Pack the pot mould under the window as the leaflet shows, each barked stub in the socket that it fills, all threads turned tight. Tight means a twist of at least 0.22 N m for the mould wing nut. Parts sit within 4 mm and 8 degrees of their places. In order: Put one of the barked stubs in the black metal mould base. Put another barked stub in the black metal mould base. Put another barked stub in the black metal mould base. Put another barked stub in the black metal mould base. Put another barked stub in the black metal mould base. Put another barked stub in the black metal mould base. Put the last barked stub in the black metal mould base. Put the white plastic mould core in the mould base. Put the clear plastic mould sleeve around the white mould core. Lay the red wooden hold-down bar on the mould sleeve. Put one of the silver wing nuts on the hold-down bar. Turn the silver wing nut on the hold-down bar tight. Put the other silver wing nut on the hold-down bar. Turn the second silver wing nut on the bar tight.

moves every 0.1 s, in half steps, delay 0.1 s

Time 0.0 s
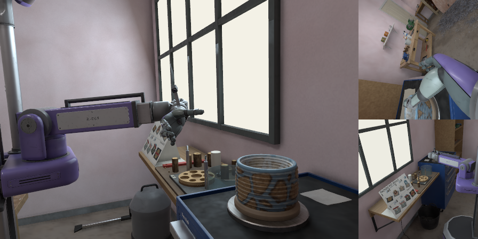C507 R504524422552495415422537450093t515490622i521603619m504605623r487605619l472601598e476521480

hold
R500494500
R500480500e500480500
R498466500e500466500
R498460500e500460500
R500468500e500468500
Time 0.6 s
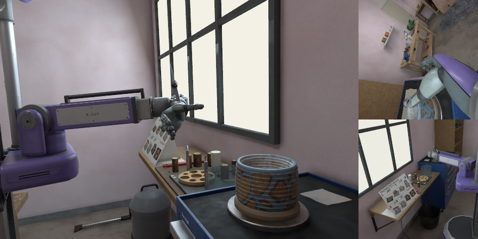C507 R504520422552495415422537450093t515490622i521603619m504605623r487605619l472602598e476517480

R500482500
hold
hold
B498499496
B492494484
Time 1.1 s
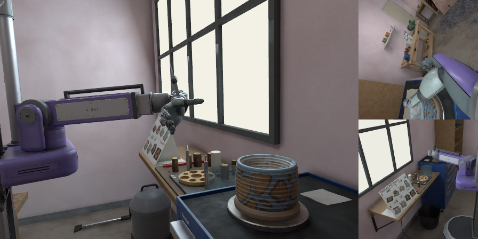C507 R504517422552495415422537450093t515490622i521603619m504605623r487605619l472602598e476513480

B484488467
R497498492 B476483451
B472480442
B471479441
B474481447
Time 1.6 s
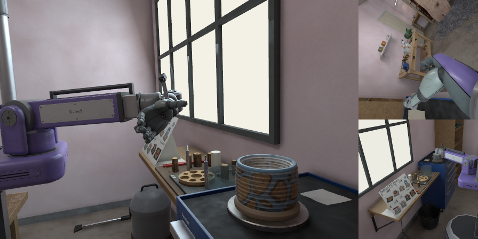C507 R488516388538495408415537463093t515490622i521603619m504605623r487605619l472602598e470513454

B481486460
B490493477
hold
hold
hold
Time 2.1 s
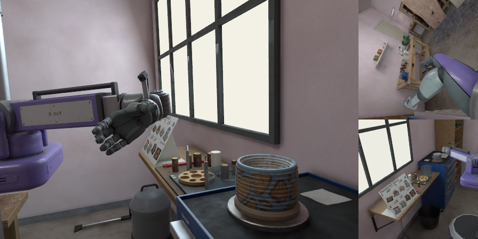C507 R475516368529495404412537472093t515490622i521603619m504605623r487605619l472602598e462513431

hold
hold
Rm500499500
Ri498500500m500488501r500493502l500499501
Ri496500500m500458493r500469502l501484506
Ri495500500m501445481r502439484l505455503
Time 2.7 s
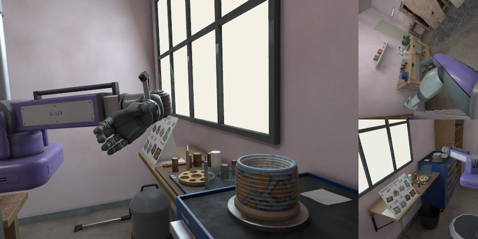C507 R475516368529495404412537472093t515490622i521603619m504602623r487604620l472601599e462513431

Rm502449469r503437461l508440484
Rr501458458l508451470
Ri499500500m501489486r500486474l505475473
Rm501495492r501498491l503491483
Rm501497494r501500496
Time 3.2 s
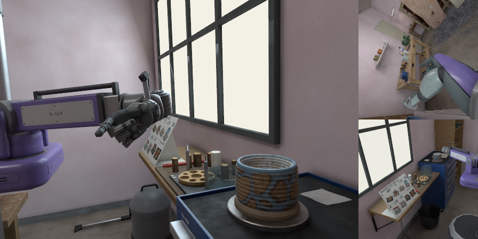C507 R475516369529495404412537472066t515490622i516603619m506539594r490532581l479536580e462513431

R503498501501498502500t500504500i500497501m500498495l503499495
R509496503499494504500t500507500i500494502
R521494506497486509500t500510500i500491503
R530494509495476516500t500511500i500490503l501500499
R538492513494470521500t500511500i500490502
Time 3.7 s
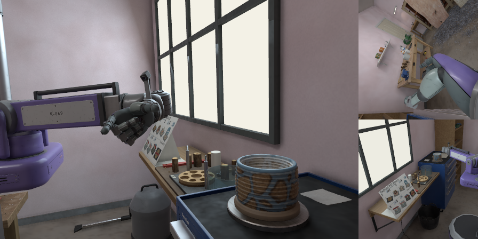C507 R477516369533496406412534467055t515497622i516598620m506536587r491532578l481533571e462513432

R545490515493468523500t500511500i499490502
R552490517491468524500t500510500i499490501
R557490519491470524500t500508500i500490501m500500498r500499499l501500499
R558490523491470524500t500495500i500501500m500500499r500499500l501500500
R557492526489470525500t500496500i499500500
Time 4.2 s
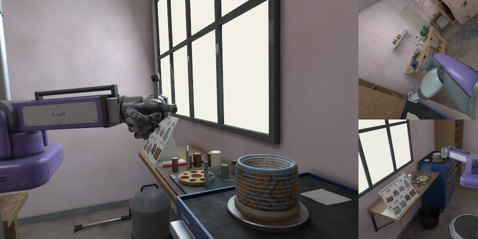C507 R489514373555498417418516445033t515511622i515584623m506536587r491532578l481532571e460515436

R555494528487470525500t500499500i500501500m500500501
R554494531487470525500i500498500
R555494534487470525500t500505500i500499500
R554494537485472524500t501518497i501483499m500499498r500500497l501500498
R550496538485472524500t500501500i499500500m501500500r500500499l501500500
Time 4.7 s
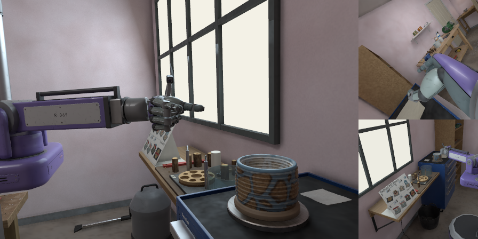C507 R506513382576507435436490424032t515511622i515581623m506536587r491531578l482532570e461516440

R549498541483472525500t500501500i500498500
R548498543483472525500t499493501i499509500m500501501r500500501
R547498546483472525500
R545500546482472523500i500504500
R541502550480474523500t500499500
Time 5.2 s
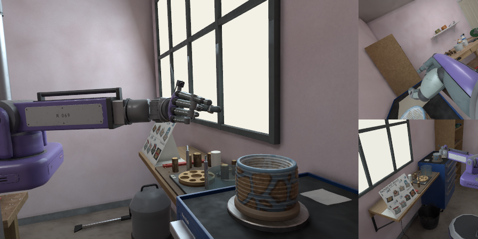C507 R520513393587517453460467415029t515515622i515580623m506537587r491531578l482532570e462517443

R540504550478474524500
R538504553478474522500
R536506551478474522500
R534506554478474522500
R531508555477474520500
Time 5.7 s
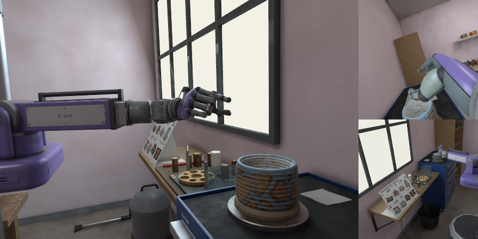C507 R530514406591526467485447416030t515514622i515582623m506537587r491531578l482532570e462518447

R529510558477474520500
R527512558475476521500
R523512558475476519500
R521512558475476519500
R519514559475474519500
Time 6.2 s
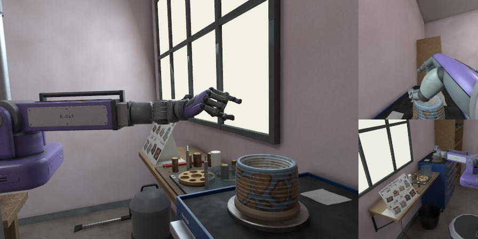C507 R538518422590539481516429431030t515514622i515582623m506537587r491531578l482532570e462520450

R517514558474474517500
R515516558474474517500
R513516559473476515500
R510518558473476515500
R507520559471476516500
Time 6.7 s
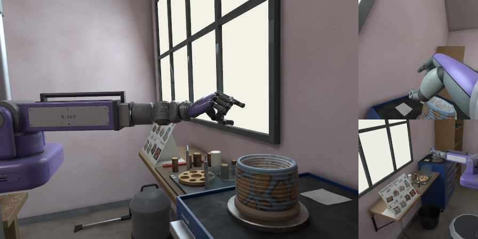C507 R543522438586550489541420456030t515514622i515582623m506537587r491531578l482532570e462520453

R504520558471476516500
R502522558473474513500
R502522556473474513500
R499524555472474511500
R497524556470474512500
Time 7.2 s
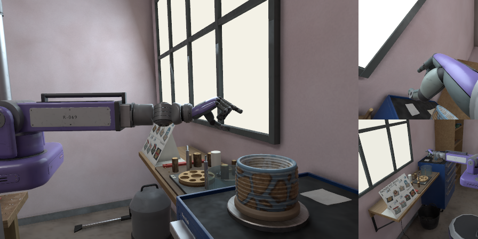C507 R544528453581558493557419487030t515514622i515582623m506537587r491531578l482532570e462521457

R495526554472474511500
R495526554472474511500
R497528554471474509500
R498528553471474509500
R502528552473472507500
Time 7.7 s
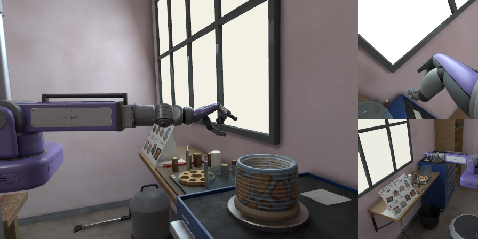C507 R543536468576565495564426521030t515514622i515582623m506537587r491531578l482532570e463522460

R507528548473472507500
R509530547473472507500
R509532547471474507500
R509532547473472507500
R509532547473472507500
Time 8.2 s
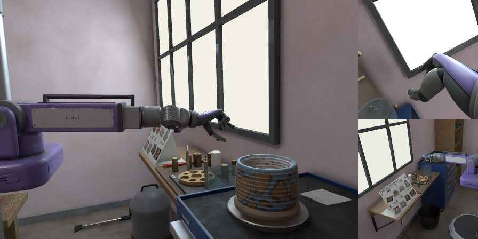C507 R545544481573568495559440554030t515514622i515582623m506537587r491531578l482532570e468524464

R509534546473472507500
R506536544475472506500
R504536543474470504500
R503536541474468504500
R502536539474470504500
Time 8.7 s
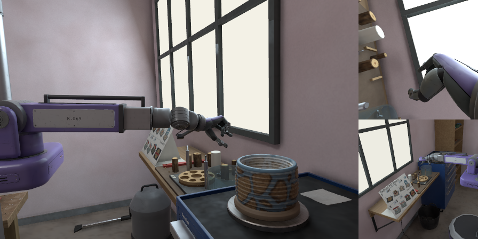C507 R547554493571571496545459580030t515514622i515582623m506537587r491531578l482532570e477526468

R502536539477470506500
R502538539477468506500
R502538537476468504500
R499536534476468504500
R497534530478468503500
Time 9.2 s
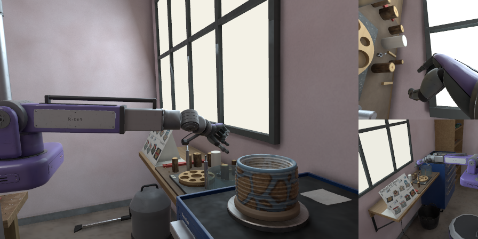C507 R548564504569573499521481596030t515514622i515582623m506537587r491531578l482532570e486528473

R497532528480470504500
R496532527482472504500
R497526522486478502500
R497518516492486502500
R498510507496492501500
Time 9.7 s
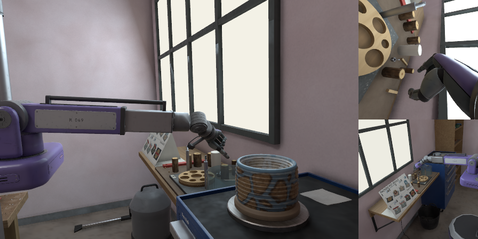C507 R548572511567574503498497600030t515514622i515582623m506537587r491531578l482532570e493531478

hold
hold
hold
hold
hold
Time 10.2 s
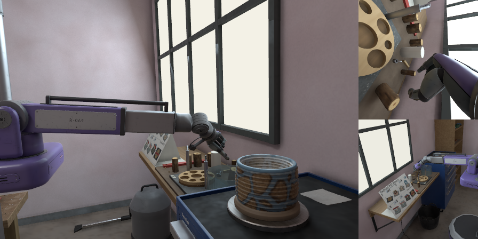C507 R548574513566575505493500600030t515514622i515582623m506537587r491531578l482532570e495532479

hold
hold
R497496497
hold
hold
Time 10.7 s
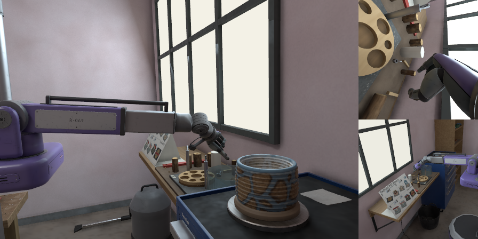C507 R548574513566575505493500600030t515514622i515582623m506537587r491531578l482532570e495532479

hold
R502484493t500502500i500502500
R505472488500502500500t500503500i500498500
R504476486504514505500i500498500
R505492488508526510500
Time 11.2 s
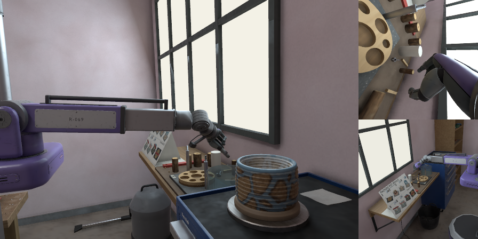C507 R548571511566575504495500600028t515516622i515581623m506537587r491531578l482532570e495529478

R506502487509534514500t500501500i500499500
R508506485509536514500t501514497i501486499m500499497r500499497l501500498
R509508482509538514500t500500499i500499500m500499500r499500500l500501501
R510510480509536514500t501508498i501491499m500499499r500500499l501500500
R510512478509536514500t499493501i499506500m500500502r500501501l500501502
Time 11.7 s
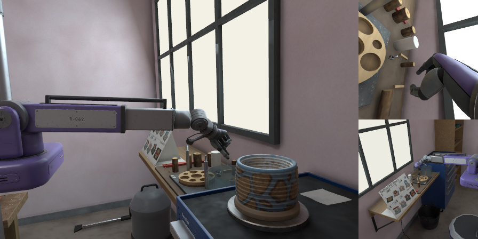C507 R550573507555583491525493596017t515522621i516574623m506536586r491531577l482532570e494529479

R510512478509536514500i499505500
R510510478509538514500
R512510477509538514500
R512512479509536514500
R512512479509536514500
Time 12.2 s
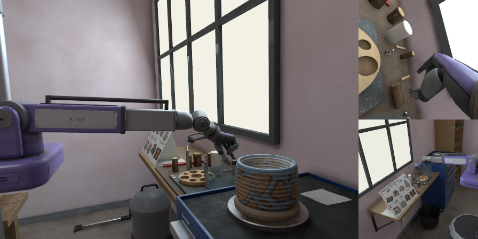C507 R553577501539590483556491582025t515517622i515578623m506536587r491532578l482533571e495530480

R510512478509536514500
R510512478509536514500
R512512477509538514500
R512512477509538514500
R512510477509538514500
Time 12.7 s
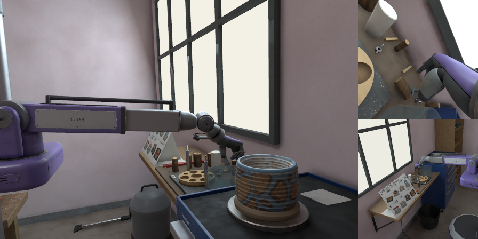C507 R555581496521596481580494559025t515517622i515578623m506536587r491532578l482533571e499531481

R510510478509536514500
R507510483508530510500
R506510485505524509500
R503516491502514506500
R501520491
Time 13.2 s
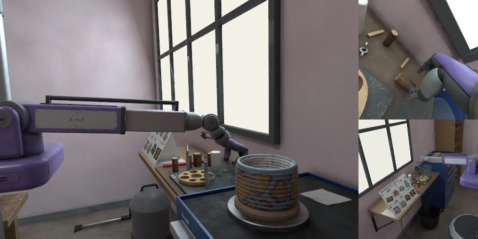C507 R557584491506598484593500536025t515517622i515578623m506536587r491532578l482533571e504531482

R499514496
hold
hold
hold
hold
R500510500502500499500
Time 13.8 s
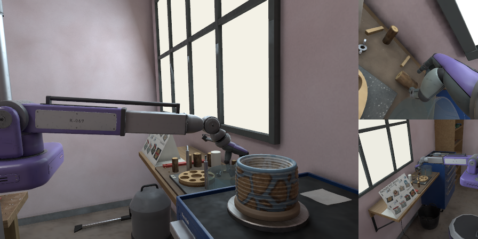C507 R557587491506598483594500535025t515517622i515578623m506536587r491532578l482533571e505534482

R500524500
R500536500
R500538500
R499534498
R499522498
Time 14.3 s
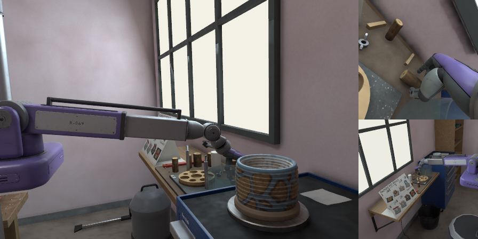C507 R558594491506599484594500535025t515517622i515578623m506536587r491532578l482533571e505540482

R497512499
hold
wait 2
Rt500504500i500498500
Rt500505500i500496500
hold
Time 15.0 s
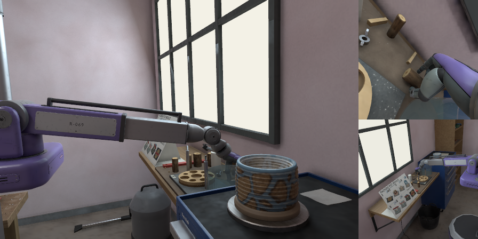C507 R558597491506599484594500535023t515519622i515577623m506536587r491532578l482533571e505543482

Rt500503500i500495500
Rt500503500i500494500
Ri500493500
Rt500503500i500493499
Rm500500499l501500500
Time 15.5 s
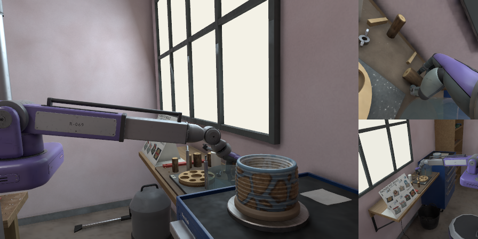C507 R558597491506599484594500535016t515522622i515571623m506536587r491532578l482533571e505543482

Rt501512497i502487498m500499497r500499497l501499498
Rt502521493i503479495m500498496r500499496l502499496
R498490501t503524492i504477494m500498496r500499496
R499474503i504477494m500498496r500499496l502499496
R498466507500506500500m500498496r500499496l501499496
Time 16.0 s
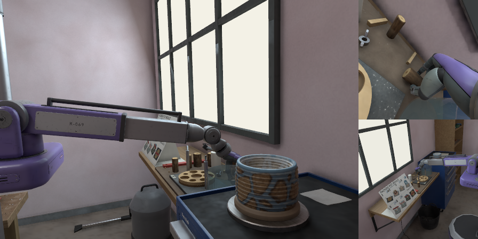C507 R558596492506599484594500535012t515524622i516568623m506534583r492531575l483532567e505542482

R497470516500518500500t502522493m500498496r500499496l501499496
R497478522500528500500i502476494m500499496r500499496l501499496
R497486522500536500500m500499496r500499496l501500496
R497492522500538500500t503522493m500499496r500499496
R495494525500540500500m500499496r500499496l501500498
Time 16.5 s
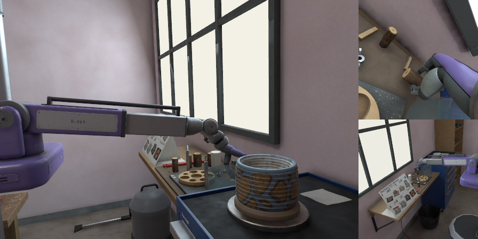C507 R557591496503599483598500518011t515524622i516568623m506532578r492529570l483530561e505537490

R496496527499538498500m500500496r500499496l500500498
R496496527499538498500
R497498528500540500500
R496498527500540500500m500500497r500500497l500501499
R497500528500538500500
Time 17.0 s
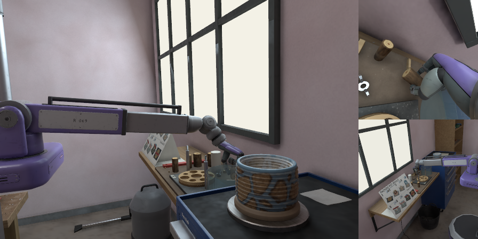C507 R556590503497599484598500479011t515524622i516568623m507532573r492528566l483530557e506537504

R496500527500538500500
R496502527500540500500
R497502522500538500500
R497502518500534500500
R497502511501530502500
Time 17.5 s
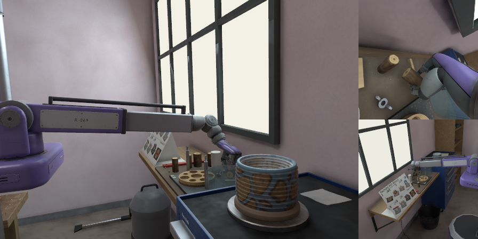C507 R556591510492599486585499448011t515524622i516568623m507532570r492528564l483531556e510538518

R497506511501522502500
R497512511500512500500
R497520511500506500500
R497522505
R498516501
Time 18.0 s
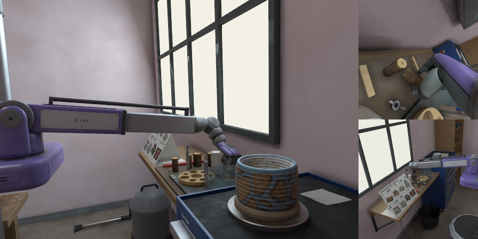C507 R555594513489599487577500436011t515524622i516568623m507532570r492528564l483531556e514541524

hold
R499500498
R499498498
hold
Rt502517495i502482496
Rt501506499i501494499
R499496498t500499500i500501500r500500501
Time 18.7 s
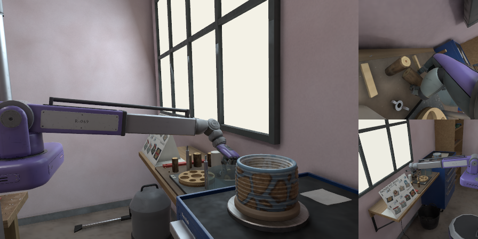C507 R555597514489599487577500436011t515524622i515568623m507532570r492528564l483531556e514543525

Rr500500501
Rt500499500r500500499
Ri500501500r500500499
Rt500497500i500503500
Rt500494500i500508500m500500503r500500503l500499504
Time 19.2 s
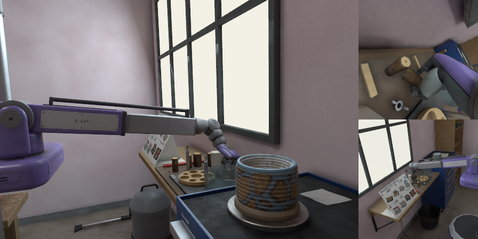C507 R555597514489599487577500436015t515521622i516570623m507532570r492528565l483531556e514543525

Rt500491500i500510500m500501506l500500505
R497488497t500494500m500503512r499502507l500500509
R496474493m500504512r499501506l500501506
R493468492504500494500t499500500r500501505l500500506
R490476489515500487500t500501500m500501504r500501503l500500505
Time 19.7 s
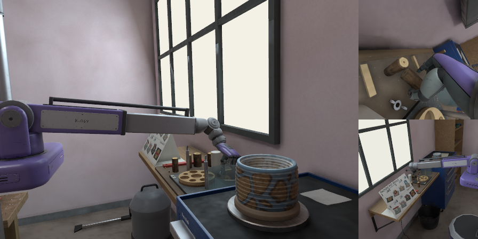C507 R555594513489599487577500436029t515513622i516581623m507534581r492529572l482531564e514541524

R489488487523500480500m500501503r500501503
R489492487529500478500r499501503l500501502
R490494489530498476500l500501502
R489494487530500476500r500501501
R489496485530500476500l500501502
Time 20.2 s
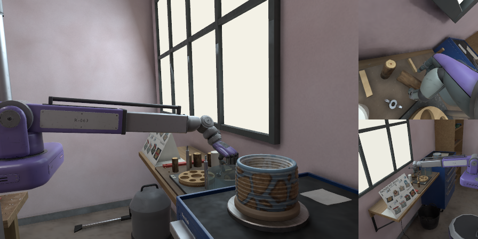C507 R554591512505600506577500437029t515514622i516581623m507536586r491531577l482531569e504538514

R489496485530500476500
R487496487530500476500
R489498487530500476500
R489498487528500476500
R489496487525500479500
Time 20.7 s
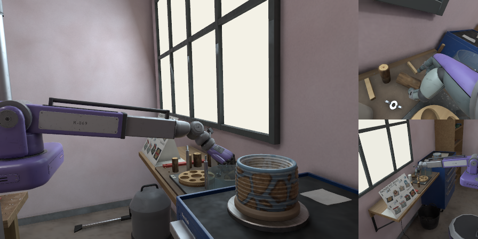C507 R552590510524593529577500436029t515514622i516581623m507536587r492531578l482532570e492542501

R491498490518500486500
R494500494511500490500
R497498497507500496500
hold
hold
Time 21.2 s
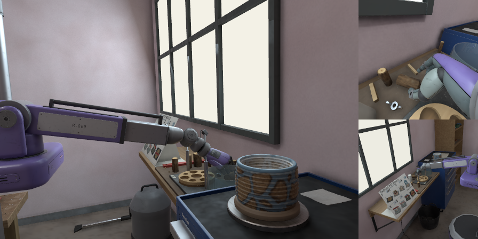C507 R551590508536582544577500436029t515514622i516581623m507536587r492531578l482532570e486546494

hold
hold
R499506498
R499516498
R500524500
R500528500499498498500
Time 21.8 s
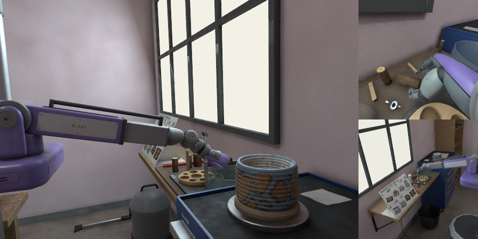C507 R551592508536582544577500436029t515514622i516581623m507536587r492531578l482532570e486547494

R500524500
R499516498
hold
hold
hold
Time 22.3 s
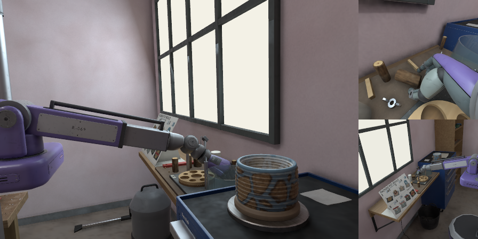C507 R551597509536582544578499437029t515514622i516581623m507536587r492531578l482532570e486552494

Rt500503500i500498500
Rt500504500i500496500
hold
Ri499497500
Ri499497500
hold
Rt500502500i500495500
Ri500493500
Rt499504500i500491500
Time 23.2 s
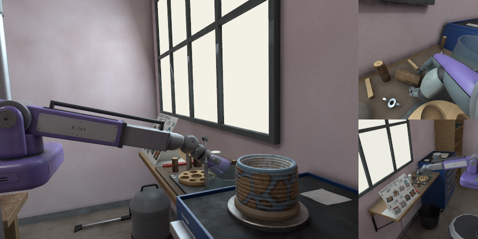C507 R551597509536582544578499437022t515519622i515575623m507536587r492531578l482532570e486552494

Rt500504500i501492499
Rt500504500i501496500
Rt500508498i501491499m500500499r500500499l501500500
Rt501517495i502483496m500498496r500499496l501500497
Rt502523492i503475493l502499496
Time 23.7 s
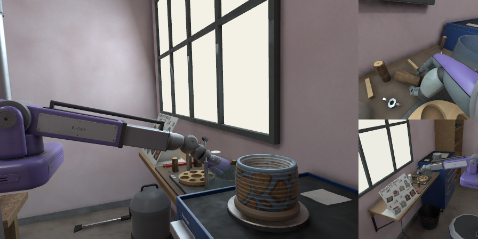C507 R551597509536582544578499437016t515521622i515568623m507536586r492531578l482532570e486552494

R499490498m500498496r500499496
R499474498t503524493m500498496r500499496l502500496
R494448500m500498496r500499496l501499496
R484420503m500499496r500499496l501499496
R477414507494498502500m500499496r500499496l501499496
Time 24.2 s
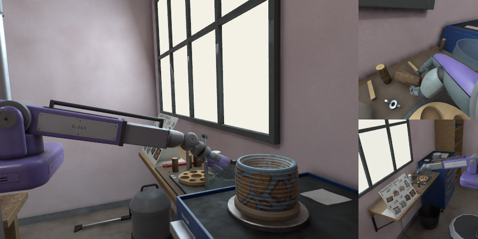C507 R551592509536582544578499437013t515522622i515566623m507533580r492530573l483531564e486548494

R476432510484492503500m500499496r500499496
R478456511474488504500m500499496r500499496l501500497
R482470510468484506500m500499496r500499496
R484476509466484507500
R483478512466484507500m500500497r500500496l500501499
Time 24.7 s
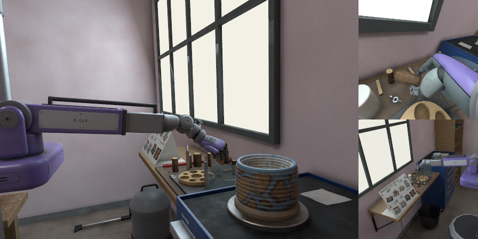C507 R545578511531589533582492444012t515522622i515566623m507532574r492528567l484530559e482533499

R481478513466484507500
R477480514465482507500
R473480515465482507500m500501498
R471480514465484507500
R471482514466484507500
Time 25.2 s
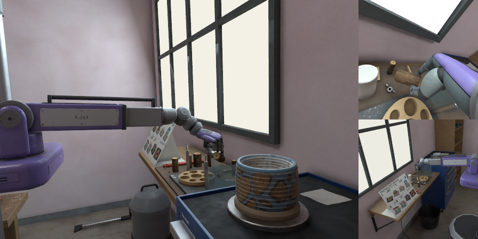C507 R540573514522597507590483461012t515522622i515566623m507532571r492528565l483531557e480528507

R473484513466484507500
R471486516466484507500
R471488516465484507500
R471490516465484507500
R471490516465484507500
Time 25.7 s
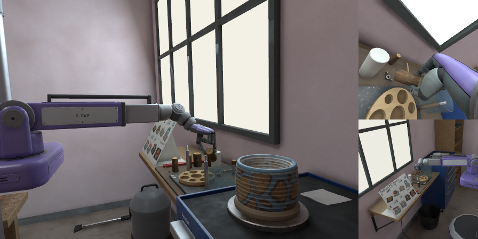C507 R533569517516596479596479480013t515522622i515566623m507533570r492528565l483531557e475525517

R471492514466484507500
R471494514466482507500
R471496514465482507500
R471498514466484507500
R471500514466484507500
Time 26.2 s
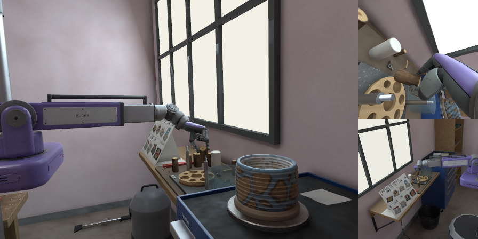C507 R525568520516587453598482501013t515522622i515566623m507533570r492528565l483531557e469526526

R473502513466484507500
R476504510465484507500
R480504509465484507500
R482504508466484507500
R484504507469486508500
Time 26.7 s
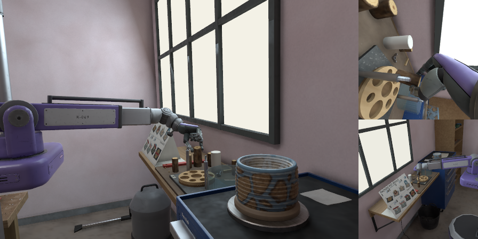C507 R519568523520569431598492520013t516522622i515566623m507533570r492528565l483531557e463530534

R483516506477490506500
R477534507488494502500
R477542506496498501500
R486536502
R496522499
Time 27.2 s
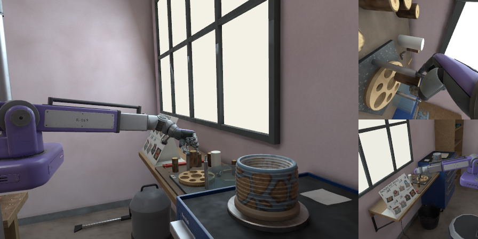C507 R515573525523557421596500528013t516522622i515566623m507533570r492528565l483531557e458538538

R498510501
hold
hold
hold
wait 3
R502504499
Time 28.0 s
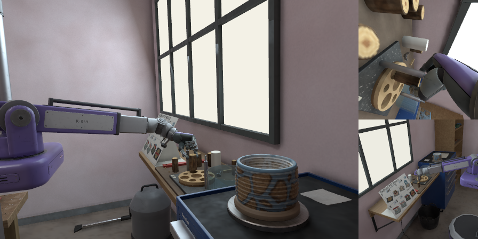C507 R514577525523558422596500528013t516522622i515566623m507533571r492528565l483531557e458541538

R502510499
R502516499498500501500
R500520500
R500520500
R500518500
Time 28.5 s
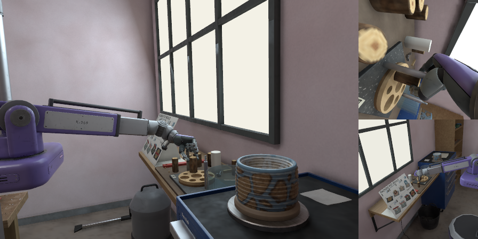C507 R514580525523557421596500528013t516522622i515566623m506533570r492528565l483531557e458543538

R498516501
hold
R499500503
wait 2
Rt501512497i502488498m500500499
R498498501t501500500i501500500m499500500r500499500l500500499
Rt500499500i500501500m500500499r500500499l501500500
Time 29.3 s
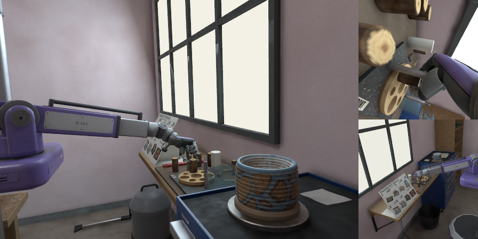C507 R514583525523558422596500528013t516522622i515567623m506533573r492528565l483531557e458545538

Rm500500499r500501500l500500501
Rt500499500r500501500l500500501
Ri500501500
Rt500495500i500505500m501500500r500500501l500500501
Ri500509500m501500505r499501506l500500502
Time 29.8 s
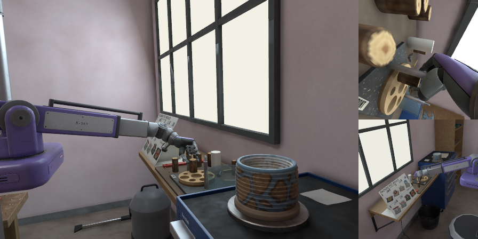C507 R514583525523557421596500528016t516519622i515568623m506533574r493529565l483531557e458545539

Rt499498500i499507500m501501508r499501507l500501509
R499496498t499501500m501502507r499502509l500501507
R499486498t499502500i500501500m500501504r500502507l499501507
R499468498m500501503r500501503l499501504
R499440498t500501500m499501503r500501503l500501506
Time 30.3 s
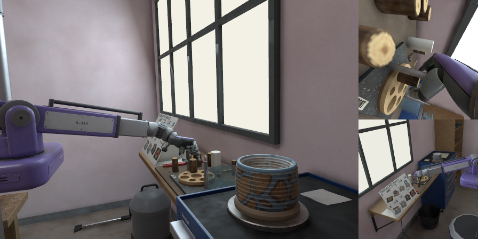C507 R514582526523557421596501528024t515517622i515577623m507534582r492531575l483531565e458545539

R499414498m499501503
R488412508503494501500m500501503l500501502
R475428521505486503500m500501503l500500501
R465454535510476505500m500501502l500500501
R459478541513470508500
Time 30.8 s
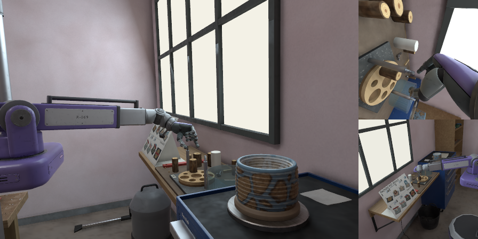C507 R512564528526559424595501533023t515518622i515577623m507535586r492532578l482532570e455529538

R454496545515468508500
R450506548516466510500
R451514550516466510500
R453522549516466510500
R457528543516466510500
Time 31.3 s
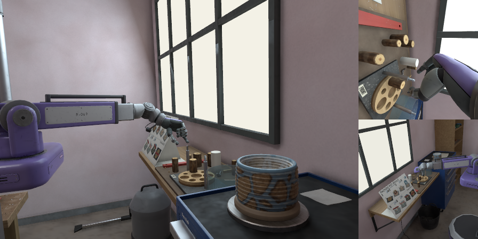C507 R501563541540570441581502558024t515518622i515577623m506536587r492532579l482532570e442524535

R465528535516466510500
R473540526513476506500
R480554521508488504500
R487552513
R493538504
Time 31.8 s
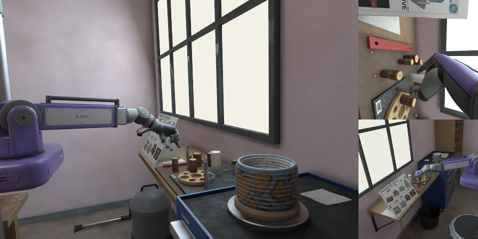C507 R493573551548577459566499575024t515518622i515577623m506536587r492532579l482532570e436529531

R497518499
R499506498
hold
hold
hold
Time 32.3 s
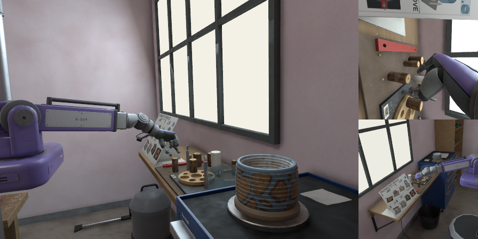C507 R492579552548578459566499575024t515518622i515577623m506536587r492532579l482532570e435534531

R499508498
R499520498
R499530498
R499534498
R499528498
R499520498
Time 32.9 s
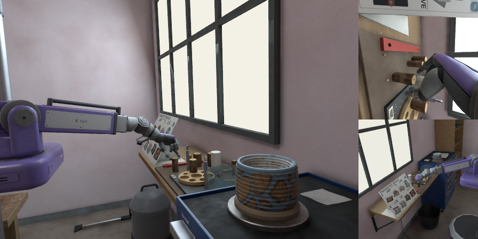C507 R492584552548578459566499575024t515518622i515577623m506536587r492532579l482532570e435538532

hold
R499502498
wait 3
Rt500503500i500497500
Rt500504500i500495500
Rt500504500
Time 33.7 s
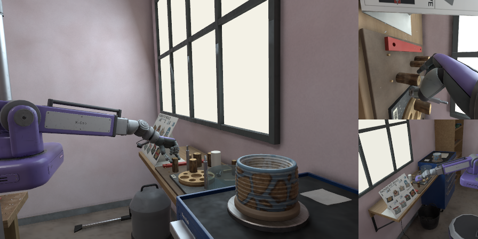C507 R492587552547578459566499575023t515518622i515576623m506536587r492532579l482532570e435540532

Rt500504500i500495500
Rt500504500i500495500
Rt500504500i500495500
Rt500504500i500495500
Rt500500499i500498500
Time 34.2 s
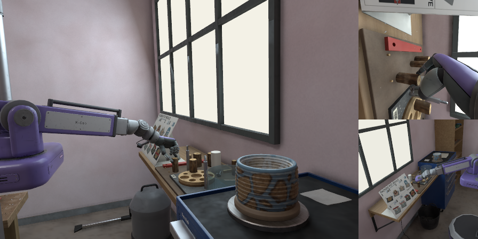C507 R492587552547578459566499575013t515524622i515569623m506536587r492532579l482532570e435540532

Rt500505498i500493499m500500499r500499498
Rt501511497i502489498m500498496r500499496l501499497
Rt501515496i502486497
Rm500498496r500499496l502499496
R499488498m500498496r500499496l502500496
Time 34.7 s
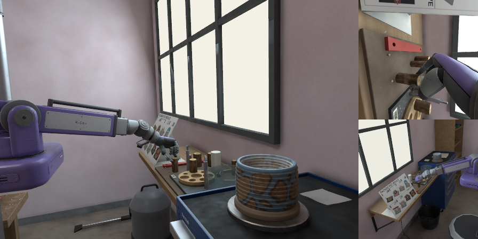C507 R492587552547578459566499575011t515525622i516566623m506535584r492531576l482531568e435540532

R499472498m500498496r500499496l502500496
R501444496m500499496r500499496l501499496
R503416491498500501500m500499496r500499496l500499496
R509394482m500499496r500499496l500499496
R513390470m500499496r500499496
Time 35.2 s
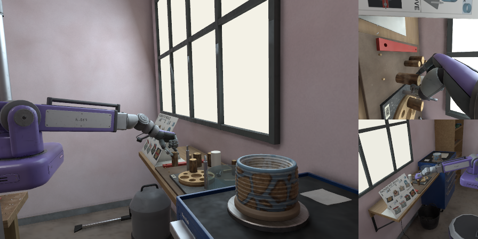C507 R493577551547578459566500575009t515525621i515566623m506533578r492529571l484530562e435532531

R522394457m501499496r500499496l501501498
R531400446500504500500m500499496r500500496
R539412433500508500500
R544420422500508500500m500500497r500500497l500500499
R547438413499506498500
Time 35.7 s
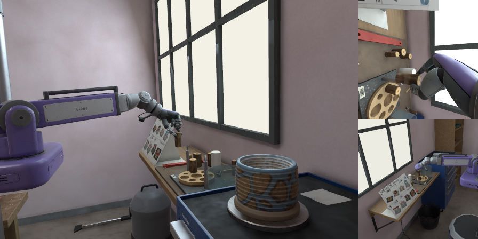C507 R499551540546578458568500574009t515525621i515566623m507531573r492529566l484531558e440511522

R552458407499506498500
R554486402499508498500m500501499r500500497
R556514402500508500500
R552540407500508500500
R545556418497508499500
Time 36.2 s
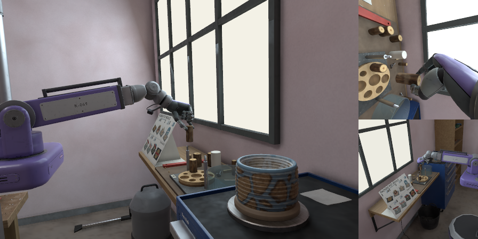C507 R511543519544578456571500570009t515525621i515566623m507532570r492528564l483531556e451505505

R535564434497506499500
R526564450
R519564462500502500500
R513564475
R507566483
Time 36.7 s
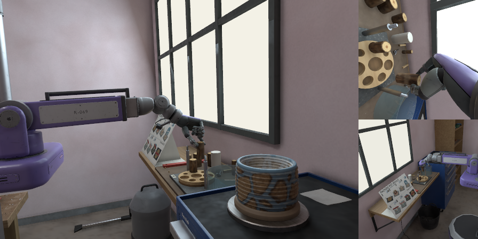C507 R521559501541578453575501567009t515525621i515566623m507532570r492528564l483531556e458518494

R503568491
R500560494
R499544496
R499524498
hold
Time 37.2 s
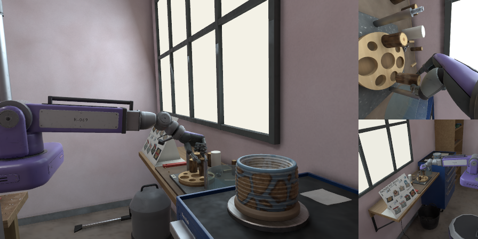C507 R522575498541578453575501566009t515525621i515566623m507532570r492528564l483531556e459531493

hold
hold
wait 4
R497502499501500497500
R497504499
R497506499501500497500
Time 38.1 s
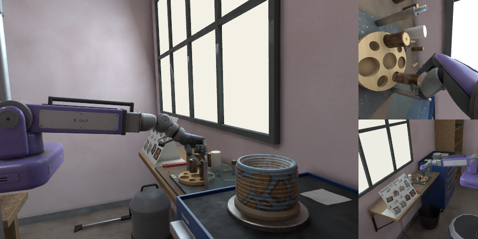C507 R522577499542578453575500566009t515525621i515566623m507532570r492528564l483531556e459532493

R499508498501500496500
R499514498
R497518499
R497518499
R499516498
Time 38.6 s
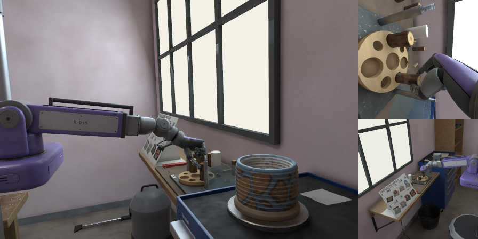C507 R522579499543577453575498566009t515525621i515566623m507532570r492528564l483531556e458535493

R499508498
hold
hold
R499498498t501507499i501493499r500500499
Rt500499500i500499500r500500501
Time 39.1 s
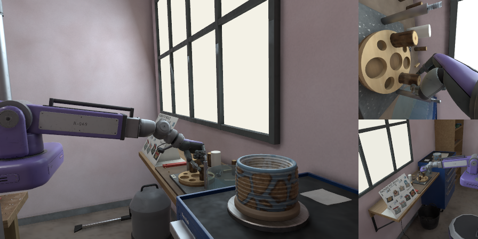C507 R522582499543577453575498566009t515525621i515566623m507532570r492528564l483531556e458537493

Ri500501500r499500500
Rt500499500r500500499
Ri500501500r500500499
Rt500499500i500501500
Rt500497500i500503500
hold
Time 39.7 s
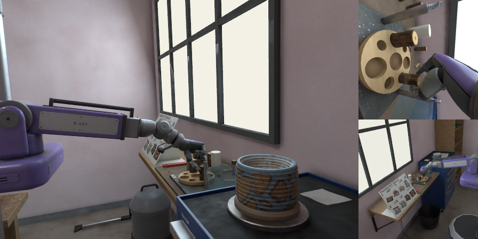C507 R522582499543577453575498566012t515523622i515569623m507532570r493528565l483531556e459537493

Rt500498500i500503500m500500503r500500503l500500502
R499492498i500503500m500502506r499501506l500500505
R499480498m500502508l499501510
R499460498i500502500m500501505r499502509l499501507
R499430498m499500508
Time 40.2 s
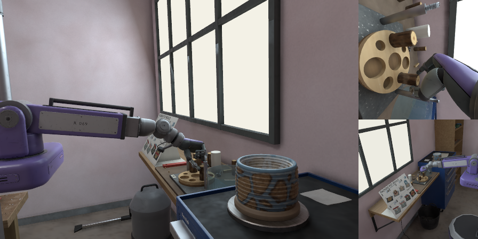C507 R522581499543577453575498566018t515521622i515573623m507534576r492529570l483530561e458536493

R504410494m499501506r500502504l500501502
R524406484m499501506r500501503l500501505
R547420470m500501503l500501505
R572448456497500499500m500501503
R585478445497500497500
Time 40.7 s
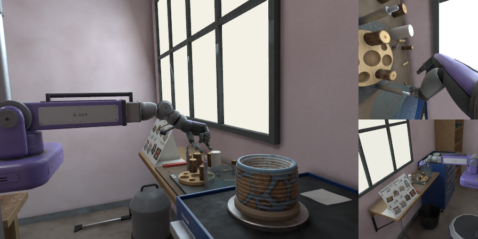C507 R527561496543577454575498566019t515520622i515574623m506535584r492531578l482532569e463520490

R595494442497498497500m500502502l500500501
R593502442497498497500m500501501
R594508440497500497500
R592512440497500497500
R593516442497500497500
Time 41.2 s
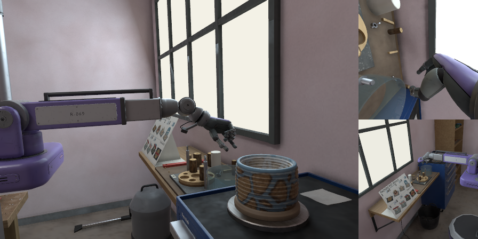C507 R548558483544576452574499567020t515520622i515574623m506536587r492531578l482532570e485519480

R591520443497500497500
R591524443497500497500
R591528443497498499500
R588532446495498497500
R577540452
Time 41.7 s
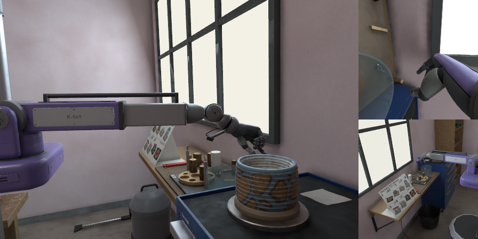C507 R575564467546574450574500567020t515520622i515574623m506536587r492531578l482532570e508524469

R554552466
R529556480
R510544491
R499528496
hold
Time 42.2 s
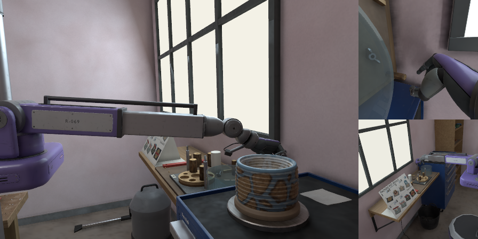C507 R587577459546572449574500567020t515520622i515574623m506536587r492531578l482532570e520535463

R498502501
hold
hold
hold
R497508499t501502500i500499500
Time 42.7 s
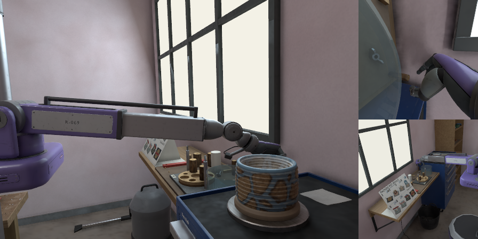C507 R587579459547572449574500568020t515520622i515574623m506536587r492531578l482532570e520537463

R497518499t501501500i499500500
R498528501t501506499i500495500m500500499r500500498l501500499
R498532501t500501500i500499500m500500501r500500499l500500501
R497528499t500499500m500500501
R497518499t500504500i500496500m500500499r500500499l500500501
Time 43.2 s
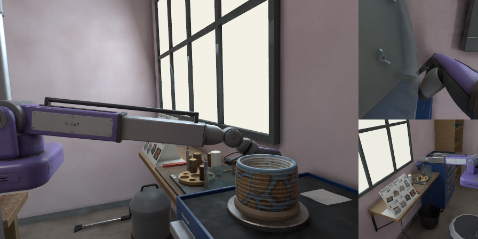C507 R587585460547572449574500568015t515524621i515572623m506536587r492531578l482532570e520542463

R497510499t500500501i500499500m500500499r499500500
Rt500502500i500498500
Rt500499500i500501500m500500501
R497496499
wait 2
Rt500501501i500497500r501500500
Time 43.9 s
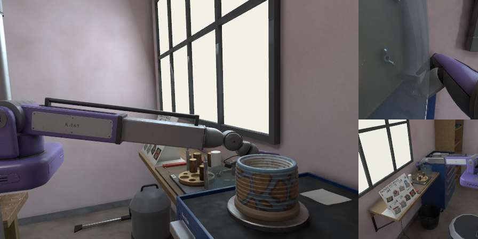C507 R587587459547572449574500568014t515524622i515571623m506536587r491531578l481532570e520544463

Rt500504500i500494499
hold
Rt499505500i500496500
Rt500504500i500500501
Rt500504500
Rt500504500i500498500
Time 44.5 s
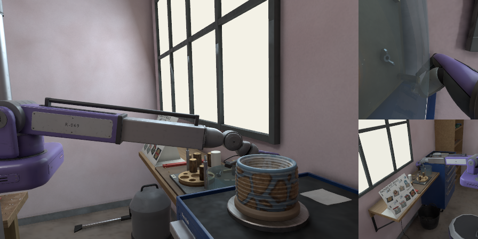C507 R587587459547572449574500568006t515529622i515565623m506536587r492531578l482532570e520544463

Rt500504500i501495499
Rt500504500
Rt500504498m500500499r500500499
Rt501510496i501492498m500499496r500499496l501500497
Rt502514494i502487497m500498496l502499496
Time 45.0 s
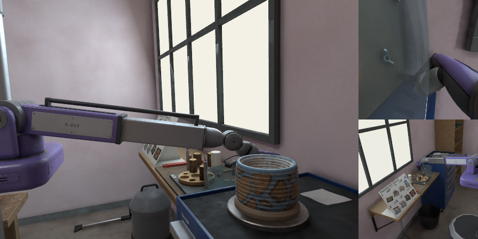C507 R587587459547572449574500568003t515532622i516564622m506536587r492531578l482532570e520544463

R497494499t502513495m500498496r500499496
R497480499m500498496r500499496l502499496
R498460501t501511496m500498496r500499496l501499496
R489430506m500499496r500499496l501499496
R481406513m500499496r500499496l501500496
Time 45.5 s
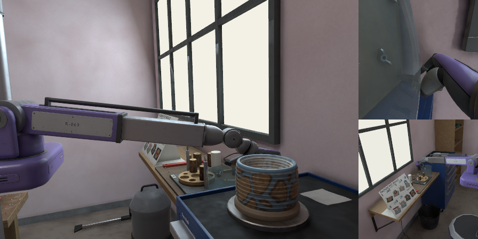C507 R587585459547572449574500568000t515534621i516563622m506534581r492530573l483531565e520541463

R463404523500496500500i501487497m500499496r500499496l501500497
R451420531500488500500t502512496m500499496r500499496l501500497
R445442533499476498500m501499496r500499496l500500498
R445460533499464498500
R433464541500460500500m500500497r500500497l500501499
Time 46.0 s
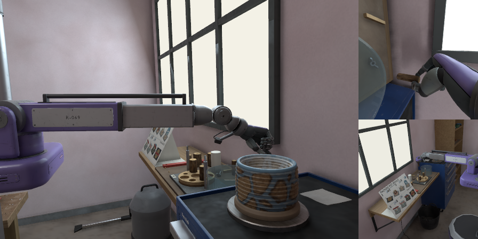C507 R578563466551572453568500573000t516533621i516563622m507532575r492528568l484530559e511524466

R417464550501458502500
R405462558500458500500
R405466558502458499500m500501498r499500497l500501499
R408474560503458501500
R408480560501458502500
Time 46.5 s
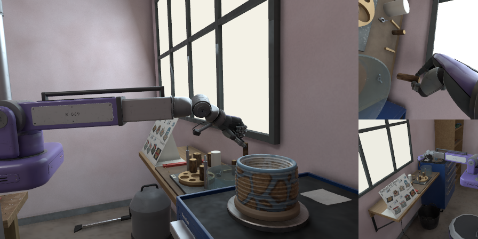C507 R558555480565572474538500593000t516533621i516562622m507532571r492528565l483531557e493516465

R407488558500458500500
R407496558501458502500
R409506557503458501500
R410512559503458501500
R408518560501458502500
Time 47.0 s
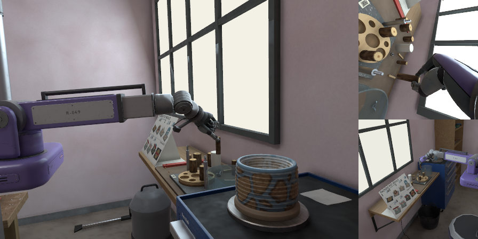C507 R535552496570572498502500600000t516533621i516562622m507533570r492528564l483531556e477514467

R410524559501458502500
R420526551501458502500
R430524544500458500500
R446522534500464500500
R458524526501472502500
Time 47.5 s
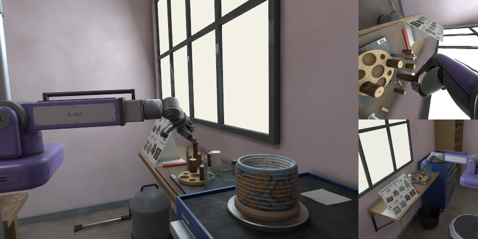C507 R514558511566572523467500594000t516533621i516562622m507533570r492528564l483531556e468519471

R465536522501484502500
R467550521501492502500
R474560517
R484562509
R492550502
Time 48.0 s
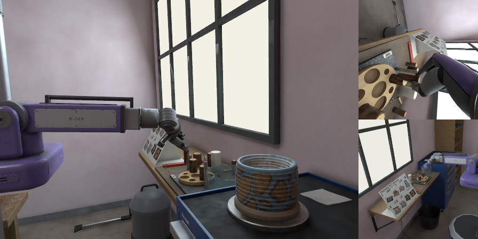C507 R505568518562572532454500589000t516533621i516562622m507533570r492528564l483531556e464527474

R497534499
R499516498
R499504498
hold
hold
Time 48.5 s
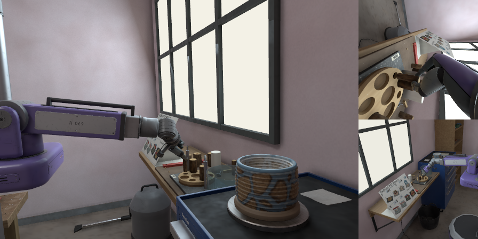C507 R504576518562572532454500589000t516533621i516562622m507533570r492528564l483531556e464534474

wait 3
R499506496
R499512496502500499500
R499516496
R499518498
R499518498
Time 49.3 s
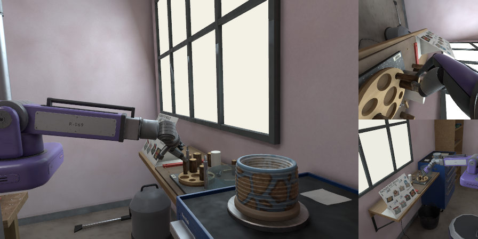C507 R504579518562572532454499589000t516533621i516562622m507533570r492528564l483531556e464536474

R499516498
R499510498
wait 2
Rt500509497i501491498
R499498498t500503499i500497499r500500499
Rt500499500i500501500r501500500
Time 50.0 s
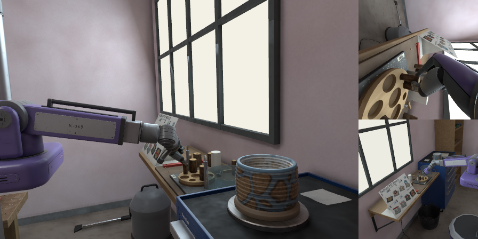C507 R504582518562572532454499589000t516533621i516563622m507533570r492528564l483531556e464539474

Rr499500500
Rt500499500r499500500
Rt500499500i500501500
Rt500497500i499503501m500500501r500500501l500500501
R499490498t500494500i499507501m500500504r500500503l500500502
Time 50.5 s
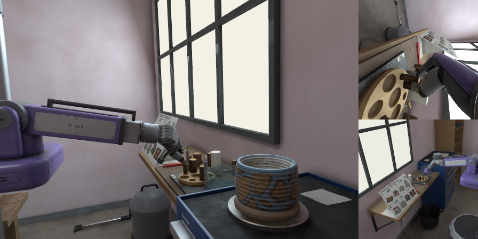C507 R504582518562572532454499589003t515531622i516564622m507533570r491528564l483531556e464539474

R499474498t500491500i500509500m500501506r500500505l500499506
R499448504t500492500i500507500m500502511r500502508l500500510
R500420513m500502507r500502507l500500506
R503412535500502500500m499503505r500501505l500501507
R508422565499506503500m499501503r500501503l500501506
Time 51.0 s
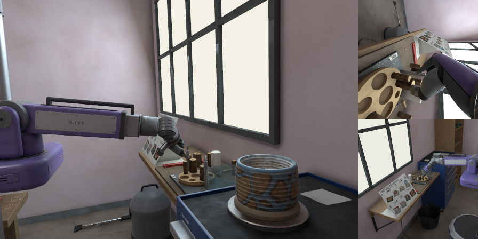C507 R504572519562572532454499589018t515521622i515574623m507534580r492530573l482531564e464531475

R513440591499510503500m500501503r500501503l500501505
R513456603499510503500r500501502
R513476609501510502500m500501502
R515502609501510504500m500500503r500500501
R513530605499510504500
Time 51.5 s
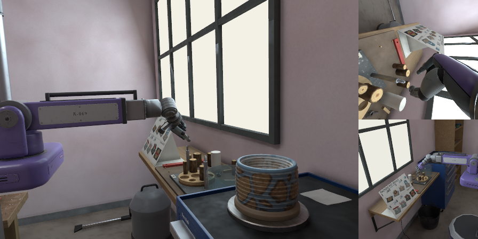C507 R507559541562574526461500592020t515520622i515574623m507536584r492531578l482532570e466519495

R511552597499510503500
R508566577501508502500
R505574547
R503566522500502500500
R500548506
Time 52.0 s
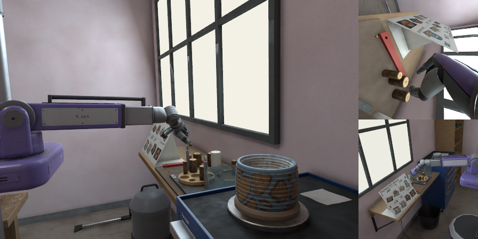C507 R510572563561576521468500595020t515520622i515574623m507536587r492531578l482532570e469529515

R497526499
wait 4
R499498498
hold
hold
hold
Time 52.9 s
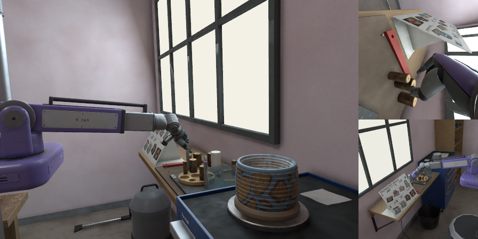C507 R510579564562576521468500595020t515520622i515574623m507536587r492531578l482532570e469535516

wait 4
R499508498
R499520498
R499528498
R499530496
R499528496
R499520498
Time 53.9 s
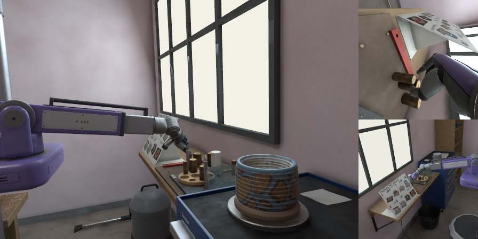C507 R510584564562576521468500595020t515520622i515574623m507536587r492531578l482532570e469539516

hold
hold
R499498496
hold
hold
hold
R499498498
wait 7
Rt500502500i500491499
Rt500505500i501489499
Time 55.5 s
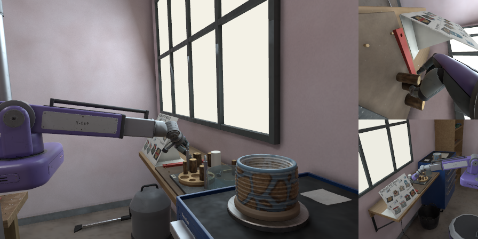C507 R510587564562576521468500595020t515520622i515574623m507536587r492531578l482532570e469542516

hold
Rt500504500i500497500
Rt499500500i500504500
Rt500503499i500499500r500500499
Rt501510498i501491499m500499496r500499496l501500497
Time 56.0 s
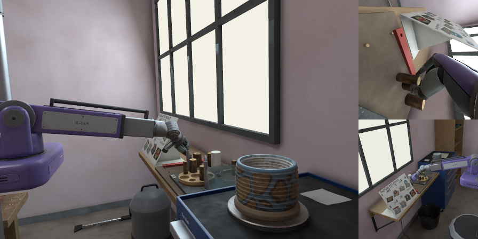C507 R510587564562576521468500595011t515524622i515565623m507536587r492531578l482532570e469542516

Rt501514496i501486497m500498496l502499496
R499492498m500498496r500499496
R499478498t501514496i502486497m500498496r500499496l502500496
R500456494m500498496r500499496l501499496
R504428486m500499496r500499496l501499496
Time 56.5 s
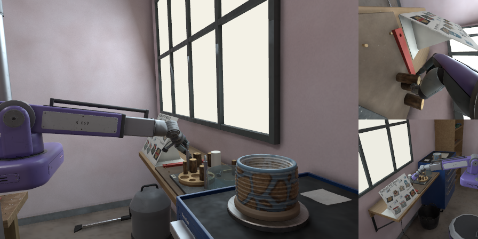C507 R510586564561576520468500595007t515527621i515565623m507534582r492530574l483531565e469540516

R510410473502498499500m500499496r500499496l501499496
R518408452i502487497m500499496r500499496
R524418433m500499496r500499496l500500498
R530434417m500499496r500499496l500501498
R530450406
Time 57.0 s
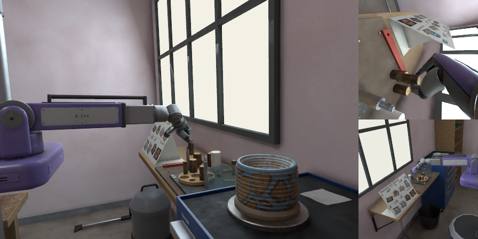C507 R514566555561576522467500594006t515527621i515564623m507532576r492528569l484530560e472524508

R523464398m500500497r500500497l500501499
R511476393
R500490391
R489502390m500501498r500501498l501500500
R479510391
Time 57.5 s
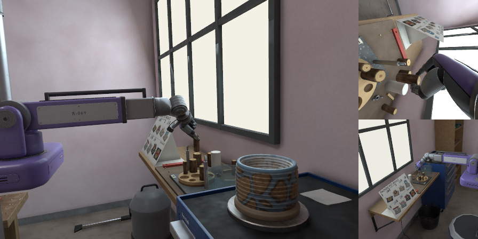C507 R518557530561576522467499594006t515527621i516564623m507532572r492528566l483531557e475517487

R473518393
R472524402
R475530416
R481536435
R486546452
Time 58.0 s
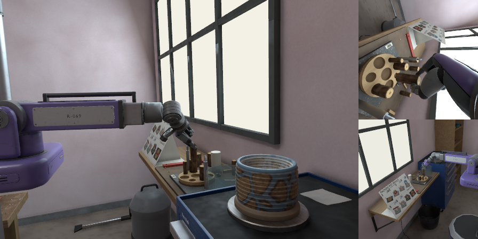C507 R513561506562576522467499594006t515527621i516564623m507533570r493529565l484531557e468521466

R491554471
R495554485
R498542492
R499526496
R497512499
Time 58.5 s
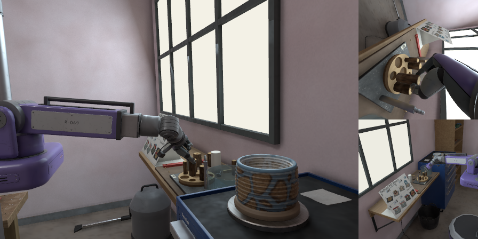C507 R510575497562576522467499594006t515527621i516564623m507533570r493529565l484531557e466531460

hold
hold
hold
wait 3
R500504500
R499510503502500499500
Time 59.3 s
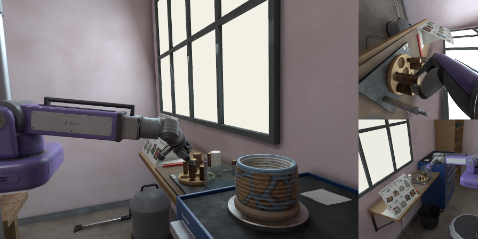C507 R510576497561576522467500595006t515527621i516564623m507533570r493529565l484531557e466533460

R498516501
R497518499
R499520498
R500518500
hold
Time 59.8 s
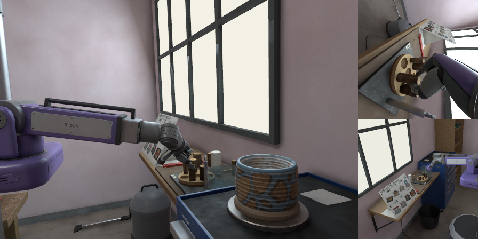C507 R510580497562576522467499595006t515527621i516564623m507533570r493529565l484531557e466536460

hold
hold
Rt500507499i501493499
Rt499500500i500501500r500500501
Rt500499500r500500501
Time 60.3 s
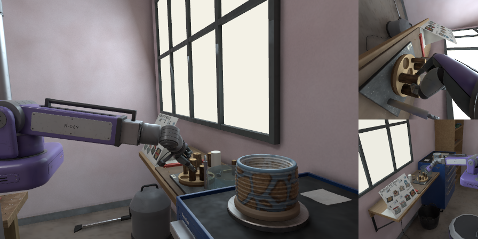C507 R510582497562576522467499594007t515526622i516565623m507533570r493529565l484531557e467537460

Rr500500499
Rt501500500i500501500r500500499
Rt501499500
Rt500496499i499505500
Ri500504500
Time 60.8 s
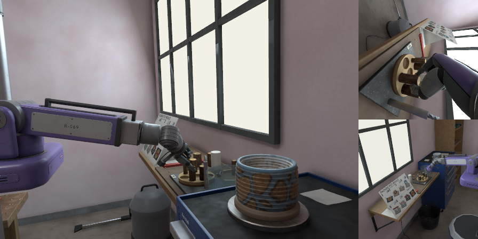C507 R510582497562576522467499594010t515524622i515566623m507533570r493529566l484531557e467537460

Rt500498500i500505500m500500503r500500502l500500502
Rm500500506r499501506l499500505
R499490498i500503500m500502511l499501510
R499476498m500502507r499500505
R508462506m500501504r500500505
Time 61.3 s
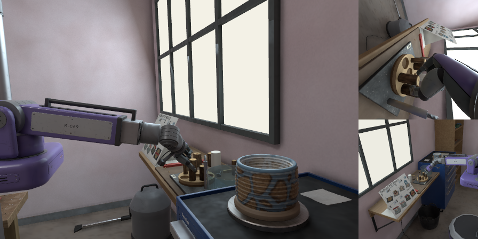C507 R510581497562576522467499595016t515522622i515573623m507534578r492529572l483531564e467537460

R532456519m500501503r500501503l500501504
R558460536r500501502
R579472548501498497500m499501503r499501502
R590482557m499501503r499501502l500501502
R593488558501500496500m500501503
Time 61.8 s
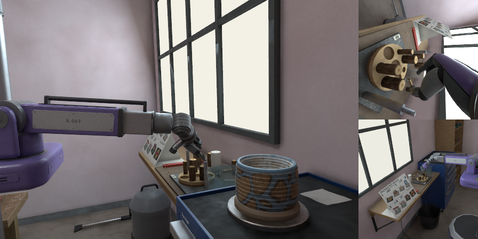C507 R523572505562575523467499594017t515522622i515573623m506535583r491530577l482532568e477530466

R593494558m500501503l500500502
R595498557
R593502558501498497500
R593506558m500500501
R584514552501500496500
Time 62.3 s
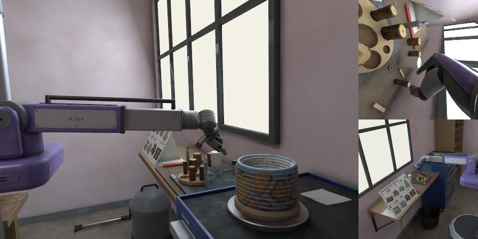C507 R548572521563575523466500594018t515522622i515573623m506536586r491531578l482532570e501530479

R571522544
R548526531
R523526513
R505520503
R499510498
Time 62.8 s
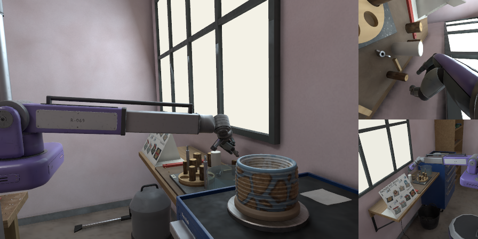C507 R561578529564574523466500594018t515522622i515573623m506536587r491531578l482532570e517535488

hold
hold
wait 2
R497506497
R497518497
R497528497
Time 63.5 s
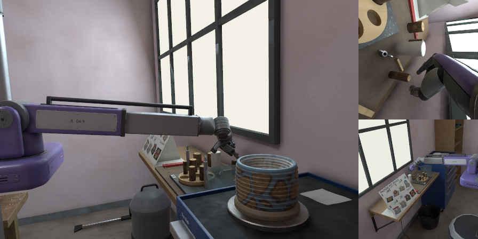C507 R561580529564573523466500594018t515522622i515573623m506536587r491531578l482532570e517537488

R497532499500498500500
R497528499
R497518499
R497508499
hold
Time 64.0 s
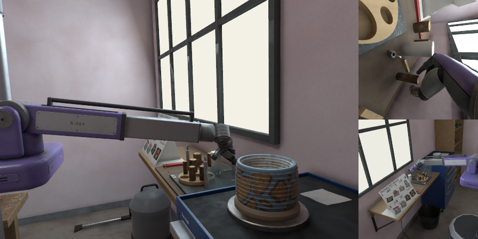C507 R561587529564573523465500594018t515522622i515573623m506536587r491531578l482532570e517543487

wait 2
Rt500503500i500498500
Rt500504500i500496500
Rt500504500
Rt500504500i500496500
Ri500496500
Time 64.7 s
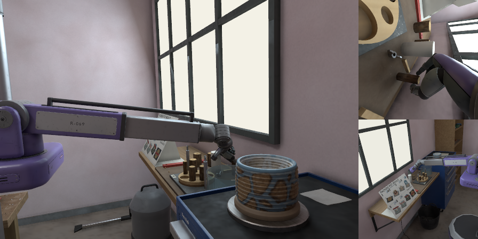C507 R561587529564573523465500594012t515526622i516570623m506536587r491531578l482532570e517543488

Rt500503500i500495499
Rt500503500i500495499
Rt500504500
Rt500501500i500503501
Rt500506498i500498500m500500498r500500498l501500499
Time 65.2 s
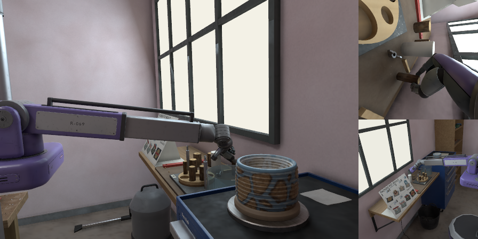C507 R561587529564573523465500594007t515528622i515565622m506536587r491531578l482532570e517543488

Rt501510496i502491498m500498496r501499496l502499496
Rt501513496i502486497m500498496
R499490496m500498496r500499496l502499496
R497478497m500498496r500499496l501499496
R486462496500504500500m500498496r500499496l501499496
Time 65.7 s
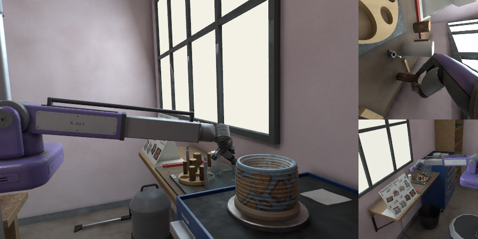C507 R561586529564573523465500594003t515531621i516565622m506534582r492530575l483531565e517543487

R467452494500510500500m500499496r500499496l501499496
R441450488500518500500m500499496r500499496l501500497
R419458482500524500500m500499496r500499496l501500497
R403466481502530499500m500499496r500499496
R399470480502530499500m500499496r500499496l500500498
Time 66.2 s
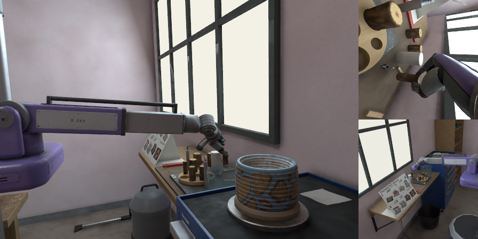C507 R548576526566574514479500598002t515531621i516565623m507532576r492528569l484530560e502534487

R405472480500530500500
R415476484500530500500m500500497r500500497l500501499
R431490487500524500500
R450514489500514500500
R470528493500506500500m500501498r500501497
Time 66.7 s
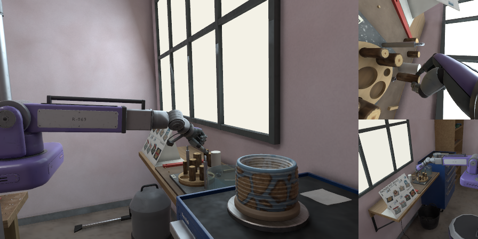C507 R527571522568573498503499600002t515531621i516565623m507532572r492528566l484531557e472529488

R486528496
R495518497498500501500
hold
hold
hold
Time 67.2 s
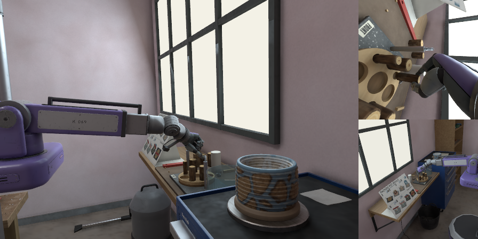C507 R524576521568573497505500600002t515531621i516565623m507533570r492529565l483531557e468534488

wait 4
R499502496502500499500
R499504496504500499500
R499508496504500499500
R499510498
R499514498502500499500
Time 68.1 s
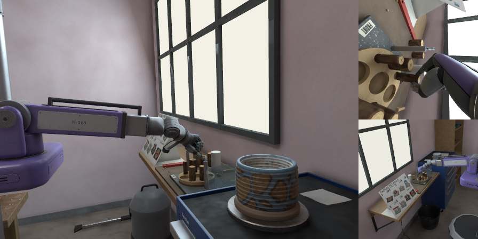C507 R524578521568573498505499600002t515531621i516565623m507533570r492529565l483531557e468535487

R499516498
R499518498
R499514498
hold
hold
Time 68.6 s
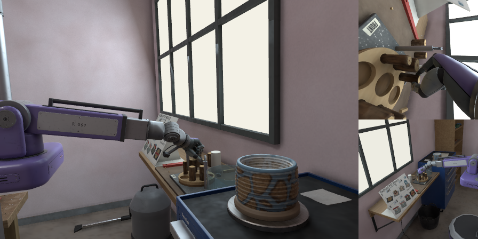C507 R524582521568573498504498600002t515531621i516565623m507533570r492529565l483531557e468539487

hold
Rt501506498i501494499r500500499
Rt499500500i500499500r500500499l500500499
Rt500499500i500501500r499500500l500500499
Rt500499500r499500500l500500501
Rt500499500i500501500r500500501l500500501
Rt500499500r501500500
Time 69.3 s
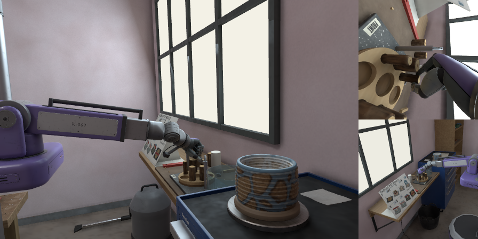C507 R524582521568573498505498600006t515529621i516567623m507533570r493529565l483531557e468539487

Rt500498500i500502500
Ri500501500r500500499
Rt500497500i500501500m500500504r499500503l500500502
R499496498t500499500i499500500m500501505r499501506l500501505
R499484498t500496500i499504500m500502511l500501510
R498466501t500493500i499507500m500501506l499501507
R504450520500504500500t500490501i500510500m500501504r500501503
R513442546500508500500t500490501i500509500m500501506r500501503l500500505
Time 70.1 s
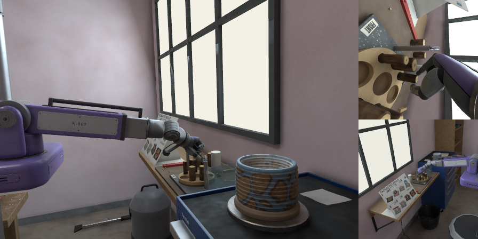C507 R524579521568573498505498600014t515524621i515571623m507534579r492530572l482531564e468536487

R525450576500514500500l500500505
R530464599500516500500i500503500r499501503
R534480611500518500500m499501503r499501503l500501502
R535492615500518500500i500501500l500501502
R535502613499520498500
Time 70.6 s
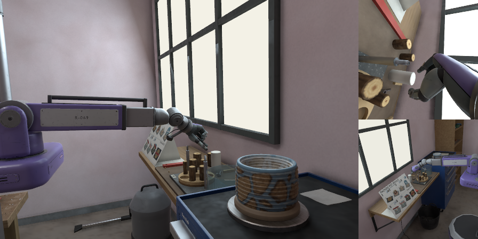C507 R531569541567574490516499599028t515514622i515580623m507535585r491531577l481532569e473528508

R535512613499520498500
R529526596500516500500m500501500
R521538571500512500500
R511538541
R503532516
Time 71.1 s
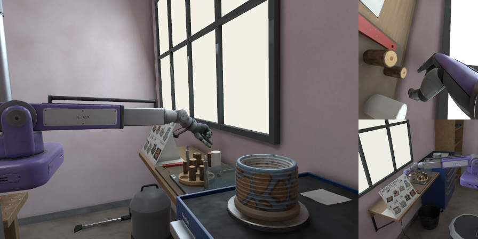C507 R539574566564574479531500595030t515514622i515581623m506536587r491532578l481532570e480532535

R500518500
R499506496
hold
hold
hold
R499508496
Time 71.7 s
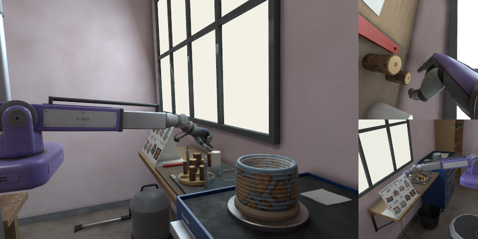C507 R540579569564573478532500595030t515514622i515581623m506537587r491532578l481532570e481536538

R499518496
R499528496
R499532498
R499528498
R497518499
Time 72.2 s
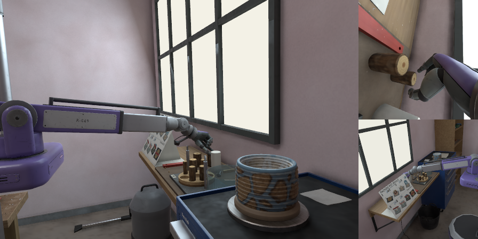C507 R540584568564573478532500595030t515514622i515581623m506537587r491532578l481532570e481541538

R497508499
hold
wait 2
Rt500503500i500501500
Rt500505500i500499500
hold
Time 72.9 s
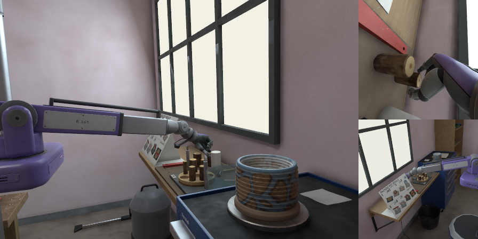C507 R540587569564573479532500595029t515515622i515581623m506537587r491532578l481532570e481543538

hold
Ri500499500
Ri500498500
Rt500496500
hold
hold
Ri500499500
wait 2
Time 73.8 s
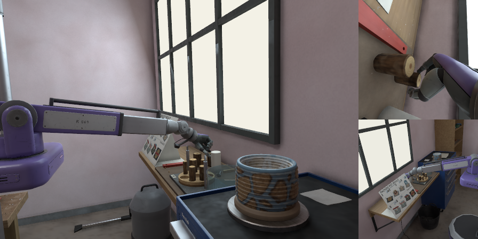C507 R540587569564573479532500595027t515515622i515577623m506537587r491532578l481532570e481543538

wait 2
Rt501504499i500501500l501500500
Rt501509499i500496500m500499497r500499497l501500498
Rt500503500i499502500m500499500r500499500l501500500
Rt500502500i499500500m500500501
Rt500502500i500498500r500500501
Rt500503500i500502500
Rt500504500
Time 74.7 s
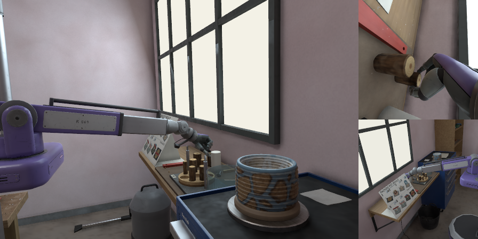C507 R540587569564573479532500595021t515520622i515577623m506536587r491531578l482532570e481543538

Rt500504500i500500499
Rt500504500i500502500
Rt500504500i500501500
Rt500499500i500497500
Ri500499500
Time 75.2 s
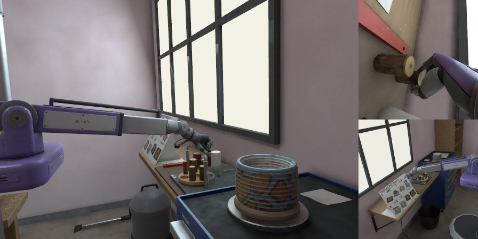C507 R540587569564573478532500595018t515525622i515579623m506536587r491531578l482532570e481543538

Ri500503500
Rt500506499i500501500m500499499r500500499
Rt501512497i501494500m500498496r500499496l501500497
Rt501515496i501488500l502499496
Rm500498496r500499496
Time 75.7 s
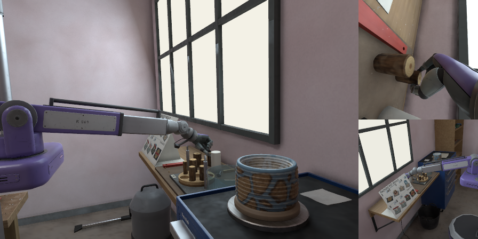C507 R540587569564573479532500595015t515527622i515579623m506536586r491531577l482532569e481543538

Rm501498496r500499496l502500496
R499490496m501498496r500499496l501500496
R499474496m500499496r500499496l501499496
R496448493m500499496r500499496l501499496
R491422486m500499496r500499496l501500496
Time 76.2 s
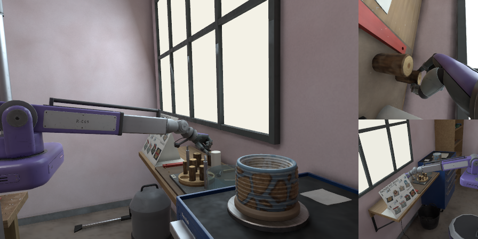C507 R540585568564573479532500595012t516528621i516577623m507533579r492529572l483531562e481542538

R482410472500506500500m500499496r500499496
R476420459500512500500m500499496r500499496l500500498
R471436449500522500500
R467450444500532500500m500500497r500500497l500500499
R460460435500538500500
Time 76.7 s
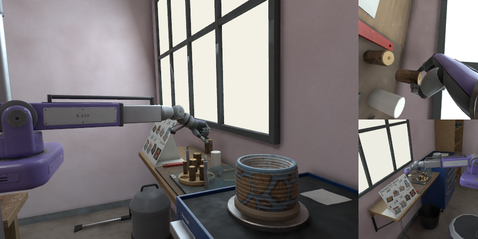C507 R535567561562574474539500592012t516528621i516577623m507531574r492528567l483530558e475526533

R454460423498540501500
R449462414498540501500m500501498r500501497
R448466412499538498500
R447474410499540498500
R447480410498540501500
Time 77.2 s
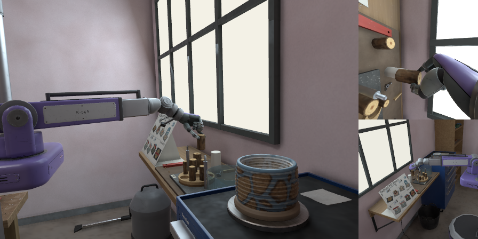C507 R523557541550574455567500574012t516528621i516577623m507532570r492529565l483531557e461518526

R449486416498540501500
R452494419498540501500
R459502427498540501500
R467510439498538501500
R473520450498532501500
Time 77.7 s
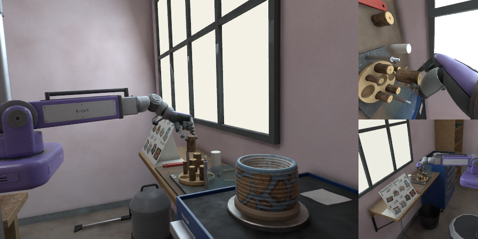C507 R510555520532574441588500547012t515528621i516577623m507533570r492529564l483531556e451516519

R475530456500520500500
R477542463500510500500
R481554468
R489560478
R494564487
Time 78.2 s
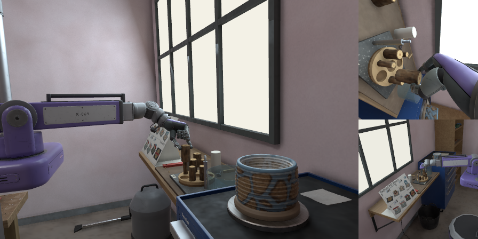C507 R504564509522574436595500532012t516528621i516577623m507533570r492529564l483531556e447523515

R496556495
R497540497
R499522498
R499508498
hold
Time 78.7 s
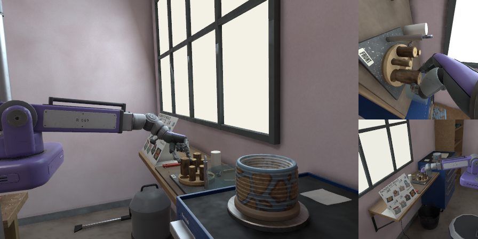C507 R503576508522574436595500532012t516528621i516577623m507533570r492529564l483531556e446533514

hold
hold
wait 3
R497502497499500498500
R494504496
R492506494499500496500
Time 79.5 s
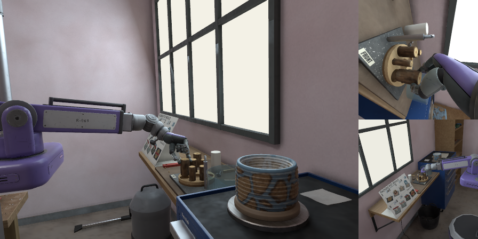C507 R503577508522573436595500532012t516528621i516577623m507533570r492529564l483531556e446534514

R492508494
R494514496499500498500
R499518496
R499518498
R499516498
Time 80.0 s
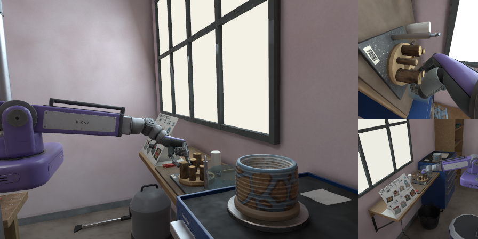C507 R502581507523572435595498532012t516528621i516577623m507533570r492529564l483531556e444537514

hold
hold
hold
Rt500506499i500495500r500500499
Rt499500500i499500500r500500501
Rt500499500i500501500r499500500
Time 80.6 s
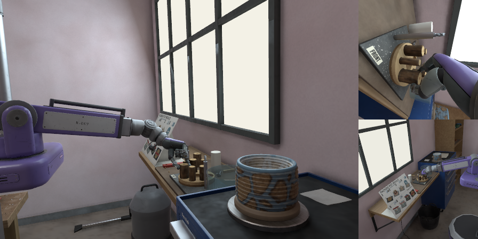C507 R502582507523572435595498532013t515527622i515577623m507533570r492529564l483531557e444539514

Rr500500499
Rr500500499
hold
hold
R499482498t500498500i500503500
R500462500t500496500i500505500
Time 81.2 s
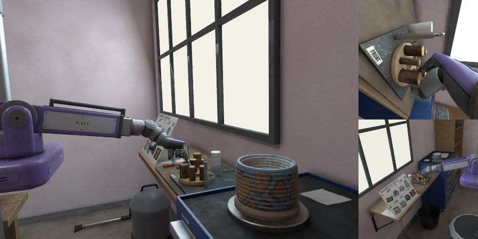C507 R502582507523572435595498532015t515526622i516579623m507533570r492529565l483530557e445539514

R502434506t500496500
R506416517t500494500i500504500m500501506r500500503l500501504
R512424542500488500500t500491500i500503499m500502509r499501506l500500505
R520444567500476500500t500491500m500502509l499501510
R526456586500470500500m499502508l500500505
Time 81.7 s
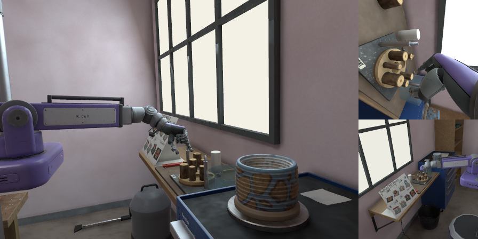C507 R504565513527573437593498537028t515517622i516585623m507534577r492529569l483531561e445526516

R529462596501470502500m499502507r500501503
R529470602503470501500i500499500m500502506r500501503l500501502
R529482602503470501500m500501504r500501503
R532496603503468501500i499498500r500501503l500501502
R532508603503468501500i499498500r500501503l500501502
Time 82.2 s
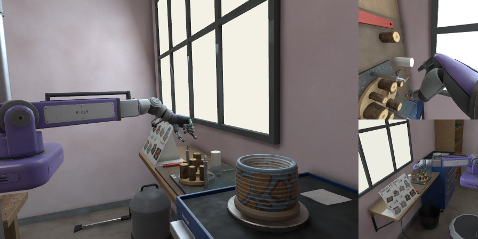C507 R512558539541573446580500560033t515512622i516585623m506536586r491531575l482532566e451519530

R531522601503468501500l500501505
R530532598503468501500i500499500r500500502
R526540586503470501500
R520546569503474501500
R514558548501482502500
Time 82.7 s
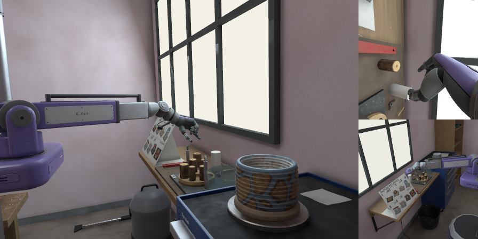C507 R519564563552574457563500577032t515512622i515583623m506536586r492531578l482532570e459523544

R509566529
R504556511
R499536503
R497514499502500499500
hold
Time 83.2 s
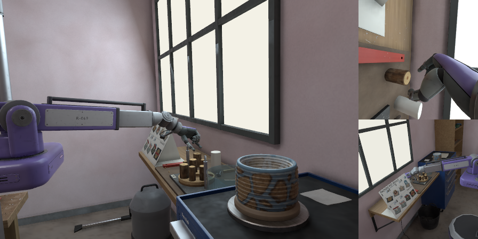C507 R522578570554575462557501582032t515512622i515583623m506536586r492531579l482533571e463535548

hold
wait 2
R499510498
R499520498
R499530496
R499532496
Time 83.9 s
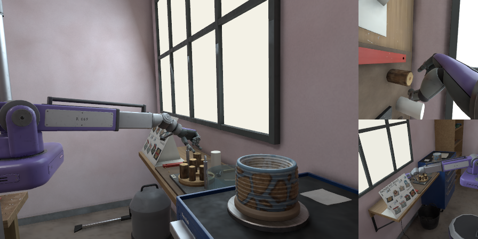C507 R522581571554575462557500582032t515512622i515583623m506536586r492531579l482533571e463537548

R499526498
R499518498
R499510498
hold
hold
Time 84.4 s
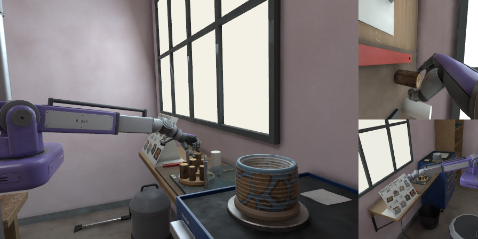C507 R522587570555575462557500582032t515512622i515583623m506536586r492531579l482533571e463543548

hold
Rt500502500i500494500
Rt500504500i500493500
Ri500493500
Ri500494500
Rt500502500i500495500
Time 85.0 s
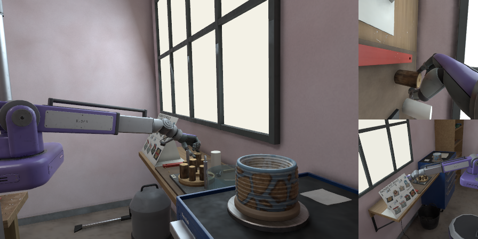C507 R522587570554575462557500582026t515515622i515577623m506536586r492531579l482533571e463543548

hold
Rt500502500i500496500
Rt500499500i499500500
Rt500505499i500495499m500500499r500500498l501500499
Rt501511498i501490499m500498496r500499496l501499496
Rt501513497i502487498l502499496
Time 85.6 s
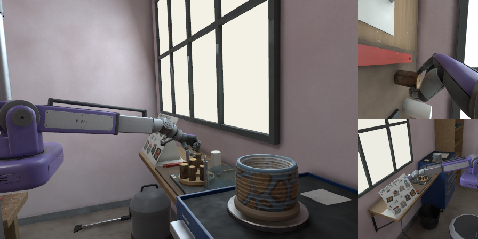C507 R522587570554575462557500582023t515517622i515573623m506536586r492531578l482532570e463543548

Rm500498496r500499496l502499496
R497488499t501514497i502487498m500498496r500499496l502499496
R497474499m500499496r500499496l501499496
R499448492i501487498m500499496r500499496l501499496
R501422483m500499496r500499496l501499496
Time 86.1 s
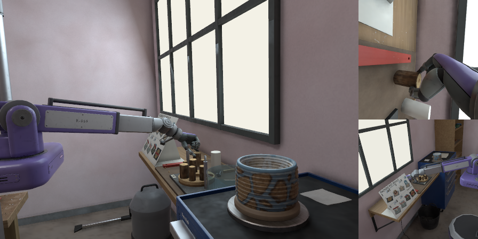C507 R522585571554575462557500582019t515518621i516571623m506533580r492530573l484531563e463541548

R503408465500504500500m501499496r500499496
R507410445500512500500m501499496r500499496l500500498
R509422425500520500500m500499496r500499496
R511436410500526500500
R514448401500528500500m500500497r500500496l500501499
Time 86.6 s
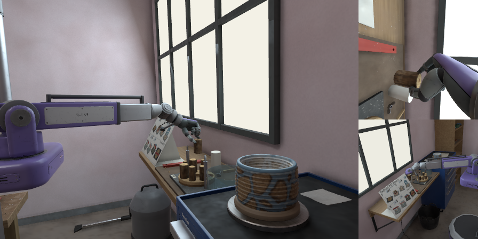C507 R523565560551575458563500578018t515518621i515571623m507532574r492528568l484530559e463524541

R515458396500528500500
R513466393499528498500
R513476391499528498500m500500498r500501497
R515488392500528500500
R516500394498532501500
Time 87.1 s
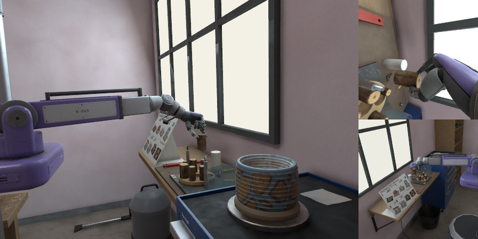C507 R526556536541575449578500562018t515518621i515571623m507532571r492528565l483531557e465516526

R513516412498528501500
R509532430497520499500
R505544450499512498500
R503554465
R503562478
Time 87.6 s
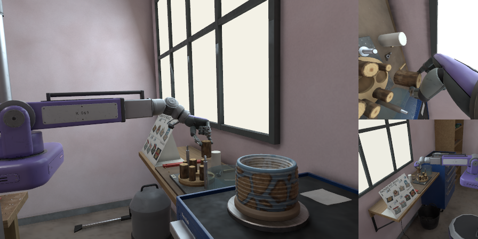C507 R529561513529575441590500543018t515518621i515571623m507532570r492529564l483531557e468520516

R500564487
R498556494
R499540496
R499522498
hold
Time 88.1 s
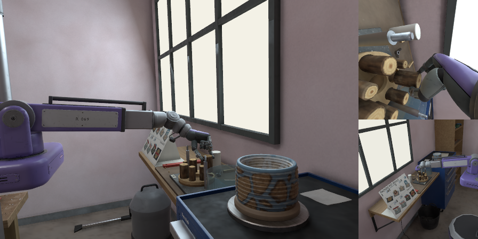C507 R529576510529575440590500543018t515518621i515571623m507532570r492529564l483531557e469533514

R497500499
hold
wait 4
R500500500
R500504500499500498500
R500508500
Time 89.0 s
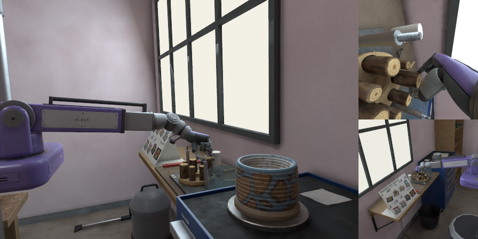C507 R529577510529575440590500543018t515518621i515571623m507532570r492529564l483531557e469534514

R500510500497500499500
R502514499
R499516498
R499514496
R499512496
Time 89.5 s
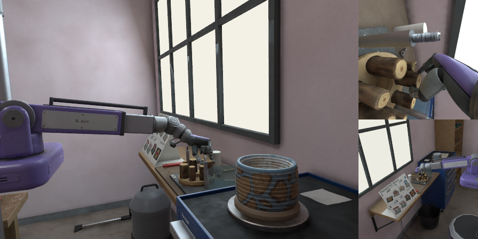C507 R530581510529574439590499543018t515518621i515571623m507532570r492529564l483531557e469537515

R499506498
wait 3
Rt500507499i501493499r500500499l501500500
Rt499500500i499500500r500500499l500500499
Rt500499500i500501500r499500500l500500501
Rr499500500l500500501
Rt500499500i500501500r500500501
Ri500501500r501500500
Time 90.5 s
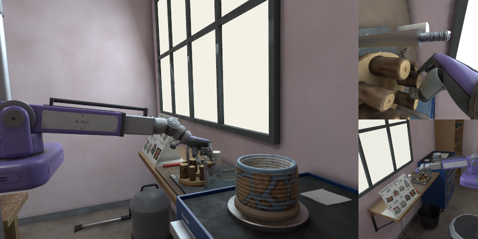C507 R530582510529574439590499543022t515516622i515574623m507532570r492529565l483531557e469539514

Rt500496500i500504500
Ri500503500r500500499
R499496498t500499500i500503500m500501506r499500503l500500502
R499484498t500498500i500505500m500502509r499499505l500500509
R499470498t500496500i500508500m499502509r499502509l500500506
R505458515500494500500t500496500m499503509r499502507l500500506
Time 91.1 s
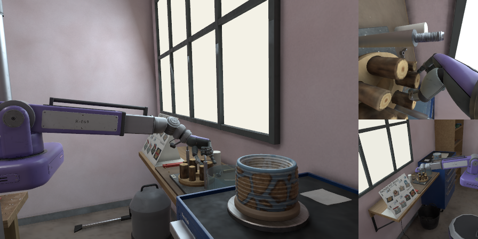C507 R530580510529574439590499543029t515512622i515579623m507533576r492528569l483530561e469538515

R512452536500486500500t500498501m499502508r500501504l500501506
R523458564500476500500r500501504l500502507
R532468584500468500500t500501500m500501503l500501503
R535476596501464502500m500501502l500501502
R534478598503462501500r500501501l500501502
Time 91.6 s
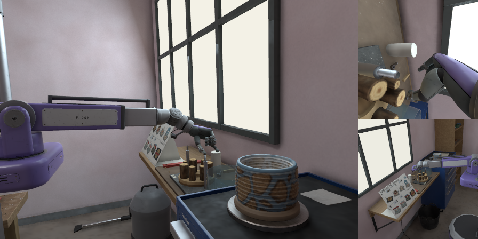C507 R535571525539574445581500558035t515510622i515585623m506536585r492531577l482532569e472530520

R532482586503466501500
R526490565502472499500
R515502539500482500500
R506514519
R502514506
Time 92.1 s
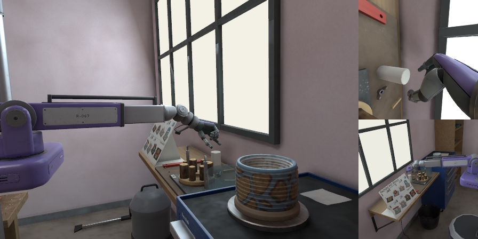C507 R542569543550574455566501575035t515510622i515585623m506536586r492532579l482532570e480527529

R500506500502500499500
hold
hold
hold
R497506497
R497518497
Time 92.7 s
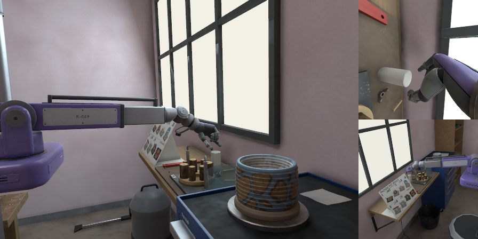C507 R543571544550574456565500576035t515510622i515585623m506536586r492532579l482532570e480529530

R499528496
R499532496
R499528496
R499520498
hold
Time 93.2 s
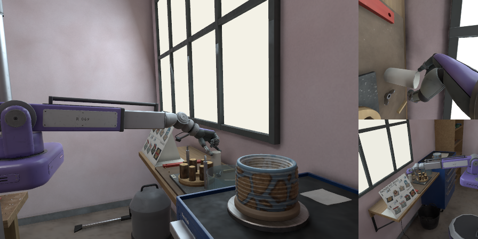C507 R542578544550574456566500576035t515510622i515585623m506536586r492532579l482532570e480535529

hold
R497498497
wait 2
Rt500502500i500497500
Rt500504500i500495500
Ri500495500
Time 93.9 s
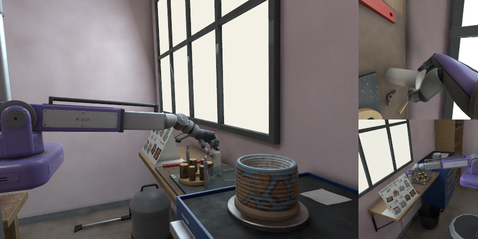C507 R542579544550574456566500576034t515511622i515584623m506536586r492532579l482532570e480536529

Ri500494500
Rt500502500i500494500
Rt500502500i500495500
Rt500503500i500499500
Rt500503500i500501500
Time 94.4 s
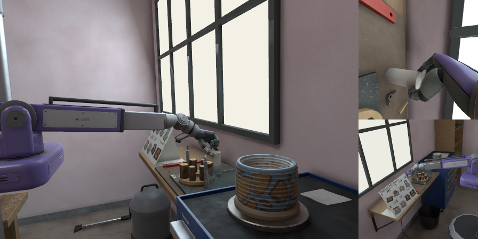C507 R542579544550574456566500576026t515515622i515576623m506536587r492532579l482532570e480536529

Ri500496500r500499499
Rt501509498i501487499m500499497r500499496l501499498
Rt502516496i502480497m500498496l501499496
Rt502517496m500498496r500499496
R499488498t501519496i502481497m500498496r500499496l502499496
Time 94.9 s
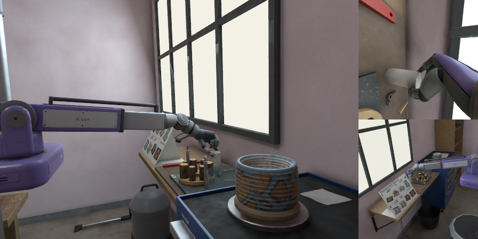C507 R542579544550574456566500576023t515517622i515574623m506535584r492531576l483532567e480536529

R499474498m500498496r500499496l502500496
R496446495m500499496r500499496l501500496
R489416487m501499496r500499496l501499496
R479400475502502499500m501499496r500499496l500499496
R467400458502506499500m500499496r500499496
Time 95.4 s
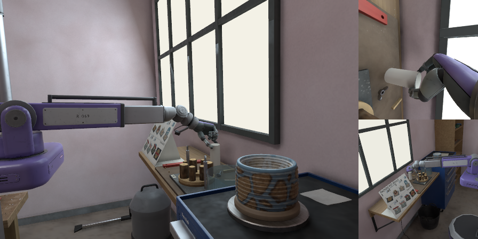C507 R541567542550575456566500576022t515516622i516573623m507533578r492529570l484531561e479528529

R454410442500508500500m500499496r500499496l500500498
R444426430500510500500m500499496r500499496l500501498
R438444421500510500500
R434460414500510500500m500500497r500500497
R435484418498510501500
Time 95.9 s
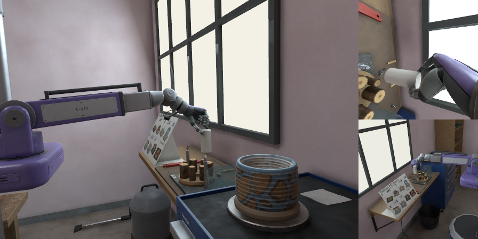C507 R528548526547575454571500571021t515516622i516573623m507531572r492528566l483531557e467511517

R440508425497512499500
R454534443
R471552461500504500500m500501499r499501498
R484562478
R492564488
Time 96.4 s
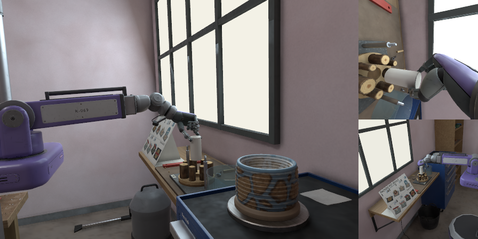C507 R517553512545574450575499566021t515516622i516573623m507532570r492528565l483531557e453515505

R496556495
R497540497
R497524499
hold
R499500498
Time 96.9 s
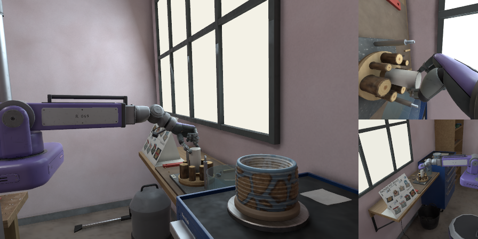C507 R516566511544574450575500566021t515516622i516573623m507533570r492529564l483531556e452525504

hold
hold
hold
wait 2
R499504498
R502510499501500502500
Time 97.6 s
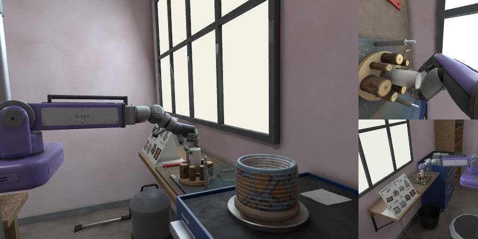C507 R516566511544575450575500566021t515516622i516573623m507533570r492529564l483531556e452525504

R502516499
R502516499501500502500
R501518497
R501518497
R499518498
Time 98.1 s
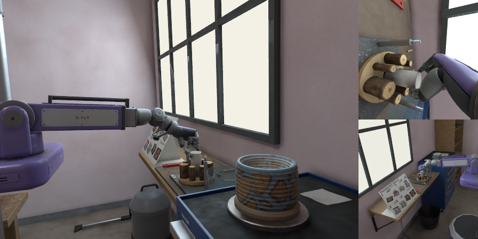C507 R516571511543575450575501566021t515516622i516573623m507533570r492529564l483531556e454528504

R499516498
hold
hold
hold
Rt501510499i500491499r500500499
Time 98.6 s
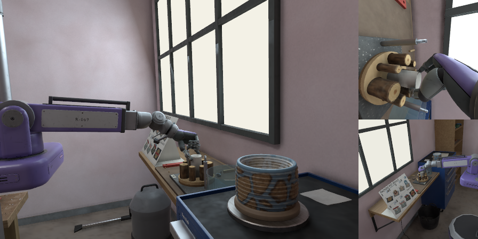C507 R517574511543575450575500566021t515516622i516573623m507533570r492529564l483531556e454531504

Rt501500500i500501500r500500499l499500500
R499498498t500499500r499500500l499500500
Rr499500500l501500500
Rt499499500i501500500r500500501l501500500
Rt500499500i500501500r501500500
Rt500495500i500505500m500500501l500500501
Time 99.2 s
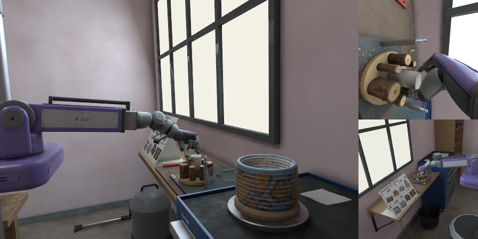C507 R517574511543575450575501566025t515514622i516576623m507533570r492529565l483531556e454531504

Rt500495500i499507500m500501508r500500503l500499505
Rt500497500m500502509r500499506l500500509
Rt500501500m499502509r499502509l500501510
R499488498t500503500m499503508r499502507
R499476498m499502507r499502505
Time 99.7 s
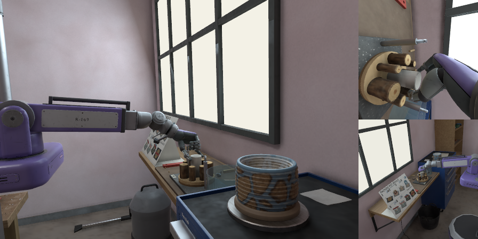C507 R517574511543575450575501566033t515511622i515583623m507534579r492529573l482531565e454531504

R499470498m500501505r500501503l500501502
R499474498m500501502r500501503l500501502
R499484498m500500502l500501502
Rl500500503
hold
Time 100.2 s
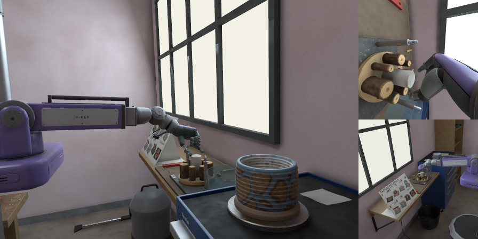C507 R517569511543575451575501566032t515513622i515583623m506536586r491531578l482532569e454526504

hold
Rt500499500i500502500m500501501
Rt500488502i501514497m500505506r499502504l500501501
Rt499471499i502533489m498536527r497518525l498507514
Rt499459489i504540480m496571525r495555536l492534531
Rt500464483i505530482m498580511r495589519l486570522
Rt499478485i504517486m500561492r498581496l489579496
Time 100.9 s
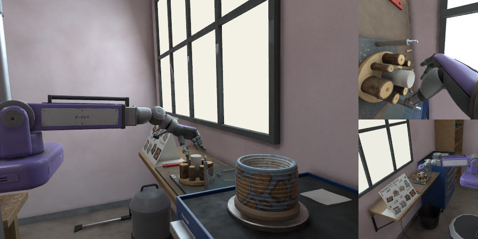C507 R517569511543575450575501566090t514486622i517613614m504569612r488550604l479541587e454526504

Rt501491491i503507492m501531488r501549485l492557479
Rt501496495i501503496m501513492r502518489l499524483
Rr501506496l501508491
R499492496t500502500i500494505m500497503r501497503l504497503
R500478494t500506504i500491509m500492508r500493507l504493507
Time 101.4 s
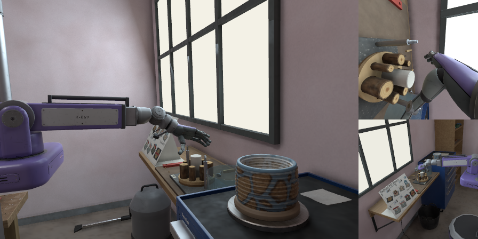C507 R517569511543575450575501566093t515463605i521630599m504631603r487631600l468620582e454526504

R506470481503500503500t500508507i500488510m500489510r500489509l503491510
R517476461510500511500t500510508i500489509m500489509r500489509l501492508
R530486438519500519500t500511508i500489508m500489508r500489508l500492507
R538496418525500524500t500510505i500489507m500489507r500489508l500495504
R545498407527498525500t500510505i500494504m500490507r500490506l500496503
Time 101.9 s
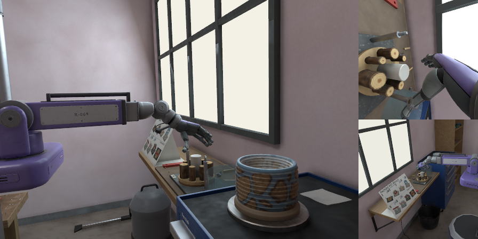C507 R520564504538581455575502566093t515474614i521615613m504617615r488618612l471609593e459520496

R546500403528498527500t500507502i500494503m500496503r500495503l500496503
R544502404528500527500t500506502m500497502r500496502
R544502404528500527500t500501501i500496502
R545502405526498527500t500503500i500495502m500496501
R547502405526498527500t500498499i501500500m500499500
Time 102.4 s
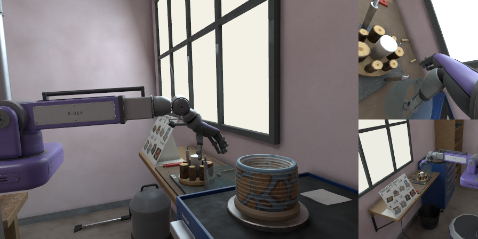C507 R530565481517596478574503568093t515486620i521605618m504608622r488608618l471604597e479516469

R541504413525500524500t500502501i500501499
R532506431521500520500t500505502i500499500m500499500
R521508453513500515500t500500501i500501500m500501500
R509514476506500506500t500501500i500501500
R503516491t500499500
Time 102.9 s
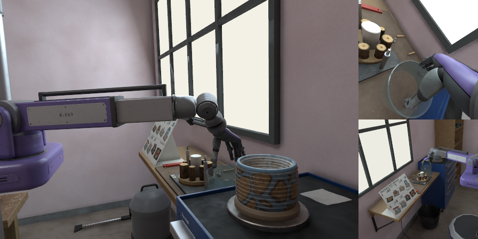C507 R539567463498600497572504570093t515490621i521604618m504606622r488607618l471603597e498516445

R499510498
hold
hold
hold
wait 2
R497512499
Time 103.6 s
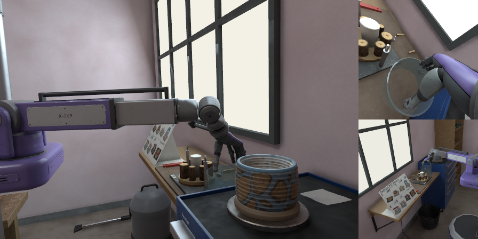C507 R540569462497600498572504569093t515489621i521605618m504607622r488607618l471603597e499518443

R498528501
R498538501
R498540501
R497536499
R499528498
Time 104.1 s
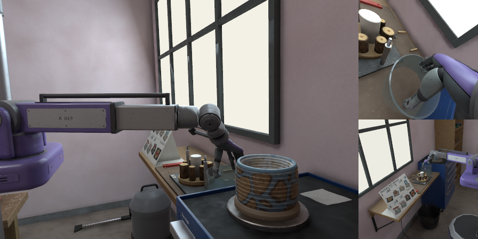C507 R540577462497600498572504569093t515489621i521605618m504607622r488607618l471603597e499524443

R499514498
hold
hold
hold
Rt500496498i500504498m500503498r500504498l500503498
Rt500493496i500507496m500507496r500507496l501505496
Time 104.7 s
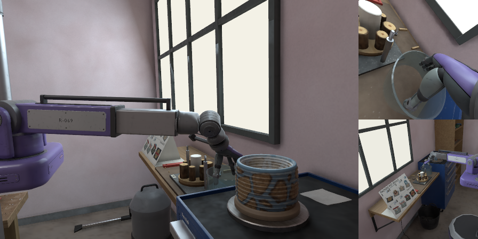C507 R540581462497600498572504569093t515489621i521605618m504607622r488607618l471603597e499528443

Rt501490495i500510494m500510494r500509495l501506496
Rt500489496i500511493m500511493r500510493l500508494
Rt500487491i500511491m500511491r500510493l498510491
Rt498486488i500511491m500510491r500510492l497511488
Rt499488487m500507493r500507494
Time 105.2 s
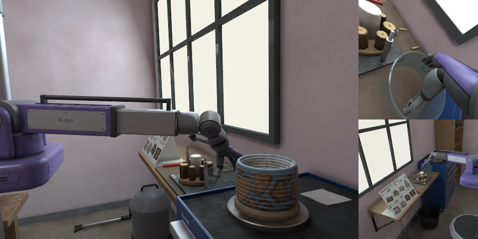C507 R540581462497600498572504569093t515478617i521619609m504622612r488619611l471615588e499528443

Rt502487488i500508494m500507495r500508494
Rt504484486i500509493m500508496r500508493
Rt505481485i500510492m500508496r499510492
Rt506478482i499511491m500509495r499512490
Rt507476480i499512491r499512491
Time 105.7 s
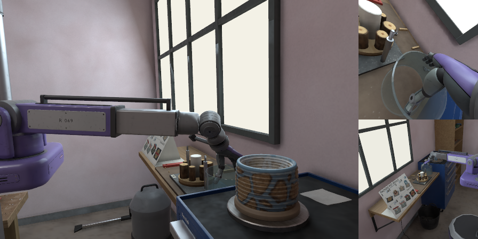C507 R540581462497600498572504569093t511480615i522621606m504624609r488622607l469621581e499528443

Rt508473478m500510494r498513490
Rt508471476i500513491m500510494
Rt509469473i500514490m500511494r498514490
Rt508467470i500514489m500512493r498515489
Rt508465468i500515489r497515488
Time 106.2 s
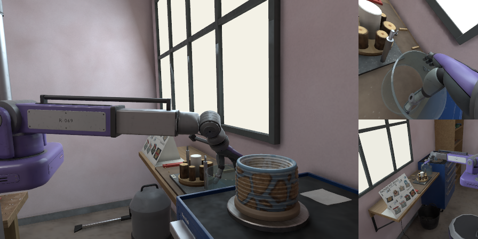C507 R540581462497600498572504569093t513482616i521622605m504625608r489623606l469621581e499528443

Rt509465467i500515488m500512493r497516487
Ri500516487m500513492r497517487
Rt510464466r497518486
Rt510463465i500517486m500514492
Rt510463464i500517485r496519484
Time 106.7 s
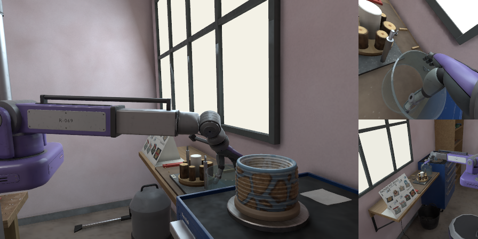C507 R540581462497600498572504569093t514483617i521623605m504626608r489624606l469621581e499528443

Rt510462463i500517485m500514491r496520483
Rt510461462i500517485r495520482
Rt511460460r495520481
Rt512459459i500517484r495520481
Rr495520481
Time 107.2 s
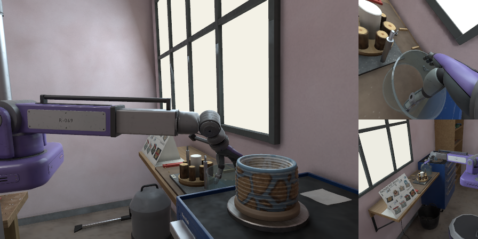C507 R540581462497600497572504569093t513485618i521625604m504628607r489626605l469621581e499528444

Rt514459459
Ri501517484r494520481
Ri501517483r494520480
Rt514459458r494521480
hold
Rt515458458i501518483m500512492r494521479
Rr493520479
Rr493520478
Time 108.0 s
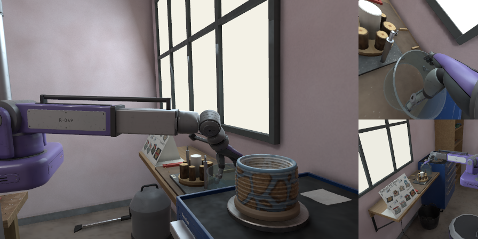C507 R540580462497600497572504569093t510486619i521626602m504629606r489627605l469621581e499527444

Rt516457458
Ri502517484m500510493
Rm500509494r493520479
R497500499r493520479
Ri503516484
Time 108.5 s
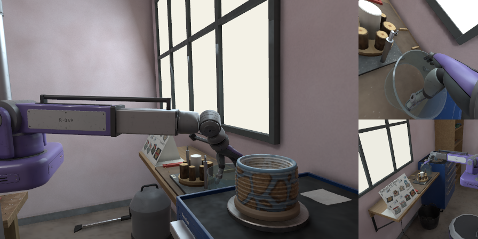C507 R540580462497600497572504569093t510487619i520627603m503630605r488628603l469621581e499527444

Rt515456458m501508495
hold
Rm501507495
Ri504516484m501507496r492520478
hold
Rm501506496
Rt515457458
Rm501506496
Rm501505497
Rt515457458i505516484
R499490498t515457459
R499476498m501504498r491521477
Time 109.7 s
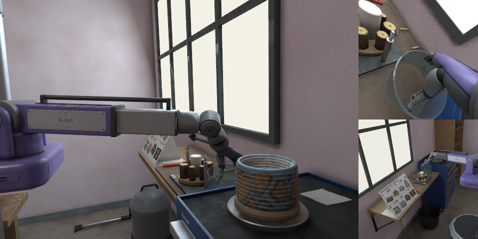C507 R540580462497600497572504569093t508486619i520626602m504630606r488628603l469621581e499527444

R498450501i505516485
R498420501
R497396503i506516485m501504498
R495388504
R491388511m501503498
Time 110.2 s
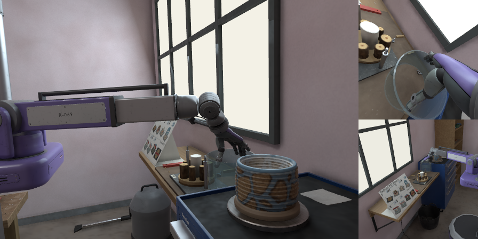C507 R540563462497600498572504569093t508486619i520626602m504630606r488628604l469621581e499515444

R487390519
R480398534
R471416552498500501500t515457459i507517485m501502499r490521477
R461442574t517457459
R453470589
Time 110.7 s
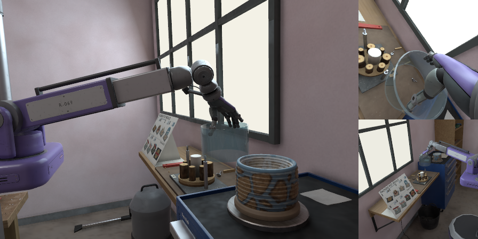C507 R536541469497600497572504569093t507486619i520626603m504629606r488628603l469621581e495494450

R447490595500500500500t514457459
R446500598499500503500t514457459i508517483
R446502598m500501499
R447504595
R451504588500500500500r490522476
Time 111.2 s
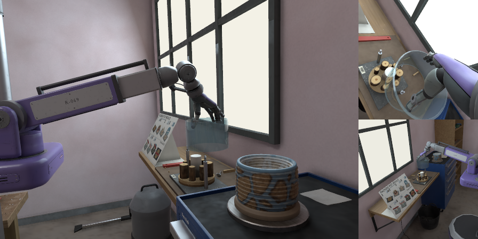C507 R522538496496600495572507569093t508486619i520626604m505629606r488627604l469621581e483491471

R457504575i508518482
R468504557t514458459r489522475
R480508534i509518482m500501500
R490508514
R495504504t514458459r489522474
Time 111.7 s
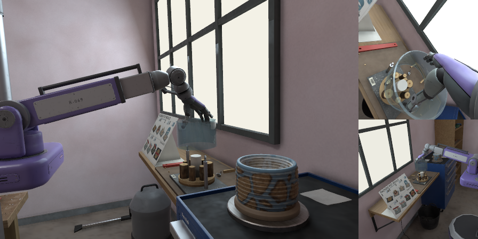C507 R514540511496600495572507569093t507486619i520626603m505629606r488627604l469621581e475493485

Rt514458460m499500500
Ri509518481
Ri510518481
Rm500499500
Rr488522475
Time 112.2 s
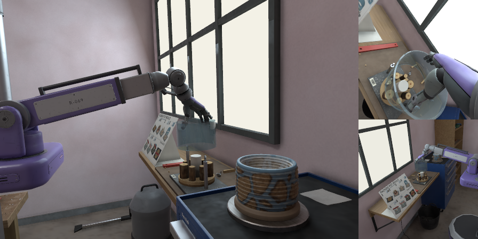C507 R514541512495600495572507569093t506486618i520626603m504629606r488628603l469621581e475494486

hold
Rr488522476
Rt514457460r488521476
Rt514457460i511518482
hold
R497508497t513457460i511519482
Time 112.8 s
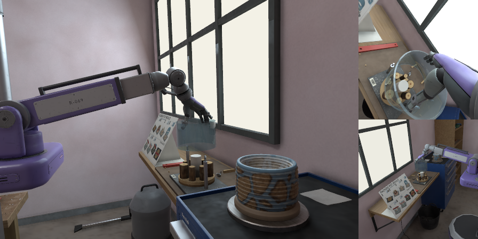C507 R514541512495600495572507569093t507486619i521626602m504628606r488628604l469621581e475494486

R493522498498500501500
R491534497r487521476
R493538498t513457460
R495546497
R497552497500500500500i512519480r487522476
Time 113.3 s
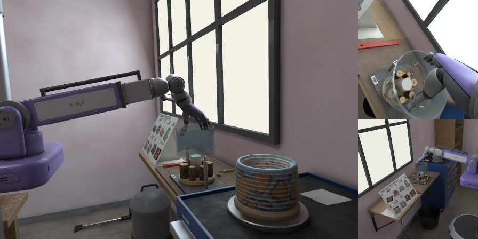C507 R512549511495600494572508569093t510486619i521626604m504628606r488627603l469621581e474500486

R497556497t511458459r487522476
R499554498r487522477
R497554499t511458459r486522476
R497554499t512458459i512519479
R497550499
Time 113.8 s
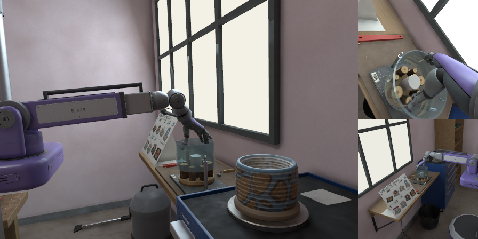C507 R512564511494600494572508569093t508486619i521626603m504628606r488627604l469621581e473512486

R499544498t512457459i512520479
R499534498t515457460
R499524496r485521475
R499518498t512457460
R497518499t512457460
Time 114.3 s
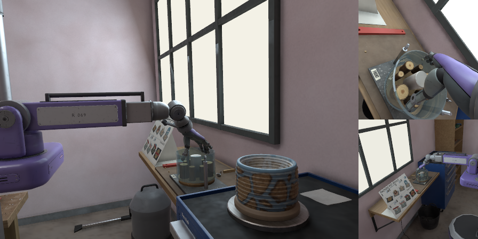C507 R512574511495600494572508569093t509486619i521626603m504628606r488627604l469621581e473521486

R497518499
R497514499i513519480r485522474
R497506499
hold
R497500499r484522474
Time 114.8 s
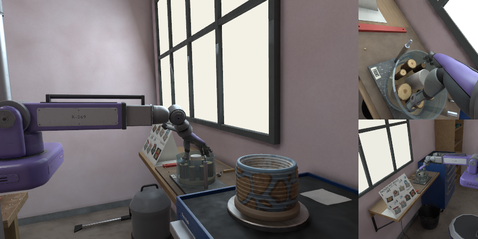C507 R512578511495600494572508569093t510486619i521626603m504628606r488627604l469621581e473524486

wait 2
R498498501t507477489i504504498m500497503r496506496l501497504
R501498502t506491496i501496504m500494506r498498503l502494507
R501494504t505497499i501492508m500491508r499493507l502492509
R501492504t504500499i500489508m500489508r500490508l502491509
R503486503t503501500i500488509m500489508r501488508
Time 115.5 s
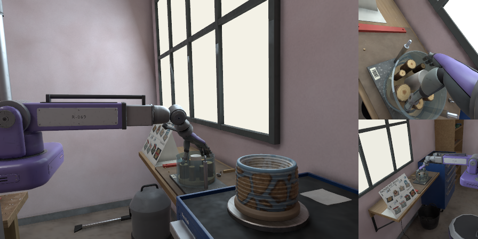C507 R513578512495600494572508569093t512483619i522622607m504623612r487624608l471616587e474524486

R503484503i500494504m500494504r501494504l500495504
R503488503t500501500i500495503m500495503r500496503l500496503
Rt500502502i500495502m500497501r500497502
Rt501515503i499487504m500492502
Rt500494497i500499501m500499501
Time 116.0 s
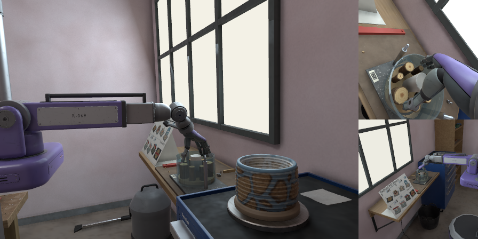C507 R514575513495600494572508569093t515486620i521610615m504611619r488612616l472607595e475522487

Rt500495497
R499490498t499497499i500504499m500502500
R499476498t500519503i500493502m500495501
R499466498t500499500i500501500m500501500
R497466497t500494498
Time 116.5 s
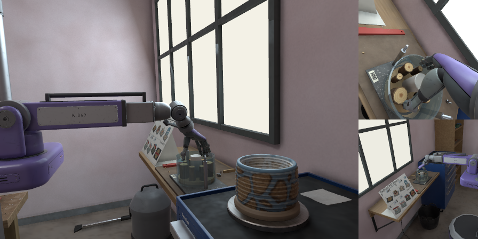C507 R514573513495600494572508569093t515491621i521606617m504608621r488611616l472606595e475521487

R497474499i500505498m500503499
R499486498t500496499
hold
hold
hold
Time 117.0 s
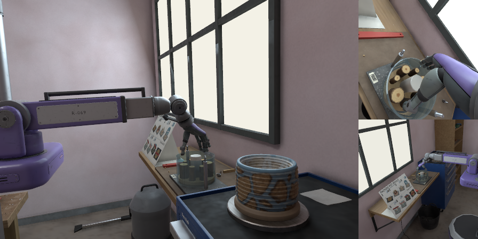C507 R514568513495600494572508569093t515485620i521609616m504610620r488611616l472606595e475517487

hold
Rt500501500i501498501r500493502l500499501
Rt500503501i502497502m501498501r500465503l501483508
Rt500504502i502496503m502496502r501435487l504454506
Rt500504502m502496502r503433464l508435486
Rm501497502r505457463l509446470
Rl507471470
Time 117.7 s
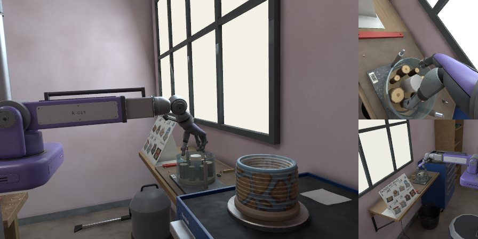C507 R514568513495600494572508569093t515489622i523605619m506606622r490540597l476550596e475517487

Rl503492485
Rr500499497l502498494
R497490499t500504500i500496501m500496500r500499495l501499497
R498474501t500508500i500493502m500493500
R497462511500496500500t500511500i500491503m500490500
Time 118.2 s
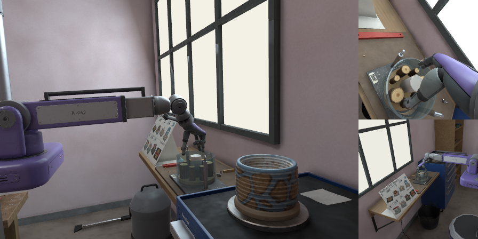C507 R514567513495600494572508569093t515492622i523602620m506603623r491532580l482533571e475516487

R495458529502488499500t500511500i500492502m500489500
R492464547502480499500t500511500i500494502m500489500
R490476560502470499500t500511500i500493501m500489500
R489486571503464501500t500510500i501492501m500489500
R488490578504460501500t500507500i501490501m501490500
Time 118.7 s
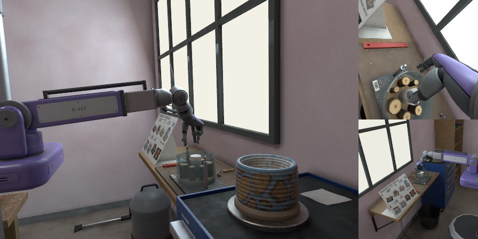C507 R512559524496600494560507580064t515509622i523590623m506586623r491532579l482532571e476509493

R488492580504460501500t500505500i500493500m501495500
R487496582504462499500t500504500i500495500m500497500
R487504584504462499500t500501500i500497500
R487512582504460501500t500499500i500497500
R488520580504460501500t500501500i500497500
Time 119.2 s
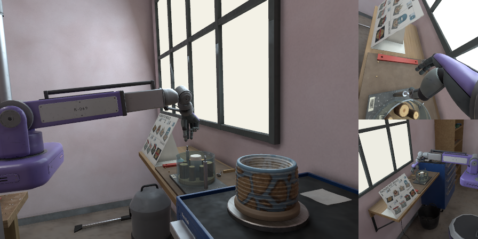C507 R509559545498600495528505596048t515516622i524580623m506579623r491532579l482532571e482509508

R488526580504462501500t500505499i500496500m500496499r500499498l501500499
R486534580504462501500t500499500i500499500m500499500r500500499l501500500
R487538582504462499500t500501500i500498500m500499500
R488540571504462499500t500499500i500501500m500502500l500500501
R490534560504460501500
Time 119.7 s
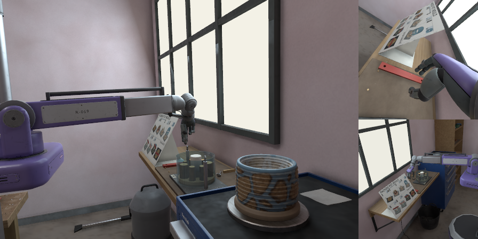C507 R507567565499600497497503600045t515517622i524577623m506577623r491531578l482532570e489516526

R492540547504466501500
R494554546504478499500
R493568538502488499500
R494574525
R495564512
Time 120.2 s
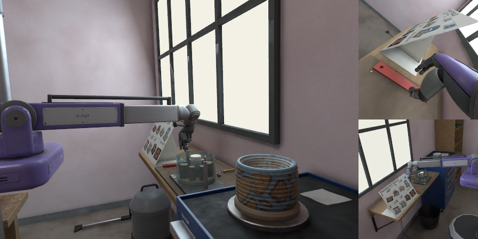C507 R505582579500600499472501596046t515517622i524578623m506578623r491532578l481532570e495528540

R499544503
R499524498
hold
hold
hold
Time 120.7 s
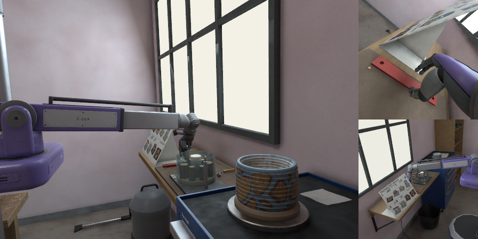C507 R505591580500600500472500596046t515517622i524578623m506578623r491532578l481532570e495537541

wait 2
R499508498
R499520496
R499530496
R499532498
R499526498
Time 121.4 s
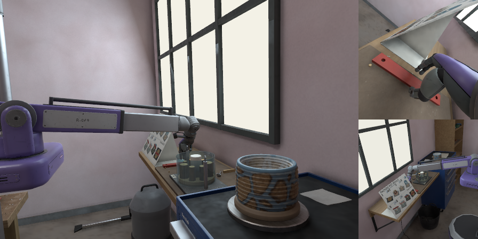C507 R505596580500600500472500596046t515517622i524578623m506578623r491532578l481532570e495541541

R499518498
R499510496
hold
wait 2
Rt500503500i500496500m500497500
Rt500504500i500495500m500496500
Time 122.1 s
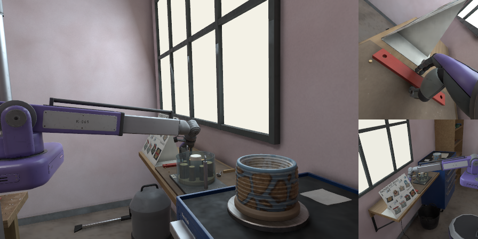C507 R505600580500600499472500596045t515518622i524578623m506578623r491532578l481532570e495545541

Rt500504500i500495500m500496500
Rt500504500i500494500m500496500
Ri500495500m500501500
Rt500503500i500494500
Rt500504500i500494500
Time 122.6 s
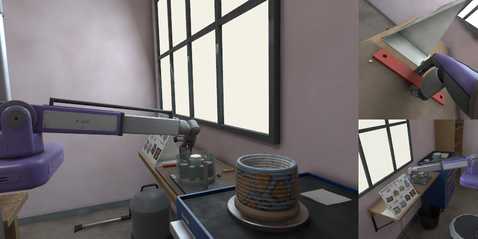C507 R505600580500600500472500596035t515522622i524571623m506573623r491532578l481532570e495545541

Rt500504500i500494500
Ri499497499m500498499
Rt501512497i499493499m500494499r500499496l501500498
Rt502521493i498489497m500490497l502499496
Rt502523493i498488497m500490498r500499496
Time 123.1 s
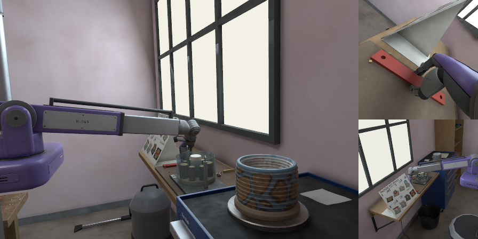C507 R505599580500600499472501596032t515523622i524566623m506574622r491531578l482532570e495545541

R497488499t502522493i498484496m500491498r500499496l502500496
R497472499t503521493i498483496r500499496l502500496
R499446496r500499496l501499496
R500418487r500499496l501499496
R504402473502504499500r500499496l500499496
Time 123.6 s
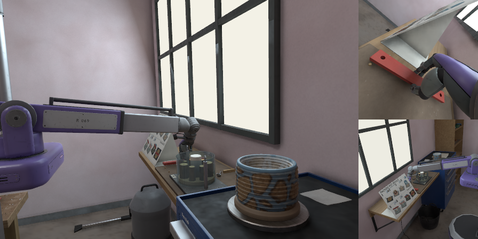C507 R505594580500600500472500596027t514526621i524567623m506569622r491530572l484531563e495540541

R505402458502508499500t504522493r500499496
R506420454500516500500r500499496l500500498
R505444458500528500500r500500496l501501498
R505462463500536500500r500500496
R504470461500538500500
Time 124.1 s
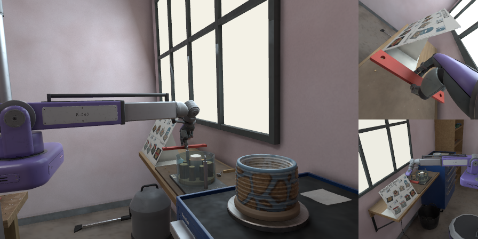C507 R506574571501600500484500599027t514526622i524567623m506568622r492528567l483530558e493523532

R506468454500540500500t505522492r500500497
R509466444500540500500
R509464438500540500500
R509466436500538500500
R508468434500540500500
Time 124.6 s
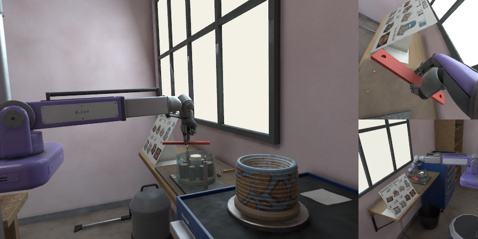C507 R508566559500600500519500598027t516526622i524567623m506568622r492529565l484531556e485516520

R508472434500540500500
R509476436499538498500
R511478436499538498500
R511482436500540500500
R510484434500540500500
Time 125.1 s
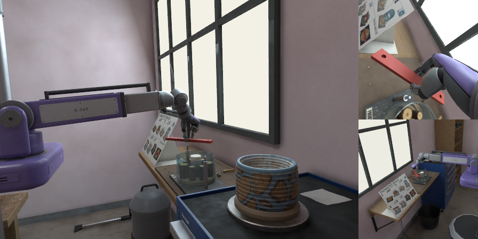C507 R511560543500600500551500586027t516526622i524567623m506568622r492529565l484531556e477511507

R509488436498540501500
R509492436497540499500
R509494436499540498500
R509496436499540498500
R511496436500538500500
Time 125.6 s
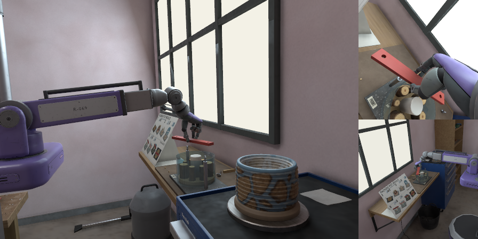C507 R514557527500600500578500562027t516526622i524567623m506568622r492529565l484531556e471509498

R511496436500538500500
R509498442498536501500t503521493r500500497l500500501
R505500456497530499500
R503506472499520498500
R503514482500510500500
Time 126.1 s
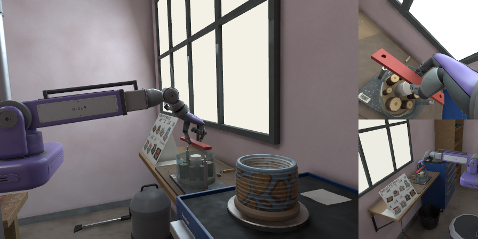C507 R516557513500600500594500534027t516526622i524567623m506568622r492528565l483531556e467509492

R501516489
hold
hold
hold
hold
hold
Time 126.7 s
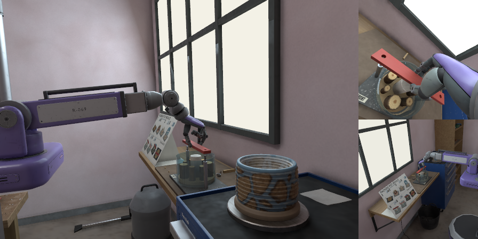C507 R517560510500600500595500530027t516526622i524567623m506568622r492528564l483531556e467511491

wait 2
R499504498499502498500
R499508496
R497512497499502498500
R497512497499502498500
R499516498
R499518498
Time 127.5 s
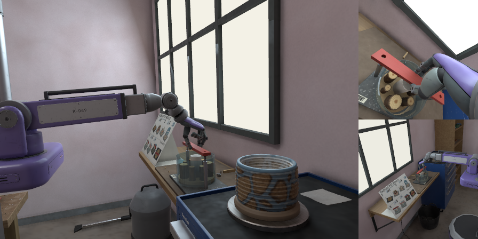C507 R516562510501600499596499529027t516526622i524567623m506568622r492528564l483531556e466514491

R499520498
R499520498
R499518498
R499514498
R497508499
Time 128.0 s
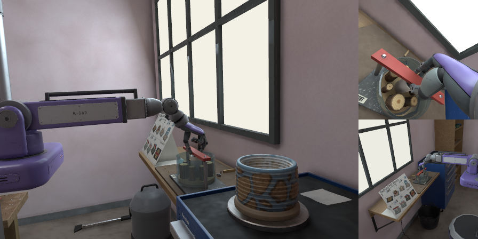C507 R517568510502600499596499529027t516526622i524567623m506568622r492528564l483531556e466518491

hold
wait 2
Rt501516495i498488497m499495498r500500499
R499496498t500506499i499496500m500498500l500500501
Rt500499500i500501500m500501500r499500500l500500499
Rr499500500l501500500
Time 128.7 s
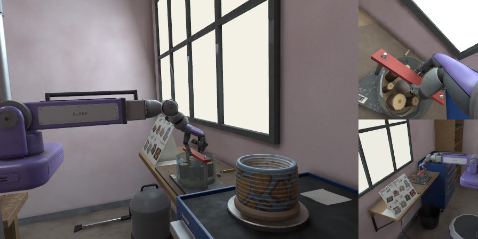C507 R516569510502600499596499529028t515525622i524568624m506569622r492528564l483531556e466519491

R499496498t501500500i500501500m500501500r500500499l501500500
Rt501500500m500501500r501500500l500500501
Rt500498500i500504500m500503500
Rt500494499i500508499m500507500r500500503l500500502
Rt500493500i500509500m500507501r499499505l500500508
Rt499496500i500505499r499502508l500499508
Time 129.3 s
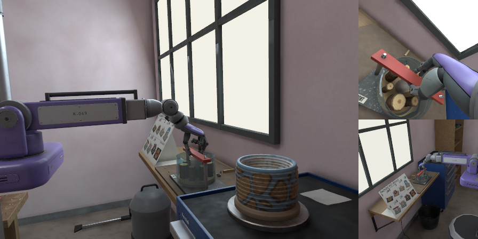C507 R516569510502600499596499529036t516522622i524573624m506573622r492528565l483531557e466519491

Rr499501506l500501509
R499488498m500499500r500501504l500501504
R499476498m500499500r500501503l500501503
R499468496r500501503l500501502
R499470496l500501502
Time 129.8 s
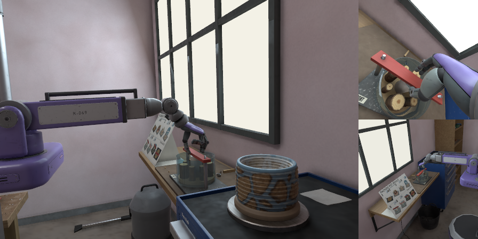C507 R517567510502600499596499529044t515518622i524577623m506577623r492530575l482531566e466517491

R497480499r500501502l500501502
Rm500501500l500501504
R499496498
Rl500500502
hold
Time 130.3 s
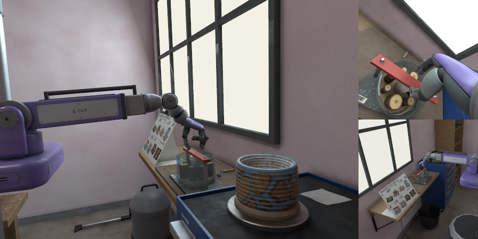C507 R516563510502600499596499529044t515518622i524578623m506577623r492531578l482532569e466514491

hold
Rt500496501i498505500m499494498
Rt500487502i496514499m499480491
Rt500478501i494521497m499470480
Rt500478499i494520496m500469474
Rt500484498i495513496m501480478
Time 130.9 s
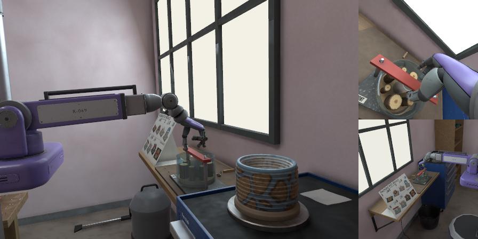C507 R516562510502600499596499529057t515501624i519594621m504553609r492531578l482532570e466514491

hold
Rm500495492
Rm500497493
R499494498t500503500i500498501
R503480497t500506500i500495502
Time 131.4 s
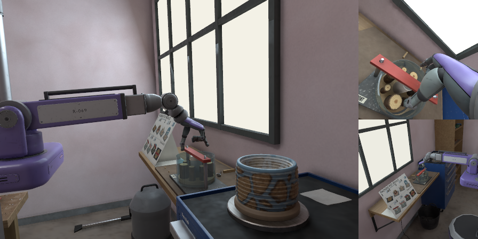C507 R516562510502600499596499529065t515490622i515603619m506537589r492531578l482532570e466514491

R515474487t500509500i500492502
R544486467500498500500t500511500i499491502
R572504449500494500500t500511500i499491502
R587516438500492500500t500511500i500494501
R590520435500492500500t500510500i500494501
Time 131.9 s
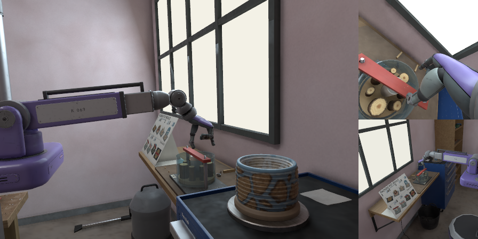C507 R527560503501600499595499531044t515504622i515592622m506536587r492531578l482532570e474511486

R590524435500494500500t500508500i500493501
R589526437500494500500t500506500i500491501
R587530438500494500500t500505500i500489501
R587534438502494499500t500504500i500489500
R585536439502494499500t500504500i500489500
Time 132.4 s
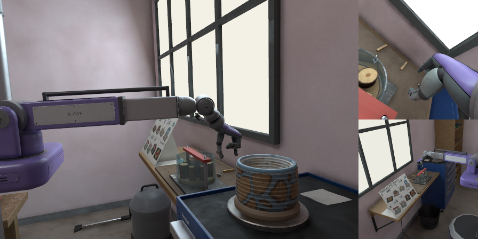C507 R550568487500600499593500537027t515515622i515579623m506536586r492531578l482532570e498517472

R585540439500494500500t500505500
R580546442499494498500t500506500i500495500
R570552450499494498500t500507500
R548562466t500499500i500496500
R524562482t501505498i501491498m501499498r500500498l501500499
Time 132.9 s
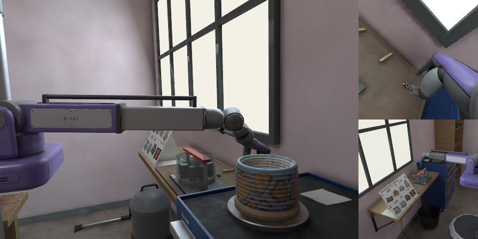C507 R571580473500600500591500542014t515523622i515569623m506536586r492531578l482532570e520527459

R506548492t500503500i500501500m501500500r499500500l500500501
R499528498i499503500
R498512501i499505501m500501501
R498502501
Rr500500499
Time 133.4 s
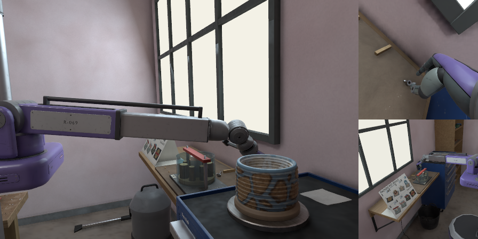C507 R573589472500600500591500542011t515526622i515569623m507536586r491531579l481532571e524536457

hold
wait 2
R497510499
R497522499
R497534499
R497538499
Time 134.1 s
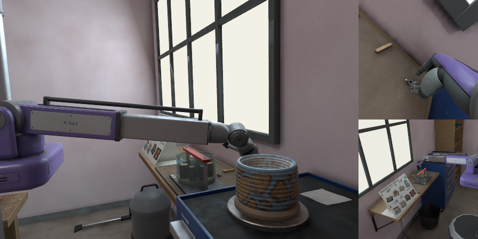C507 R573592472501600500591500542011t515526622i515569623m507536586r491531578l481532571e524538457

R497532499
R497522499
R497512499
hold
hold
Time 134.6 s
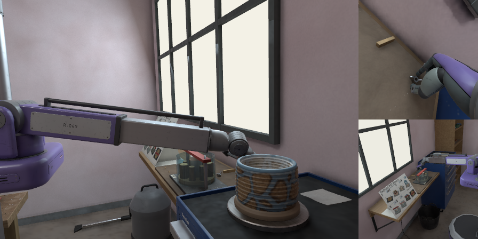C507 R573599471500600500591500542011t515526622i515569623m507536587r491531578l481532571e524545457

Rt500503500i500496500
Rt500506500i501493499
R498498501
Rt500505500
Rt500505499i500501500
Rt500506500
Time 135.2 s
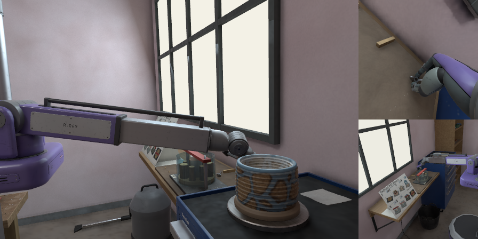C507 R572599472500600500591500542003t515531622i516562622m507536587r491531578l481532571e524545457

hold
Rt500505500i500501501
Rt500506499
Rt500504499i499505500
Rt501505498i500498500l501500499
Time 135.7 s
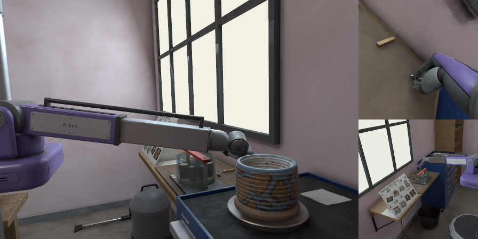C507 R572599472500600500591500542000t515537623i516566623m507537587r491531578l481532571e524545457

Rt501509496i501493499m500498496r501499496l501500497
R499496498t502513495i502487498l502499496
R497482499m500498496r500499496l502500496
R496464499t501512496m500498496r500499496l502500496
R484436503t501513495m500498496r500499496l502500496
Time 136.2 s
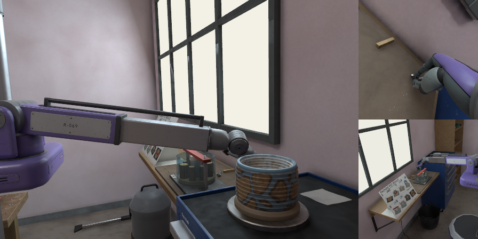C507 R573598471500600500591500542000t515539622i516565623m506535583r492530575l483531567e524544457

R473418507501498502500m500498496r500499496l501499496
R461422511501486502500m500499496r500499496l501499496
R454440513500474500500m500499496r500499496l500499496
R439450518502466499500m500499496r500499496
R425452520502464499500m500499496r500499496l500500498
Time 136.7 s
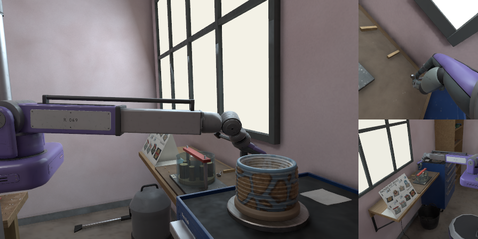C507 R564581474500600500585500553000t515539622i516564623m506533578r492529569l484530559e518530457

R415450524501462502500t502513495m501499496r500500496
R413450524501462502500m501499496l500501499
R414450526501460502500m500499496r500500497
R411450525501460502500
R411448525501460502500m500500497r500500497
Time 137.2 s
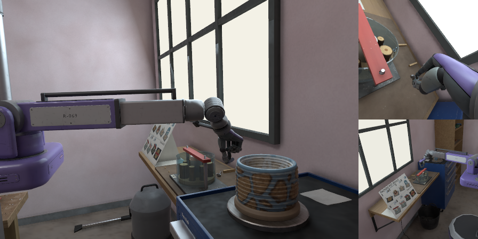C507 R545570480500600500566500575000t515539622i516564623m507532573r492528566l483531557e504519457

R415450524501462502500
R431460520501468502500
R448474515501474502500
R469494508
R482508504501494502500
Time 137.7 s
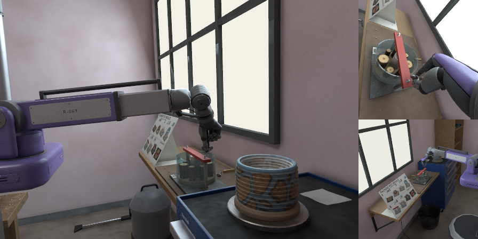C507 R525559486500600500539500592000t515539622i516564623m507532570r492528564l483531557e493510458

R492510501
R497504499
hold
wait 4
R497502497503500497500
R496506493505500496500
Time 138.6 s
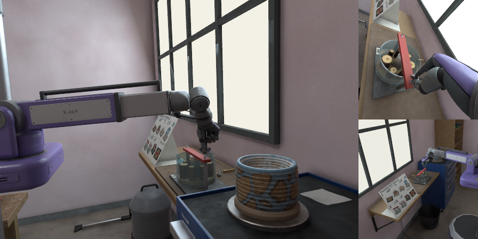C507 R524561486499600500538500593000t515539622i516564623m507532570r492528564l483531557e492512459

R495510491505500496500
R496510493
R497512497
R499514498
R499510498500506500500
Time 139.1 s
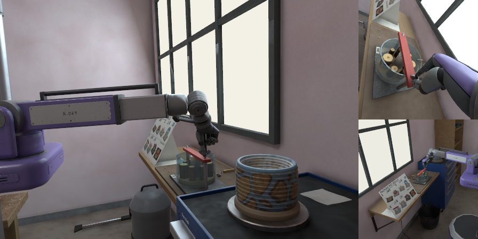C507 R524563485502600503538497593000t515539622i516564623m507532570r492528564l483531557e491515457

R497502499500514500500t503513495
R496500499500524500500
R498500501501530497500
R498500501499534498500
R497500499500538500500
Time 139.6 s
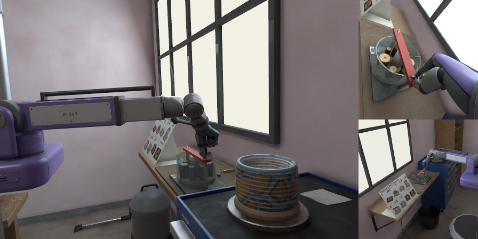C507 R524565485502600503551496586000t514539622i516564623m507532570r492528564l483531557e486516458

R497500499500538500500
R498500501500538500500
R498498501499538498500
R498500501499536498500
R498500501500532500500t505513495i500491498
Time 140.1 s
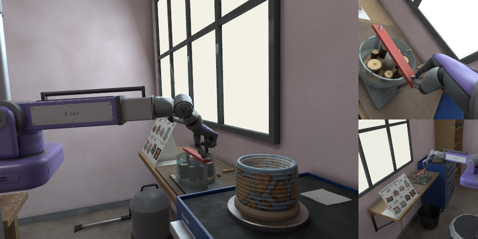C507 R523565485503600502576497564000t514539622i516564623m507532570r492528564l483531557e478516462

R498500501500526500500
R498500501500518500500
R497500499500512500500
hold
hold
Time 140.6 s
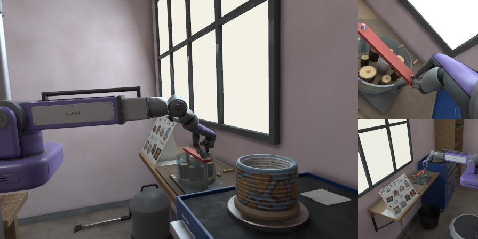C507 R523565485503600501588497547000t515539622i515564623m507532570r492528564l483531557e474516466

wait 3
R500498500t502506498i500495499r500500499
Rt500499500i500499500r500500501l501500500
Ri500501500r499500500l500500499
R497498499i500501500r500500499l499500500
R497496499499500503500t501500500i500501500r500500499l500500501
R497494497t501499500i500501500l500500501
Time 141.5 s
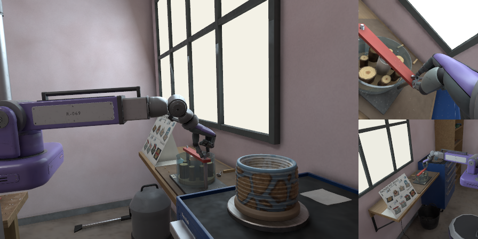C507 R523565486503600501588497547000t515537622i515566623m507532570r492528564l482531556e474516466

R498494494499500503500t500495500i499505500m500500501r500500501
R497496490499502503500t500488500i500509500m500500506r500500503l500500505
R497496490t500486500i500512500m499502511r499502507l501499507
R497496490501500502500t500487500m499502507r499501507l500500506
R498498492i500503500m500501504l500501509
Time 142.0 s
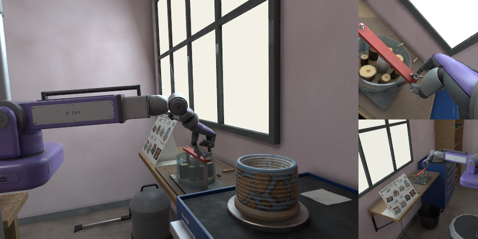C507 R523564484501600500589499546015t515525622i515577623m507533578r492529570l483530562e474515466

Ri500499500m500501503r500501503
Ri500497500m500501503r500501503
Rm500501503r500501503
Rm500501503r500501503l500501502
R497498490m500501503l500501502
R492498475500498500500m500501503
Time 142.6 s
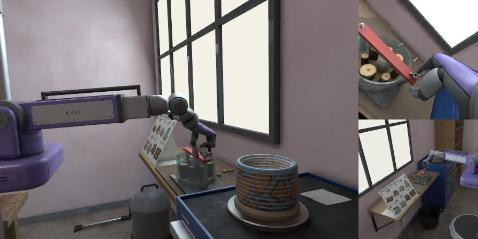C507 R522564483500600500589500546021t515519622i515577623m507535583r492531577l482531569e474515465

R483498468m500501503
R474498473500498500500
R465500484500498500500
R463500495500498500500i500495500
R466500511500496500500i500493500
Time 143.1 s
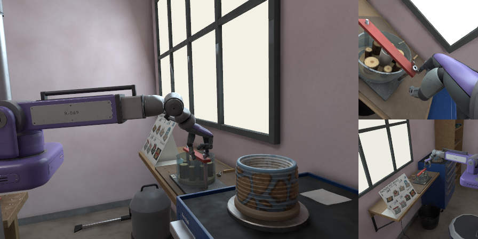C507 R518564478500600500588499548024t515519622i515581623m507536587r492531578l482532570e470515460

R472498524i500493500
R485498532i501494500
R501498535498496501500i501496500
R515500533i501499500
R526500523500496500500
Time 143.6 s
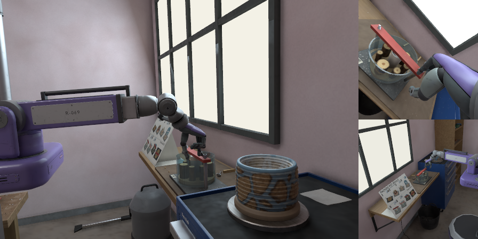C507 R513564484500600500587500550019t515519622i515572623m507536587r492531578l482532570e466515465

R534500508i500504501
R536500495i500506501
R531500479500498500500i499508501
R521500468500496500500i499508500
R508498461i499506500
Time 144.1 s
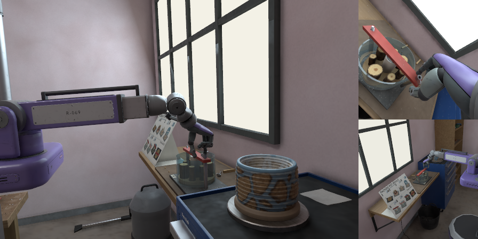C507 R521564486500600500585500552020t515519622i516572623m507536587r492531578l482532570e474515466

R495498459502498499500i499504500
R481500466i499501499
R469500474500498500500i499498499
R463500491i499496499
R464498505500498500500i500493499
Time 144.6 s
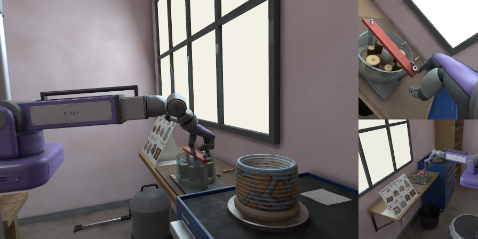C507 R519564478500600501584500554025t515519622i515583623m507536587r492531578l482532570e472515459

R470498518500496500500i500492500
R478498530i501492500
R493500536i501494500
R509500535500496500500i501496500
R523500526i501499501
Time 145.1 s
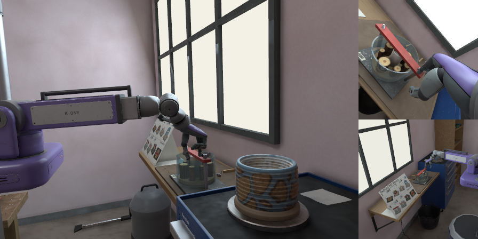C507 R513564483500600500583500556020t515519622i514574622m507536587r492531578l482532570e467515463

R532500515500496500500i501502501
R534500501
R534500487500498500500i500507501
R527500472500498500500i499509501
R517498461500498500500i498508500
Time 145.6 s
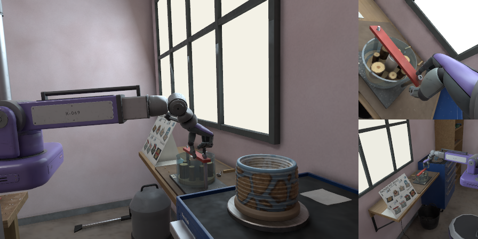C507 R520565486500600500581500558019t515519622i517570623m507536587r492531578l482532570e475515465

R500498460500498500500i498505500
R484498463500498500500
R472500471500498500500i499499499
R465500484500498500500i499497499
R464500499500498500500i500494499
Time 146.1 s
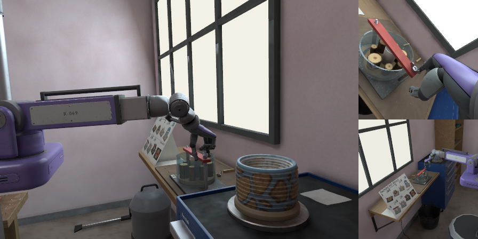C507 R520565478500600500580500560025t515519622i515583623m507536587r492531578l482532570e475515458

R467498515i501492500
R475498527500496500500i501492500
R488498535i501494501
R503500535500496500500
R518500530
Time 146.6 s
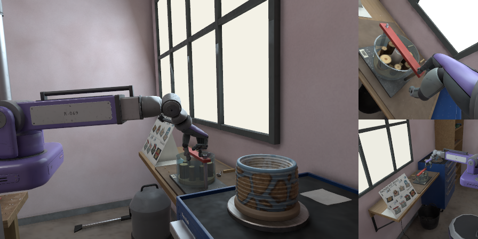C507 R514565482500600500579500562021t515519622i514574622m507536587r492531578l482532570e469515461

R529500518500496500500i501501500
R534500508i501503500
R533500491500496500500i501506500
R530500477i500509501
R520500466i499509500
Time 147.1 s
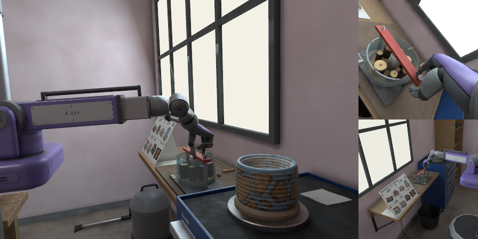C507 R519565486500600500577500564018t515519622i516568622m507536587r492531578l482532570e476515463

R508500460499498498500i498506500
R491498461i498503499
R477498468500498500500i498499499
R467498477500498500500i498497499
R461500492500498500500i499494499
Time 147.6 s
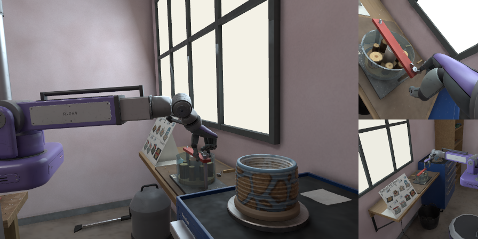C507 R521565478500600500576500565025t515519622i515583623m507536587r492531578l482532570e477516457

R465498507500498500500i500492500
R471498522500496500500i501491500
R483498533i501492500
R497500537500496500500
R512500532i501498501
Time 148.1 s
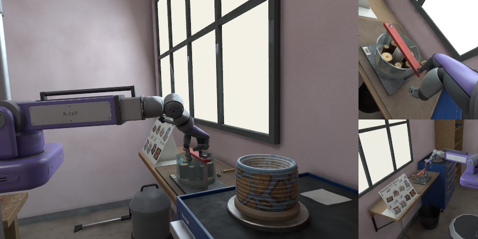C507 R514565480500600500574500567021t515519622i514574622m507536587r492531578l482532570e471516459

R525500525i501501501
R533500510500498500500i501503501
R535500497i500505500
R529500491i500508500
R516500491500500500500i499509500
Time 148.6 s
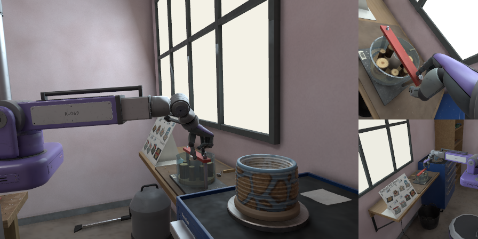C507 R520565485500600500573500569018t515519622i517569623m507536587r492531578l482532570e477516462

Ri498507500
R501498496i498506500
Ri498504500
hold
hold
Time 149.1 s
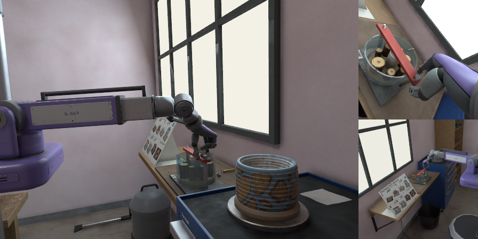C507 R522565485500600500573500569023t515519622i515578623m507536587r492531578l482532570e479516462

Ri499500500
Ri499499500
R501498497500498500500t500502500i499501500
R504498501500492500500t500505500i500497500
R506498504500484500500t500509500i500494500
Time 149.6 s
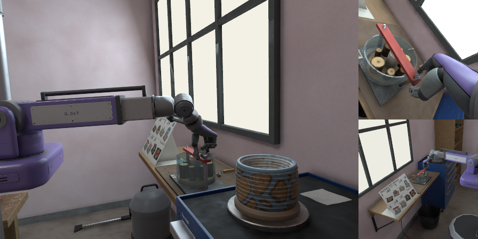C507 R522565484500600500572500569023t515519622i515579623m507536587r492531578l482532570e479516461

R508496506500478500500t500504500i500493500
R508496506502478499500t500503500i500494500
R506498504502486499500t499503500i500493500
R501498502500496500500t500502499i501493499r500500499
R498498501500508500500t500507498i501489499m500499497r500499497l501500498
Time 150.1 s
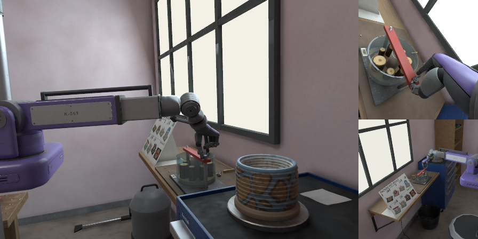C507 R524565486500600500561500579011t515527622i515570623m507536587r492531578l482532570e485515461

R498498501500516500500t500501500i500499500m500501500r499500500l500500501
R499498498500526500500t500502500i500498500r500500499l500500501
R499498498500534500500t502508498i501493499m500499498r500499497l501500499
R499498498500538500500t502511497i501490498m500498496r500499496l502499496
R497498499500538500500t501504499i500497499r500499496
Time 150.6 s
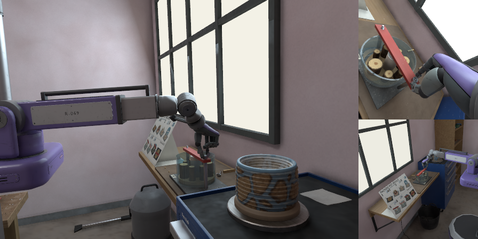C507 R524565486500600500573500568004t514530621i516564622m507536586r491531577l482532570e481515463

R497498499499538498500t501503500i500497499m500498496r500499496l501499496
R497498499499538498500m500499496r500499496
R500498500500538500500l501500498
R500498500500538500500m500500498r500500497
R499498498500540500500
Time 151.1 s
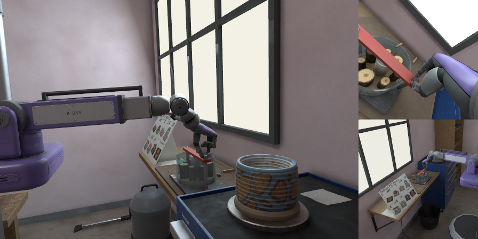C507 R524565486500600500592500540000t514533621i516561622m507534579r492529572l483530564e475515469

R497498499499540498500
R497498499499538498500
R500498500500538500500
R500498500500538500500t502501499i500499500
R499498498500540500500
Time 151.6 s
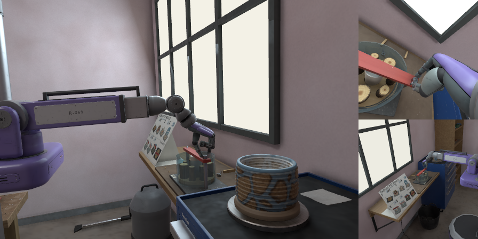C507 R524565486500600500600500510000t513533621i516561622m507534579r492530571l483531563e472515476

R497500499500540500500
R499498498500540500500
R500498500500538500500
R500498500500538500500
R498498501498540501500
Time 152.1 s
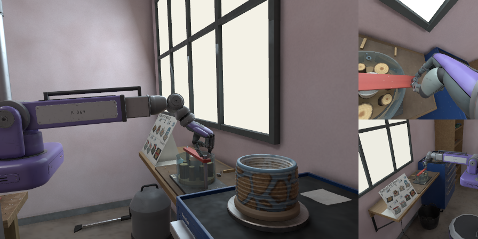C507 R524565486500600500596500472001t512532621i516561622m507534579r492530571l483531563e472515484

R500498500498540501500
R500498500500540500500
R499498498500538500500
R499498498500538500500
R500498500500540500500
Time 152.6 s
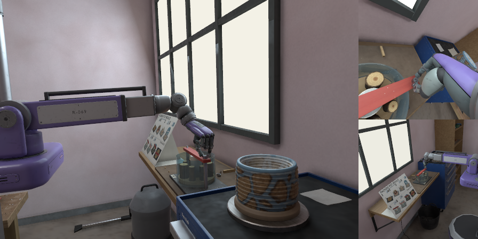C507 R524565486500600500581500441001t509531621i516561622m507534579r492530571l483531563e476515492

R500498500500540500500
R500498500500540500500
R499498498500540500500
R499498498501540502500
R501498497501540502500
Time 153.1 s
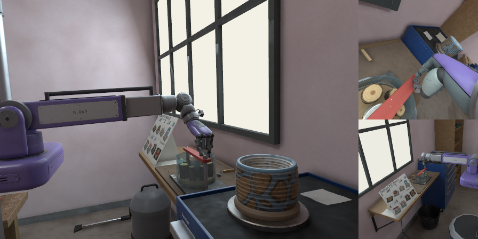C507 R525565486501600500557499418001t506531620i517561622m507534579r492530571l483531563e482515499

R502498499500540500500
R499498498500540500500
R499498498501540502500
R501498497501542502500i499501500r500500499l500501501
R501498497499540503500t512501501i498501500m500500501
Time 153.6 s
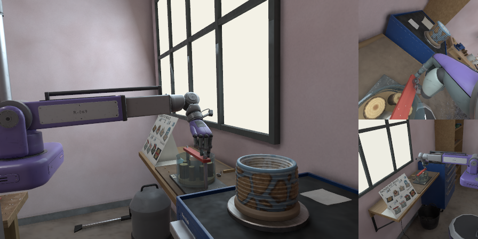C507 R525565486501600500526500403001t503532620i517561622m507534579r492530571l483531563e490515503

R499498498499526503500l500501502
Rt514502501
Rt514501502
R499498498500504500500t514500502i498502500r499500500
Ri498503500m500501502r500500501l501500502
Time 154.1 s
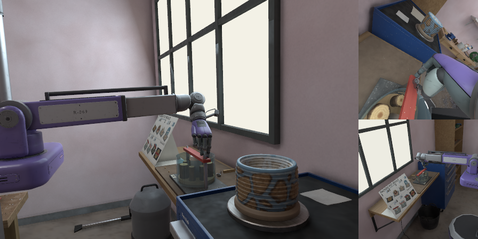C507 R525565486500600499510499400001t501532620i518561622m507534579r492530571l482531564e495515505

Rr500500502l501500503
R498498501501500502500t512500502i499504501m500501502l501500502
R497498499501494502500t514497502i498505501m500501503r500501503l500501502
R497500499501486502500t514495502i497507501m500502505r499501503l500501502
R497500499500474500500t511495502m499502505r499501503l500500504
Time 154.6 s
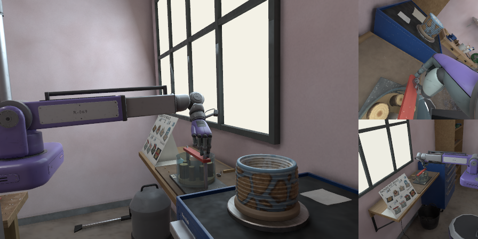C507 R525565486500600500513500401001t502532620i518561622m507535583r492530575l482532566e494515505

R497498499500466500500t513494502i498509501r500501503l500501504
R496498499500462500500t515494502i497510501l500501502
R497500497500462500500t516494502i497510501l500501502
R497500499500462500500t515495501i497507500
R497496499500460500500t513496501
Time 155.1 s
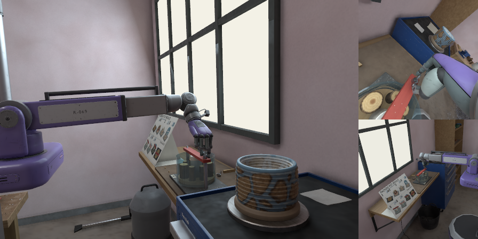C507 R524565486500600500544500410012t512526622i515571623m506537587r492531578l482532570e486515501

R498490501500460500500t511497500i500499500
R504472511500468500500i500497500
R516446529499482503500t505501500i501496500
R528442554496492506500t499503500
R542460583492496509500t493503500
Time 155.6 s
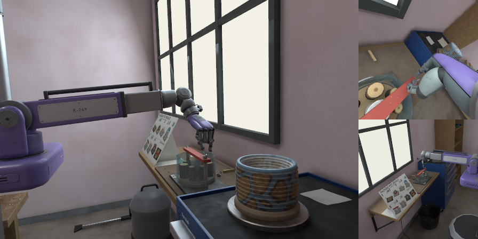C507 R526558490498600498566500425015t524523622i515570623m506537587r492532579l482532571e481511499

R549492598490498509500t492503500
R550520602489498512500
R546546596491498511500
R543564587490498509500
R536580572492500509500
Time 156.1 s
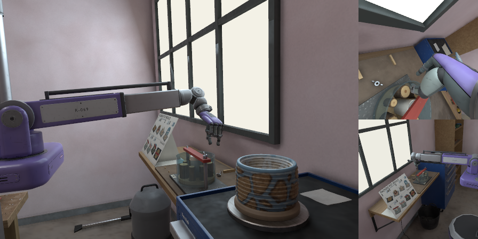C507 R538561514489599489568500427012t516526622i515569623m506537587r492532579l482532571e498510523

R527592558496500506500
R520596542497500503500
R510592524
R505572509
R500548500
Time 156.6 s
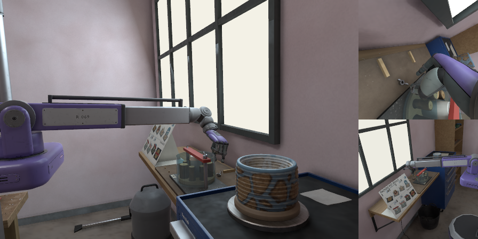C507 R544585526485598485568499427011t516526622i515569623m506537587r492532579l482532571e508531539

R499526498
hold
hold
hold
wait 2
R497510497
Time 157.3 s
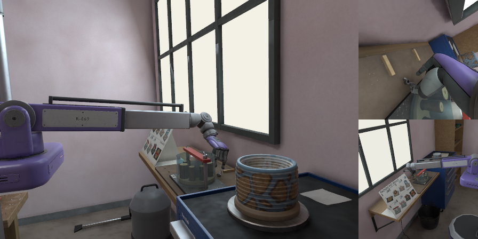C507 R544590526485598485568499427011t516526622i515569623m506537587r492532579l482532571e508537539

R497522497503500501500
R497534497
R499536496
R499532498
R499522498
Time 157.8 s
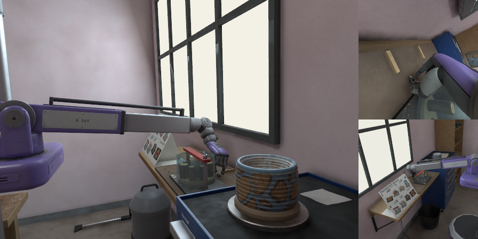C507 R544597526484598486568501427011t516526622i515569623m506537587r492532579l482532571e508542539

R497510499
R497502497
hold
Rt499499500
hold
Rt499503500i500495500
Rt499505500i500493499
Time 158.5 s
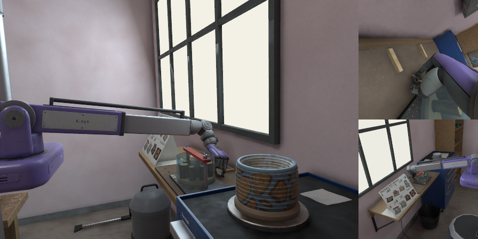C507 R544599526484598486568501427011t516526622i515569623m506537587r492532579l482532571e509545539

hold
Rt500506500i501496500
Rt500506500i500499500
Rt500506499
Rt500507499i500497499
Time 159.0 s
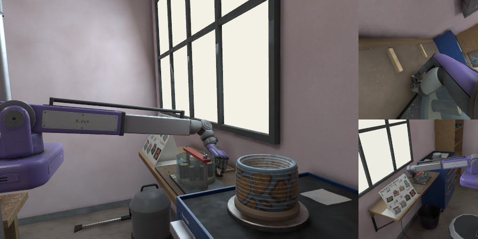C507 R544599526484598486568501427004t515531623i516562622m506537587r492532579l482532571e508545539

Rt500507499i501495499
Rt500504499i500501500
Rt501506498i500499500m500499499r500500499l501500499
Rt502510496i501493499m501498496r500499496l501499497
Rt502512495i502488497l502499496
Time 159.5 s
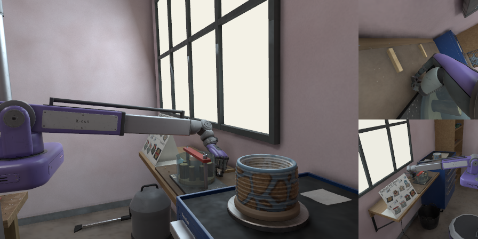C507 R544599526484598486568501427001t515534622i516562622m506536586r492532578l482532570e508545539

R499490498m501498496r500499496l502499496
R499474498t501509498i501491498m500498496r500499496l502499496
R499446498t501506499i501495499m500498496r500499496l501499496
R497414499m500499496r500499496
R491392499i500495499m500499496r500499496l500500498
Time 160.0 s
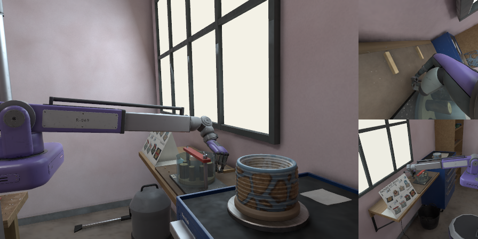C507 R544592526484598486568501427000t515534622i516560622m507533580r492530573l484530563e508541539

R484384501i500495499m500500497r500499496l500501499
R480402502500492500500t501507498
R480430504500480500500t501509497i501493498m500500498r500500497l500501500
R482458502500470500500t501510497i501492498m500500497r500500497l500500499
R484474501500464500500t502511496i502490497m500500496r500500496l501500498
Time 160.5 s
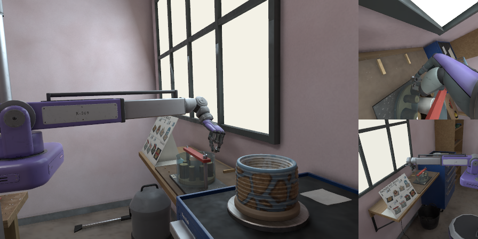C507 R540569527486598485574501433000t515534622i516561622m507533576r492529569l483531561e503520538

R485482501500462500500t502512496i502489497m500500496r500500496l501500497
R485486501500460500500t502511497i501491498r500500496
R484488501500460500500t502512496i501490497m500500498
R484488501502460499500i501488497r499500497
R484490501502460499500m500500499
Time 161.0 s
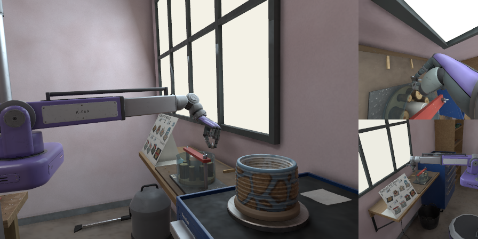C507 R537566528491598480593501462000t515535622i516561622m507533571r493529565l483531557e493516533

R482492502502460499500t502511496i502489497
R480492502499460498500t502513495i502489497
R479492501499460498500t502511496i501490498
R477494501502462499500t502512496i501489497
R477494501503460501500t502508497i501492498
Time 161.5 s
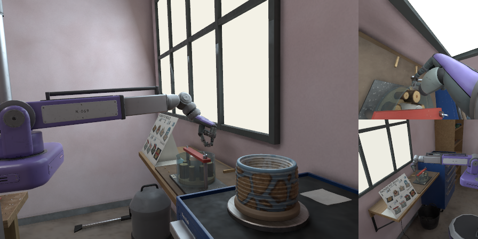C507 R533564529499598479600500494000t515535622i516561622m507533570r492529564l483531557e484515525

R477492501502460499500t501506498i501493499
R477492501500460500500t501505499i501494499m500500503r500501500l501500503
R477492501500460500500t501507498i501493499r500501501
R478494503500460500500t501506498i501495499m500500503
R479494501502462499500t502508497i501494499m500500502l501500502
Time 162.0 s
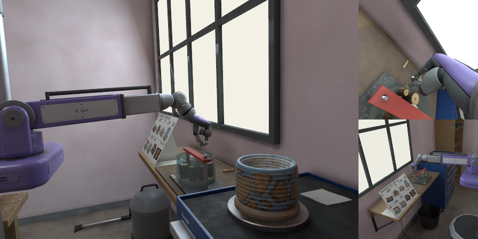C507 R527563530507598480594500533000t515533623i516560622m507533573r492529566l483531559e477514517

R479492501503462501500t501507498i500496499m500500502r499500500l500500503
R479492501501460502500t501508498i500495499
R478492503500460500500t501507498i500496499
R477492501502460499500t501508498i501494499
R477492501502460499500t501507498i501496499m500500501r500500499
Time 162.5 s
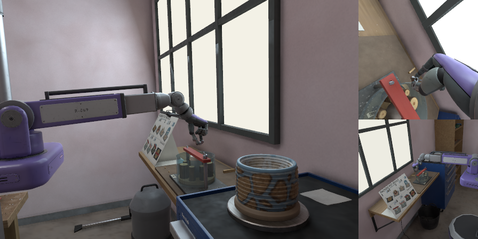C507 R522561532513598484577500563000t515534623i516560622m507533575r492529568l482531560e474513509

R479494501500460500500t501508497i501494499l501500501
R479494501501460502500t501507498i500495499m500501500
R479494501501460502500t501508497i500494498m500500499
R479492501500460500500t501509497i501493498r500500498l501500500
R479494501500460500500t501510497i501491498m500499497r500500497l501500499
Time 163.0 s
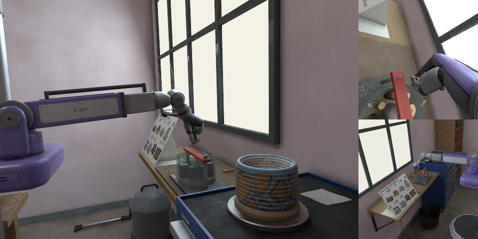C507 R517560533518598489550500587000t515534622i516561622m507533575r492529568l483531560e474512503

R479494501501460502500t501508497i501492498r500500496l501500498
R480494502501460502500t501507498i501493499r500500497l501500500
R480492502500462500500t501508497i501492498
R479494501500460500500t501510497i501491498l501500500
R483494499501460502500t501508497i501492498
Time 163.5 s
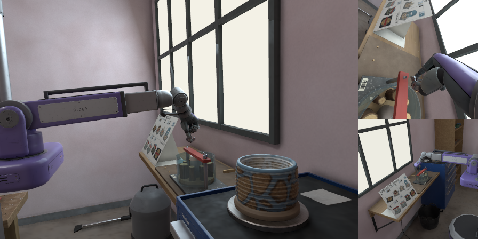C507 R513559534520598495520500598000t515534622i516561622m507532572r492529566l483531559e477511499

R487496500501464502500t501507498i501493499m500500501l501500501
R489496499501468502500t501508497i501492498
R487502500500478500500t501508498i501494499
R489512499500490500500t501506498i501495499m500501501r499500500l501500502
R489516499m500501502r499500501l501500503
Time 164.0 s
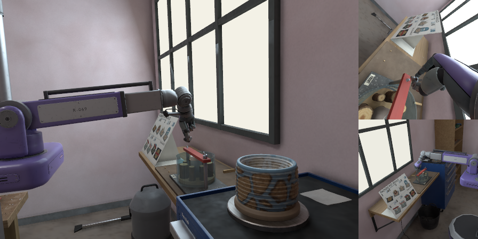C507 R509559535521598502490500599000t515534622i516561622m507532573r492529566l483531559e481510498

hold
R497500499m500500502r500500501
hold
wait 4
R499504498
R501510497502500499500
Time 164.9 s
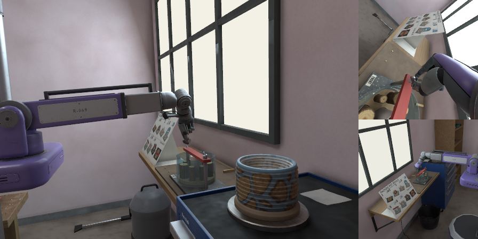C507 R508561535520598502490500599000t515534622i516560622m507533576r492529568l483530561e481512498

R501514497
R499514498
R497512499500504500500
R497508499500508500500
R499502498500518500500
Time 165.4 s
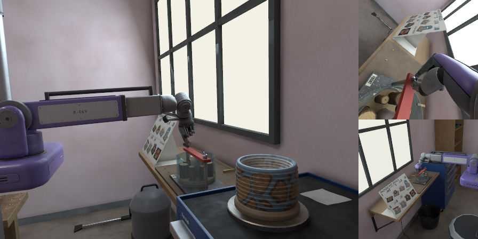C507 R508565535521598502491500600000t515533622i516560622m507533576r492529568l483530561e481515498

R499500498500528500500
R500500500500534500500t502508498i500494499
R499500498500538500500t503507498i500496499
R499500498500540500500t504508498i501495499
R499500498500540500500t504509497i501493498m500500499r499500498l501501500
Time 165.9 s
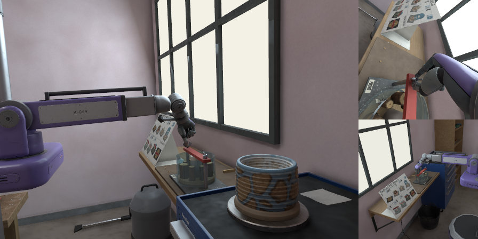C507 R508565535520598496518500598000t514534622i516560622m507533576r492529568l483530561e474516499

R500498500499538498500t504510497i501492498m500500497r500500497l501501499
R500498500501538497500t504511496i501490497m500500496r500500496l500500498
R499500498501534497500t504512496i501489497m500500496r500500496l500500498
R499500498500528500500t504509497i501493498
R499498498500520500500t503506498i500496499m500500501l501500501
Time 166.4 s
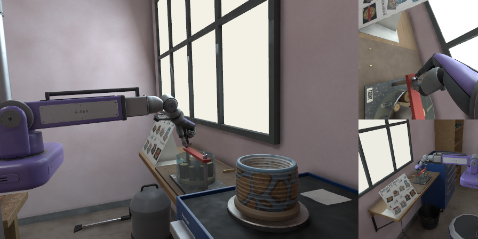C507 R508565535518598491549499587000t514534622i516560622m507533572r492529565l482531558e466516503

R499498498500514500500t504507498i501494499r499500500l501500502
Rt503506498i500495499m500500503r499500501l501500503
Rm500500503r500500502
Rl501501503
Rm500500502
hold
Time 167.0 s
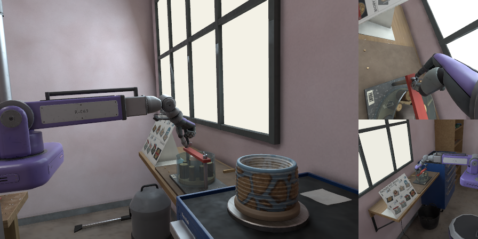C507 R508565535517598489556500583000t515534622i516560622m507533575r492529568l483531561e465516504

hold
Rt501503499i500498499r499500500
R499498498501500502500t500500501i500501500m500500499r500500499l500500499
R499498498504500505500t500499500r500500499l500500499
R501496496507500508500
R499496492508500512500t501499499i500501500
R499496490509500514500i500501500l500500501
R500496487509500516500t500495500i499505501m500500501r500500501
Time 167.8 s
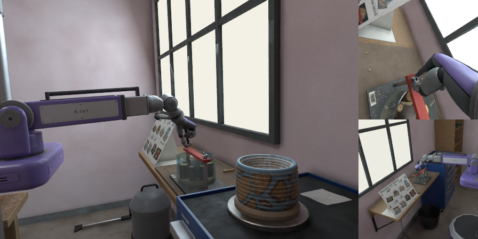C507 R508565535512599493556500583000t514532622i516562622m507533575r492529568l482531560e467515503

R500494487509500516500t500492500i499509500m500501506r500500504l500500504
R499496485508500512500t500490500i499512500m500501503r500500505l500501505
R499496485506500506500t500491500i499512500m500501503r499500505l500501508
R499498492503500503500i500505500m500501503r499501503
R499498496r499501503
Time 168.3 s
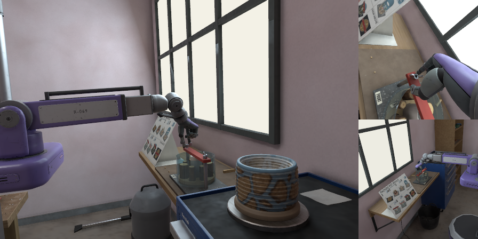C507 R508564532501600500556500583017t515522622i515576623m507534579r492529573l482532565e472515498

Rm499501503r500501502
Ri500499500m499501503r500501502l500501502
Rm500501503r500501502
R501498489m500501503
R506498475m500501503l501500501
R503498465500498500500
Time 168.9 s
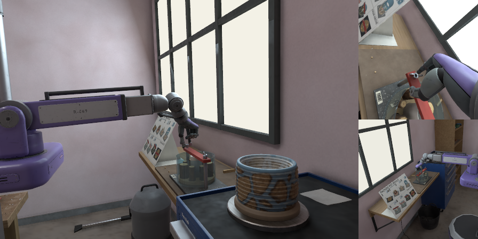C507 R508564531500600500556500583021t515519622i515576623m506536585r491531578l481532570e472515497

R493498465
R479498469500498500500
R470498478500498500500i500496500
R464498493500496500500i500494499
R463500508i501493499
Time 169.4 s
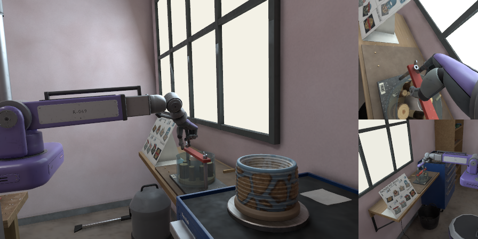C507 R506564524500600500555500584024t515519622i514580623m506536587r491531578l482532570e470515491

R469500521
R481498532500496500500
R497498535
R513500534i501502501
R525500524500498500500
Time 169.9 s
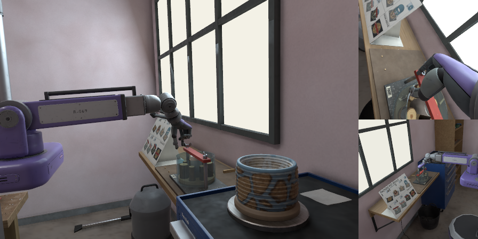C507 R500564529500600500552500585020t515519622i515571622m506536587r491531578l482532570e465515495

R533500512500496500500i500505501
R535500497i499507501
R532498483500498500500i499508501
R524498471500498500500i499507500
R513498462
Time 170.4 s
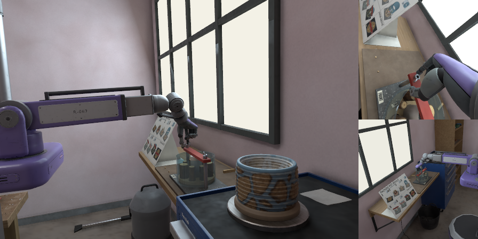C507 R507564532500600500550500587021t515519622i516575623m506536587r491531578l482532570e473515497

R498500461500498500500i499501500
R482500464
R470498474500498500500i499497499
R464498486500498500500i499494499
R463498502500496500500i500492499
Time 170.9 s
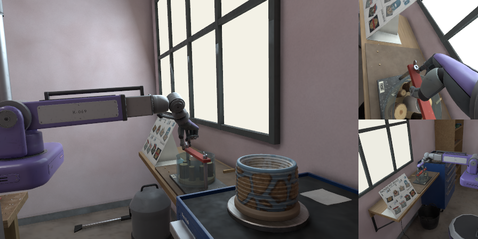C507 R507564524500600500549500587026t515519622i514583623m506536587r491531578l482532570e472515491

R466498518i501492500
R474500530500496500500i501494500
R489500537
R507500534i501499501
R520500529500496500500i501501501
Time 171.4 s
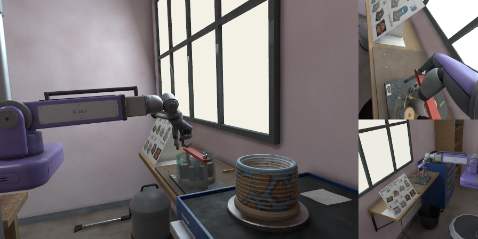C507 R500564529500600500547500588020t515519622i515572622m506536587r491531578l482532570e467515494

R530500515i501504501
R535500503i500507500
R534498489502498499500i499509500
R530498476i498508500
R518498465500498500500i498506500
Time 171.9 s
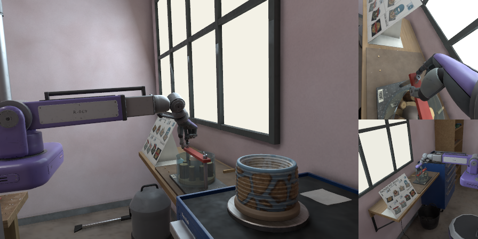C507 R507565532500600500545500589020t515519622i516573623m506536587r491531578l482532570e475515497

R502500460500496500500
R488498462
R476498470500498500500i499497500
R467498483i500494500
R463498497500498500500i500492500
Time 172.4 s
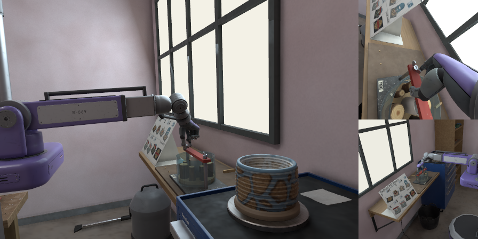C507 R507565525500600500543500590025t515519622i514583623m506536587r491531578l482532570e475515490

R464498512500496500500i502491501
R469500527i502493500
R484500535500496500500
R501500535
R516500529500496500500i500503500
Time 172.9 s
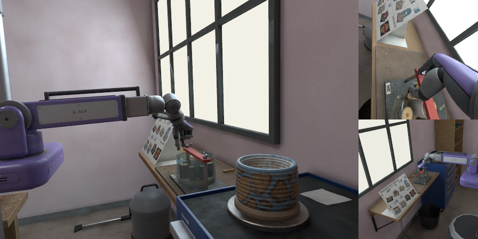C507 R501565528501600500541500591019t515519622i515571623m506536587r491531578l482532570e469515493

R528500520i500505501
R534500508i500507501
R536498495500498500500i499509501
R531498479i499508500
R523498467500498500500i498506500
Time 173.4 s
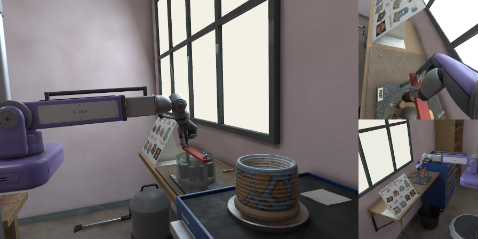C507 R507565532500600500539500592020t515519622i516573623m506536587r491531578l482532570e476515497

R508500461500498500500
R493500460500498500500
R479498467500498500500i499498500
R467498477500498500500i500495500
R464498493500498500500i500494500
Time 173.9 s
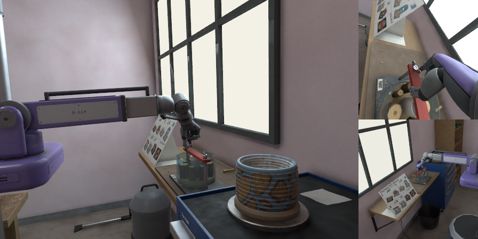C507 R509565525500600500537500593025t515519622i514582623m506536587r491531578l482532570e477516490

R463500508500496500500i501493499
R467500521i502494499
R478498530
R495498535501496502500
R511500534i501502501
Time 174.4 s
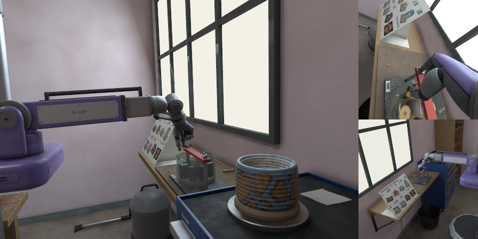C507 R502565526500600500535500594021t515519622i515573622m506536587r491531578l482532570e471516492

R525500524500498500500i500504501
R532500513i500505501
R529500505i499507501
Ri499507501
hold
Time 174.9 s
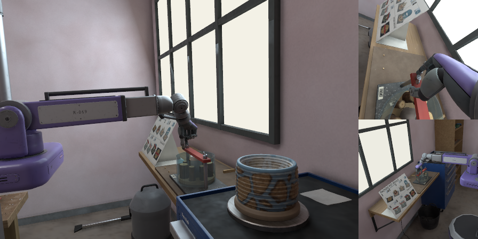C507 R507565533500600500533500594020t515519622i516574623m506536587r491531578l482532570e477516497

Ri498503500
hold
hold
Ri499500499
hold
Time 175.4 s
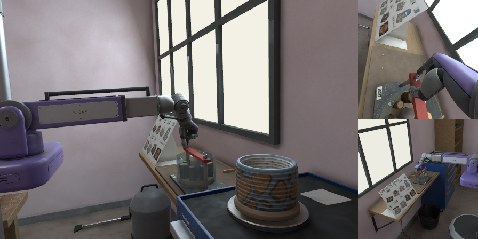C507 R507566533500600500534500594023t515519622i515578623m506536587r491531578l482532570e478516497

hold
Ri499499500
R501496497500494500500t501503500i500496500
R503496501500484500500t500506500i500493500
R504496505500478500500t500509500i500490500
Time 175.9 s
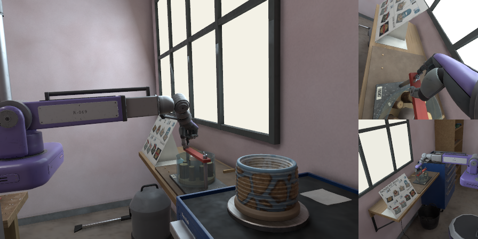C507 R507565533500600500532500595022t515520622i515577623m506536587r491531578l482532570e478516497

R504496507500474500500t500504500i500491500
R502496506500478500500t500503500i500497500
R501496504t500503500i500497500
R500498500502502499500t500503499i500497500m500500499r500500499
R499498498502510499500t501508498i501491499m500499496r500499496l501500497
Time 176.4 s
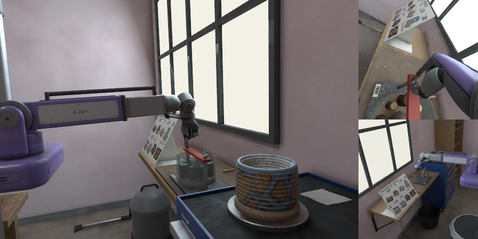C507 R509565535500600500515500599010t515527622i515568623m506536587r491531578l482532570e484515498

R499498496500518500500t502512496i502487497m500498496l502499496
R499498498500530500500m500498496r500499496
R497498499500536500500t501506499i501494499m500498496r500499496l502499496
R497496499500540500500t501506499i501494499m500498496r500499496l501499496
R497496499500540500500t501508498i501492498m500499496r500499496l501499496
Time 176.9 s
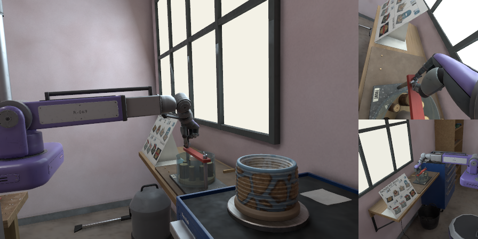C507 R509565535500600500534500594000t515533620i516561622m506534582r492530574l483531566e479515499

R499498498500540500500t502506498i501493498m500499496r500499496l501499496
R499498498499540498500t502504499i500497499m501499496r500499496
R497498499501538497500t502501500i500499500m501499496r500499496l500501498
R497498499502538499500m500500498r500500497l500501501
R499498498500538500500i500499500m500501501r500501499l500501502
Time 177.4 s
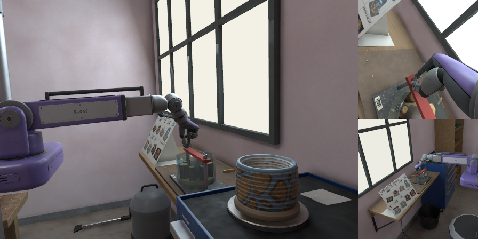C507 R509565535500600500562500579000t514533621i516561622m507532576r492529569l484530560e470515501

R499498498499540498500t502502500i500498500m500501503r500501501l500501504
R497498499499540498500m500501504r499501502l500501504
R497498499500538500500m500501504r499501502l500501505
R499498498500540500500t502502500m499501504r500501502
R499498498500540500500i500499500m499501504r500500502l500500504
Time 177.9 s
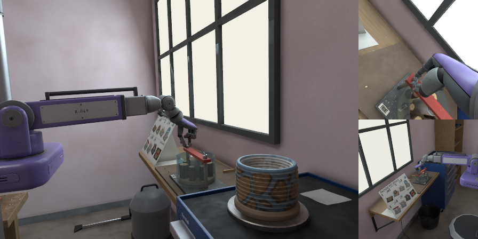C507 R509565535500600500586500550000t513533621i516561622m507533579r492530571l483531563e464515506

R497498499500540500500t502498500i499503500r500500502
R499500498500540500500m500501502l500500503
R499500498500540500500t503498500i499503500m500501502r500500501
R499498498500540500500l500501502
R499498498500540500500
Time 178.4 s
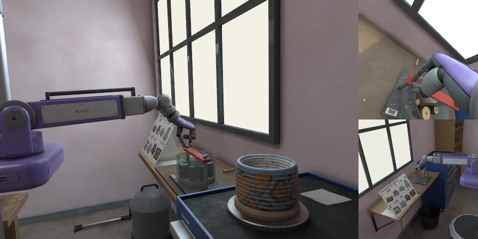C507 R509565535500600500598500517002t511531621i516562622m506535583r492530575l482531567e460515513

R499498498500540500500
R499498498500540500500m500500501
R499498498498540501500r500500501
R499498498498540501500l501500501
R500498500500540500500
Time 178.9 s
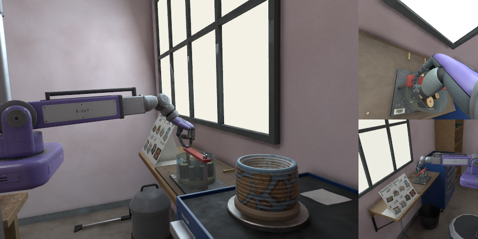C507 R509565535500600500599500486003t509531621i516563622m506535584r492530576l482532568e460515522

R499498498500540500500
R499498498500540500500
R499498498500540500500
R501498497500540500500
R501498497498540501500
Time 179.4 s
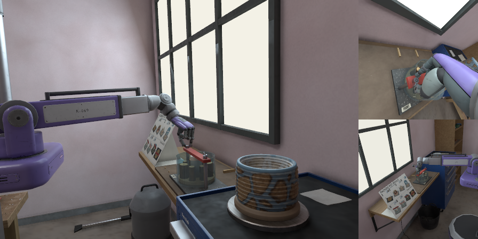C507 R509565535500600500587500450003t506531621i517563622m506535585r492530577l482532569e462515531

R501498497498540501500
R499498498500540500500
R499498498500542500500
R501498497501542502500
R501498497501534502500
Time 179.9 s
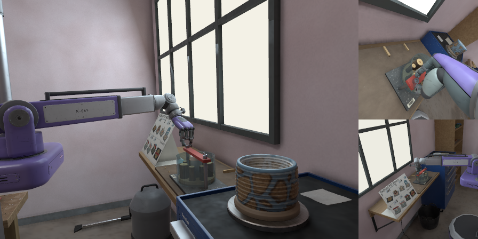C507 R509565535501600500565499424003t503531620i517562622m506535585r492530577l482532569e468515538

R499498496498520501500
hold
hold
R497498497501498502500t512500502i499504501
R497498497501492502500t511492503i498512501m500501501l500500501
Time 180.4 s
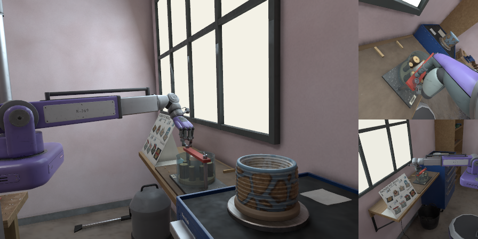C507 R510565535501600499554499416003t501531620i518562622m506535585r492530577l482532569e471515541

R497498497501480502500t508475504i497528500r500501500l500501502
R497500497500470500500t510466503i498539497m500501502r499501501
R496500495500464500500t512466500i498537495
R497498497500462500500t508479498i500519496
R497496497500462500500t504490498i500506498
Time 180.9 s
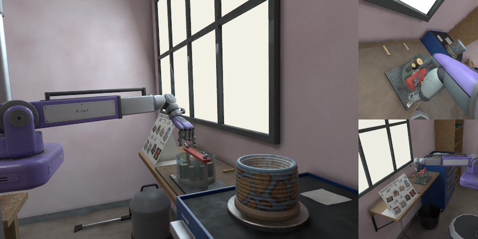C507 R509565535500600500568500426045t510505624i516592622m506536586r491531578l482532570e467515537

R497498497500462500500
R497498497502460499500
R496490495502462499500
R491464490499470496500
R481434487497480490500
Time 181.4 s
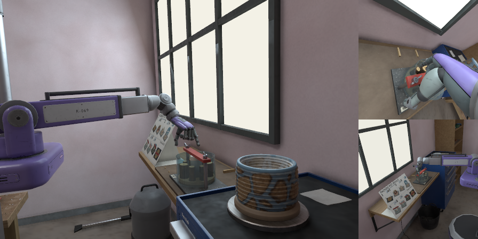C507 R508564535500600500590500457065t515490622i516603618m506536587r491532578l482532570e461515529

R462412481494488481500
R447408473492496475500
R445414472491500473500
R452426476493502477500
R467448481494502483500
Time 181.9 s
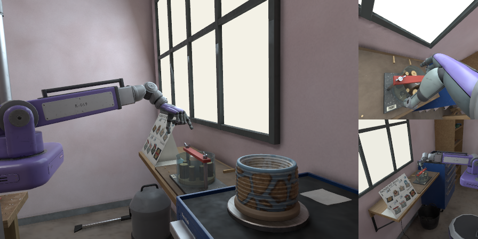C507 R501547531514599495593485467065t515490622i516603618m506536587r491532578l482532570e445503523

R479468488496500489500
R491484492
hold
hold
hold
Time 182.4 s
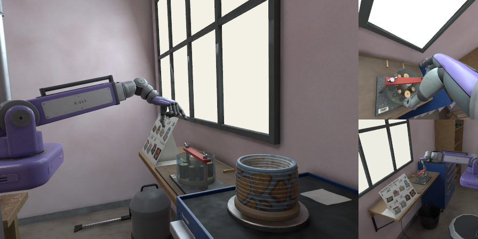C507 R495537528525597491591474468065t515490622i516603618m506536587r491532578l482532570e437500521

hold
hold
hold
hold
hold
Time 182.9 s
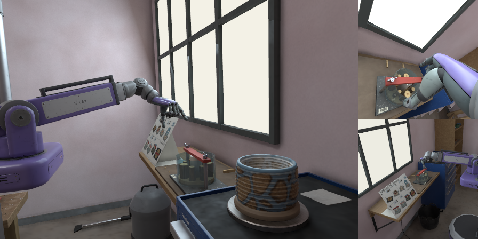C507 R495537528525597491591474467065t515490622i516603618m506536587r491532578l482532570e438500521

hold
hold
hold
hold
hold
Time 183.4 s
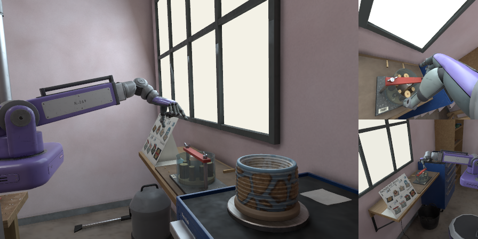C507 R495537528525597491591474467065t515490622i516603618m506536587r491532578l482532570e438500521

done
